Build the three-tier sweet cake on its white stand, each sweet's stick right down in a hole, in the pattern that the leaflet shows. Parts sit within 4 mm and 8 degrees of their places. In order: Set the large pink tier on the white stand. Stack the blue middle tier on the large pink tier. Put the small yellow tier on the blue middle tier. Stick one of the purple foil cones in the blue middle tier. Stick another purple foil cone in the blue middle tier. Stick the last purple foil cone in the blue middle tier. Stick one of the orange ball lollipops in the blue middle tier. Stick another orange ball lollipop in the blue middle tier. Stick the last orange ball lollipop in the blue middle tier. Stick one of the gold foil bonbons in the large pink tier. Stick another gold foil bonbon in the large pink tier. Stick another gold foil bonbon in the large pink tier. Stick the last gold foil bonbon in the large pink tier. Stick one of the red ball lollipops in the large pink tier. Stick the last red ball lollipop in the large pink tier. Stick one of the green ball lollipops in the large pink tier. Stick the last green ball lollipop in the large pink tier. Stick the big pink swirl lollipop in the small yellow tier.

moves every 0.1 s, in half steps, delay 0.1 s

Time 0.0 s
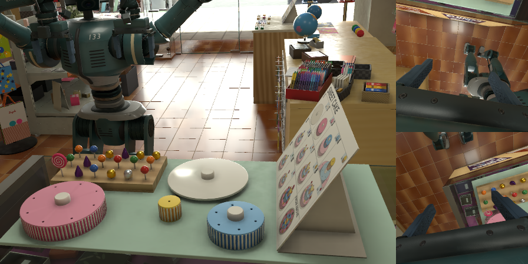C524 R379583589500600501597500477110e311541618 L442585604500600499403500525110e505535646

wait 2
B500502500
B500505500
B500507501
B501509501
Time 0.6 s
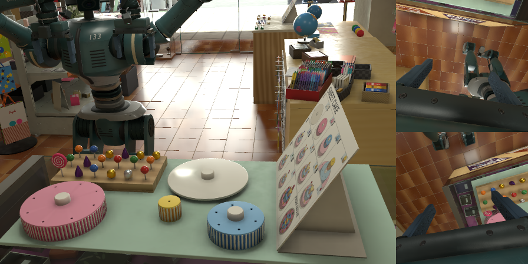C524 R380583589500600501597500477110e311541618 L443585604500600499403500525110e505535645

B501511501
B501514500
B501516501
B501518501
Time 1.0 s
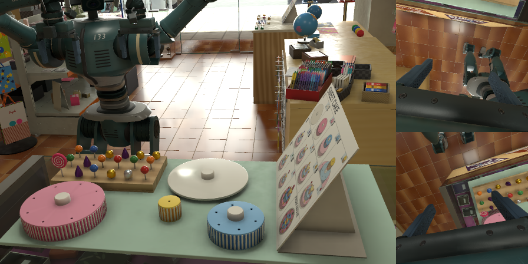C524 R386583587500600501597500477110e318541616 L449585602500600499403500524110e511535644

B501520501
B501522501
B501523502
B501525502
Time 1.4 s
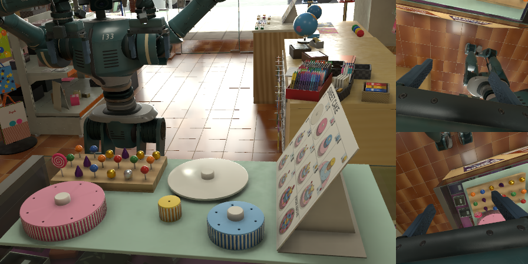C524 R395583584500600501597500477110e327541613 L458585600500600499403500524110e520535642

B502527502
B502529502
B502531502
B502533502
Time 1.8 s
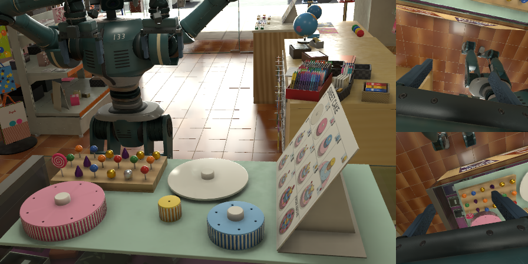C524 R406583581500600501598500478110e335541610 L468585597500600500403500523110e529535640

B502534502
B502535502
B502536502
B502537502
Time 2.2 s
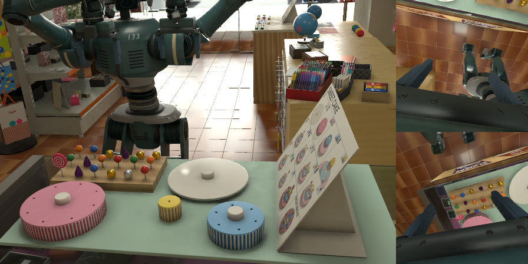C524 R422583577500600501598500479110e353541604 L485585593500600499403500523110e546535635

B502538502
B502539502
B502540503
B502541503
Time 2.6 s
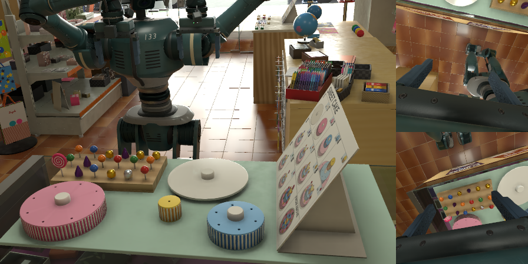C524 R439583572500600501598500479110e369541599 L501585589500600499402500522110e563535632

B502541503
B502541502
B503541502
B503542503
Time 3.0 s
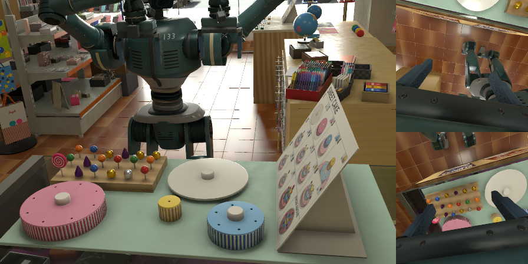C524 R454583568500600501598500480110e382541595 L516585585500600499402500521110e575535629

B502542503
B502542503
B502541502
B502541502
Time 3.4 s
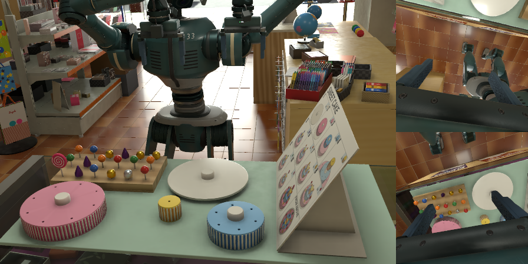C524 R474583563500600501598500481110e404541589 L536585581500600499402500520110e597535624

B502540503
B503540503
B503539503
B502538502
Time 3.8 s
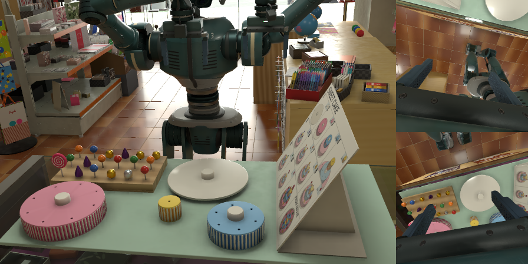C524 R491583558500600501598500482110e421541584 L553585577500600499402500520110e614535621

B502537502
B502536502
B502535502
B502534502
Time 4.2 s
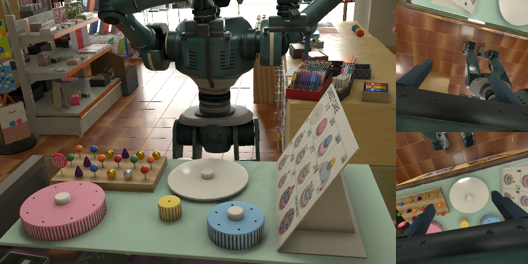C524 R505583555500600501598500482110e433541581 L567585574500600499402500519110e625535619

B502533502
B501531502
B501529502
B502527502
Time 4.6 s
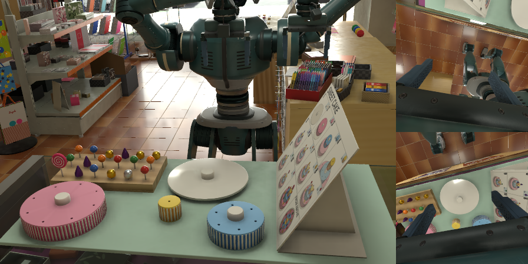C524 R520583552500600501598500483110e450541576 L582585571500600500402500519110e642535616

B502526502
B501524501
B501522501
B501520501
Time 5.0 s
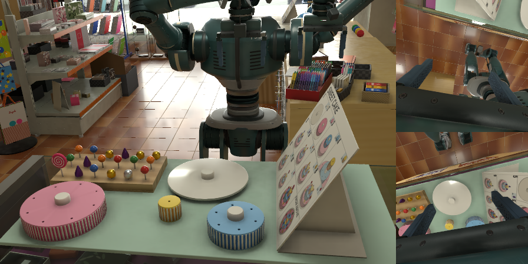C524 R531583549500600501599500483110e460541574 L592585568500600500402500518110e652535614

B501518501
B501516501
B501513501
B501511501
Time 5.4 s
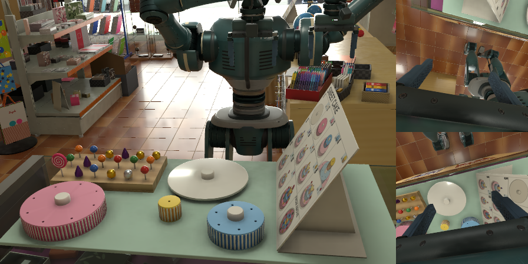C524 R537583548500600501599500483110e466541572 L599585567500600500402500518110e657535613

B500509501
B500507501
B500505500
hold
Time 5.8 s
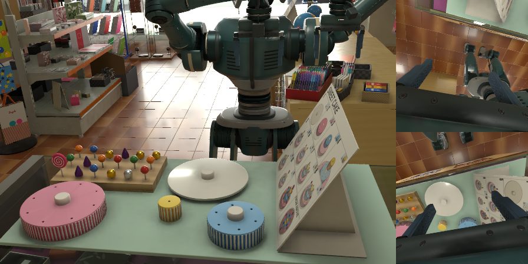C524 R541583547500600501599500484110e470541571 L603585567500600499402500518110e662535612

hold
hold
hold
hold
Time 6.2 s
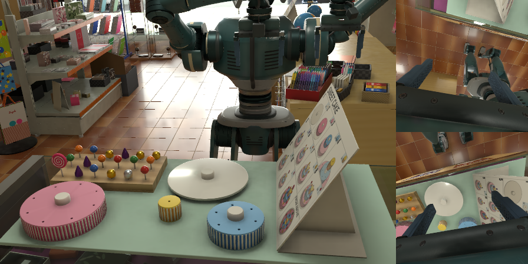C524 R541583547500600501599500484110e470541571 L602585566500600499402500518110e662535612

R473504488500496500460
R442510475498490501460
R417520463495474504460
R411526458494456505460
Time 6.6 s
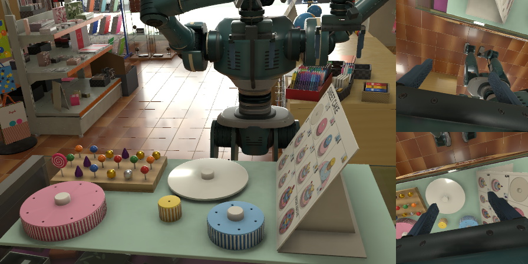C524 R533585544500600500599500489092e466542571 L602585566500600499402500518110e662535612

R410530457493448508466
R408532458495446509500e440532514
R408532458495448509500
R408532458495448509500
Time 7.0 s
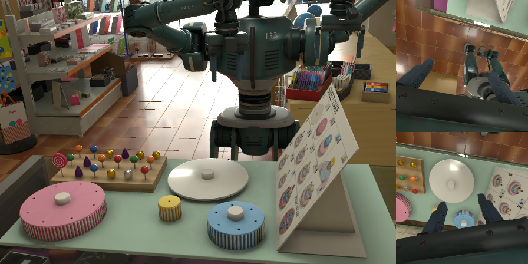C524 R514591535496600495596505526056e453550573 L602585566500600500402500518110e662535612

R408534458494446512500
R408534458494446512500
R409534459497448512500
R409534459497448512500e459528525
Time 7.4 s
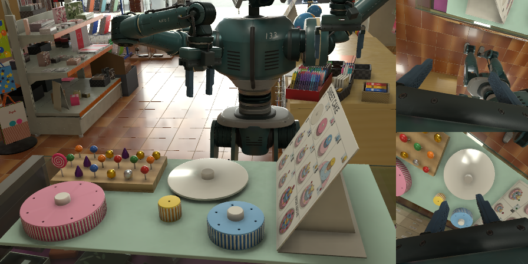C524 R494598526492599488579513560054e441558577 L602585566500600499402500518110e662535612

R409534459497448515500e464522526
R408534458497446515500e467524523
R410534457500446516500e470524524
R411534458500448516500
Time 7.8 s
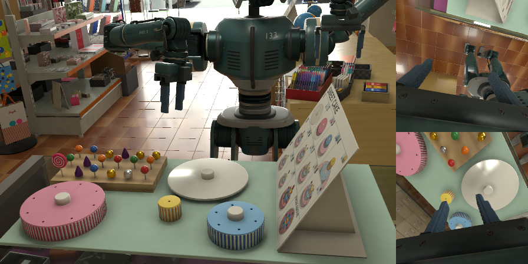C524 R472606516487598482545522587054e432565583 L602585566500600499402500518110e662535612

R409534459498448517500
R409534459499448518500
R409536459501448520500
R411536458501450520500
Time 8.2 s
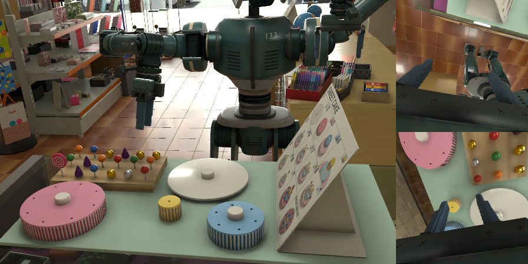C524 R456613509484596477512525596054e428569586 L602585566500600499402500518110e662535612

R411536458501450520500
R411536458502450519500e492514509
R409536459503450520500e497510502
R412538460502450522500
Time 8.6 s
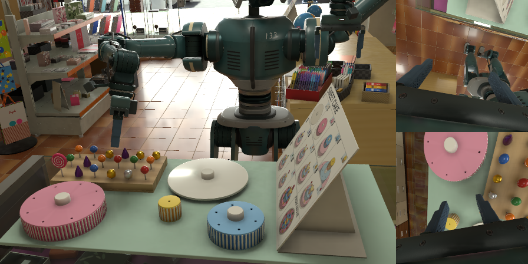C524 R434622499479594471469521593054e426574588 L602585566500600499402500518110e662535612

R414538459503450523500
R412538457503450523500
R414540459504450525500
R416542462504452525500
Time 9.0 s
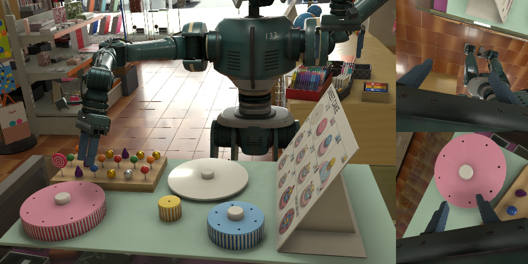C524 R417629492476591466439513578054e427577586 L602585566500600499402500518110e662535612

R431540465505458522500
R448534473504468518500
R474520483500482510500
R492506493
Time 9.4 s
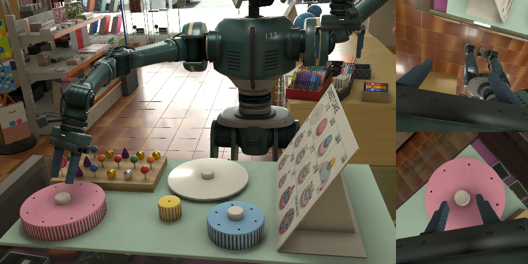C524 R403637486473589463419500559054e431583581 L602585566500600499402500518110e662535612

hold
R500500500500500500500
hold
hold
R502516493
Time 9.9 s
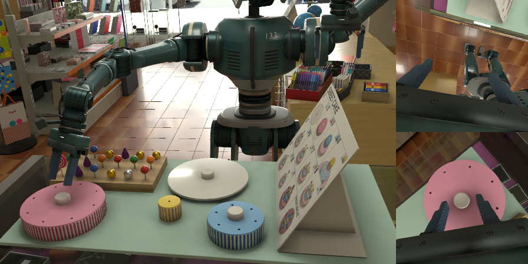C524 R403637485473588462419500558054e431584580 L602585566500600500402500518110e662535612

R501532489
R501540489
R499538493
R500536497
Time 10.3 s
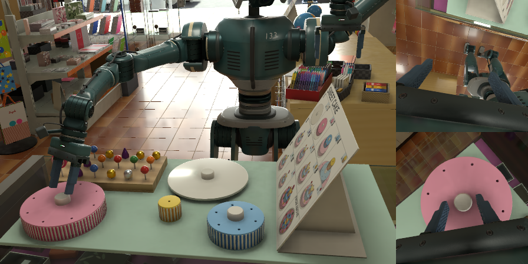C524 R403644484473588462419500558054e433586578 L602585566500600500402500518110e662535612

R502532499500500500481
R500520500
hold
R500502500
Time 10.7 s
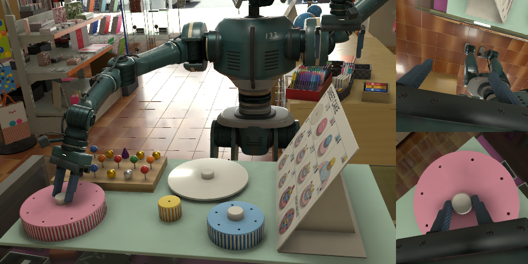C524 R403649483473588462419500558040e434590577 L602585566500600499402500518110e662535612

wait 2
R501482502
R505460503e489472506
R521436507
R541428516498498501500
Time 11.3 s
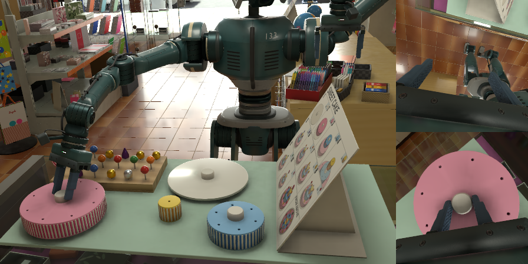C524 R403646484473588462419500558039e433587578 L602585566500600500402500518110e662535612

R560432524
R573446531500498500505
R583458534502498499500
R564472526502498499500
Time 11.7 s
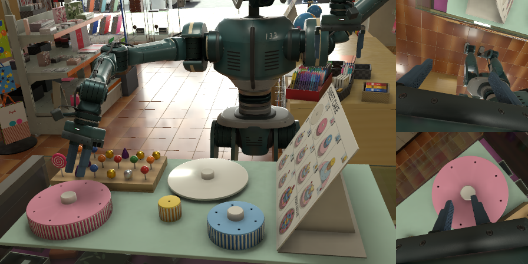C524 R415632488472588461418500557035e428579585 L602585566500600500402500518110e662535612

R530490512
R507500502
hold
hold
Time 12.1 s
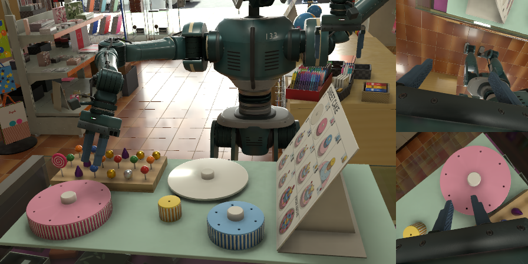C524 R423628492473588461417500556035e426577587 L602585566500600500402500518110e662535612

R479498493502500499519
R456500486503500498500
R435516480505500496500
R430536479506500495500
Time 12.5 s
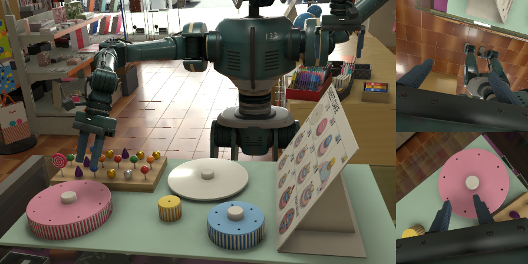C524 R418628490474589463417500556052e428579585 L602585566500600499402500518110e662535612

R444546483506500495500
R466542489505500496500
R483526495
R494510499
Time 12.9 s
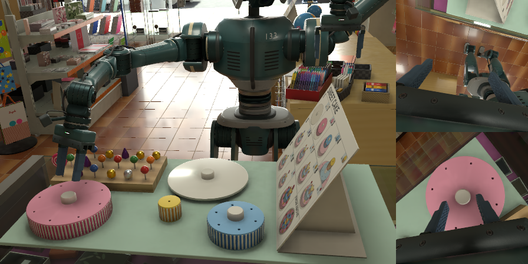C524 R407637487477591467417500556054e432583579 L602585566500600499402500518110e662535612

hold
hold
R501516492
R500532487
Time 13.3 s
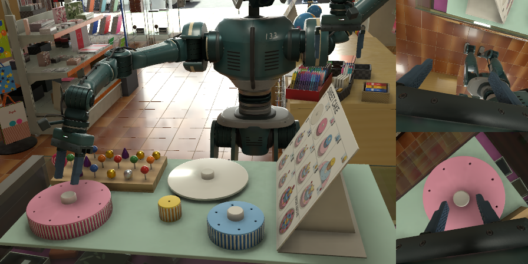C524 R407638487477591466418500557054e433584579 L602585566500600499402500518110e662535612

R501540489
R499538493
R500536497
R500532500500500500479
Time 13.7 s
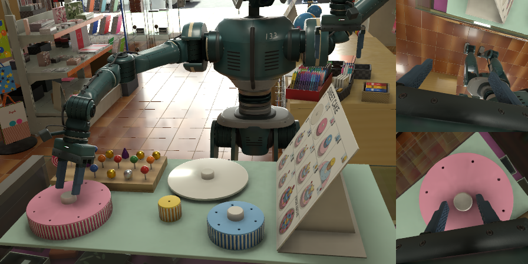C524 R407646485477591466418500557054e435588576 L602585566500600500402500518110e662535612

R500520500
R500510500
hold
hold
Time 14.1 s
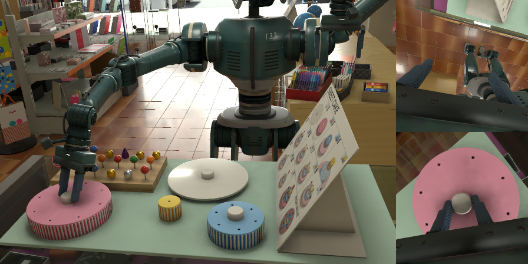C524 R407649485477591466418500557039e435590576 L602585566500600499402500518110e662535612

hold
R500502500500500500493
R500502500500500500504
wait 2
R501480502
R507454502
R521428507e482456516 Le501500502
R538420516500498500500
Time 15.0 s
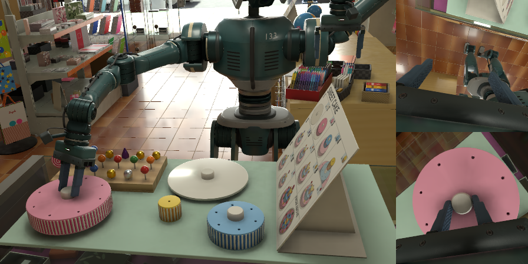C524 R408644485477591466418500557039e434588577 L602585566500600500402500518110e662535612

R562428527
R580442534500498500500
R591458538500498500500
R595468540500496500500
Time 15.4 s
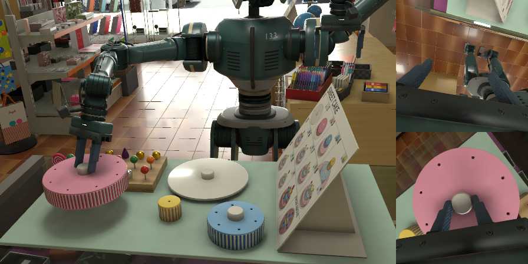C524 R422630491477591466417500555039e429579584 L602585566500600500402500518110e662535612

R601476540e489480519
R601482540500498500500e494482512
R602490542500498500500e500488503
R602492542500496500500e503490498
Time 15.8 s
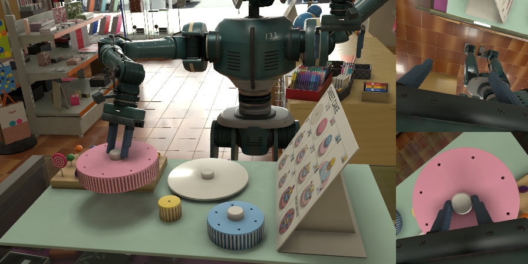C524 R442626499478591466416500554039e426575588 L602585566500600500402500518110e662535612

R603496541e510488490
R602498539e515490483
R603504541502496499500e520492477
R601506540e521492475
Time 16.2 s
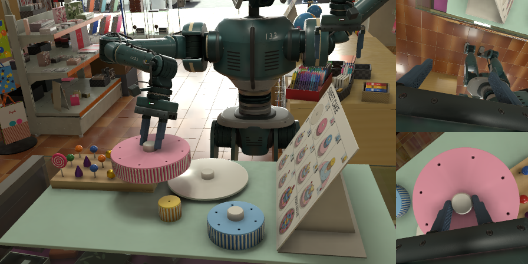C524 R467626509479591465415500552039e429573585 L602585566500600500402500518110e662535612

R601510540499496498500
R601514540
R598520540500498500500
R593530536500498500500
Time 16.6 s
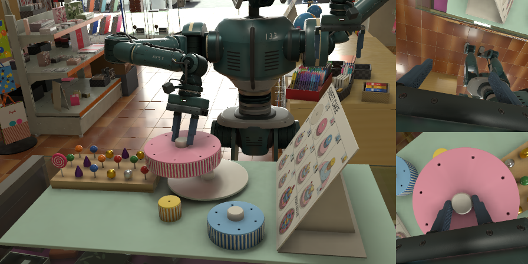C524 R485628516480591464414500550039e433572580 L602585566500600500402500518110e662535612

R575540530500496500500
R550544522
R524530511
hold
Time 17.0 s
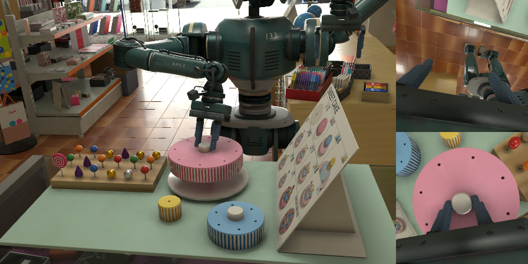C524 R499636522480591464413500549039e441575572 L602585566500600500402500518110e662535612

hold
R500498500
R500500500
R499510496
R499520493
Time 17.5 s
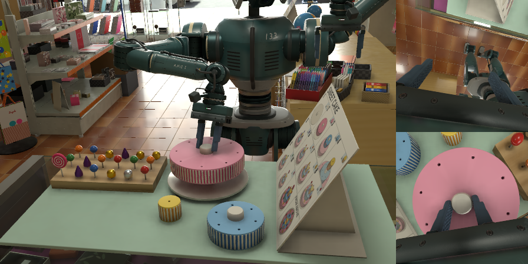C524 R499638522480591464413500549039e442576571 L602585566500600499402500518110e662535612

R501526494e508506494
R500526497
R500524500
R500524500500500500511
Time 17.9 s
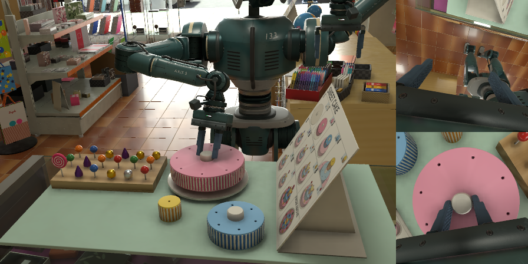C524 R499643521480591464413500549039e443578570 L602585566500600499402500518110e662535612

R500516500
hold
R501502502
R500502500
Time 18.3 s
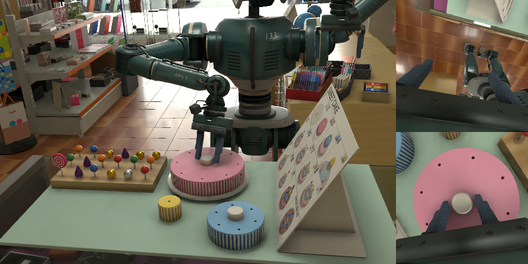C524 R499645521480591464413500549050e443579570 L602585566500600499402500518110e662535612

hold
hold
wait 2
R502476499
R502454493
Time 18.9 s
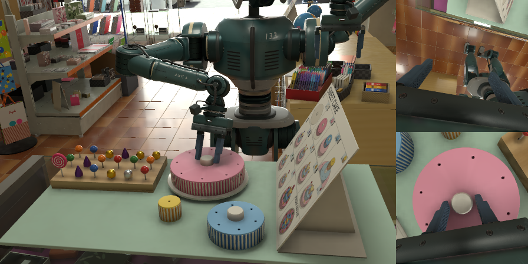C524 R499646521480591464413500549050e443579570 L602585566500600500402500518110e662535612

R510454461500494500500
R517470428500488500500
R524480405497480500500
R528486396493472501504
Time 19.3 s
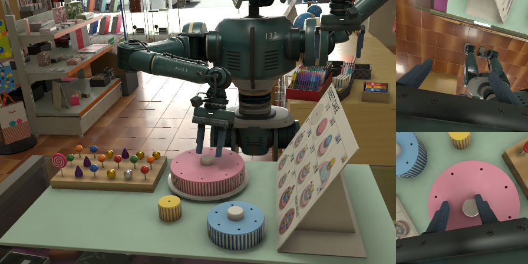C524 R502637510482591463410500544050e448576567 L602585566500600499402500518110e662535612

R528488394490468500500e540504476
R528492394490468500500e546508474
R528494391490468500500e551510475
R530496392488468501500
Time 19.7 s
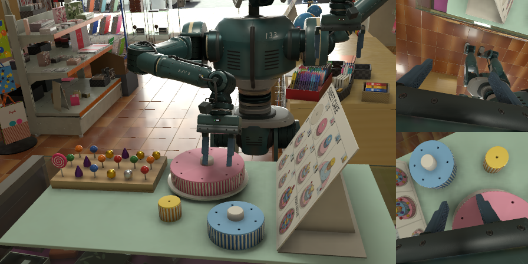C524 R507635488491589455403502523054e457578561 L602585566500600499402500518110e662535612

R528498391487468503500
R529504395487470503500
R523512413488474504500
R518518435490480503500
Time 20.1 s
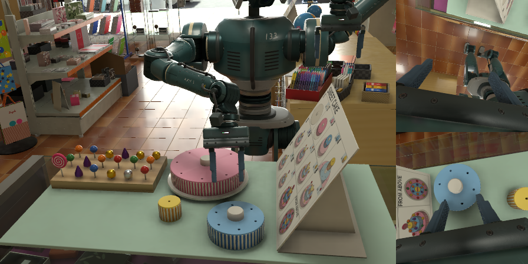C524 R513635468500585448400502504054e468582557 L602585566500600499402500518110e662535612

R510514464494488502500
hold
hold
hold
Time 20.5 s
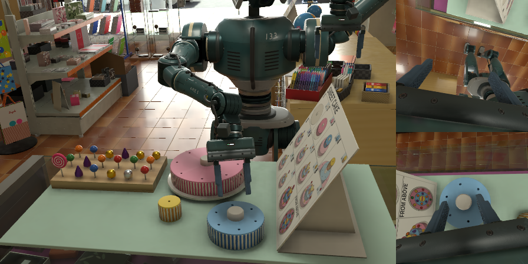C524 R515637459503583445400500494054e476586555 L602585566500600499402500518110e662535612

R501518494
R503534490
R504542492
R501538494
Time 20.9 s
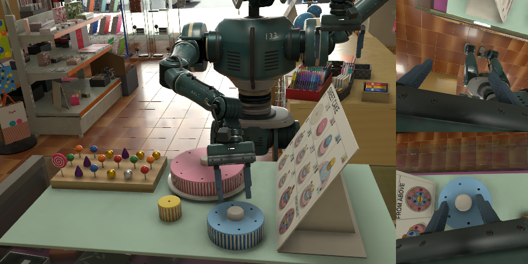C524 R515641459503583445400500494054e478588555 L602585566500600499402500518110e662535612

R502536499
R500532500500500500479
R500520500
R500508500
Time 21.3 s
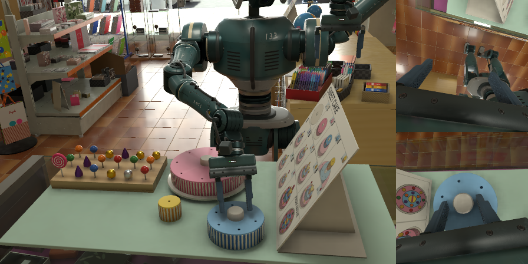C524 R515649458503583445400500494054e480593555 L602585566500600500402500518110e662535612

R500502500
hold
hold
hold
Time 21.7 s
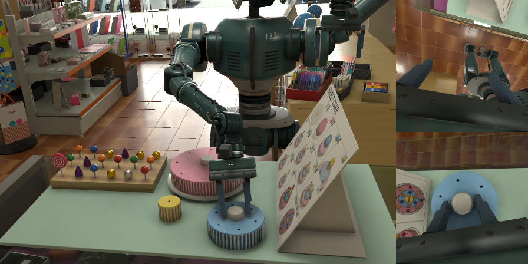C524 R515649458503583444400500494040e480593555 L602585566500600500402500518110e662535612

hold
hold
R500480503500500500494
R497460510e477472500
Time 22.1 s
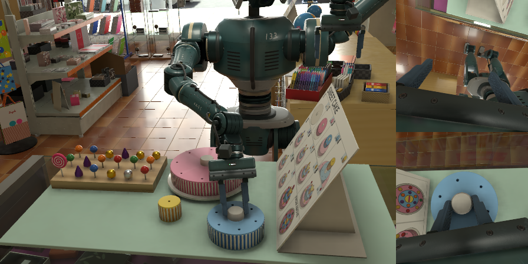C524 R515648458503583445400500494039e480592555 L602585566500600500402500518110e662535612

R491444527499498498500e445456505
R487442551499496498500
R481442569500492500500
R479448580500488500500
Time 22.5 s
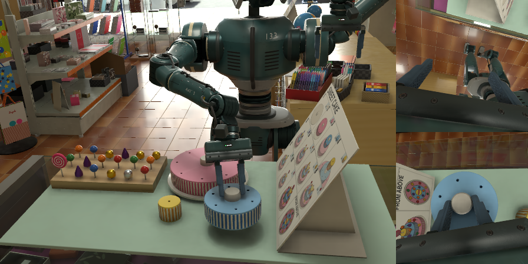C524 R513637467505583444400500491039e465583558 L602585566500600500402500518110e662535612

R478454589500486500500
R476460593500488500500
R475466594501488502500
R476472595503486500500e427478550
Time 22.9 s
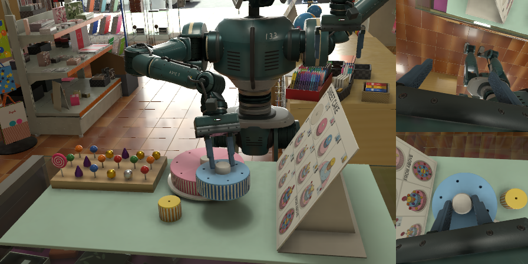C524 R509629484509582444401500483039e451578565 L602585566500600500402500518110e662535612

R477478597502486499500e431480555
R476484598500488500500
R474492599500488500500
R474498597500488500500
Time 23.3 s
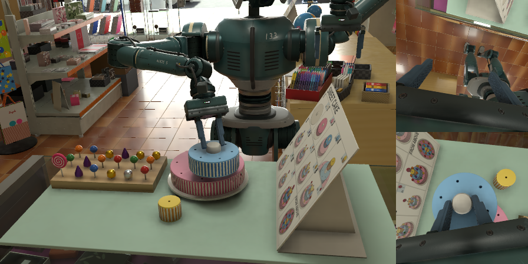C524 R504625504515583446403500474039e436575576 L602585566500600500402500518110e662535612

R478508581500488500500
R484514564501490502500
R492514535
R497506512
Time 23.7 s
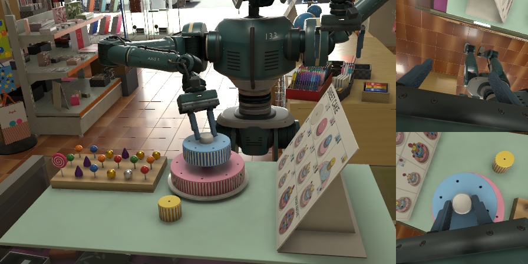C524 R500627521518583447406500467039e425576589 L602585566500600500402500518110e662535612

hold
hold
R500512497
R499526496
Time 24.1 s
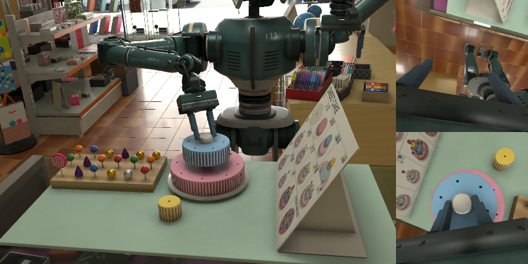C524 R500628520518583447406499467039e425577589 L602585566500600499402500518110e662535612

R500534497
R499528498499500498511
R500518500
hold
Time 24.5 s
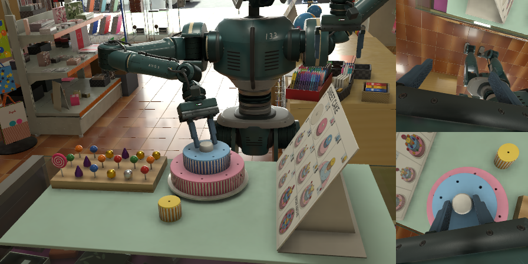C524 R500633520519583447406500467047e425579588 L602585566500600500402500518110e662535612

R500504500
hold
R500500500
hold
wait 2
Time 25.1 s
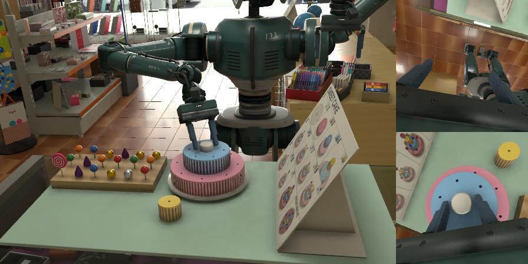C524 R500634520519583447406500467050e425580588 L602585566500600500402500518110e662535612

R500478500
R498458497
R485458474504504499500e506470498
R470476450510508500500e510478490
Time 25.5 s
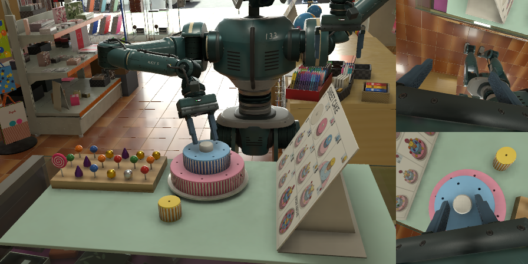C524 R498628518518583448405500468050e425577588 L602585567500600499402500518110e662535612

R459498433516516500500
R455516426520524499522
R455526426523528500500
R455528426523528500500
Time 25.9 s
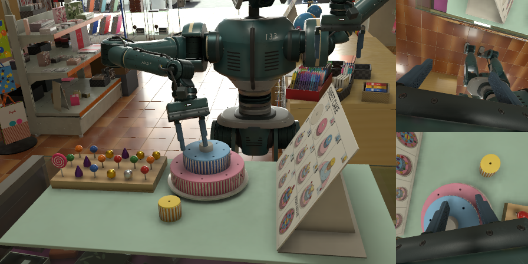C524 R489630503511590457402504483060e431576581 L602585566500600499402500518110e662536612

R456532428521528501500
R453536428520528502500
R454538429519528505500
R457540432519528505500
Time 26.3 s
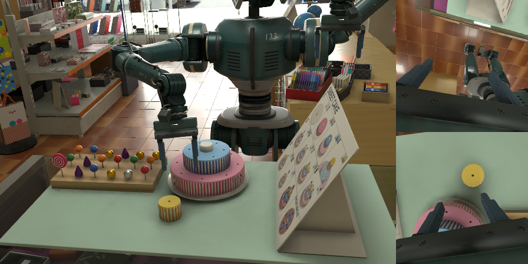C524 R481636490504595469400505501072e439578573 L602585566500600499402500518110e662536612

R465542446517526505500
R475538461511522504500
R484524480505512503500
hold
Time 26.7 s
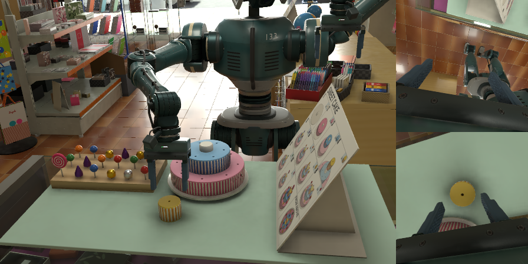C524 R474644480497598480402501518072e453583563 L602585566500600499402500518110e662536612

hold
hold
R501522492e512504496
R500546487
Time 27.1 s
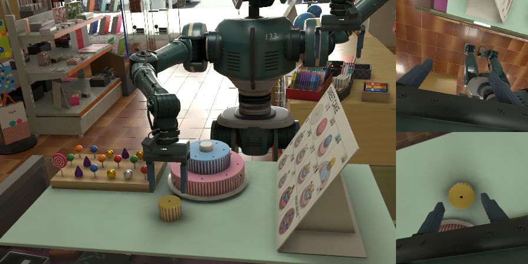C524 R474645479497598480402500518072e454584563 L602585566500600499402500518110e662536612

R503556490
R502548496500500500481
R500530500
R500514500
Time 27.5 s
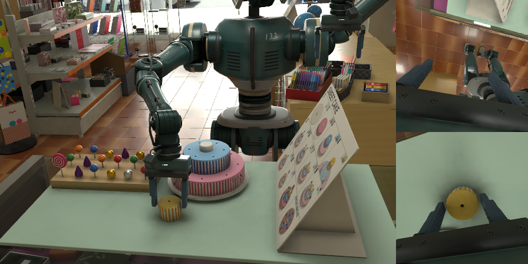C524 R474656478497598480402500518059e458589561 L602585566500600500402500518110e662536612

hold
hold
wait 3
R500480500
R502456503
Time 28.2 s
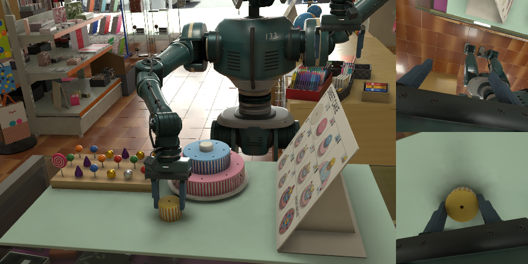C524 R474656478497598480402500518057e458589561 L602585566500600499402500518110e662535612

R510434515
R518426532
R526422549e459448522
R534426560e460446527
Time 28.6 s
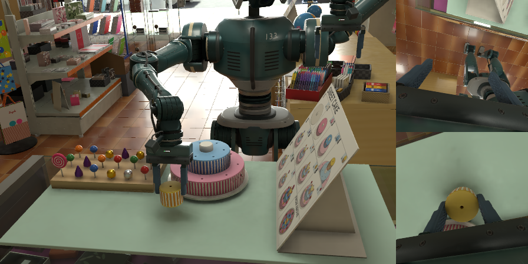C524 R476644481496598479402500518057e453583563 L602585566500600500402500518110e662536612

R540432570
R544440575
R546448578
R549458581
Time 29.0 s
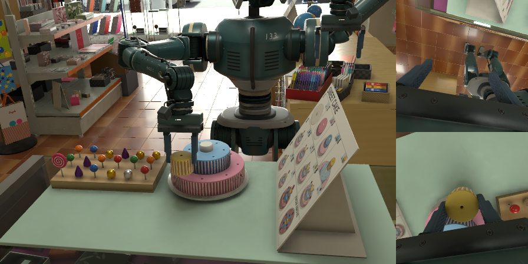C524 R484630495496598479402500518057e445573569 L602585566500600500402500518110e662536612

R550468586e480468523
R551478587
R545494576
R536508558
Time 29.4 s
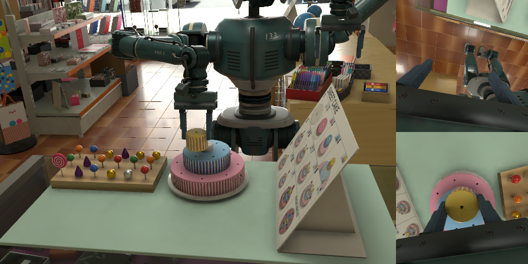C524 R495622512496598479402500518057e440567574 L602585566500600500402500518110e662535612

R520510532500500500500
hold
hold
hold
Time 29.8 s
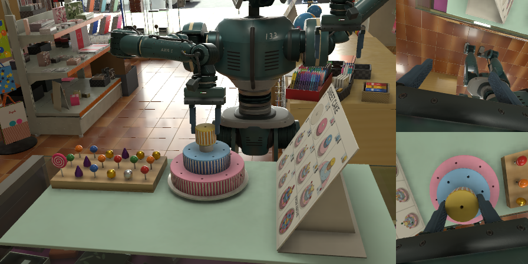C524 R499623520496598479402500518057e440567575 L602585566500600500402500518110e662535612

hold
R502512499
R502526499
R502530499
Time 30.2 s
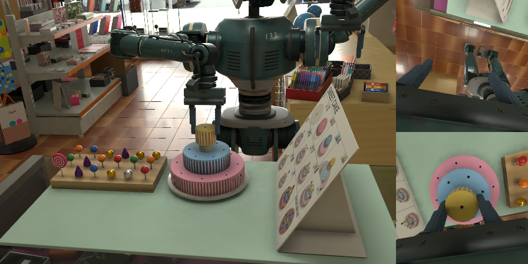C524 R499624520496598479402500518057e440567575 L602585566500600499402500518110e662535612

R500526500500500500511
R500518500
hold
R500502500
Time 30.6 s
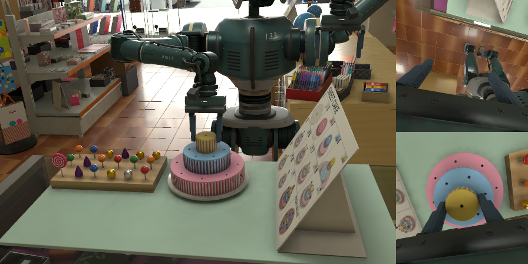C524 R500630520496598479402500518068e440570574 L602585566500600499402500518110e662535612

hold
hold
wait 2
R500478500
R497458500
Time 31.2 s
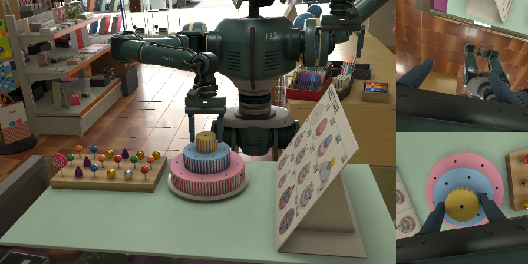C524 R500630520496598480402500518068e440570574 L602585566500600500402500518110e662535612

R485452507
R467464516502502499500
R440482527503512498500e458492543
R420500538506522495500e445500559
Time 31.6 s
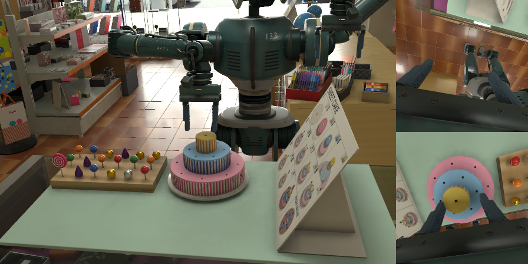C524 R495621522497598480402501520068e437567577 L603585566500600500402500518110e662535612

R411514542508528494500
R408520545508532494469
R407524543508532494500
R407526543508532494500
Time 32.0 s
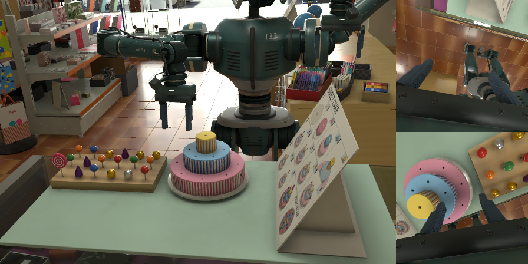C524 R476624531497599485408503540061e425570591 L602585566500600500402500518110e662536612

R409528544509532495500
R409528544509532495500e467516572
R411530542509532495500
R410530541508532497500
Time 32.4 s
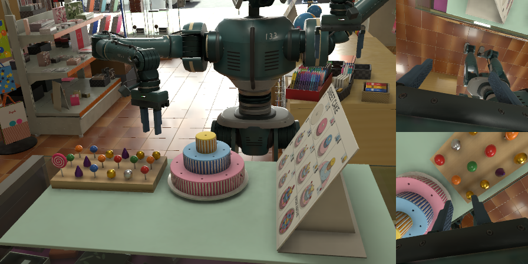C524 R457630541499600492420504560037e417575606 L602585566500600500402500518110e662535612

R410536541509532498500
R414536540509532498500
R432538533509526498500
R452534523506520501500
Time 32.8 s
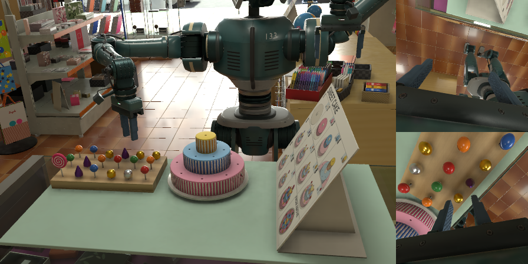C524 R439637549500600498437502577037e413580620 L602585566500600500402500518110e662535612

R474522513503512500500
hold
hold
hold
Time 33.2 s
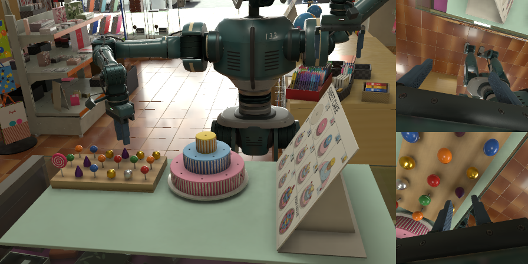C524 R434641552500600500442500582037e412582624 L602585566500600499402500518110e662535612

hold
R501518494
R500534490
R501542492
R499540496
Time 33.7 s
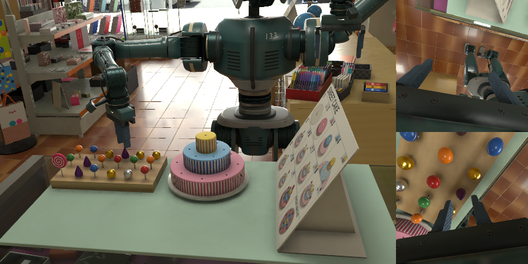C524 R434644551500600500442500582037e412582623 L602585566500600499402500518110e662535612

R499536498
R500532500500500500485
R502522499
R500510500
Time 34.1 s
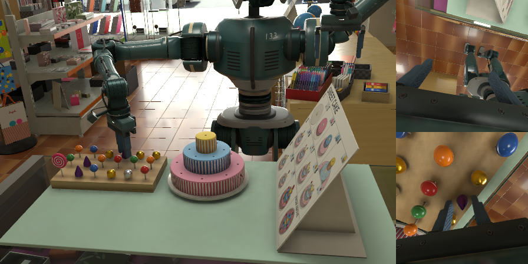C524 R434653550500600500442500582027e412584621 L602585566500600499402500518110e662535612

hold
hold
R500482500
R500462500
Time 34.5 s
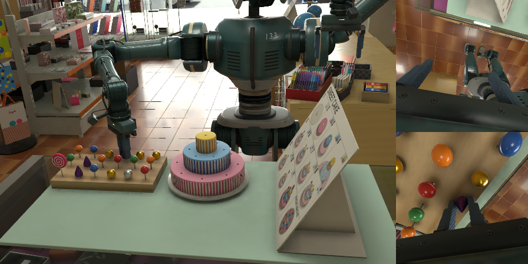C524 R434653550500600500442500582023e412584621 L602585566500600499402500518110e662535612

R502446499
R507436499e501482502
R519424495e502476493
R535416490
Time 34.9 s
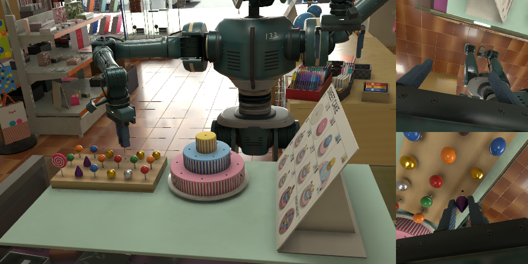C524 R435641550500600500442500582023e412582622 L602585566500600499402500518110e662535612

R557420485
R575432482
R589448478
R597462474e524470433
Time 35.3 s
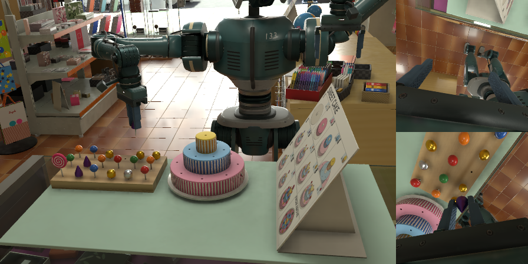C524 R450624546500600500442500582023e415575612 L602585566500600499402500518110e662535612

R601474473e531468427
R601482473e535468429
R604490474
R604494474
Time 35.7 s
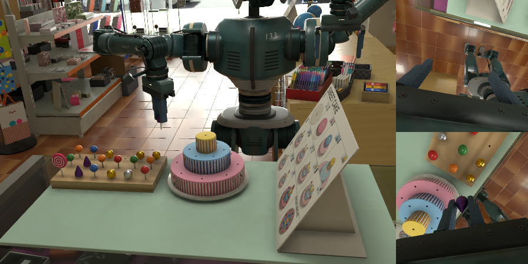C524 R472620540500600500442500582023e422569596 L602585566500600500402500518110e662535612

R604500474
R604504471e560480427
R604506471
R601508473
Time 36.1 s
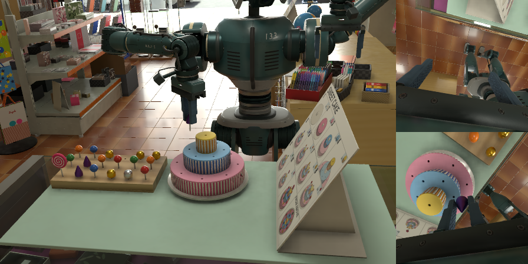C524 R494620534500600500442499582023e435565580 L602585566500600499402500518110e662535612

R585514479
R563516483
R534512491
R512504496
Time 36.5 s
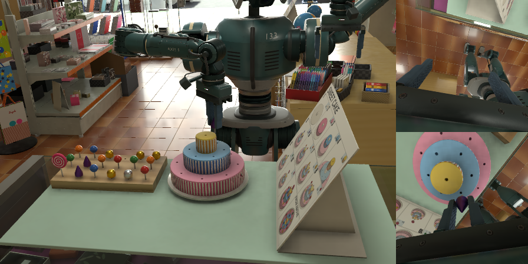C524 R508623531500600500442499582023e445566571 L603585566500600500402500518110e662535612

R500500500
hold
hold
hold
R498518501
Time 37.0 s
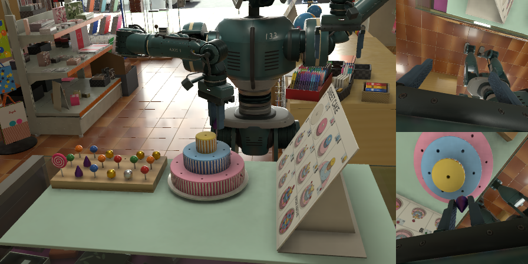C524 R508623530500600500442500582023e445566571 L602585566500600500402500518110e662535612

R498534501
R498542501
R500536500e499510498
R500534500
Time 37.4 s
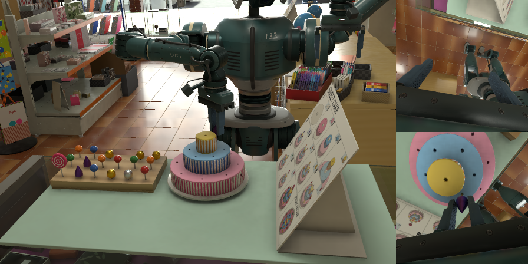C524 R508630531500600500442500582023e444569571 L602585566500600500402500518110e662535612

R500530500500500500508
R500520500
R500510500
hold
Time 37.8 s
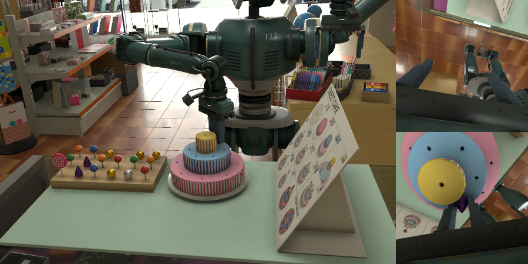C524 R508635531500600500442500582023e444571570 L602585566500600500402500518110e662536612

hold
hold
hold
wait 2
R500474500
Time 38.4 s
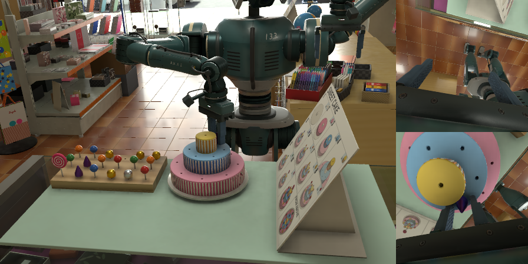C524 R508635531500600500442500582031e444571570 L602585566500600499402500518110e662536612

R496446501
R478424502500504500500
R458418502500510500500e474464531
R430432505500514500500e458468546
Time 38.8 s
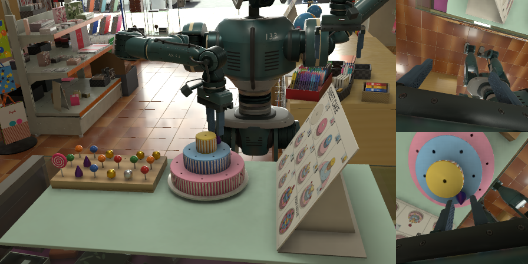C524 R506626531500600500443500582031e443567572 L603585566500600500402500518110e662536612

R407452508500516500500
R391478510500518500500
R387494508500518500506
R387508508500518500500
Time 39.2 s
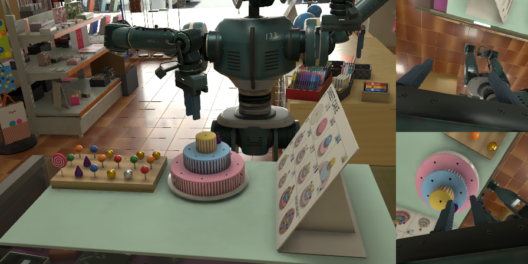C524 R485615533500600500455500589031e429565587 L602585566500600500402500518110e662535612

R389516508501518502500e453516563
R389522508501518502500
R388524507500518500500
R389530508500518500500
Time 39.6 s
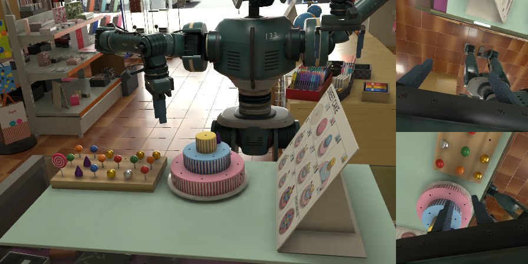C524 R461618534500600500466500594037e420570600 L602585566500600499402500518110e662535612

R391532507500518500500
R394534507501518502500
R391536507500518503500e484516538
R394540507498518501500e487512536
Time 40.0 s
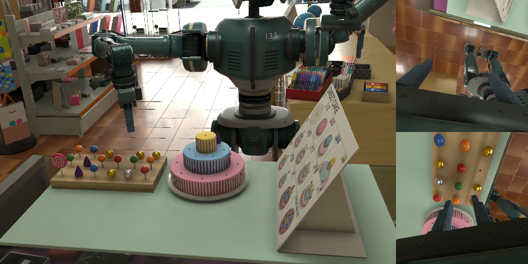C524 R438625536501600501479500598037e416575609 L602585566500600499402500518110e662535612

R394542507498518501500
R397546508500518500500
R401548507500518500500
R420550505500514500500
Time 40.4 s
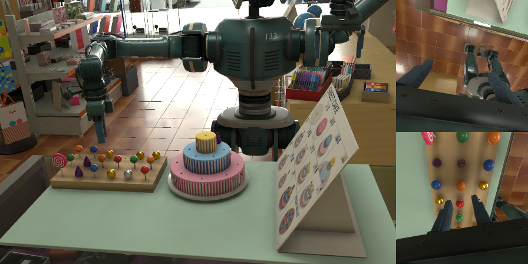C524 R416634538501600500492500600037e414579614 L602585566500600500402500518110e662536612

R444546503501512502500
R471528502
R492508499498502501500
R500500500
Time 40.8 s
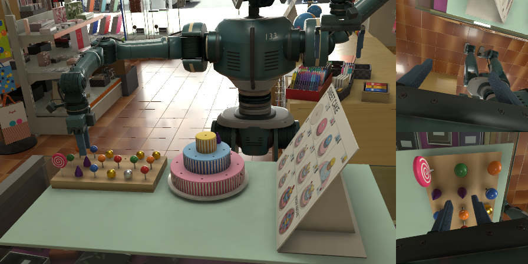C524 R406642539500600501499499600037e414581613 L602585566500600499402500518110e662536612

hold
R500504500
R500522500
R500544500
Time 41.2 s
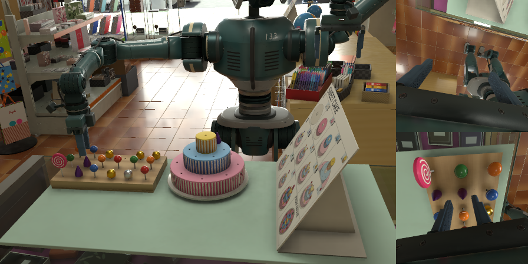C524 R406642539500600500499500600037e414581614 L602585566500600499402500518110e662536612

R500552500
R500548500500500500484
R500530500
hold
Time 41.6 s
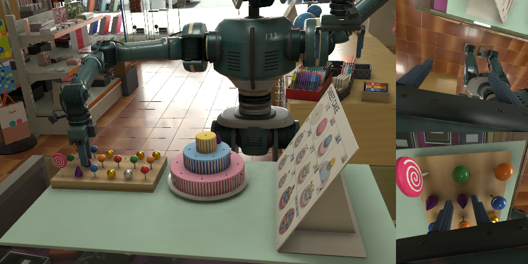C524 R406653539500600500499500600028e414584613 L602585566500600500402500518110e662536612

hold
R500502500
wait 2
R500482500e500490500
R500460500e500482503
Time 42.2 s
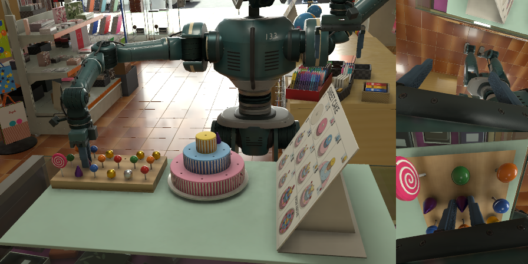C524 R406653539500600500499500600023e414584613 L602585566500600499402500518110e662536612

R503440498
R510430500
R528418496
R547412491
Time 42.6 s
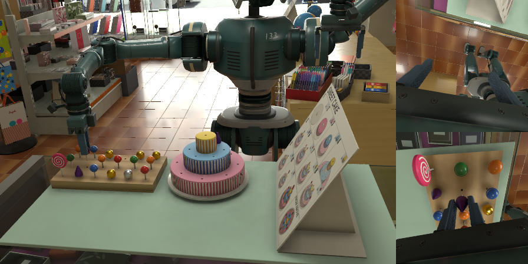C524 R408638539500600500499500600023e414579614 L602585566500600500402500518110e662535612

R570420485
R588434482
R599452480e512474473
R606466480e516474465
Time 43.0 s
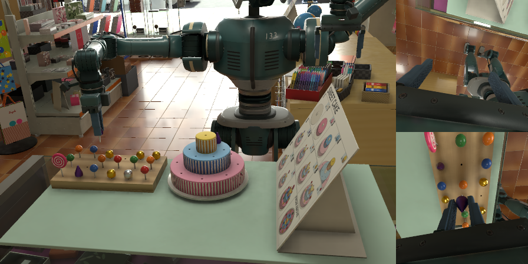C524 R425623535500600500499500600023e416574610 L602585566500600500402500518110e662535612

R609478480e519476457
R611486479
R612492478
R612496478
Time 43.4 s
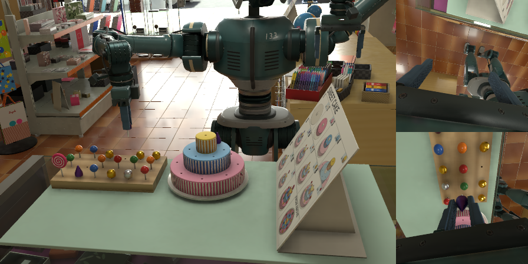C524 R449620530500600500499500600023e420570600 L602585566500600499402500518110e662535612

R612500478
R611502479e541484439
R612506478e547480440
R608510478
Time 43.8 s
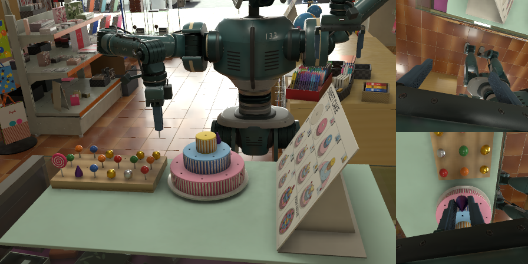C524 R469620526500600500499500600023e426568590 L602585566500600499402500518110e662535612

R593516482
R570516485
R538512493
R513504497
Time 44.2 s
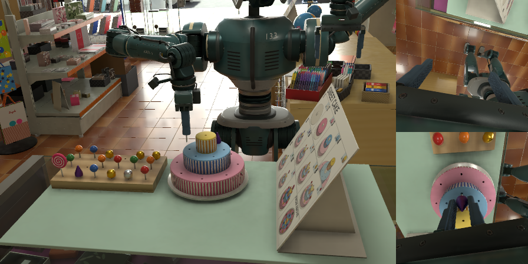C524 R488623523500600500499500600023e436567578 L603585566500600500402500518110e662535612

hold
hold
R497516500
R499532498
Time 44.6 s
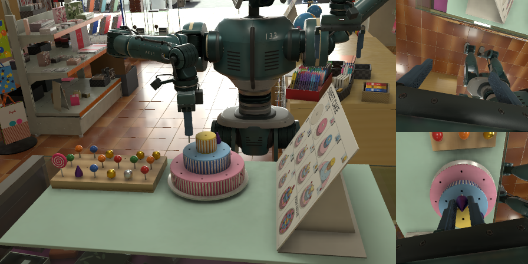C524 R488624523500600500499500600023e436568578 L602585566500600499402500518110e662535612

R500540500
R500536500
R498534501
R498530501500500500508e500508497
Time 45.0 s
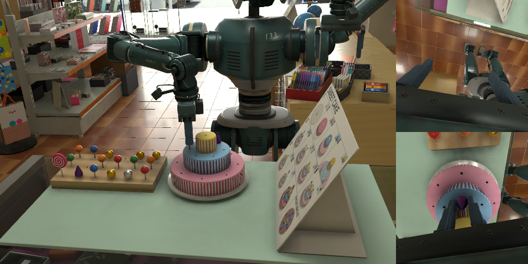C524 R488631522500600500499500600023e436571577 L602585566500600500402500518110e662535612

R498520501
R500510500
hold
hold
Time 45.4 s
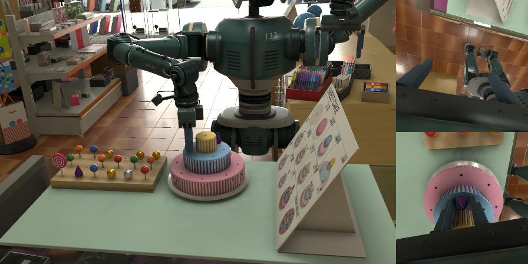C524 R487635523500600500499500600031e436572577 L602585566500600499402500518110e662535612

hold
R494478502
R483460501500502500500
R452462500500510500500
R419478500500520500500e465492540
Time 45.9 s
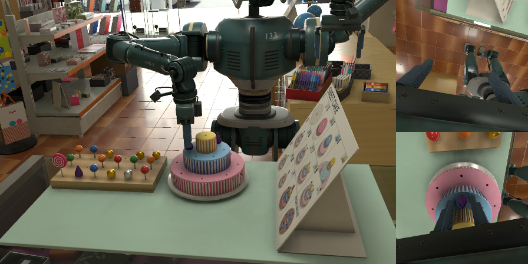C524 R485630523500600500501500600031e434570580 L603585566500600500402500518110e662535612

R399492501500530500500
R393500500500536500506
R393506500500538500500
R393510500500540500500
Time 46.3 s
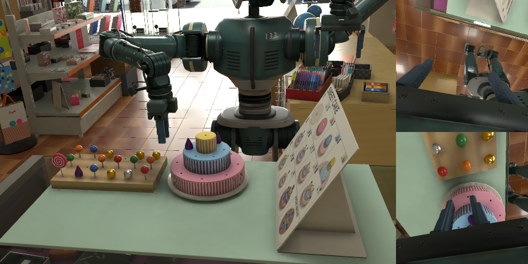C524 R464628523500600500523500597036e425572590 L602585566500600500402500518110e662535612

R393510500500540500500e476508537
R393512500500540500500e481504530
R395512499500538500500
R396516501501538502500
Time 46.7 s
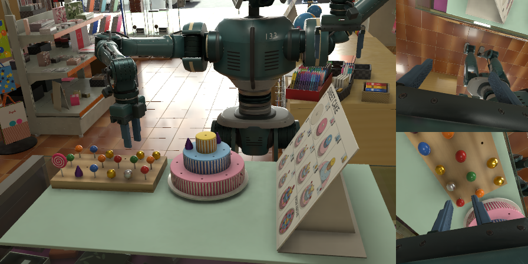C524 R441630523501600500550500587037e421573597 L602585566500600499402500518110e662535612

R396518501501538502500
R396520501498540501500
R396524501498540501500
R399530501500538500500e502508493
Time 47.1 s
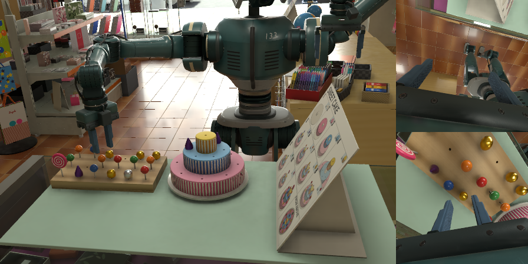C524 R422634523501600500570500572037e420576599 L602585566500600499402500518110e662535612

R418536499500532500500
R442534497498526501500
R469524499500516503500
hold
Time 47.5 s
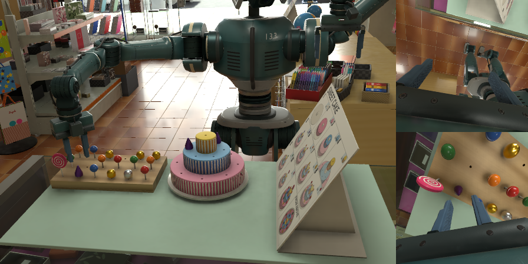C524 R403642524500600500586500551037e420579597 L602585566500600500402500518110e662536612

hold
hold
R500524500
R500546500
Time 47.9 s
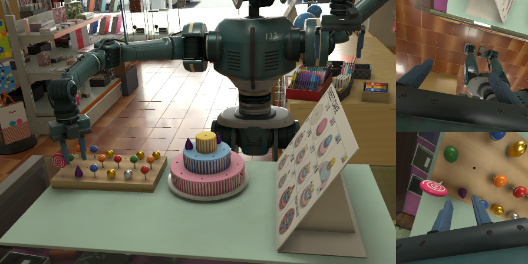C524 R403642524500600500586500550037e420579597 L602585566500600499402500518110e662535612

R500554500
R500546500500500500484
R500530500
R500512500
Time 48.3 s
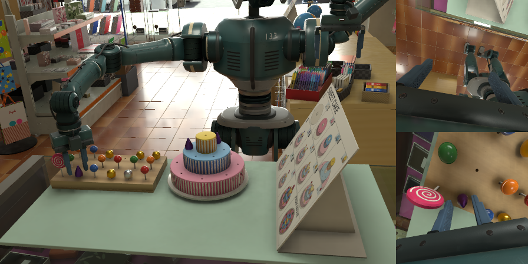C524 R403652524500600500586500550033e421583596 L602585566500600500402500518110e662535612

hold
hold
R500482500
R501460502
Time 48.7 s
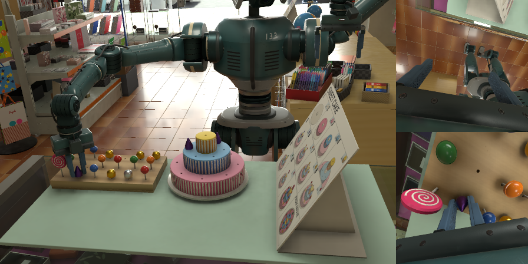C524 R403653524500600500586500550023e421583596 L602585566500600499402500518110e662535612

R503440500
R507430499e499470506
R520418497500504500500e501464504
R536408494500508500500e502462503
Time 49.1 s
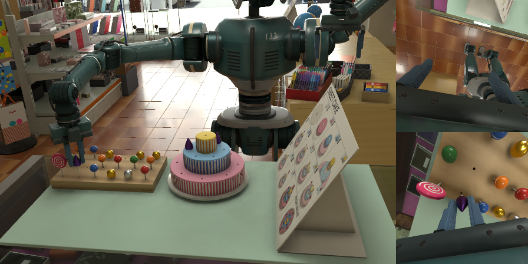C524 R404640524499600500587501550023e420577597 L602585566500600500402500518110e662535612

R558412493500510500500e504466502
R577422490502510499500e509466495
R591440486502510499500
R600456485500510500500
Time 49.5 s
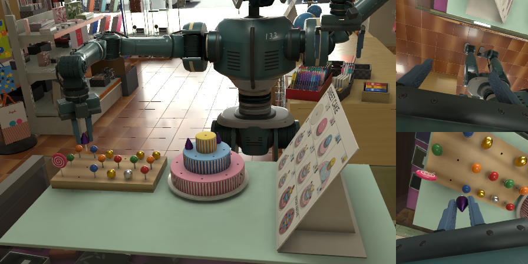C524 R415624522500600500590500545023e421572597 L602585566500600500402500518110e662535612

R606470485500508500500
R608478486500508500500e520480474
R611486486500510497500e523480471
R611494486500510497500
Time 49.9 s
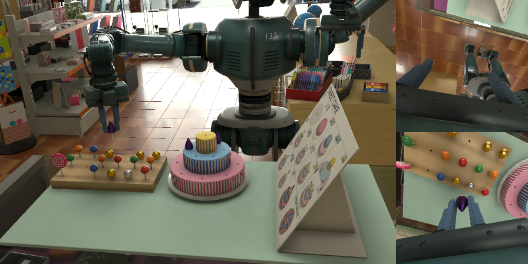C524 R437617519499600500592501539023e424568593 L602585566500600500402500518110e662535612

R610498484500510500500
R612502483500510500500
R612506483500510500500e542486457
R610508484499510498500
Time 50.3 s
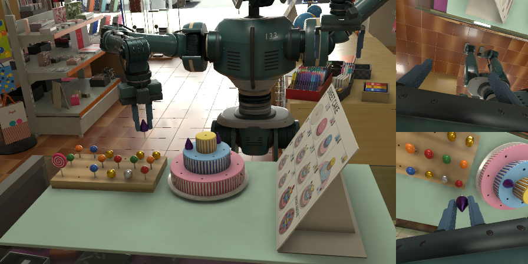C524 R460616515499600500595501531023e431565585 L602585566500600500402500518110e662535612

R610510484499510498500
R610514484502510499500
R610516484502510499500e563498450
R606518485499510498500e562498456
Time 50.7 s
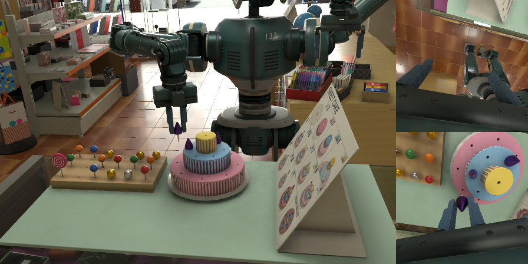C524 R484618512500600500597500524023e442564574 L602585566500600499402500518110e662535612

R590520488499508498500e556500464
R568520489500506500500
R536514494
hold
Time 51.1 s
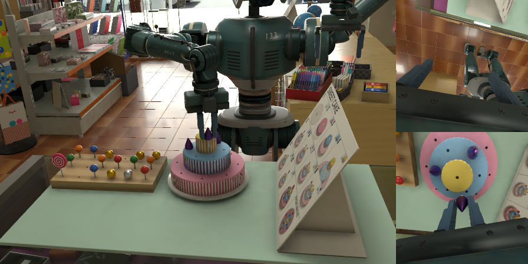C524 R504623509500600501598500518023e455564565 L602585566500600499402500518110e662535612

R500500500
hold
R500502500
R500516500
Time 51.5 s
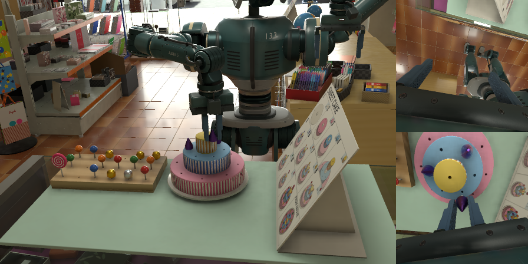C524 R504623509500600500598500518023e455564566 L602585566500600499402500518110e662535612

R500532500
R500540500
R500538500
R497534500
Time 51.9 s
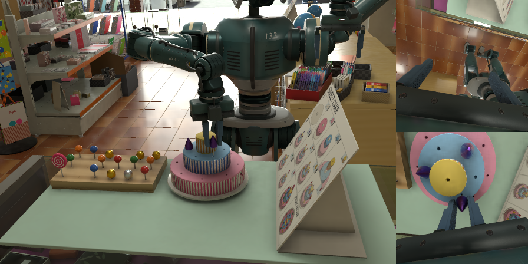C524 R504628509500600500598500518023e454567565 L602585566500600500402500518110e662535612

R497532500500500500508
R500520500
R500510500
R500502500
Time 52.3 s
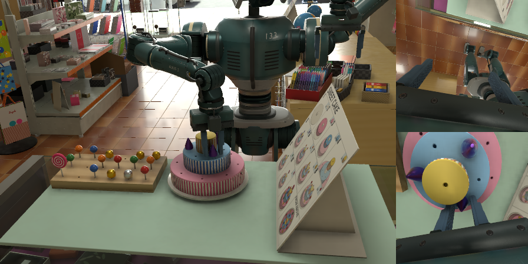C524 R504635509500600500598500518031e454570564 L602585566500600500402500518110e662535612

hold
hold
R500474500
R496448501e499470508
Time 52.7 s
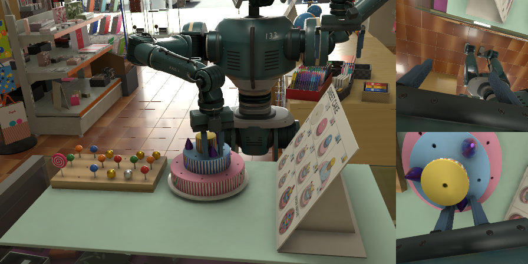C524 R504633509500600501598500518031e454570564 L602585566500600500402500518110e662535612

R476428499499496498500
R452428500500490500500
R423452505500486500500
R402486514500484500507
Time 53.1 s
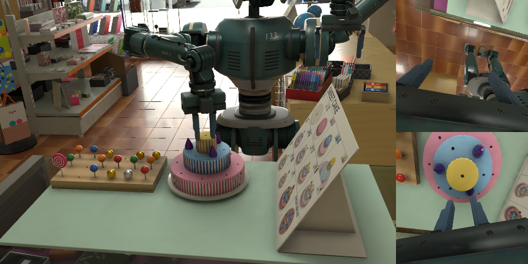C524 R495620509500600500597500524031e449564569 L603585566500600500402500518110e662535612

R395518525500482500500e429512549
R399536534500482500500e431516552
R407546543501482502500e432522559
R414552550501482502500e436526561
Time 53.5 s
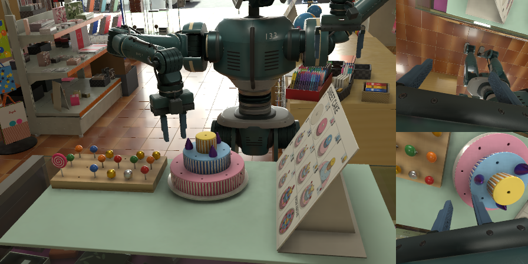C524 R473626516500600500593500536038e434568581 L602585566500600500402500518110e662535612

R419558556500482500500e442528562
R429560559500482500500
R447558552500484500500
R464548539501488502500
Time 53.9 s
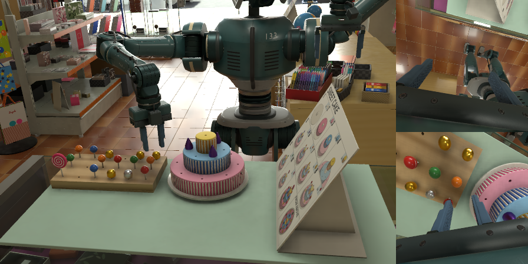C524 R460637527500600500588500547038e424572591 L602585566500600500402500518110e662535612

R482530522501494502500
hold
R500500500
hold
R502502499
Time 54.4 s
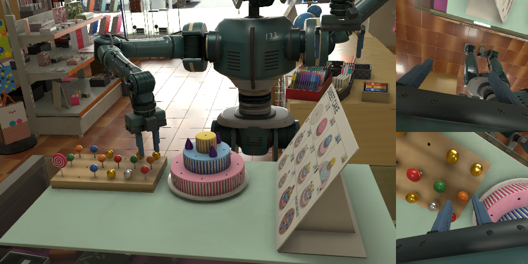C524 R456642531500600500586500551038e421576596 L602585566500600499402500518110e662535612

R502514499
R500528500
R500534500
R500532500500500500484
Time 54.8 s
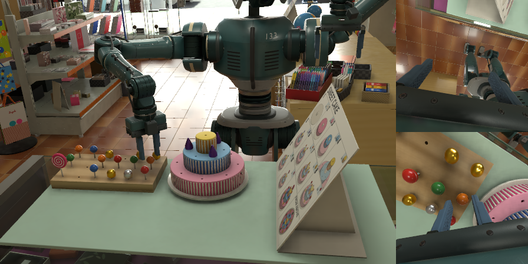C524 R457647531500600500586500551038e421577596 L602585566500600500402500518110e662535612

R500520500
hold
R500502500
hold
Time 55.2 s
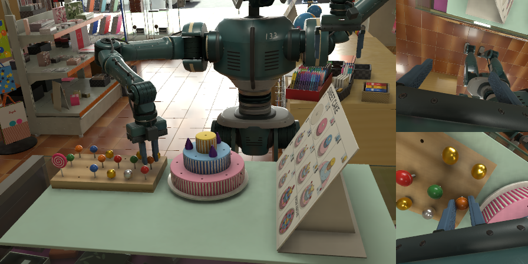C524 R457649531500600500586500551024e421578595 L602585566500600499402500518110e662535612

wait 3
R500484500
R500464500
R503450500
R506446501e501476504
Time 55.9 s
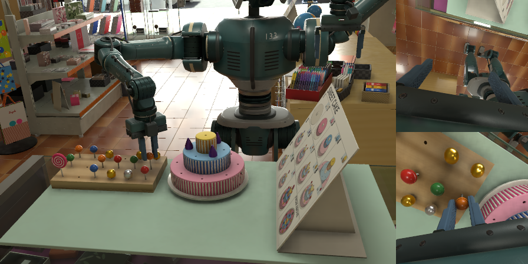C524 R457644531500600500586500551024e421577596 L602585566500600500402500518110e662535612

R517438502e506470498
R532430502e509468493
R555430502
R571436503
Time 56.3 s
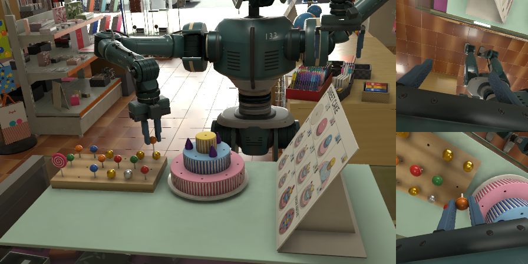C524 R463629531500600500586500550024e423570595 L602585566500600499402500518110e662535612

R585450504
R591458505
R593470505e541470458
R592478504e543472458
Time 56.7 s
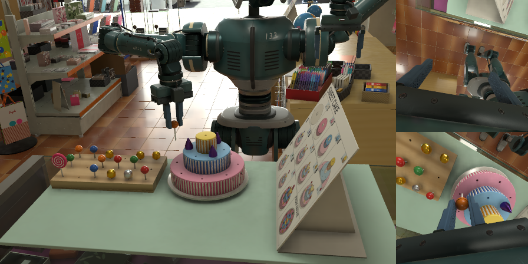C524 R479621532500600500586500551024e428566589 L602585566500600500402500518110e662535612

R579490504e540480463
R561500503
R531504501
hold
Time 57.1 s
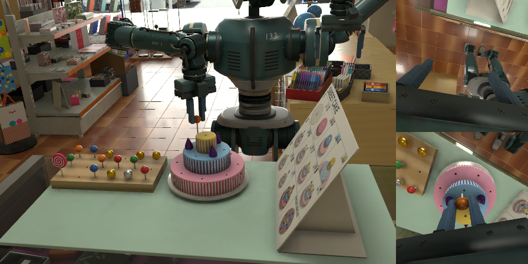C524 R495619533499600500586500551024e437562580 L603585566500600500402500518110e662535612

R500500500
hold
R500504500
R500518500
R498532501
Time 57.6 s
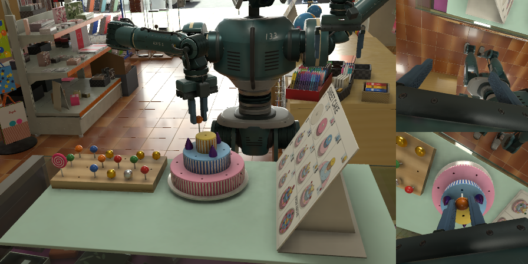C524 R495619533500600500586500551024e436562580 L602585566500600499402500518110e662535612

R498538501
R500538500
R503536500
R503530500500500500508
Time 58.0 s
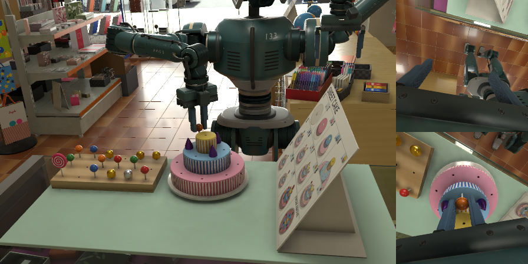C524 R495627533500600500586500550024e436565579 L602585566500600499402500518110e662535612

R500520500
hold
R500502500
hold
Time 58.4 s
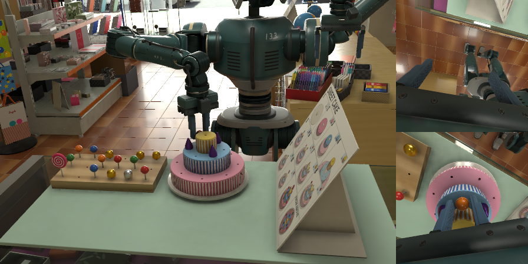C524 R495631533500600500586500550032e436567578 L602585566500600499402500518110e662535612

hold
R497478500
R490456500
R466446502499494498500e481478528
R437454504500488500500
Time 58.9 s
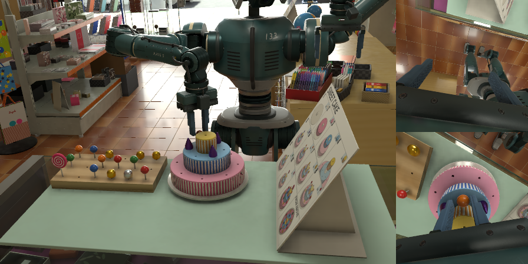C524 R494627533500600500586500550032e435566579 L602585566500600500402500518110e662535612

R413470505500482500500
R400486505500476500506
R394500505500472500500
R394508505501472502500e461518557
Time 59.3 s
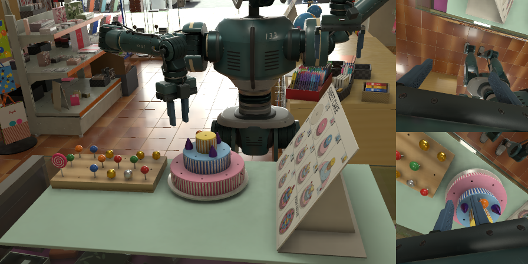C524 R478620534500600500579500561037e427566590 L602585566500600500402500518110e662535612

R397516505501474502500e467518552
R397522505501474502500e470522549
R397530505500474500500e475524545
R398532504498472501500
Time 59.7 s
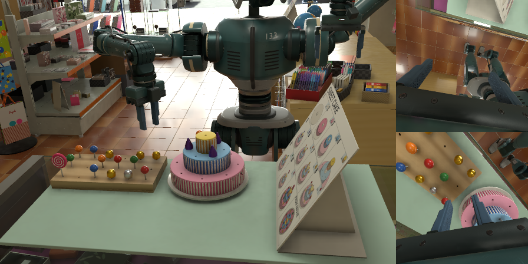C524 R456623535500600500566500575038e419570601 L602585566500600499402500518110e662535612

R400536505498472501500
R404542504501474502500
R406548503501474502500
R411552504500474500500
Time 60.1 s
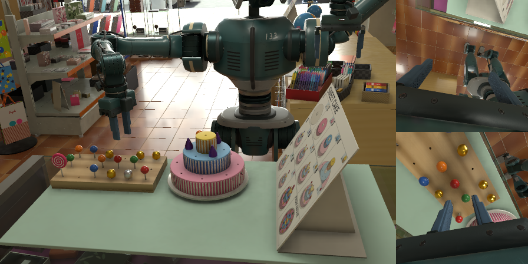C524 R434630536500600500550500587038e416576609 L602585566500600499402500518110e662536612

R428550503498476501500
R451544503498482501500
R476526501
R493508501501496502500
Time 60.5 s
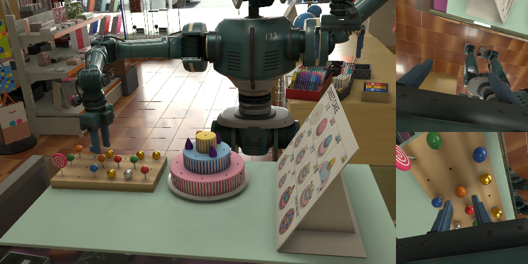C524 R419641537500600500535500594038e414580612 L602585566500600499402500518110e662535612

R499500498
R500500500500500500500
R500502500e500494500
R502514499e500498497
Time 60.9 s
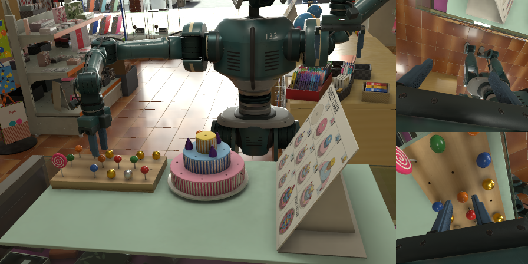C524 R418642537500600500533500594038e414580612 L602585566500600499402500518110e662535612

R502528499e502500496
R500534500e500510497
R500528500500500500484e500508497
R500518500
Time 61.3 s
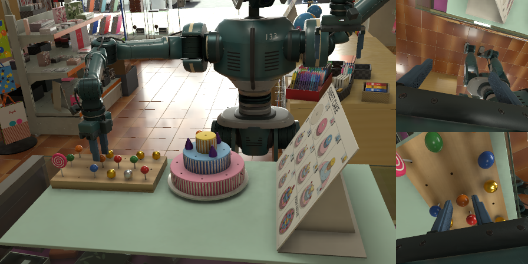C524 R418647537500600500533500594037e414581611 L602585566500600500402500518110e662535612

R500510500
hold
hold
hold
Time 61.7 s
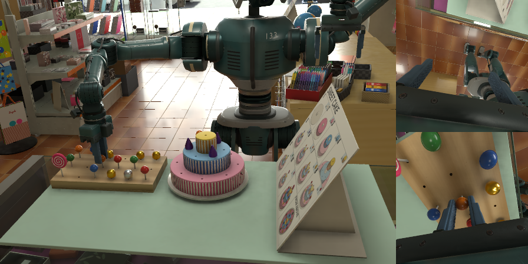C524 R418649537500600500534500594024e414581611 L603585566500600499402500518110e662535612

R500482500
R500462500
R504442499
R510430500
R522416495
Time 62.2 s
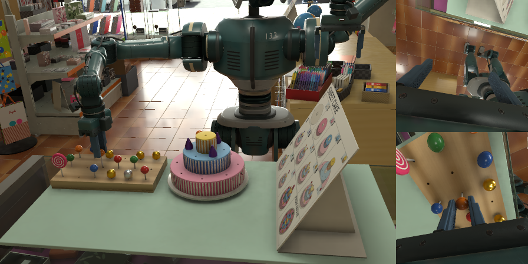C524 R419640537500600500533500594024e414579612 L602585566500600500402500518110e662535612

R538408493
R560410488e511466481
R574416487e515462473
R586426486
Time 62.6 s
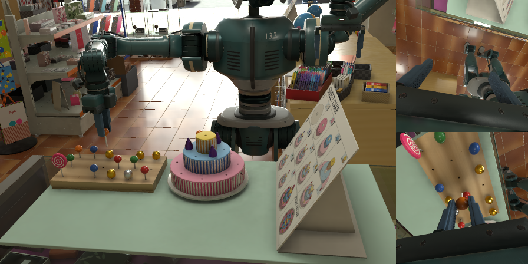C524 R428622535500600500533500594024e416572608 L602585566500600500402500518110e662535612

R592438484
R598450482
R602456481e531466452
R605464481e536466451
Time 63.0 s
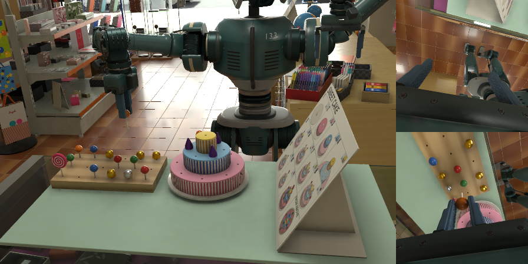C524 R445610532500600500533500594024e420568602 L602585566500600499402500518110e662535612

R609470480e540470448
R611480479e543474445
R611488479e548476444
R612496480e554482442
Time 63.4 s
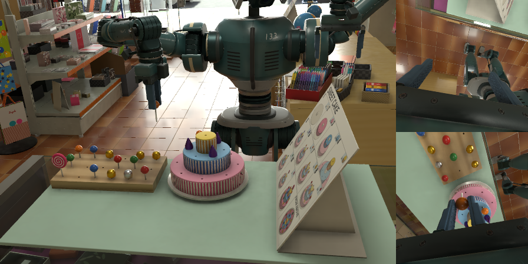C524 R468604527500600500534500594024e428561590 L602585566500600499402500518110e662535612

R610504482e558486444
R611512479e563488445
R608522478
R602538481
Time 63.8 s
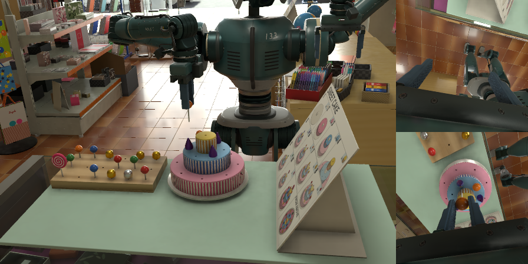C524 R491604523500600501534500594024e441557578 L602585566500600500402500518110e662535612

R592552484
R567560488
R538558493e522518480
R515538496
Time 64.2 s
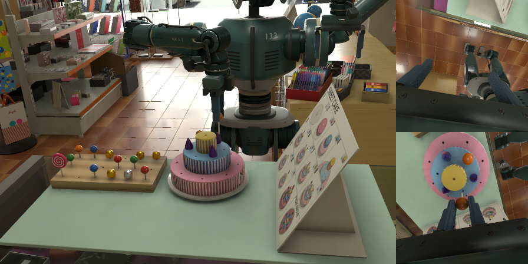C524 R511616519500600501534499594024e453561567 L603585566500600500402500518110e662535612

hold
hold
hold
hold
R499516498
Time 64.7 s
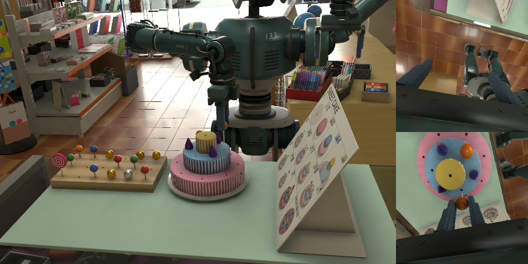C524 R512619519500600500534500594024e454562567 L602585566500600499402500518110e662535612

R499534498
R499542498
R499536498
R500534500
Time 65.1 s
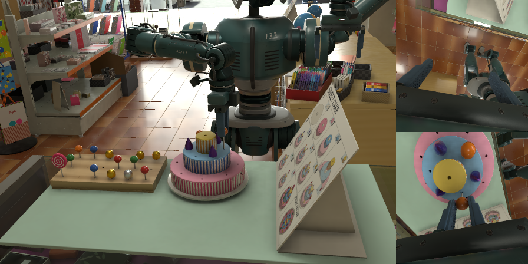C524 R512625519500600500534500594024e453565566 L602585566500600500402500518110e662535612

R500530500498500501508
R500520500
R500508500500500500500
hold
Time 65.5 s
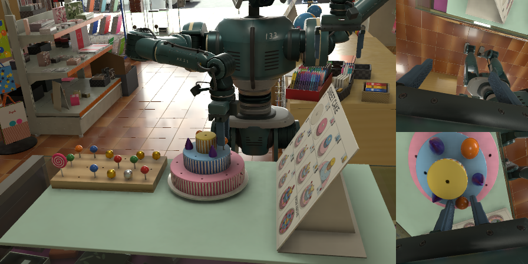C524 R512631519500600500533500594032e453568565 L602585566500600500402500518110e662535612

hold
hold
hold
R499478498
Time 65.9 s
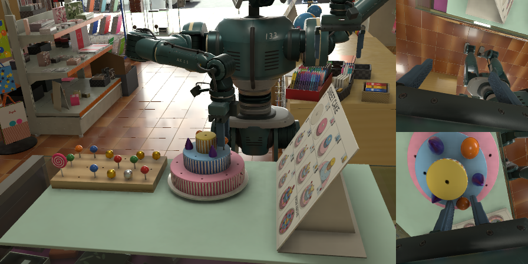C524 R512631519500600500534500594032e453568565 L602585566500600500402500518110e662535612

R494454502
R473438508500494500500e481468521
R450438517500488500500e462470533
R425452524500484500500e442480546
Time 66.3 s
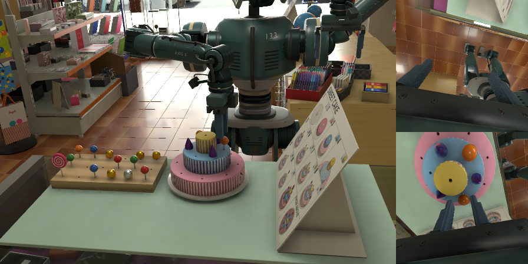C524 R510623519500600500532500595032e451564567 L603585566500600500402500518110e662535612

R408472529500480500500
R400490531500476500500
R398500532500476500500
R398508532501476502500e436516564
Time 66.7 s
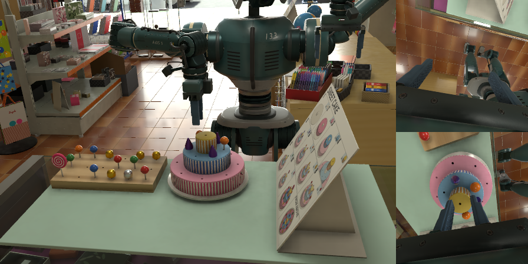C524 R489616526500600499516500599032e434564582 L602585566500600500402500518110e662535612

R398512532501476502506e441516567
R398516532501478502500e445522569
R401518533501478502500e452526566
R401522533501476502500e458526566
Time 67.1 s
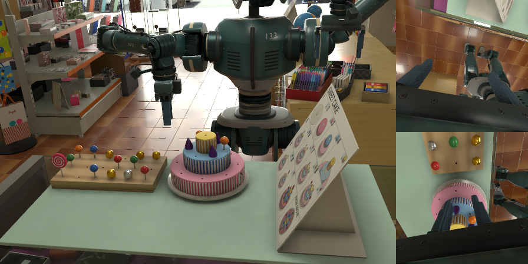C524 R468618533500600500499500600038e422568596 L602585566500600500402500518110e662535612

R400522531500476500500e462526568
R400524531500476500500e468526566
R400524531500476500500
R401528533501476502500
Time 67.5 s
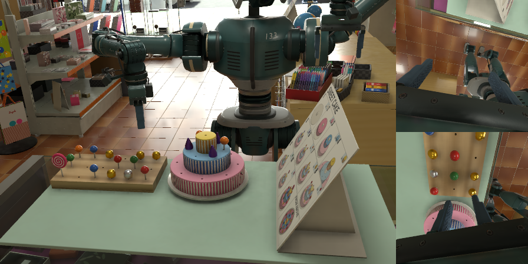C524 R447623540500600500482500598038e415574611 L602585566500600499402500518110e662535612

R402528531501478502500
R401528530501478502500
R401530530500476500500
R402532531500476500500
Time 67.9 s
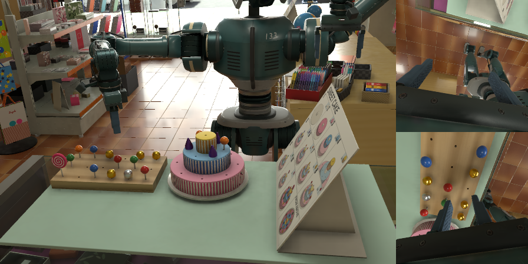C524 R426629547500600500466500594038e412579622 L602585566500600500402500518110e662535612

R404532530498476501500
R404534530498476501500
R408536529500476500500
R423536525501480502500
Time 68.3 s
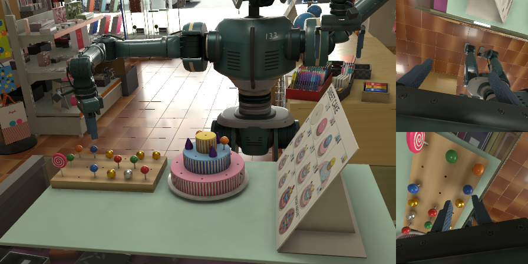C524 R408635552500600500452501588038e412582628 L602585566500600499402500518110e662535612

R442534517501484502500
R469520509
hold
R500500500498500501500
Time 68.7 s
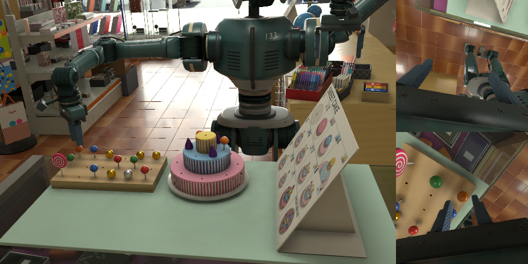C524 R395642557500600500442500582038e412583630 L602585566500600499402500518110e662535612

hold
hold
R502514499
R502530499
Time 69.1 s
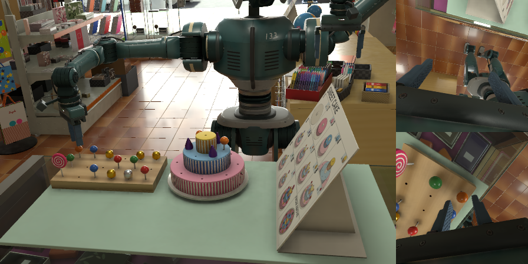C524 R395642557500600500442500582038e412584630 L602585566500600499402500518110e662535612

R502536499
R500530500500500500484
R500518500
R500508500
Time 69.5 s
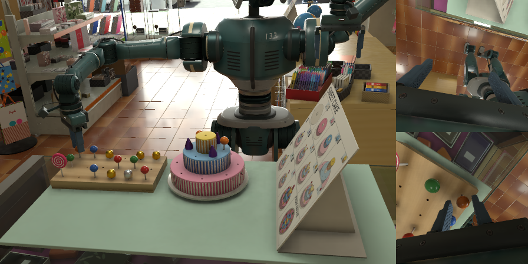C524 R395649557500600500442500582038e412584630 L602585566500600500402500518110e662535612

hold
hold
R500500500
hold
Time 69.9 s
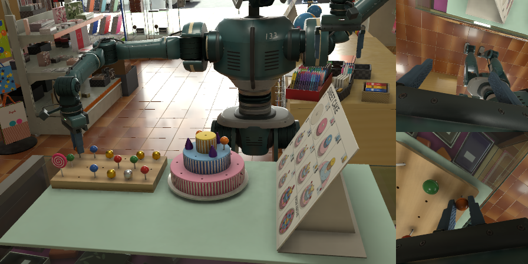C524 R395649556500600500442500582024e412584630 L602585566500600499402500518110e662535612

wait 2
R500480500
R500460500
R504446499
R513440494e500484497 Le499500498
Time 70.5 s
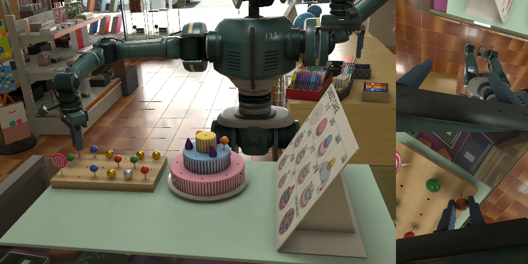C524 R395645556500600500442500582024e412584630 L602585566500600500402500518110e662535612

R533432484
R556428474
R575438466
R586450460
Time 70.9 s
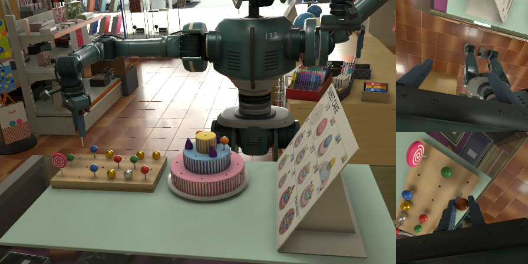C524 R404630552500600500442500582024e412580627 L602585566500600500402500518110e662535612

R592464458
R596470457
R598476456e514474443
R598482453e517474441
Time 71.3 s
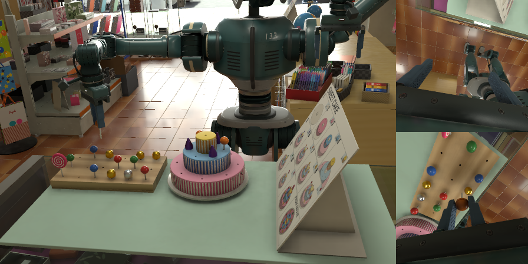C524 R421623545499600500442500582024e413577619 L602585566500600500402500518110e662535612

R598484453e522474437
R599488455
R599490455
R601492453
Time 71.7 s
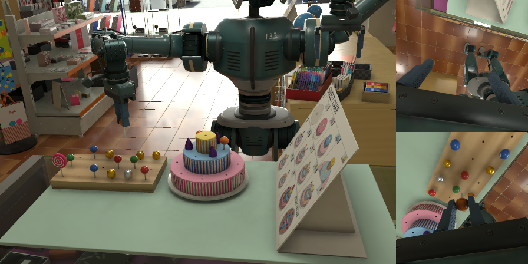C524 R442619535499600500442500582024e417572606 L602585566500600500402500518110e662536612

R601494453e541480429
R599494455e547480430
R598496453e552482431
R598498453e558488431
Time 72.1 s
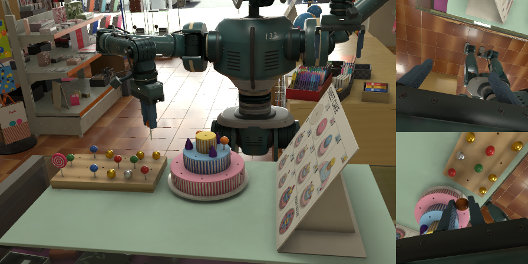C524 R463618525500600500442500582024e426568590 L602585566500600499402500518110e662535612

R599500455e563492432
R598502456e567494437
R584506461e562498446
R563510470e549500462
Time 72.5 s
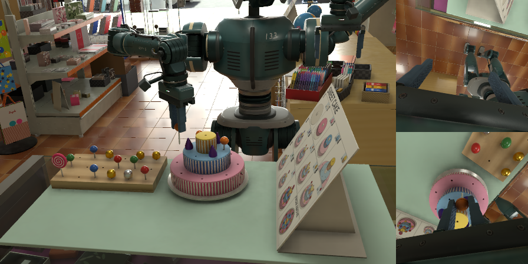C524 R484618515500600500442500582024e439566576 L602585566500600499402500518110e662535612

R535508483
hold
hold
hold
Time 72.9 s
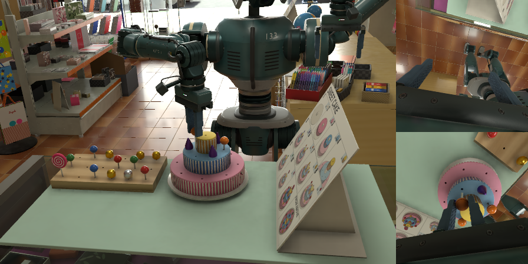C524 R492619511500600500442500582024e446566570 L602585566500600500402500518110e662535612

hold
hold
R500516500
R497534500
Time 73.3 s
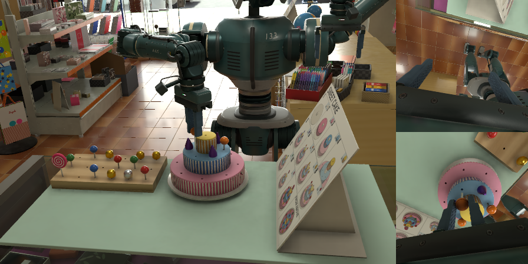C524 R492619511500600500442500582024e446566570 L602585566500600500402500518110e662535612

R497542500
R500536500
R501534502
R500530500500500500508
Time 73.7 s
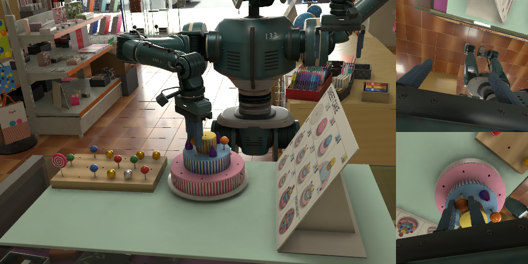C524 R492628511500600500442500582024e445570570 L602585566500600499402500518110e662535612

R498520501
R500510500
hold
R500500500
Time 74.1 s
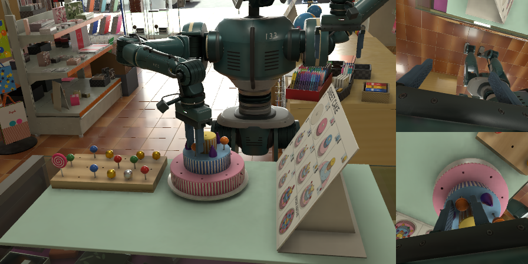C524 R492631511500600500442500582032e445572570 L602585566500600500402500518110e662535612

hold
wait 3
R500478500
R497456502e499478506
R485444517e486468518
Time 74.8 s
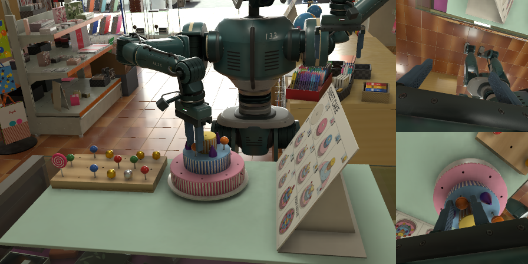C524 R492627511500600500442500582032e445570570 L602585566500600500402500518110e662535612

R468448533500502500500
R450472552500504500500
R438502564500504500507
R435526569500504500500
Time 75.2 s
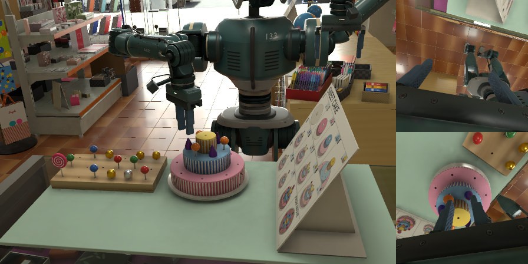C524 R484620519500600500444500583032e438566576 L603585566500600500402500518110e662536612

R437538568500504500500
R438546567502506499500e445520569
R438550564503506500500
R442554562501504502500
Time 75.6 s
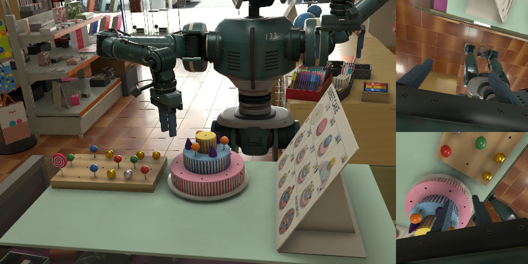C524 R471628534500600500447500585039e425571591 L602585566500600500402500518110e662536612

R445558559500504500500
R458554546500504500500
R471546531
R486526514
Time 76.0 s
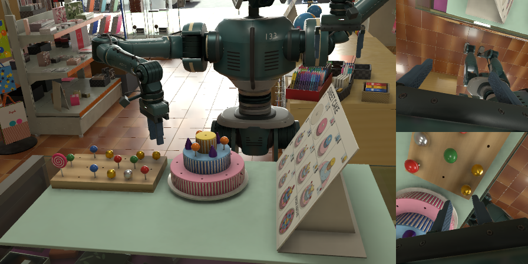C524 R461640545500600500449500586039e417577605 L602585567500600499402500518110e662536612

hold
R500500500
hold
R500504500
R500524500
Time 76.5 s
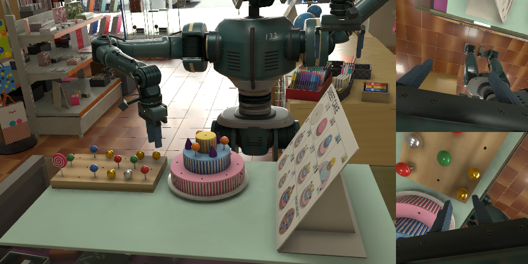C524 R459642546500600500449500586039e416578607 L602585566500600499402500518110e662536612

R502544499
R502552499
R499546498500502500484
R500528500
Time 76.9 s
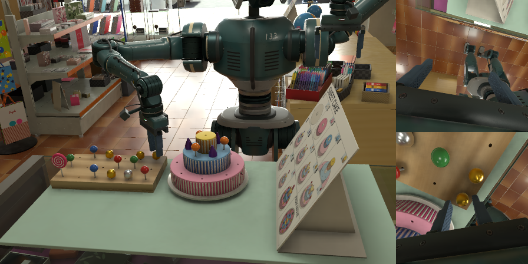C524 R460651546500600500449500586039e416581606 L602585566500600500402500518110e662536612

R500512500
hold
hold
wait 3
R500484500e498490504
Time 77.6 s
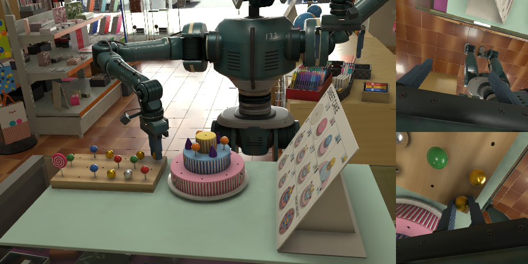C524 R460653546500600500450500586025e416582605 L602585566500600499402500518110e662536612

R500464500e498482507
R502446499e499478506
R505438496
R511426481
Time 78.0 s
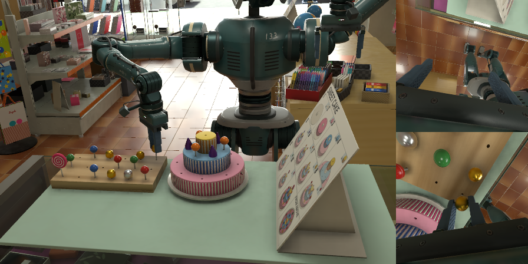C524 R460645546500600500450500586025e416579606 L602585566500600500402500518110e662536612

R520422464
R534434443
R544454424
R551478413e554478414
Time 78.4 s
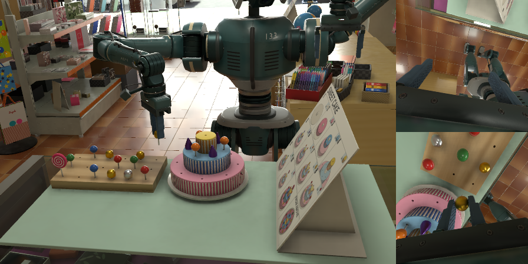C524 R465630537500600500450500586025e419574600 L602585567500600499402500518110e662535612

R555496408e561486413
R554510407e567496417
R552518411e569506423
R541526427e558512441
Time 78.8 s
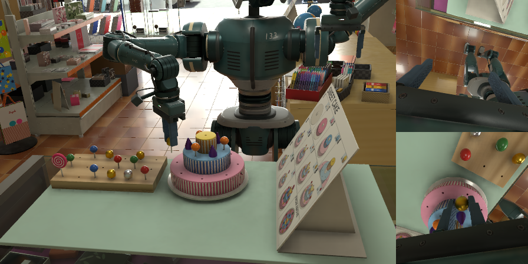C524 R477630515500600501450499586025e436571577 L602585566500600499402500518110e662535612

R531526445e546516456
R515518470e524510479
hold
hold
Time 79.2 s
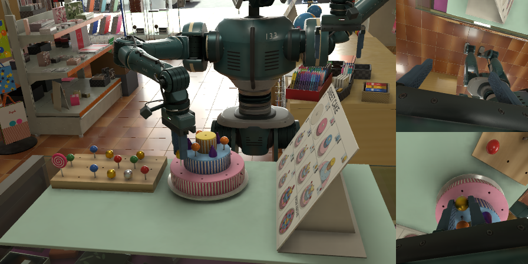C524 R482634508500600500450500586025e442573571 L602585566500600499402500518110e662535612

R498502501
hold
hold
R500516500
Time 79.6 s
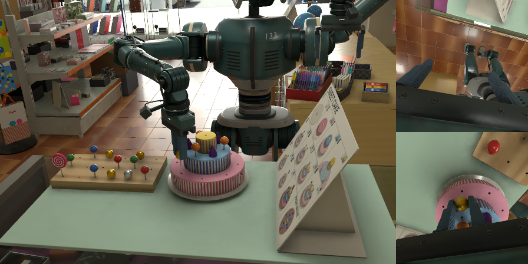C524 R481634508500600500450500586025e442573572 L602585566500600500402500518110e662535612

R500532500
R500540500
R500538500
R500534500
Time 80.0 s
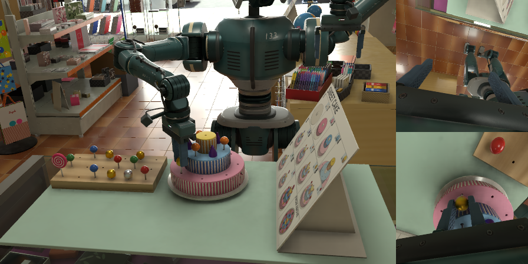C524 R481640508500600500450500586025e442576571 L602585566500600500402500518110e662535612

R500530500500500500508
R500520500
R500508500
R500502500
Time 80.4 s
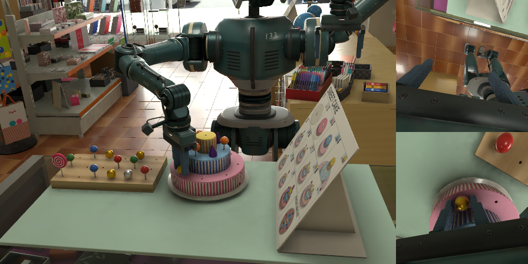C524 R481646508500600500450500586033e442579571 L602585566500600500402500518110e662535612

hold
hold
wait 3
R498480501
R495458504e493474511
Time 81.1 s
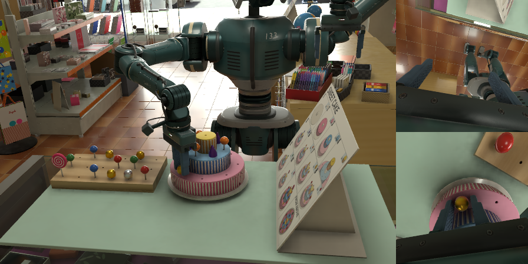C524 R481645508500600500450500586033e442579571 L602585566500600500402500518110e662535612

R482448519
R465452540
R450466560500504500500
R441482570500506500506
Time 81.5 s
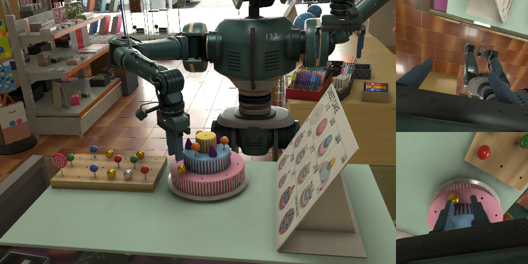C524 R475635515500600500451500587033e434574579 L602585566500600500402500518110e662536612

R436496574
R434502575502504499500e441502580
R434508575502504499500e446504583
R436512574500506500500
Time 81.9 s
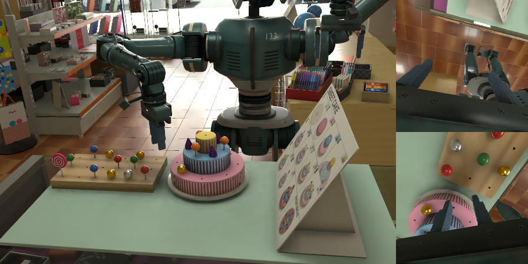C524 R461635531500600499453501588039e422574595 L602585566500600499402500518110e662535612

R436520574
R438524570503504500500
R451528557503504500500
R465528540
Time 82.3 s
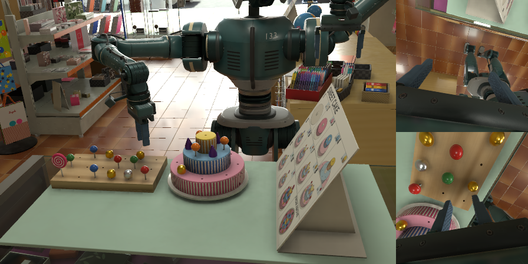C524 R450639544500600500456500590039e415577609 L602585566500600500402500518110e662535612

R483518521500502500500
R494506505
hold
hold
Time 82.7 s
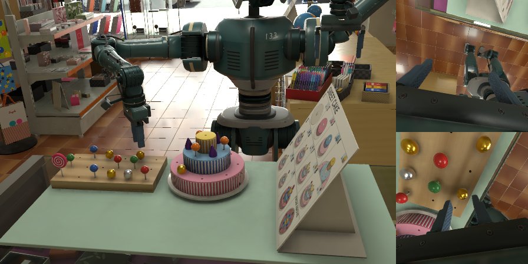C524 R447642548500600500457500590039e413580616 L602585566500600500402500518110e662535612

R500524500
R500546500
R500554500
R500546500500500500484
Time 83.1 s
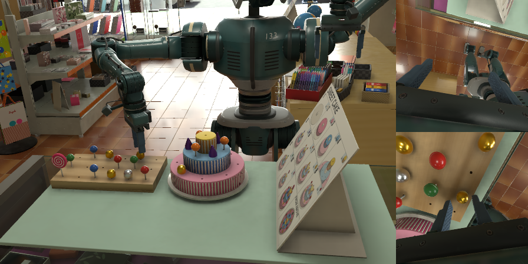C524 R447648548500600500457500590039e413581615 L602585566500600500402500518110e662535612

R500528500
R500512500
hold
hold
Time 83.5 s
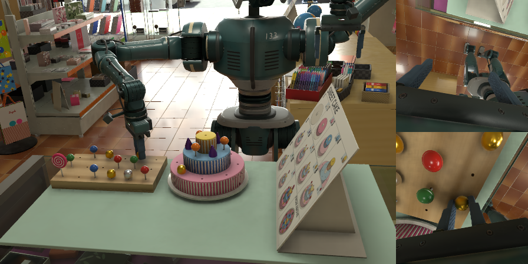C524 R447653548500600500457500590025e414583614 L602585566500600499402500518110e662535612

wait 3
R500484500
R500462500
R503444500e501478504
R507434502
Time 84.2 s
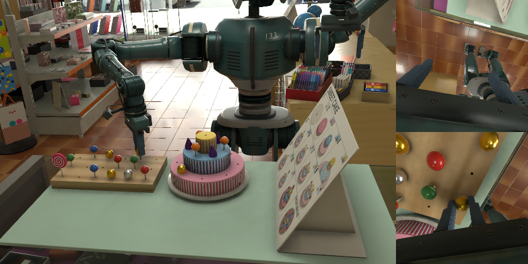C524 R447646548500600500457500590025e414581615 L602585566500600500402500518110e662535612

R521422504
R539416507
R562420507
R581432505
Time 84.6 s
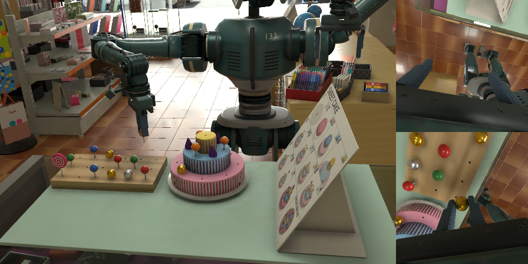C524 R452631549500600500457500590025e414577615 L602585566500600500402500518110e662536612

R595452501
R603468498e530462435
R606480493
R607488487
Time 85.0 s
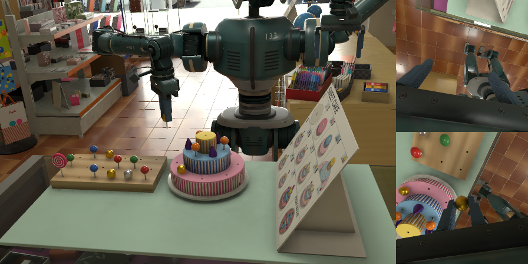C524 R473622549500600500457500590025e418570604 L602585566500600499402500518110e662535612

R606498480
R607506474
R603514469e569484420
R600520465e576486425
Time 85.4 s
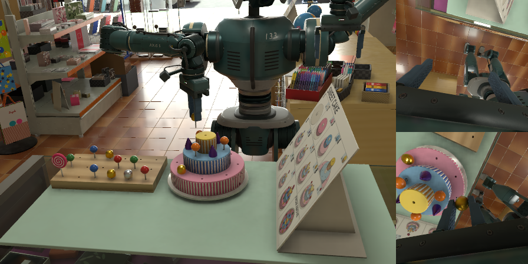C524 R495622544500600500457499590025e429565586 L602585566500600499402500518110e662535612

R596528460
R589538458
R567546465
R540548476
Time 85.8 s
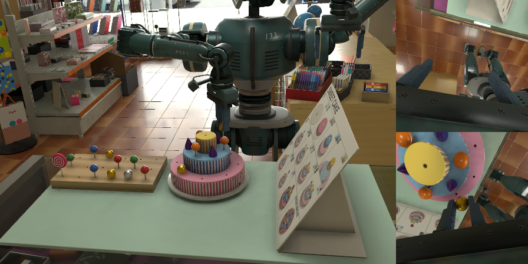C524 R515629536500600501457499590025e446565571 L603585566500600500402500518110e662535612

R516532488
hold
hold
hold
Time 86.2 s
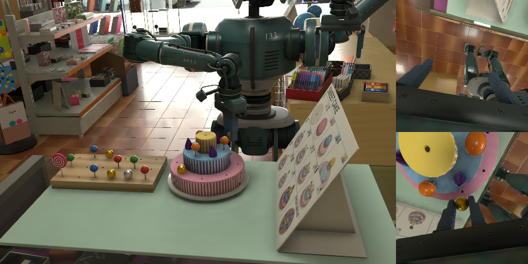C524 R518634534500600500457500590025e451569566 L602585566500600499402500518110e662535612

R498516501
R498534501
R500542500
R500538500e502514496
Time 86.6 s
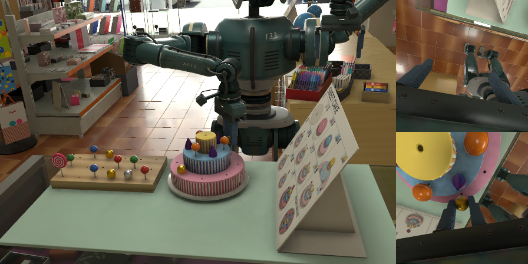C524 R518639534500600500457500590025e451570566 L602585566500600499402500518110e662535612

R500534500e500510497
R500530500500500500508
R500520500
R500510500
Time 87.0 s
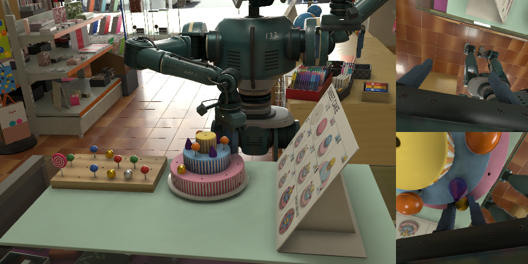C524 R518646534500600500457500590033e451574565 L602585566500600499402500518110e662535612

hold
hold
hold
hold
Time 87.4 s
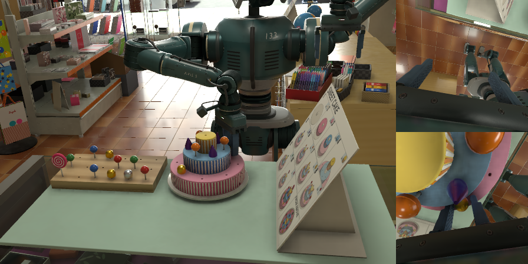C524 R518646534500600500457500590033e451574565 L602585566500600500402500518110e662535612

hold
R500476500
R497450500
R490426497500506500500
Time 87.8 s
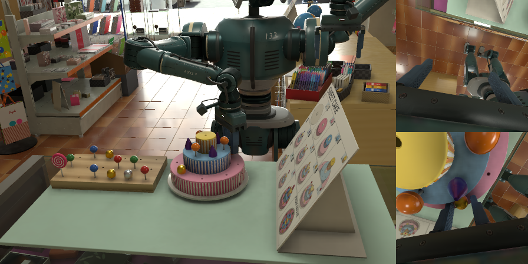C524 R518641534500600500457500590033e451572566 L602585566500600500402500518110e662535612

R480414498500516500500e483456521
R459412494500524500500e475452530
R439422490500528500500
R418442486500530500500
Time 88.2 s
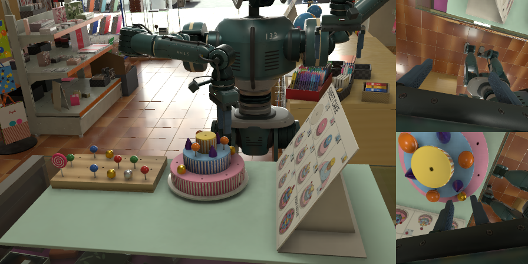C524 R510624533500600500472500596033e445563572 L603585566500600500402500518110e662536612

R404464484500532500506
R398486484500532500500
R397500482500530500500e452510543
R395512481501530502500e457510542
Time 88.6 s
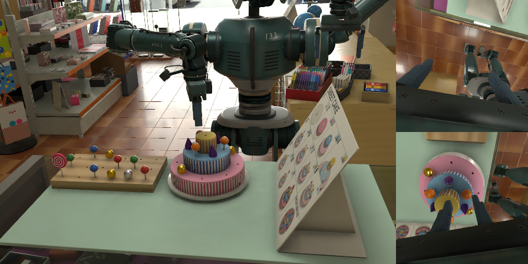C524 R492619530500600500492500600039e436563579 L602585566500600500402500518110e662536612

R394518482501530502500e461512541
R397524482500532500500
R400528483500532500500
R400532483500530500500
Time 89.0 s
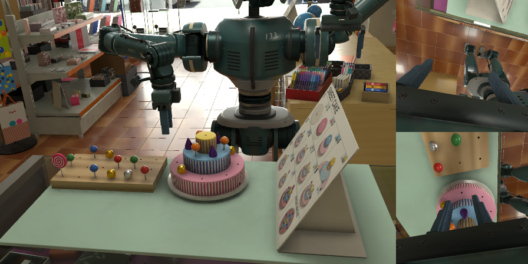C524 R467624526501600500517500598039e426568590 L602585566500600500402500518110e662536612

R401536484498530501500
R401538484498530501500e483516521
R402540483500532500500
R404542482500532500500
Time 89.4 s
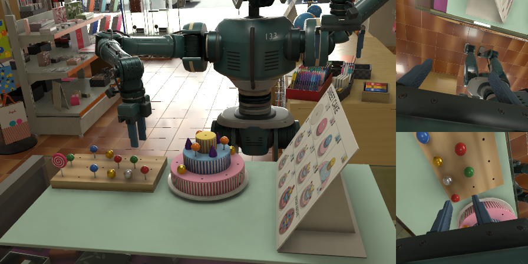C524 R446632522501600500539500592039e423572594 L602585566500600499402500518110e662536612

R408546484501530502500
R424544488500526503500
R447540491498520501500
R472524494
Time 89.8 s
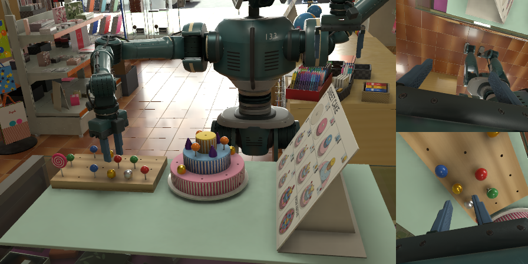C524 R430641520500600500556500583039e422577594 L602585566500600499402500518110e662536612

R490508497
R500500500500500500500
hold
R500504500
R500522500
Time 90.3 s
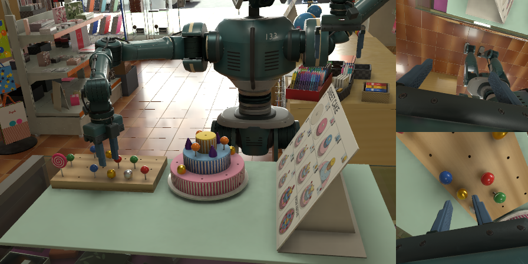C524 R428642520500600500557500582039e422578594 L602585566500600499402500518110e662536612

R500544500e502508496
R500552500
R502546499500500500484
R500528500
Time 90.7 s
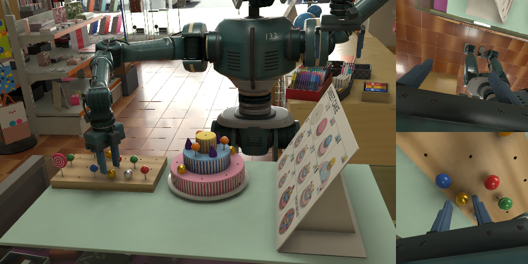C524 R428651520500600500557500582039e422580593 L602585566500600500402500518110e662536612

R499510498
hold
hold
R500502500
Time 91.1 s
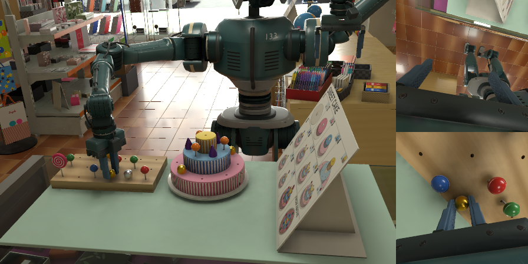C524 R428653519500600500557500582025e422581593 L602585566500600499402500518110e662536612

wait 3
R500482500
R500460500
R504442502
R511434504500502500500
R531426511500506500500
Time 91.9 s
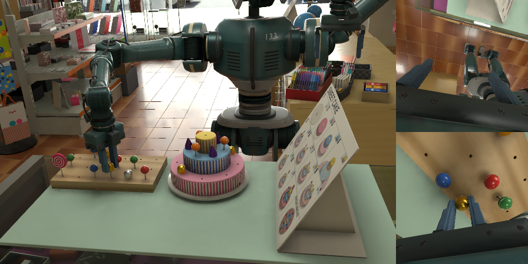C524 R429646520500600500557500582025e422579594 L602585566500600500402500518110e662536612

R553424519500510500500e497466512
R578440528500512500500e499468511
R593460534500512500500e501476507
R603480536500512500500e503484500
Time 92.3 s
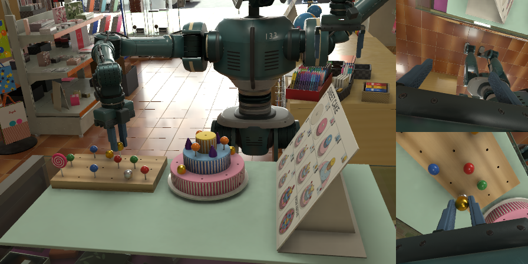C524 R442631524500600500563500578025e421571597 L602585566500600499402500518110e662536612

R605490537500512500500
R607502535502512499500
R607508535502512499500
R605514537502514499500e520490471
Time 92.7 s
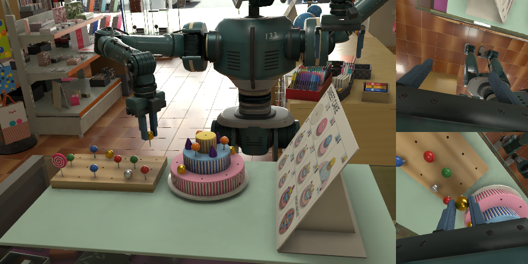C524 R464629532499600500569500572025e423570594 L602585566500600499402500518110e662535612

R603518536499514498500e524488469
R585522530499510498500
R564522523502508499500
R536516513
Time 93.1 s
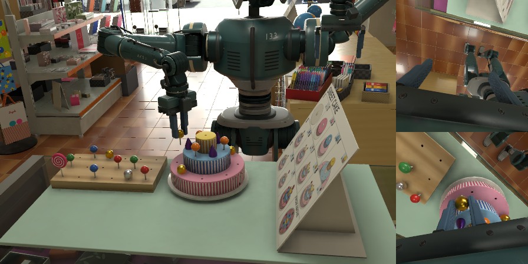C524 R483633538500600500575501566025e428568587 L603585566500600500402500518110e662535612

R512506503
hold
hold
hold
R499516498
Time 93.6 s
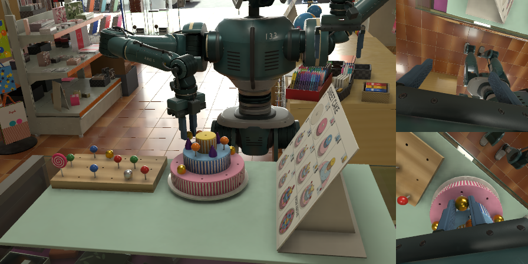C524 R486634539500600500576500565025e429568586 L602585566500600499402500518110e662535612

R499532498
R499540498
R500536500
R500534500
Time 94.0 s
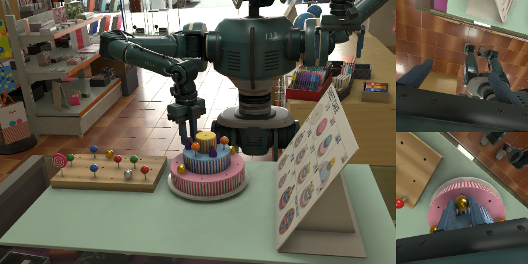C524 R486639539500600500576500565025e429571586 L602585566500600500402500518110e662535612

R500530500500500500508
R500520500
R500508500
R500502500
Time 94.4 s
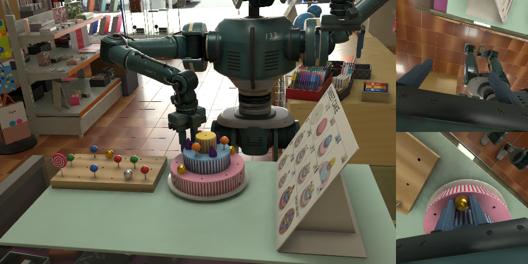C524 R486646539500600501576500565033e429574585 L602585566500600500402500518110e662535612

hold
hold
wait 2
R498480501e499482506
R494458502e496478511
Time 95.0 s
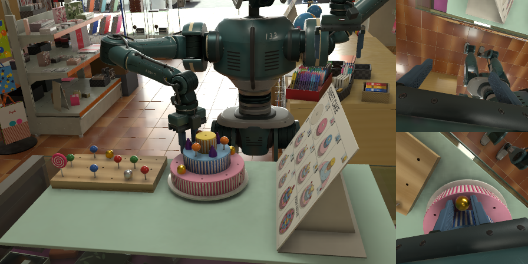C524 R486646539500600501576500565033e429573585 L602585566500600500402500518110e662536612

R469448506e481482530
R443454512e465486553
R418468516
R405482519500500500506
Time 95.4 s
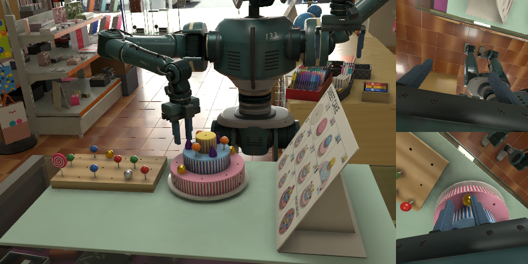C524 R478636541500600500576500565033e423570595 L602585566500600500402500518110e662536612

R400494518
R398500519
R398504519
R400506518e476518567
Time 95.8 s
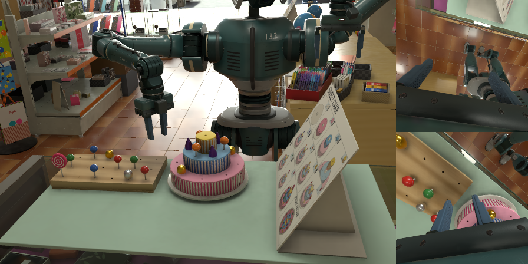C524 R457634545501600500576500565039e415575610 L602585566500600500402500518110e662536612

R401510520e483514559
R401512520
R401518520
R404520517
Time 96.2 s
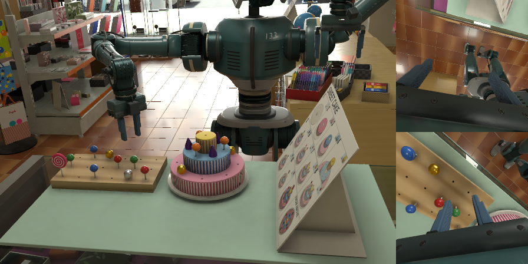C524 R436637549501600500576500565039e412578622 L602585566500600499402500518110e662535612

R420524515
R445526511
R471518505
hold
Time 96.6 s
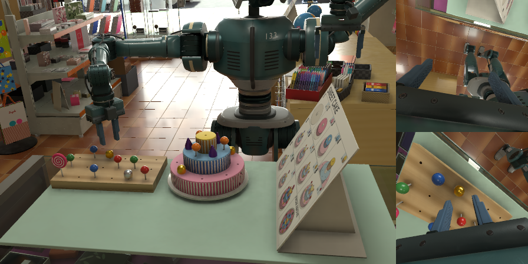C524 R421642552500600500576500565039e412581627 L602585566500600499402500518110e662535612

hold
hold
hold
R500522500
R500546500
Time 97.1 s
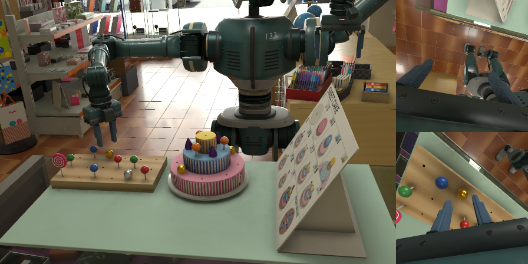C524 R420642552500600500576500565039e412581627 L602585566500600500402500518110e662535612

R500554500
R500546500500500500484
R500528500
R502512499
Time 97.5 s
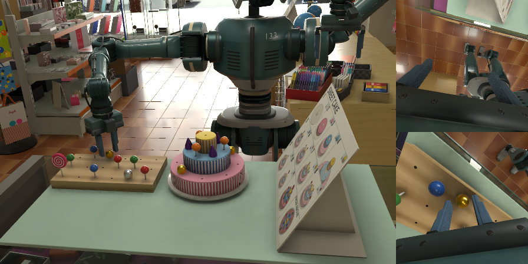C524 R420652552500600500576500565030e412583626 L602585566500600500402500518110e662535612

hold
hold
hold
R500482500
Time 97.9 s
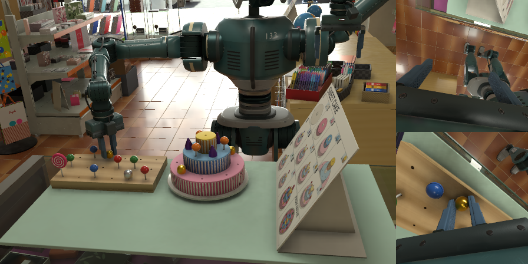C524 R421653552500600500576500565025e412583626 L603585566500600499402500518110e662535612

R500460500
R503440498
R505430493
R512416480e503476485
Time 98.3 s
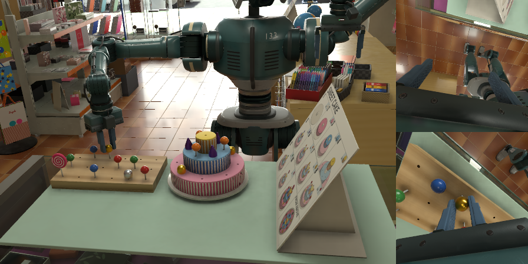C524 R421644552500600500576500565025e412581626 L602585566500600500402500518110e662535612

R522410467e507464464
R534414450
R547424437
R559438430
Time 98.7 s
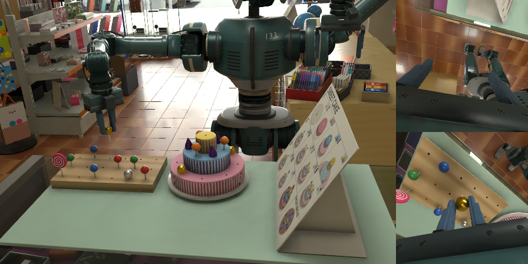C524 R425628545500600500576500565025e413576620 L602585566500600500402500518110e662535612

R568452428
R577464426
R583474427
R588484431e549472420
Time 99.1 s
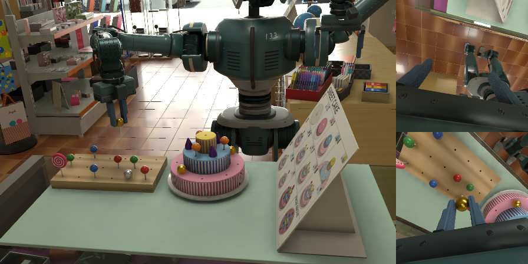C524 R439617530500600500576500565025e419568603 L602585566500600499402500518110e662535612

R592490435
R594494441
R599502447
R602506452e562492436
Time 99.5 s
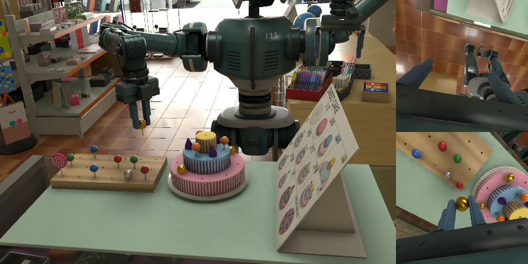C524 R461614515500600500576500565025e433564582 L602585566500600499402500518110e662535612

R602510458e564492442
R604514464e565498446
R606522470e567504449
R605528475e566506455
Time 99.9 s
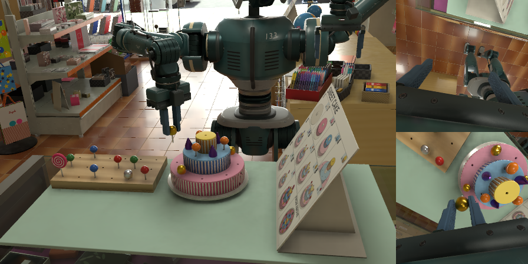C524 R483617506500600500576500565025e447563570 L602585566500600499402500518110e662535612

R605532481
R603542488
R595552494
R568558499
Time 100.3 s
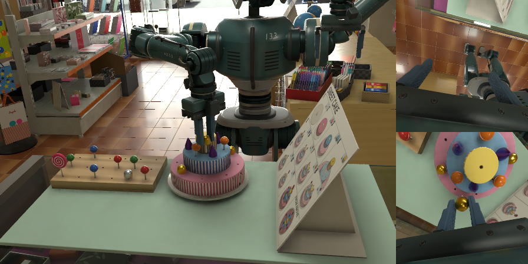C524 R502623503500600500576500565025e458565564 L602585566500600499402500518110e662535612

R541556501
R518534501
R506512501
R500500500
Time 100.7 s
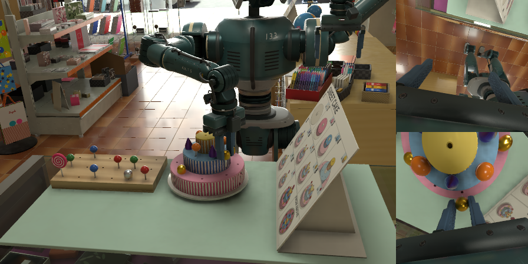C524 R512634503500600500576500565025e464571560 L602585566500600500402500518110e662535612

hold
R500502500e501492502
R498518501
R497532500
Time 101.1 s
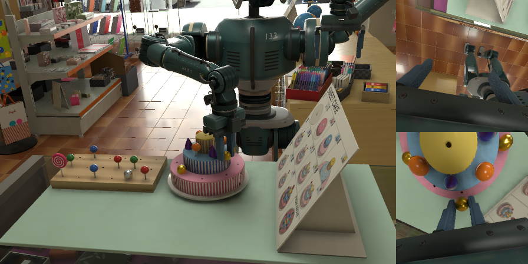C524 R512635503500600500576500565025e464571560 L602585566500600500402500518110e662535612

R497540500
R499536498
R500534500
R501530502500500500508
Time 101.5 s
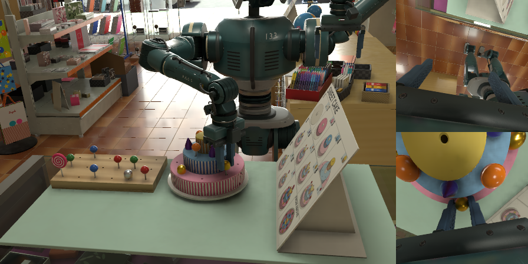C524 R512643503500600500576500565025e464575559 L602585566500600500402500518110e662535612

R500522500
R500510500
hold
hold
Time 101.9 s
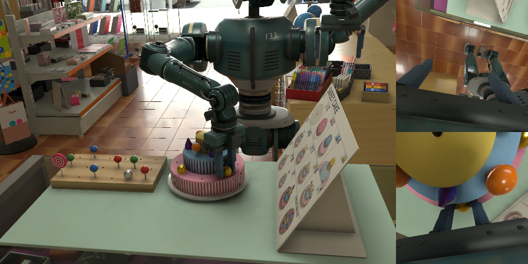C524 R512646503500600500576500565033e464576559 L602585566500600500402500518110e662535612

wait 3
R500476500
R496450498
R480430488500496500500e495462509
R461426477500490500500
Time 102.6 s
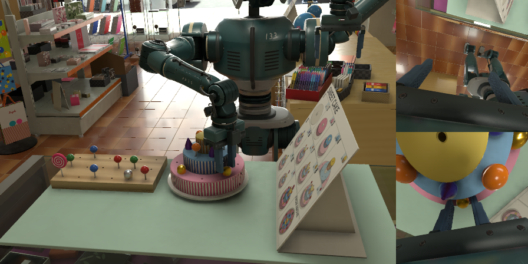C524 R512641503500600500576500565033e464574559 L602585566500600500402500518110e662535612

R436438467500486500500
R413458464500484500505
R398482474500482500500
R392498486500480500500
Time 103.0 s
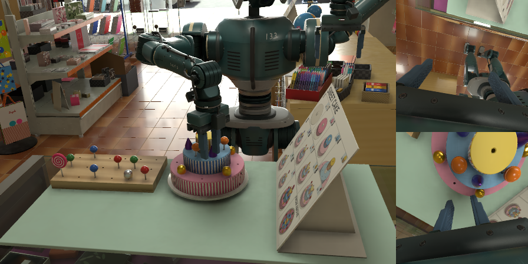C524 R497628496500600500569500573038e459570562 L602585566500600500402500518110e662536612

R393512503500480500500e444504526
R395520519500480500500
R400526535498480501500
R408532548500482503500
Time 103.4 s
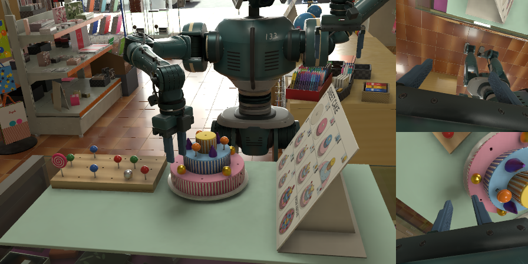C524 R474631498501600500557500582038e445572570 L602585566500600500402500518110e662536612

R417534560501482502500
R428536567500482500500e428508564
R444538562500484500500
R463534550500488500500
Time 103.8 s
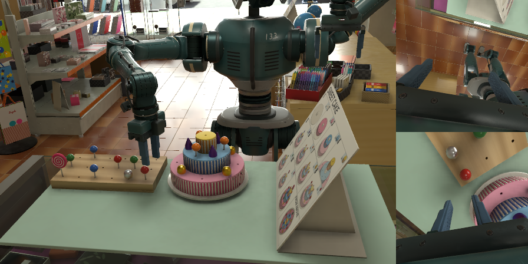C524 R459637509500600500547500588038e433574579 L602585566500600500402500518110e662536612

R481522528
R495508509500498500500
hold
hold
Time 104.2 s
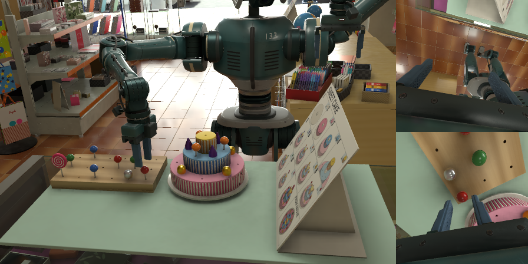C524 R454642516500600499542501591038e427575586 L602585566500600500402500518110e662535612

R500516497
R500530497
R499536498
R499530498500500500484
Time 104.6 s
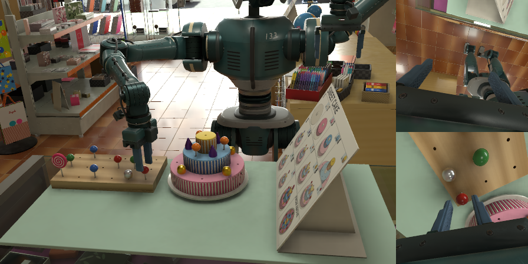C524 R454647515500600500542500591038e428578585 L602585566500600500402500518110e662535612

R500520500
R500508500
R500502500
hold
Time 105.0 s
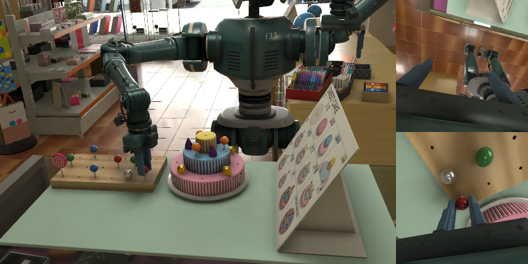C524 R454649515500600500542500591024e428579585 L602585566500600499402500518110e662535612

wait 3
R500482500
R500460500
R503442500e499474506
R508436504e501470504
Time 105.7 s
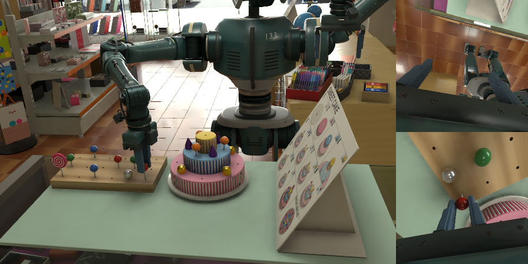C524 R454644515500600500542500591024e428576585 L602585566500600500402500518110e662535612

R526428510e502466506
R549426520e504466505
R575446530e507472499
R588476537e513480490
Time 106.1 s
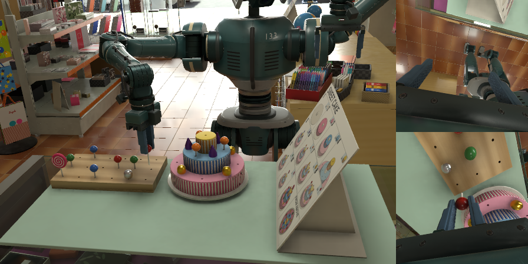C524 R461629518500600499542501591024e429569586 L602585566500600500402500518110e662535612

R580504534
R563518524
R534518514
R511506504
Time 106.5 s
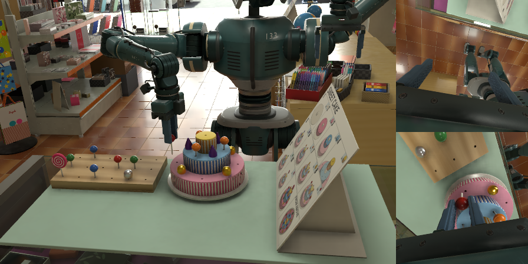C524 R476630524500600500542500591024e430568584 L603585566500600500402500518110e662535612

R501500502
hold
R500502500
R499516498
R499532498
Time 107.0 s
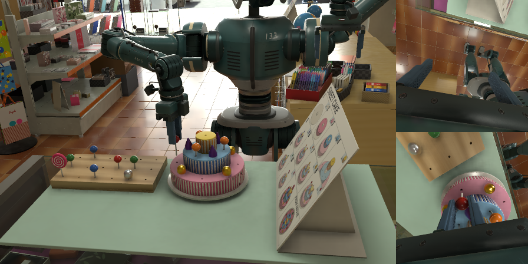C524 R477631525500600500542500591024e430569584 L602585566500600500402500518110e662535612

R500540500
R500538500
R501534502
R501530502500500500508
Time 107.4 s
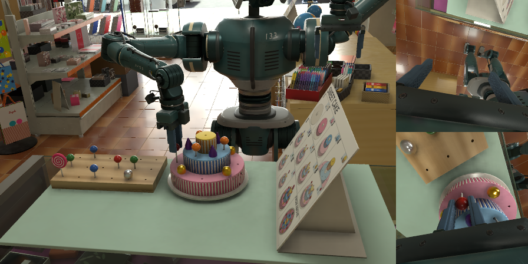C524 R477638525500600500542500591024e430572583 L602585566500600500402500518110e662535612

R500520500
R500510500
hold
hold
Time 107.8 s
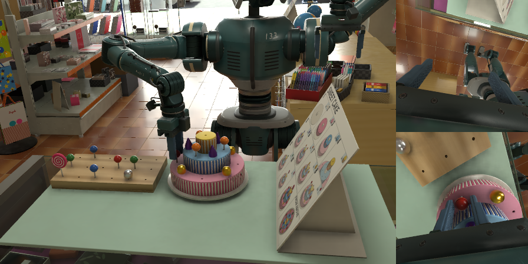C524 R477642525500600500542500591032e430574583 L602585566500600499402500518110e662535612

hold
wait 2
R496478501e499482506
R488458501
R461456508500498500500
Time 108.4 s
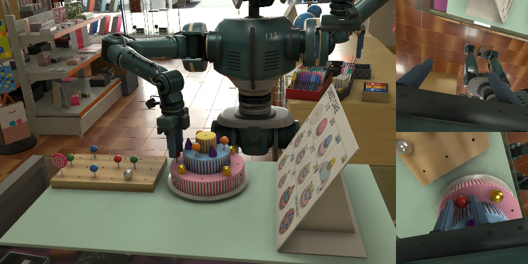C524 R477639525500600500542500591032e430573583 L602585566500600500402500518110e662535612

R431470516500496500506
R408484519500496500500
R399494521500496500500
R396502521501494502500e465510559
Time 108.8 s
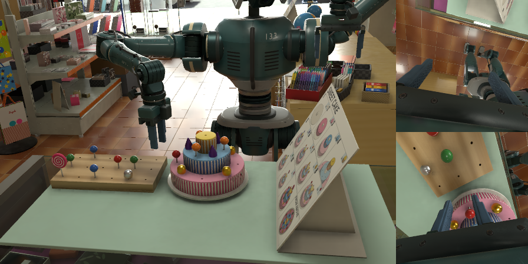C524 R462634528500600500540500592038e424572591 L602585566500600500402500518110e662536612

R398510522501494502500e471510554
R398518522500494500500e474516551
R402526521500496500500e479516545
R424532514500496500500
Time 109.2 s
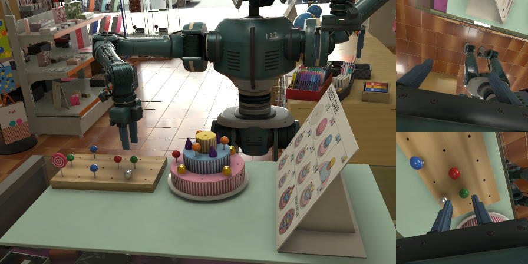C524 R440636533500600500536500593038e418574603 L602585566500600499402500518110e662535612

R449536510501496502500
R474526505
hold
hold
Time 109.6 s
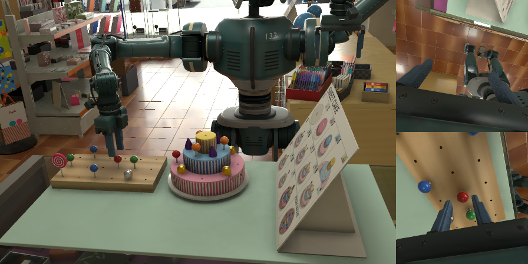C524 R431642535500600500534500594038e416577608 L602585566500600499402500518110e662535612

hold
hold
R500514500
R500530500
R500536500
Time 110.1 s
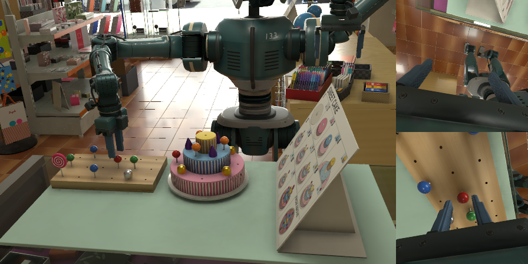C524 R431644535500600500534500594038e416577608 L602585566500600499402500518110e662535612

R502530499499500498484
R500520500
R500508500
hold
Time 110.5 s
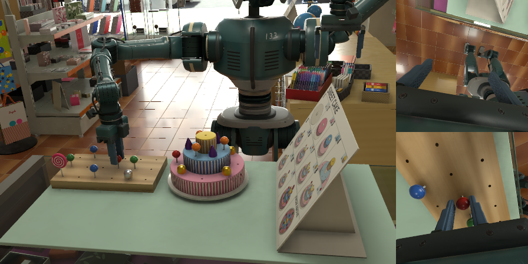C524 R431649535500600500534500594025e416579607 L602585566500600500402500518110e662535612

hold
hold
hold
hold
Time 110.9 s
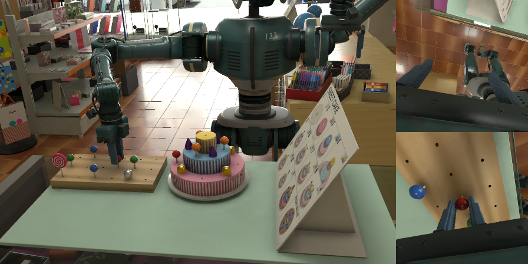C524 R431649535500600500534500594024e416580607 L602585566500600499402500518110e662535612

R500480500
R500458500
R507442499
R519436498
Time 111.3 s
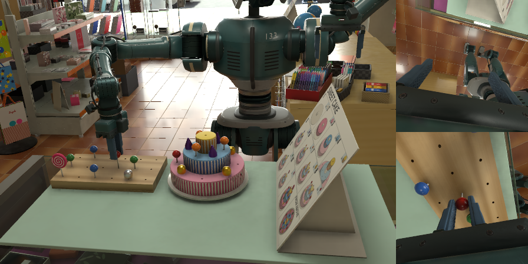C524 R431644535500600500534500594024e416579608 L602585566500600500402500518110e662535612

R541426493
R563422489e514462476
R580424485e521458463
R589430483
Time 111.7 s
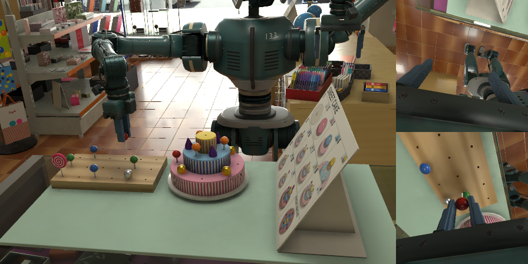C524 R441628533500600500534500594024e417573606 L602585566500600500402500518110e662535612

R593438482
R598446482500500500500
R602450481
R605454481e548462444
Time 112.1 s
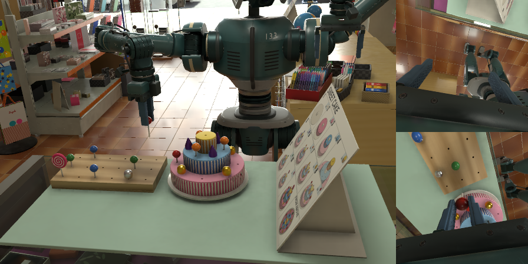C524 R461615529500600500534500594024e423566596 L602585566500600500402500518110e662535612

R605460481
R606464480
R609472480
R611480479e571474444
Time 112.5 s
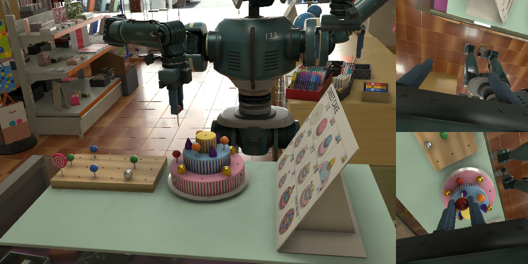C524 R483607525500600500534500594024e434559584 L602585566500600499402500518110e662535612

R611492479e574476449
R611504479
R605528481
R595550481
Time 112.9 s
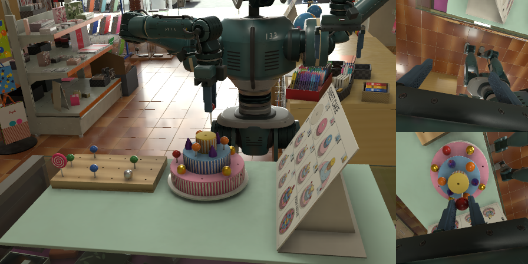C524 R509608520500600500534500594024e453556570 L603585566500600499402500518110e662535612

R572576484
R550592489e535536470
R528590493e519534479
R513574497e510528487
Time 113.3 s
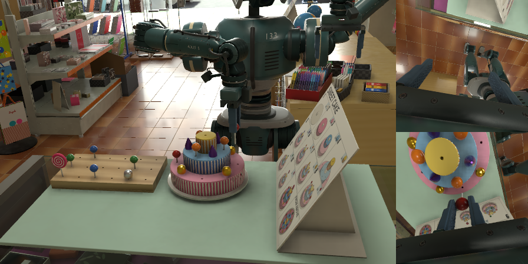C524 R521623517500600500534500594024e461561564 L602585566500600499402500518110e662535612

R503544500e501520494
hold
hold
hold
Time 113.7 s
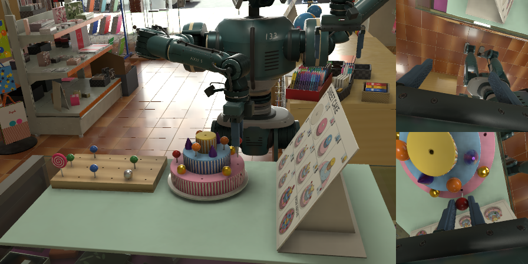C524 R522630517500600500534500594024e462565562 L602585566500600500402500518110e662536612

R500500500
R500504500
R499518498
R499532498
R500538497
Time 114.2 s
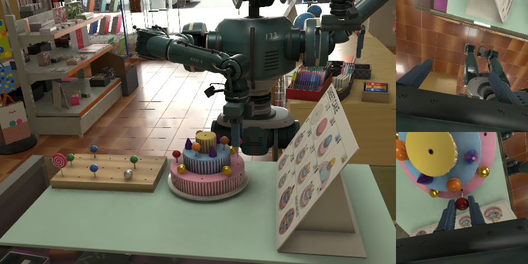C524 R522632517500600500534500594024e462566562 L602585566500600499402500518110e662536612

R502538499
R500534500
R500532500500500500508
R500520500
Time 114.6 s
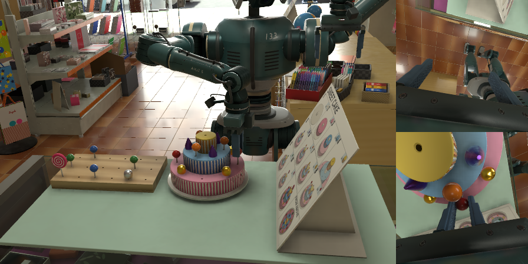C524 R522640517500600500534500594024e462570561 L602585566500600499402500518110e662536612

R500508500
R500502500
hold
hold
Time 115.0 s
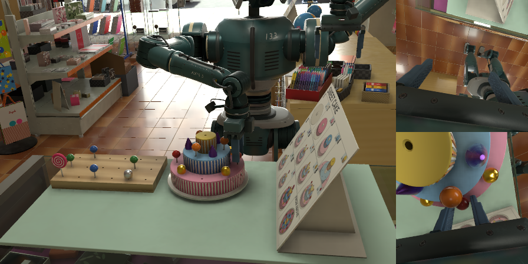C524 R522643517500600500534500594032e462572560 L602585566500600499402500518110e662536612

hold
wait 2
R500476500
R498448501e498470507
R491422502500508500500e493454513
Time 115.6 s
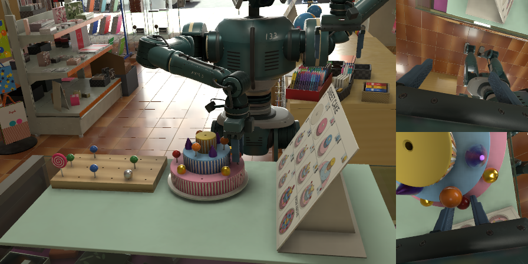C524 R522641517500600500534500594032e462571561 L602585566500600500402500518110e662536612

R481412505500518500500
R459412509500526500500
R436422512500532500500
R414448517500534500500e436472545
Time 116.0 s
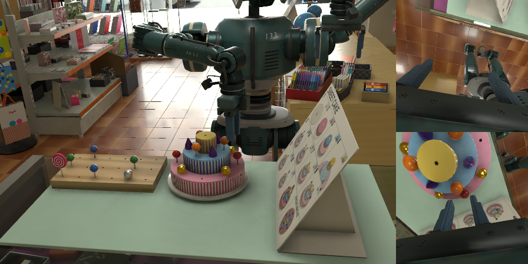C524 R517624518500600500544500590032e458562565 L603585566500600500402500518110e662535612

R401474520500534500506e430482550
R395498522500536500500
R395512522502536499500
R396526521503534500500
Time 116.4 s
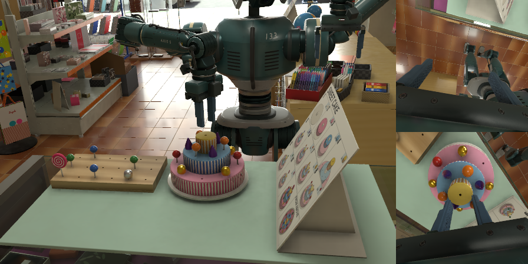C524 R495617523500600499568500573038e440559578 L602585566500600500402500518110e662536612

R398532519501534502500e440518553
R398538519500534500500e445518553
R401540520500534500500
R402546518500534500500
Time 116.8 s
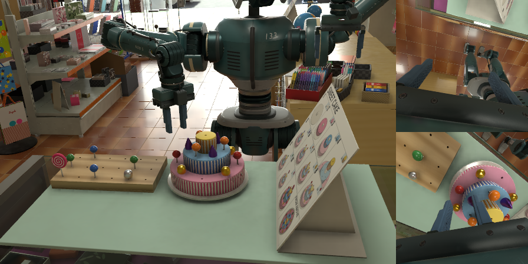C524 R476623526500600500582500557038e430563587 L602585566500600499402500518110e662535612

R402548518501536502500
R405552519501536502500
R410554518500534500500e472524545
R427550514500528500500
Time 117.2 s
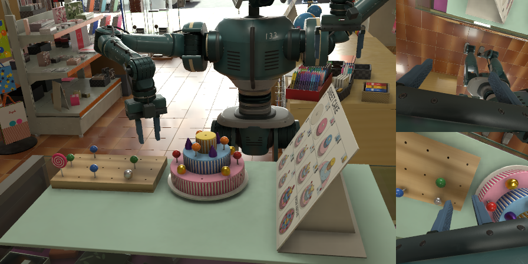C524 R455633531500600500594500534038e421569597 L602585566500600500402500518110e662535612

R447542511498522501500
R474526505498512501500
R491510502500504500500
hold
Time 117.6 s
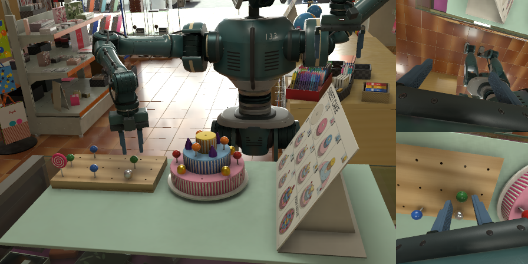C524 R444642533500600500598500518038e418573603 L602585566500600500402500518110e662536612

hold
R502514499
R502530499
R500536500
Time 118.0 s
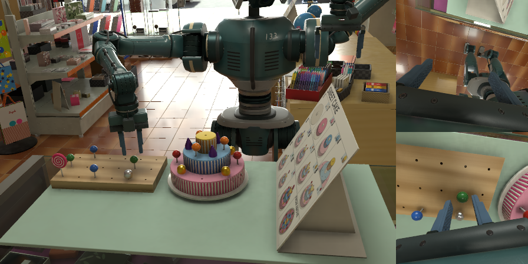C524 R444643533500600500598500518038e418573603 L602585566500600499402500518110e662536612

R500530500500500500484
R500518500
R500508500
hold
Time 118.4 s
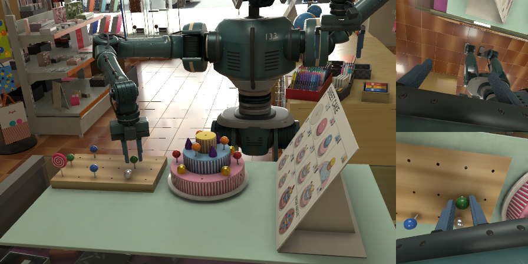C524 R444649533500600500598500518025e418576602 L602585566500600499402500518110e662536612

hold
R500484500
R500466500
R503448500
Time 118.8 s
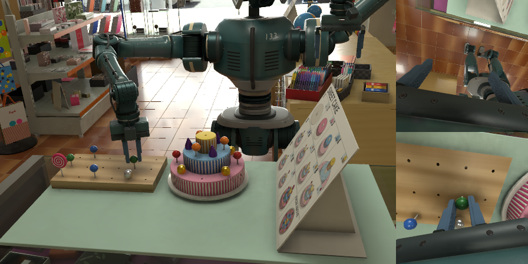C524 R444647533500600500598500518024e418575602 L602585566500600500402500518110e662536612

R507440502e501476507
R518430504500502500500
R533424507
R556426509500502500500
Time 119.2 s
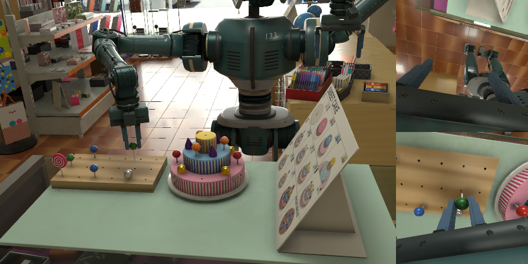C524 R446634534500600500599500517024e419570603 L602585566500600499402500518110e662535612

R574434513500504500500
R586452516e520466477
R595468517500504500500
R600484517500504500500
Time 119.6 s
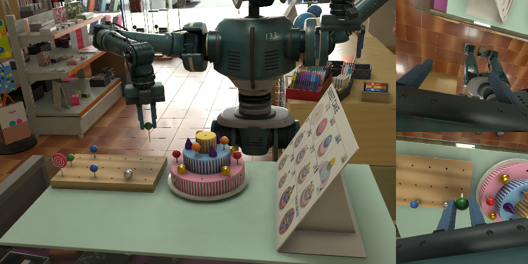C524 R460622536500600500599500515024e421565601 L602585566500600500402500518110e662535612

R600498517500504500500
R602510519502504499500e535480454
R600518517e541480452
R598526517500504500500
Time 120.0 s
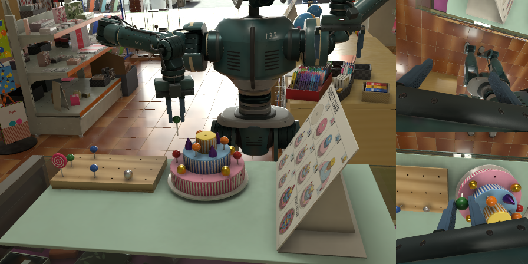C524 R481621540500600500599500512024e427560592 L602585566500600500402500518110e662535612

R590534518
R574538513499502498500
R553536509500502497500
R529522505
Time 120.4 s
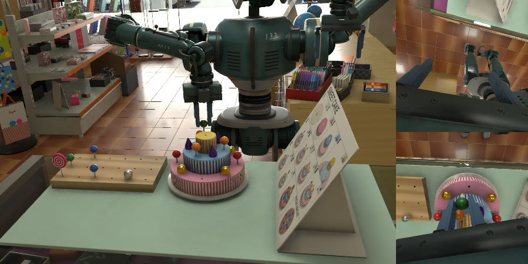C524 R500628543499600500599501510024e437559581 L603585566500600500402500518110e662535612

hold
hold
hold
hold
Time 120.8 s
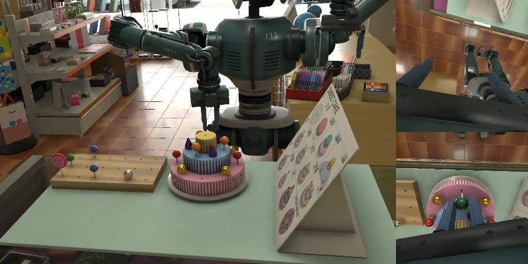C524 R503630544500600500600500509024e439560579 L602585566500600499402500518110e662536612

R499516498
R496534498
R497540500e502510493
R499536498
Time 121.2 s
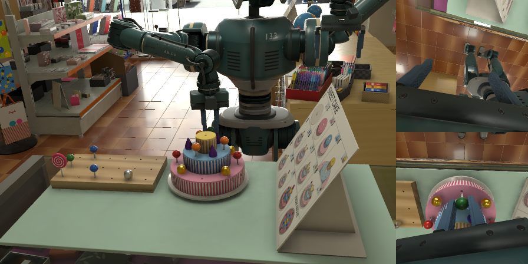C524 R503634543500600500600500510024e438561578 L602585566500600499402500518110e662536612

R502532499
R500532500500500500508
R500522500
hold
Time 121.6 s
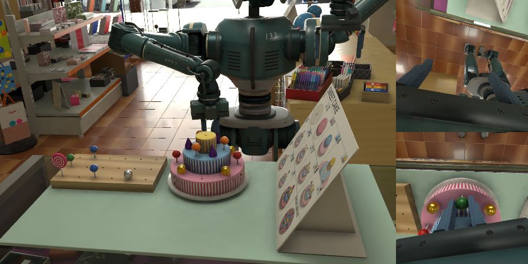C524 R503642543500600500600500509030e439564576 L602585566500600499402500518110e662535612

R500502500
hold
hold
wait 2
R497474500
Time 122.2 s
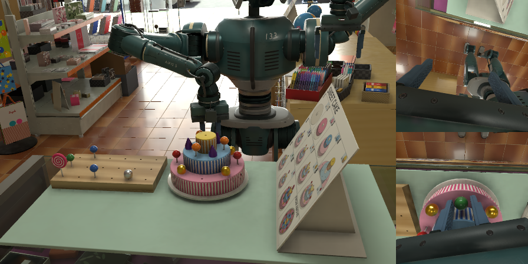C524 R503642543500600500600500510032e439564576 L602585566500600500402500518110e662535612

R490450500
R464440500
R433446499
R406460498e445496566
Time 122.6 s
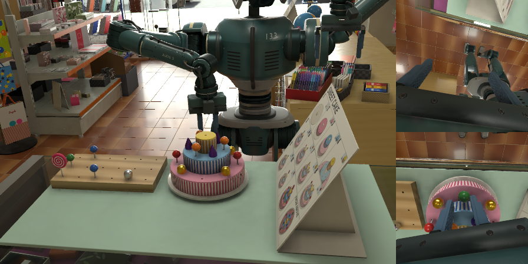C524 R500634543500600500600500510032e436562580 L603585566500600500402500518110e662535612

R394478497e443506570
R386490498e446518571
R386498498498500501506e452524568
R386504498e460526565
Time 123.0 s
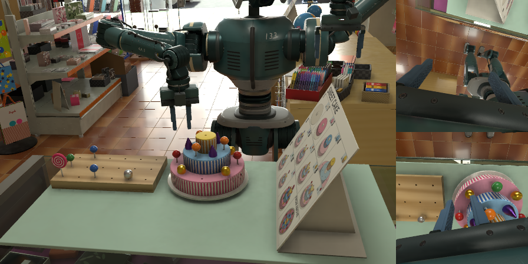C524 R476628543501600500600499510033e422564599 L602585566500600499402500518110e662535612

R386506498501500502500e467524559
R388508497e474526551
R388510497e479524547
R388514497e482524542
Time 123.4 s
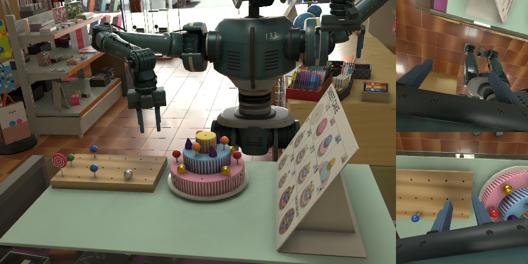C524 R452629542501600500600499510038e416570610 L602585566500600500402500518110e662535612

R388514497e486522537
R388516497e490518529
R388518497e493512521
R389518498
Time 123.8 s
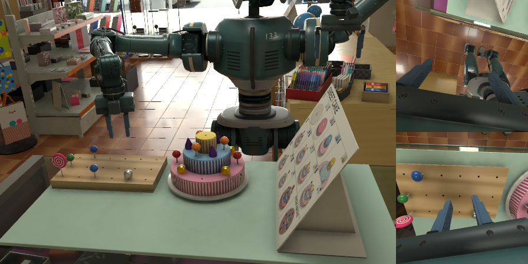C524 R428633542500600500600499510038e414574616 L602585566500600499402500518110e662535612

R389520498
R391524497
R392526496
R411528497
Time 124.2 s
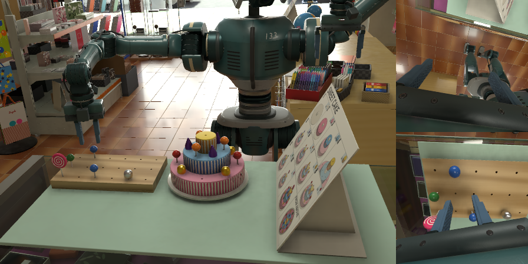C524 R404637542500600500600500510038e414576616 L602585566500600499402500518110e662535612

R433528496
R465518497
hold
hold
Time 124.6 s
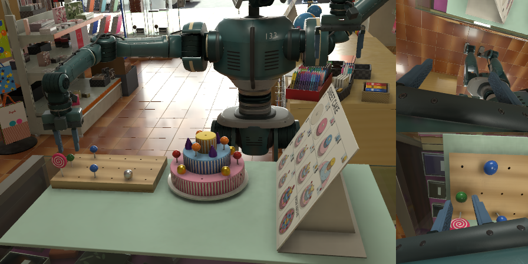C524 R392642542500600500600500510038e414578613 L602585566500600499402500518110e662535612

hold
R500516500e501496494
R499530498
R499534498
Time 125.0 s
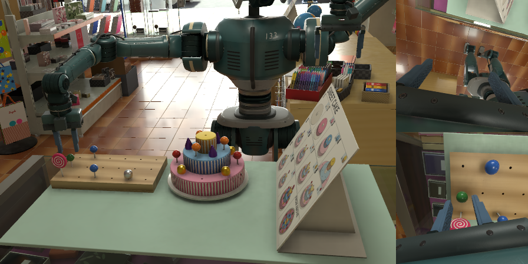C524 R392644542500600500600500510038e414577613 L602585566500600499402500518110e662535612

R502530499500500500484
R502520499
hold
R500502500
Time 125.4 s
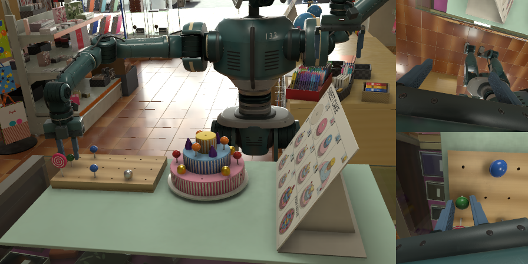C524 R392649541500600500600500510026e414579612 L602585566500600500402500518110e662535612

hold
hold
hold
hold
R500480500
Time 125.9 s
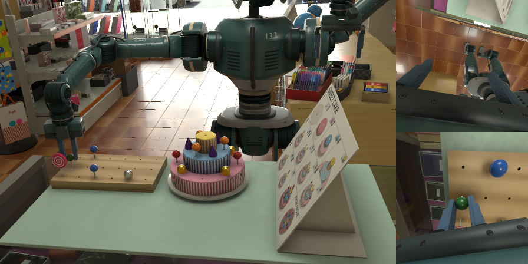C524 R392649541500600500600500510024e414579612 L602585566500600499402500518110e662535612

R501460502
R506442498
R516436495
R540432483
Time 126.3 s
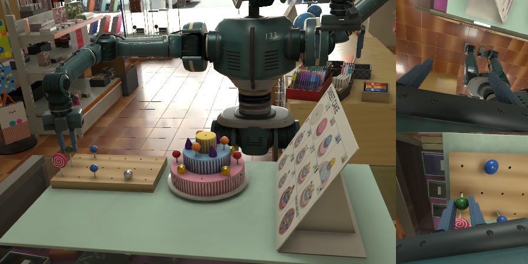C524 R394639541500600500600500510024e414576613 L602585566500600499402500518110e662535612

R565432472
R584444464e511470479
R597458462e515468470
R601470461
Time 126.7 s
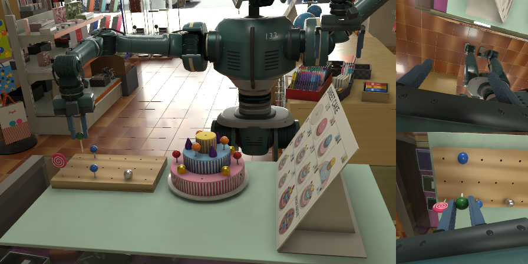C524 R408628535499600500600501510024e415572611 L602585566500600499402500518110e662535612

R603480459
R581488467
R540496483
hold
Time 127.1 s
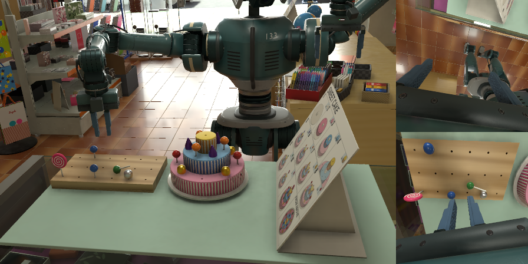C524 R426624528499600500600501510022e419568603 L603585566500600500402500518110e662535612

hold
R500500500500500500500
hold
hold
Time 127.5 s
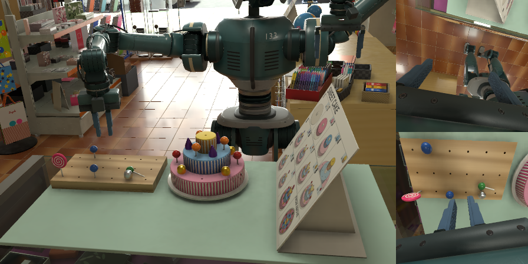C524 R426624527499600500600500510022e419568603 L602585566500600499402500518110e662535612

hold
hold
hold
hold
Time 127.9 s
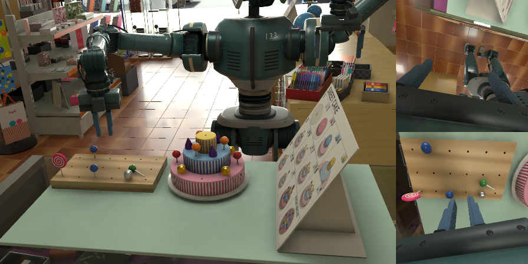C524 R426624527499600500600501510022e419568603 L602585566500600499402500518110e662535612

hold
hold
R518514501483496495500
R538528500466490489517
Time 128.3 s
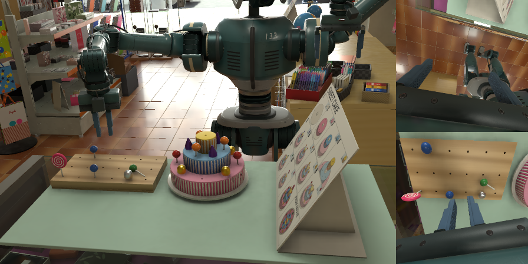C524 R428625527501600496599500511022e418569605 L603585566500600500402500518110e662535612

R550544499445484482500
R552550495429480477500
R551556493419478478500
R548552493418480480500
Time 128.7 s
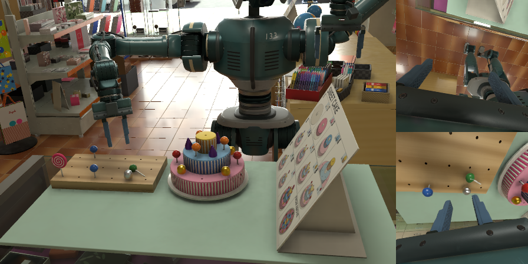C524 R437633527515590458597495523039e413577620 L602585566500600500402500518110e662535612

R536544494428484483500
R525536496442488487500
R512522499465494494500
hold
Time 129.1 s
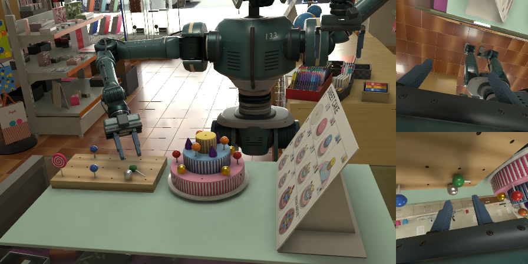C524 R444642526529559425594499535039e412586636 L602585566500600500402500518110e662535612

hold
hold
R499512498500508500500
R498524497500518500500
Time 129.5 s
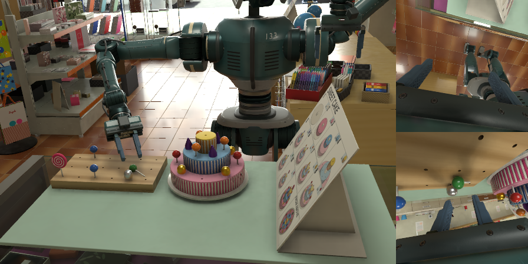C524 R444643526528557423594500534039e412586637 L602585566500600500402500518110e662535612

R499528498500518500500
R500526500
R500526500
R499528498
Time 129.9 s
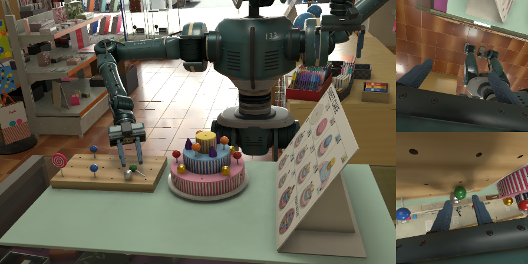C524 R444648526521557421597500526039e412587635 L602585566500600499402500518110e662535612

R500524500500500500482
R500514500
hold
hold
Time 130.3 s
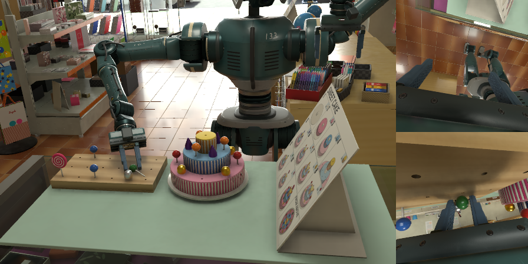C524 R444653526521557421597500526023e412588633 L602585566500600499402500518110e662535612

hold
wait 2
R502480499
R503462495
R515456480505502503500
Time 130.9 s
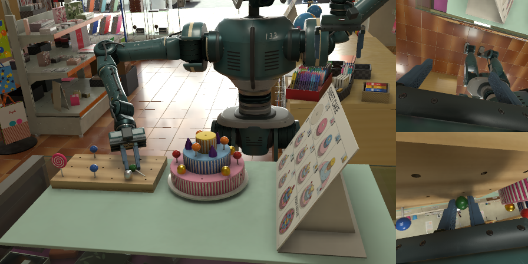C524 R444651525521557421597500526023e412587634 L602585566500600500402500518110e662535612

R528460465512502509500
R541466452525506519500
R549472449535508528500
R554476449542510533500
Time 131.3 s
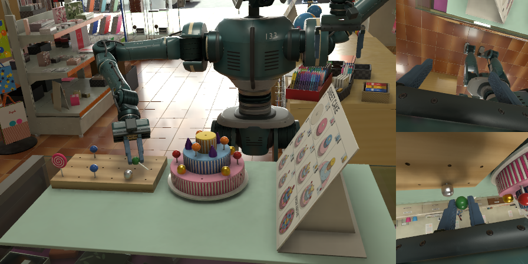C524 R450642518513569428597506523023e413584619 L602585566500600499402500518110e662535612

R557478453543510535500
R561478457543512535500
R561480462542512533500
R565480466542510533500
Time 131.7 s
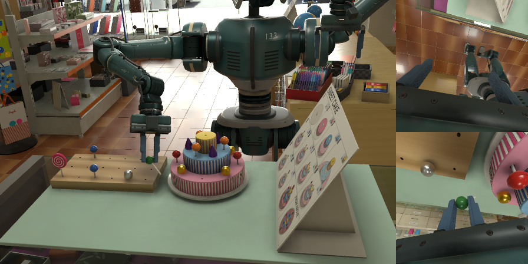C524 R461638509492586450596521521023e421577596 L602585566500600499402500518110e662535612

R568480469543510535500
R573478473541510536500
R574478477541510536500
R575480482540510535500
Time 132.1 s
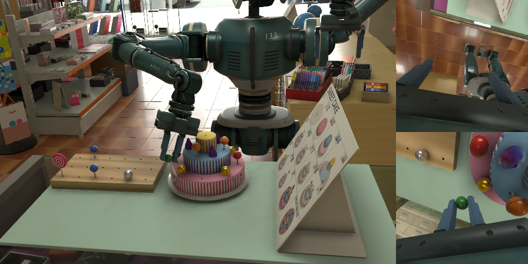C524 R477633501464592483589539523023e453569565 L602585566500600499402501518110e662535612

R573484486539508533500
R568490492534508530500
R558494495528508526500
R534498498516504518500
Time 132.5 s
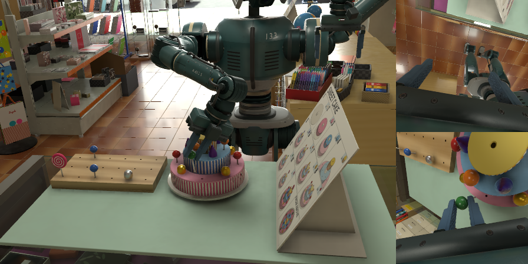C524 R492630499444582510580551531023e485575555 L603585566500600499402500518110e662535612

R513498500
hold
hold
hold
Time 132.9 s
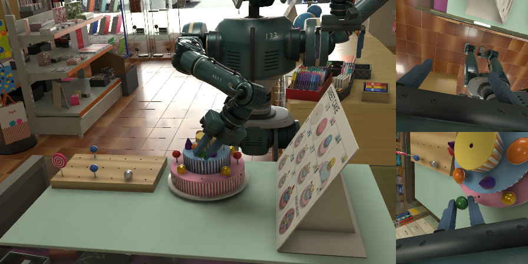C524 R495630499440579514578554533023e489576555 L602585566500600499402500518110e662535612

hold
R500510497
R500518497
R502520499
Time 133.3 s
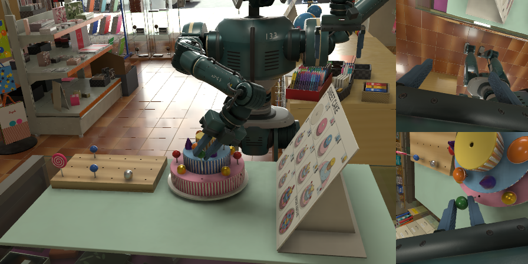C524 R495630498440579514578554532023e489577555 L602585566500600499402500518110e662535612

R499514498
R499508498
hold
hold
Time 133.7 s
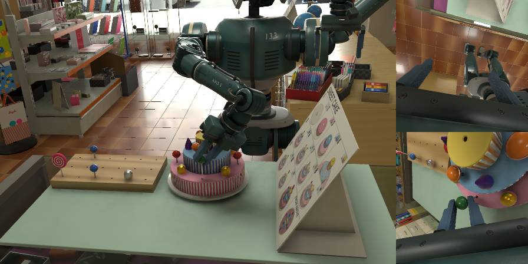C524 R495634498440579514578554532023e490579555 L602585566500600499402500518110e662535612

hold
R501502502
R500506503
R498510501
R500512500
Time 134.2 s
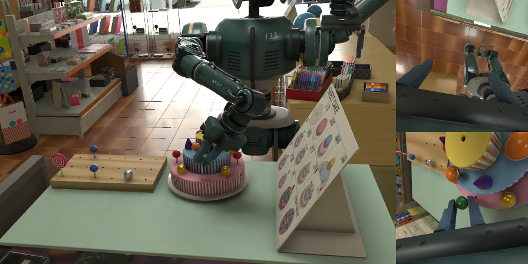C524 R495635498440579514578554532023e489579555 L602585566500600499402500518110e662535612

R500512500
R500512500
R500510500
hold
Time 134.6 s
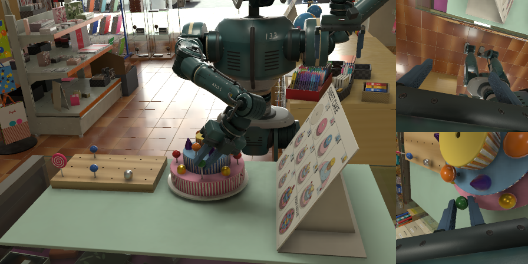C524 R495637498440579514578554532023e490581554 L602585566500600500402500518110e662535612

hold
hold
R500508500e503498500
R500516500
R500520500
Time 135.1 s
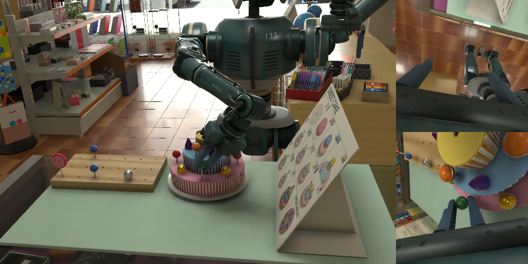C524 R495638498440579514578554532023e490581554 L602585566500600499402500518110e662535612

R500520500500500500510
R500514500
hold
R500502500
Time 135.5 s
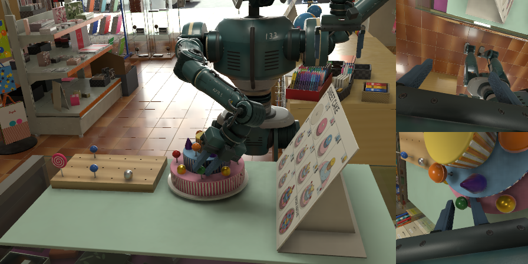C524 R495642498440579514578554532033e490583554 L602585566500600500402500518110e662535612

hold
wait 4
R512482499
R520464497
R512446499
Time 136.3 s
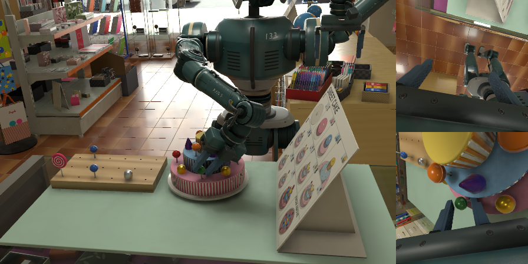C524 R496640498440579514578554532033e492581554 L602585566500600500402500518110e662535612

R487440503502498499500
R449442513505490491500
R419452520512482483500e387444515
R400466525514476479500e371452528
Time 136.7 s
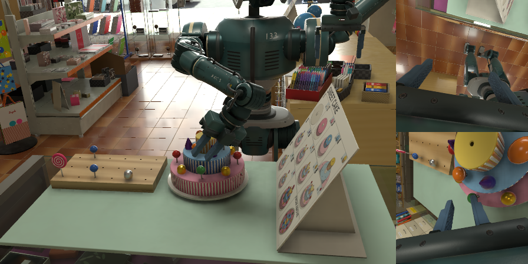C524 R493629499441580513578552536033e485575555 L603585566500600500402500518110e662535612

R396480526513474477500e375464538
R391490527511474479500e379476547
R393496529511474479494
R393500529511472479500
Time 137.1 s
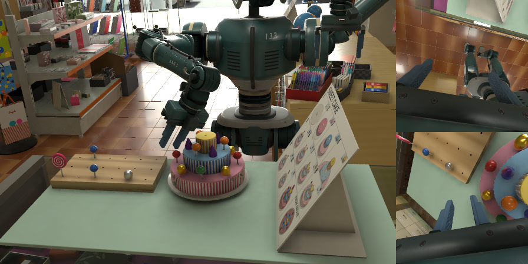C524 R468624505454588510576533556033e453566566 L602585566500600500402500518110e662535612

R391502527509470480500
R391504527508470478500
R391506527508472478500e429506561
R393508529507470479500
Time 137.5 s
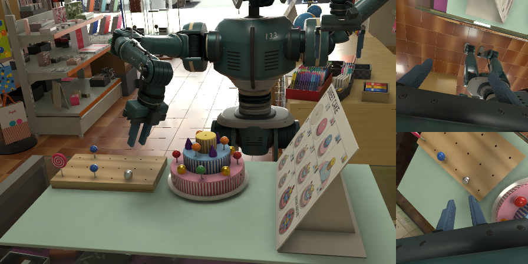C524 R448624511465593508568519571027e439568576 L602585566500600500402500518110e662535612

R394510527505470481500
R394510527504470482500
R393512526502468480500
R394514527502468480500
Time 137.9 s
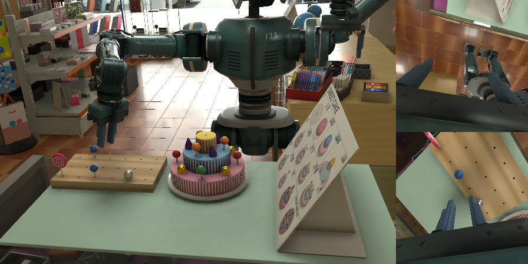C524 R423626517479598505550506586027e425572591 L602585566500600500402500518110e662535612

R394516527501468482500e478512533
R394516527499468483500
R397518525499468483500
R413524523498472484500
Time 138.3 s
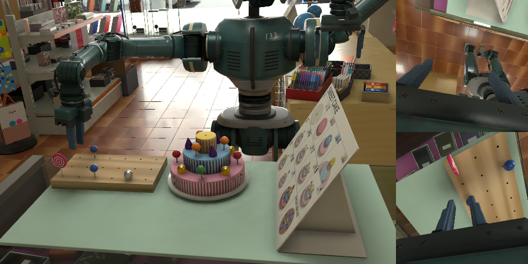C524 R401630523493600502530501595027e421575596 L602585566500600500402500518110e662536612

R434526516497478487500
R465516510498486494500
hold
hold
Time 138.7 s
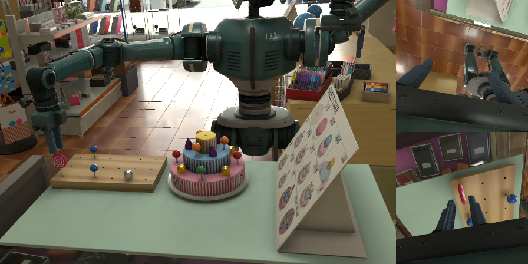C524 R389634526501600500517500599027e421578595 L602585566500600499402500518110e662536612

hold
hold
R499524498
R499546498
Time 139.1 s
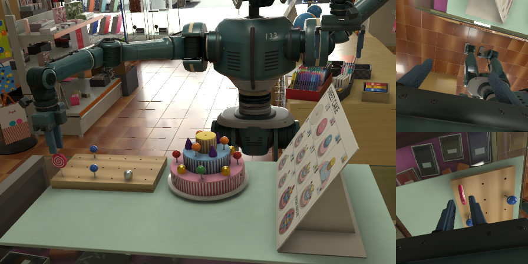C524 R389634526500600500517500599027e421579594 L602585566500600499402500518110e662535612

R499554498
R499546498500500500481
R502528499
R502512499
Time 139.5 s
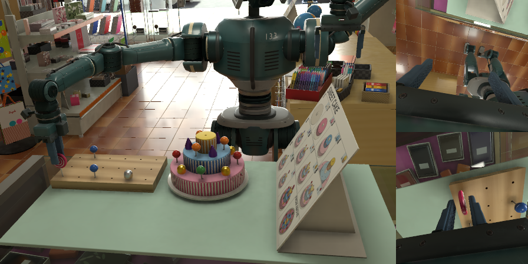C524 R389643526500600500517500599025e422582594 L602585566500600500402500518110e662536612

hold
hold
hold
hold
R500480500
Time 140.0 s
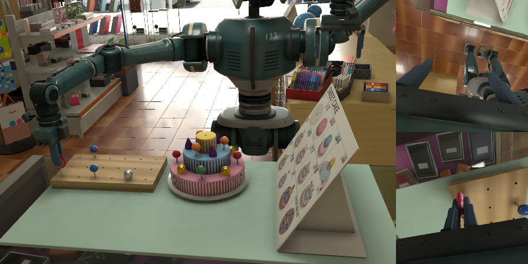C524 R389645526500600500517500599008e422583594 L602585566500600499402500518110e662536612

R501460502
R506442501e498470501
R516434500
R542426498
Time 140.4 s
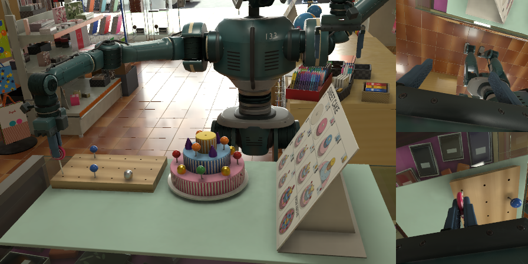C524 R390636526500600500517500599008e421580594 L602585566500600499402500518110e662535612

R564424498
R584430497
R596442496500500503500e496472518
R603454495e500474513
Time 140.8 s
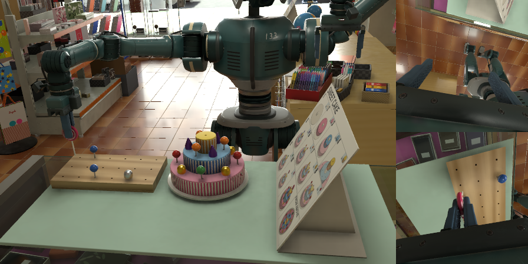C524 R404621525499600500517501599008e420573599 L602585566500600500402500518110e662535612

R607460497
R609466496
R610470494500500500500
R613474495e515480480
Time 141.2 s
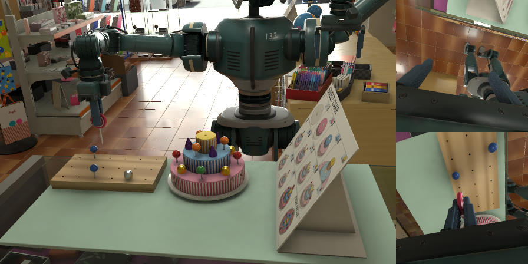C524 R430612524498600499517501599008e421568599 L602585566500600500402500518110e662535612

R612476496500500500500e518478478
R612478496498500501500e523476471
R613480495
R613482495
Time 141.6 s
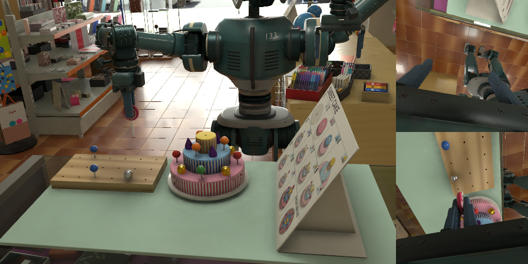C524 R451608523497600499517502599008e424565595 L602585566500600500402500518110e662535612

R613484495
R613486495500500500500e544476455
R613486495e551472455
R616488495498500501500
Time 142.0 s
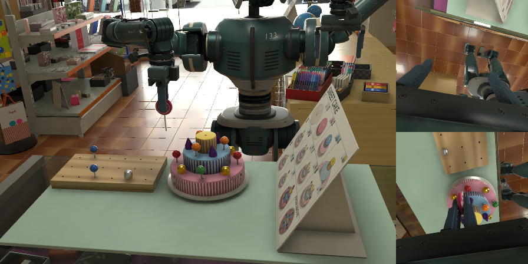C524 R474604522497600499517502599008e432560585 L602585566500600499402500518110e662535612

R612492496
R596498496
R573502496
R542502498
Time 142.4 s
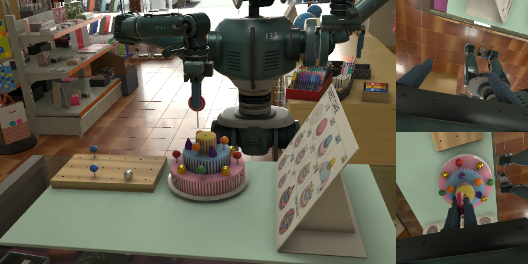C524 R496603521496600498517503599008e444557576 L603585566500600500402500518110e662535612

hold
hold
hold
hold
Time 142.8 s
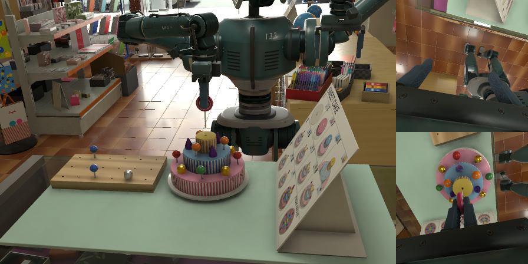C524 R500603521496600498517503599008e447556573 L602585566500600499402500518110e662535612

R500518500e497500502
R497534500
R497540500
R498538501
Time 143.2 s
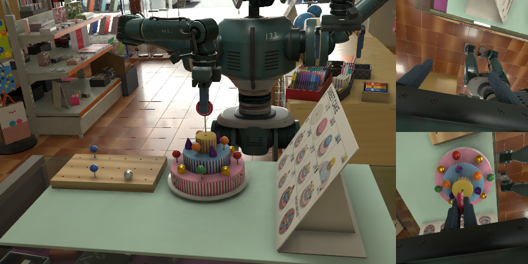C524 R499609521496600498517503599008e446558573 L602585566500600500402500518110e662535612

R501536502
R500532500498500501511
R500522500
hold
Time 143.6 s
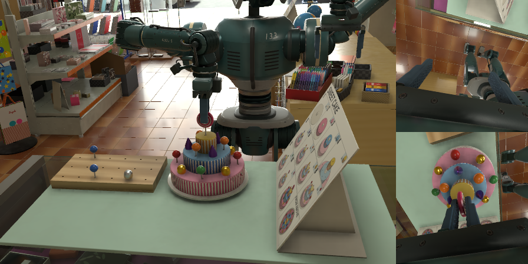C524 R499615521496600498517503599018e445560573 L602585566500600499402500518110e662535612

hold
R500500500
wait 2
R500472500
R498444501
R490428503e503466513
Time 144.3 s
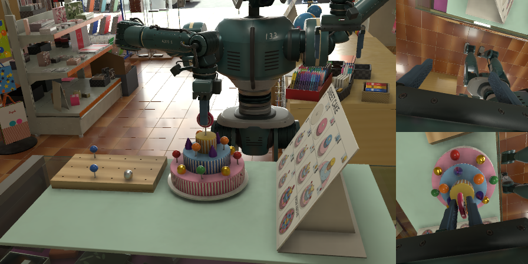C524 R499612521496600497517503599019e446559573 L602585566500600500402500518110e662535612

R475432507502500499540e493470521
R444456516502500499540e466486534
R415484524502500499540e442504549
R398500529502500499540
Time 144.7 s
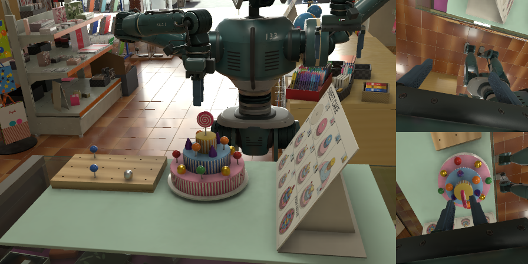C524 R491601523496600498517503599038e439556580 L603585566500600500402500518110e662535612

R394504530502500499540
R397504531502500499540
R397504531502500499540
R397504531502500499540e453520563
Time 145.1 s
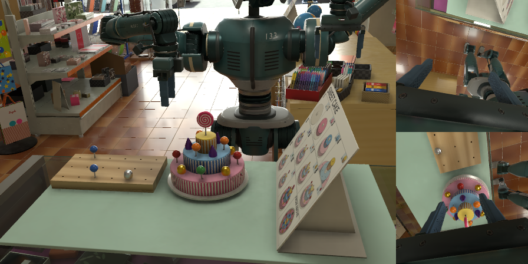C524 R469601530498600499517502599074e426561593 L602585566500600500402500518110e662535612

R396504529502500499500e460518562
R397502528502500499500e464520561
R400502528502500499500
R413502525502500499500
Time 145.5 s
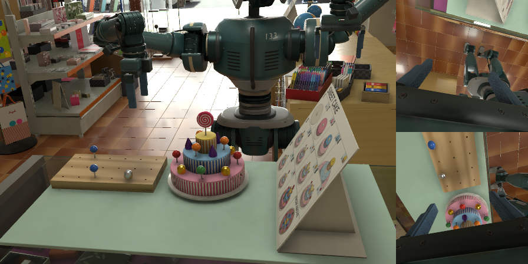C524 R450602535499600499517501599106e420564603 L602585566500600500402500518110e662536612

R434502519
R463502511
R487500503
hold
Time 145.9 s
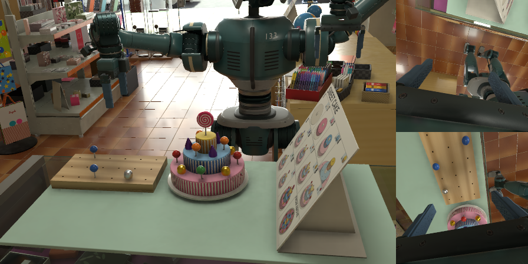C524 R436602540500600500517500599110e417568610 L602585566500600499402500518110e662535612

hold
hold
hold
hold
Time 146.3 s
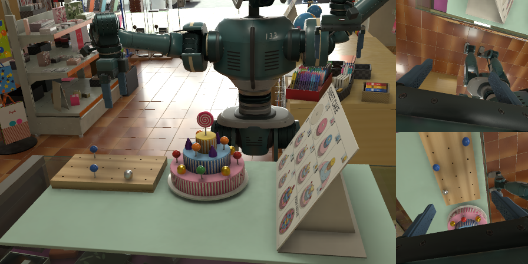C524 R436602540500600500517500599110e417568610 L602585566500600500402500518110e662535612

hold
hold
hold
hold
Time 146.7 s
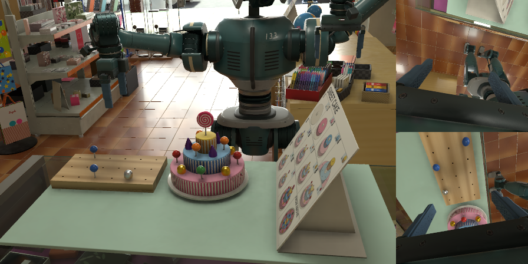C524 R436602540500600500517500599110e417568610 L602585566500600500402500518110e662535612

hold
hold
hold
hold
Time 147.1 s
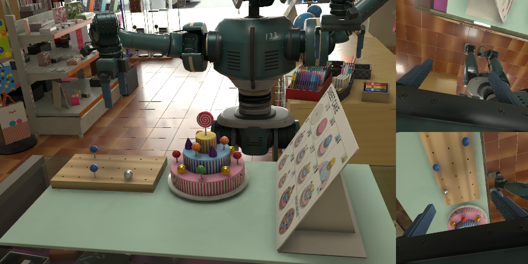C524 R436602540500600500517500599110e417568610 L602585566500600500402500518110e662535612

done
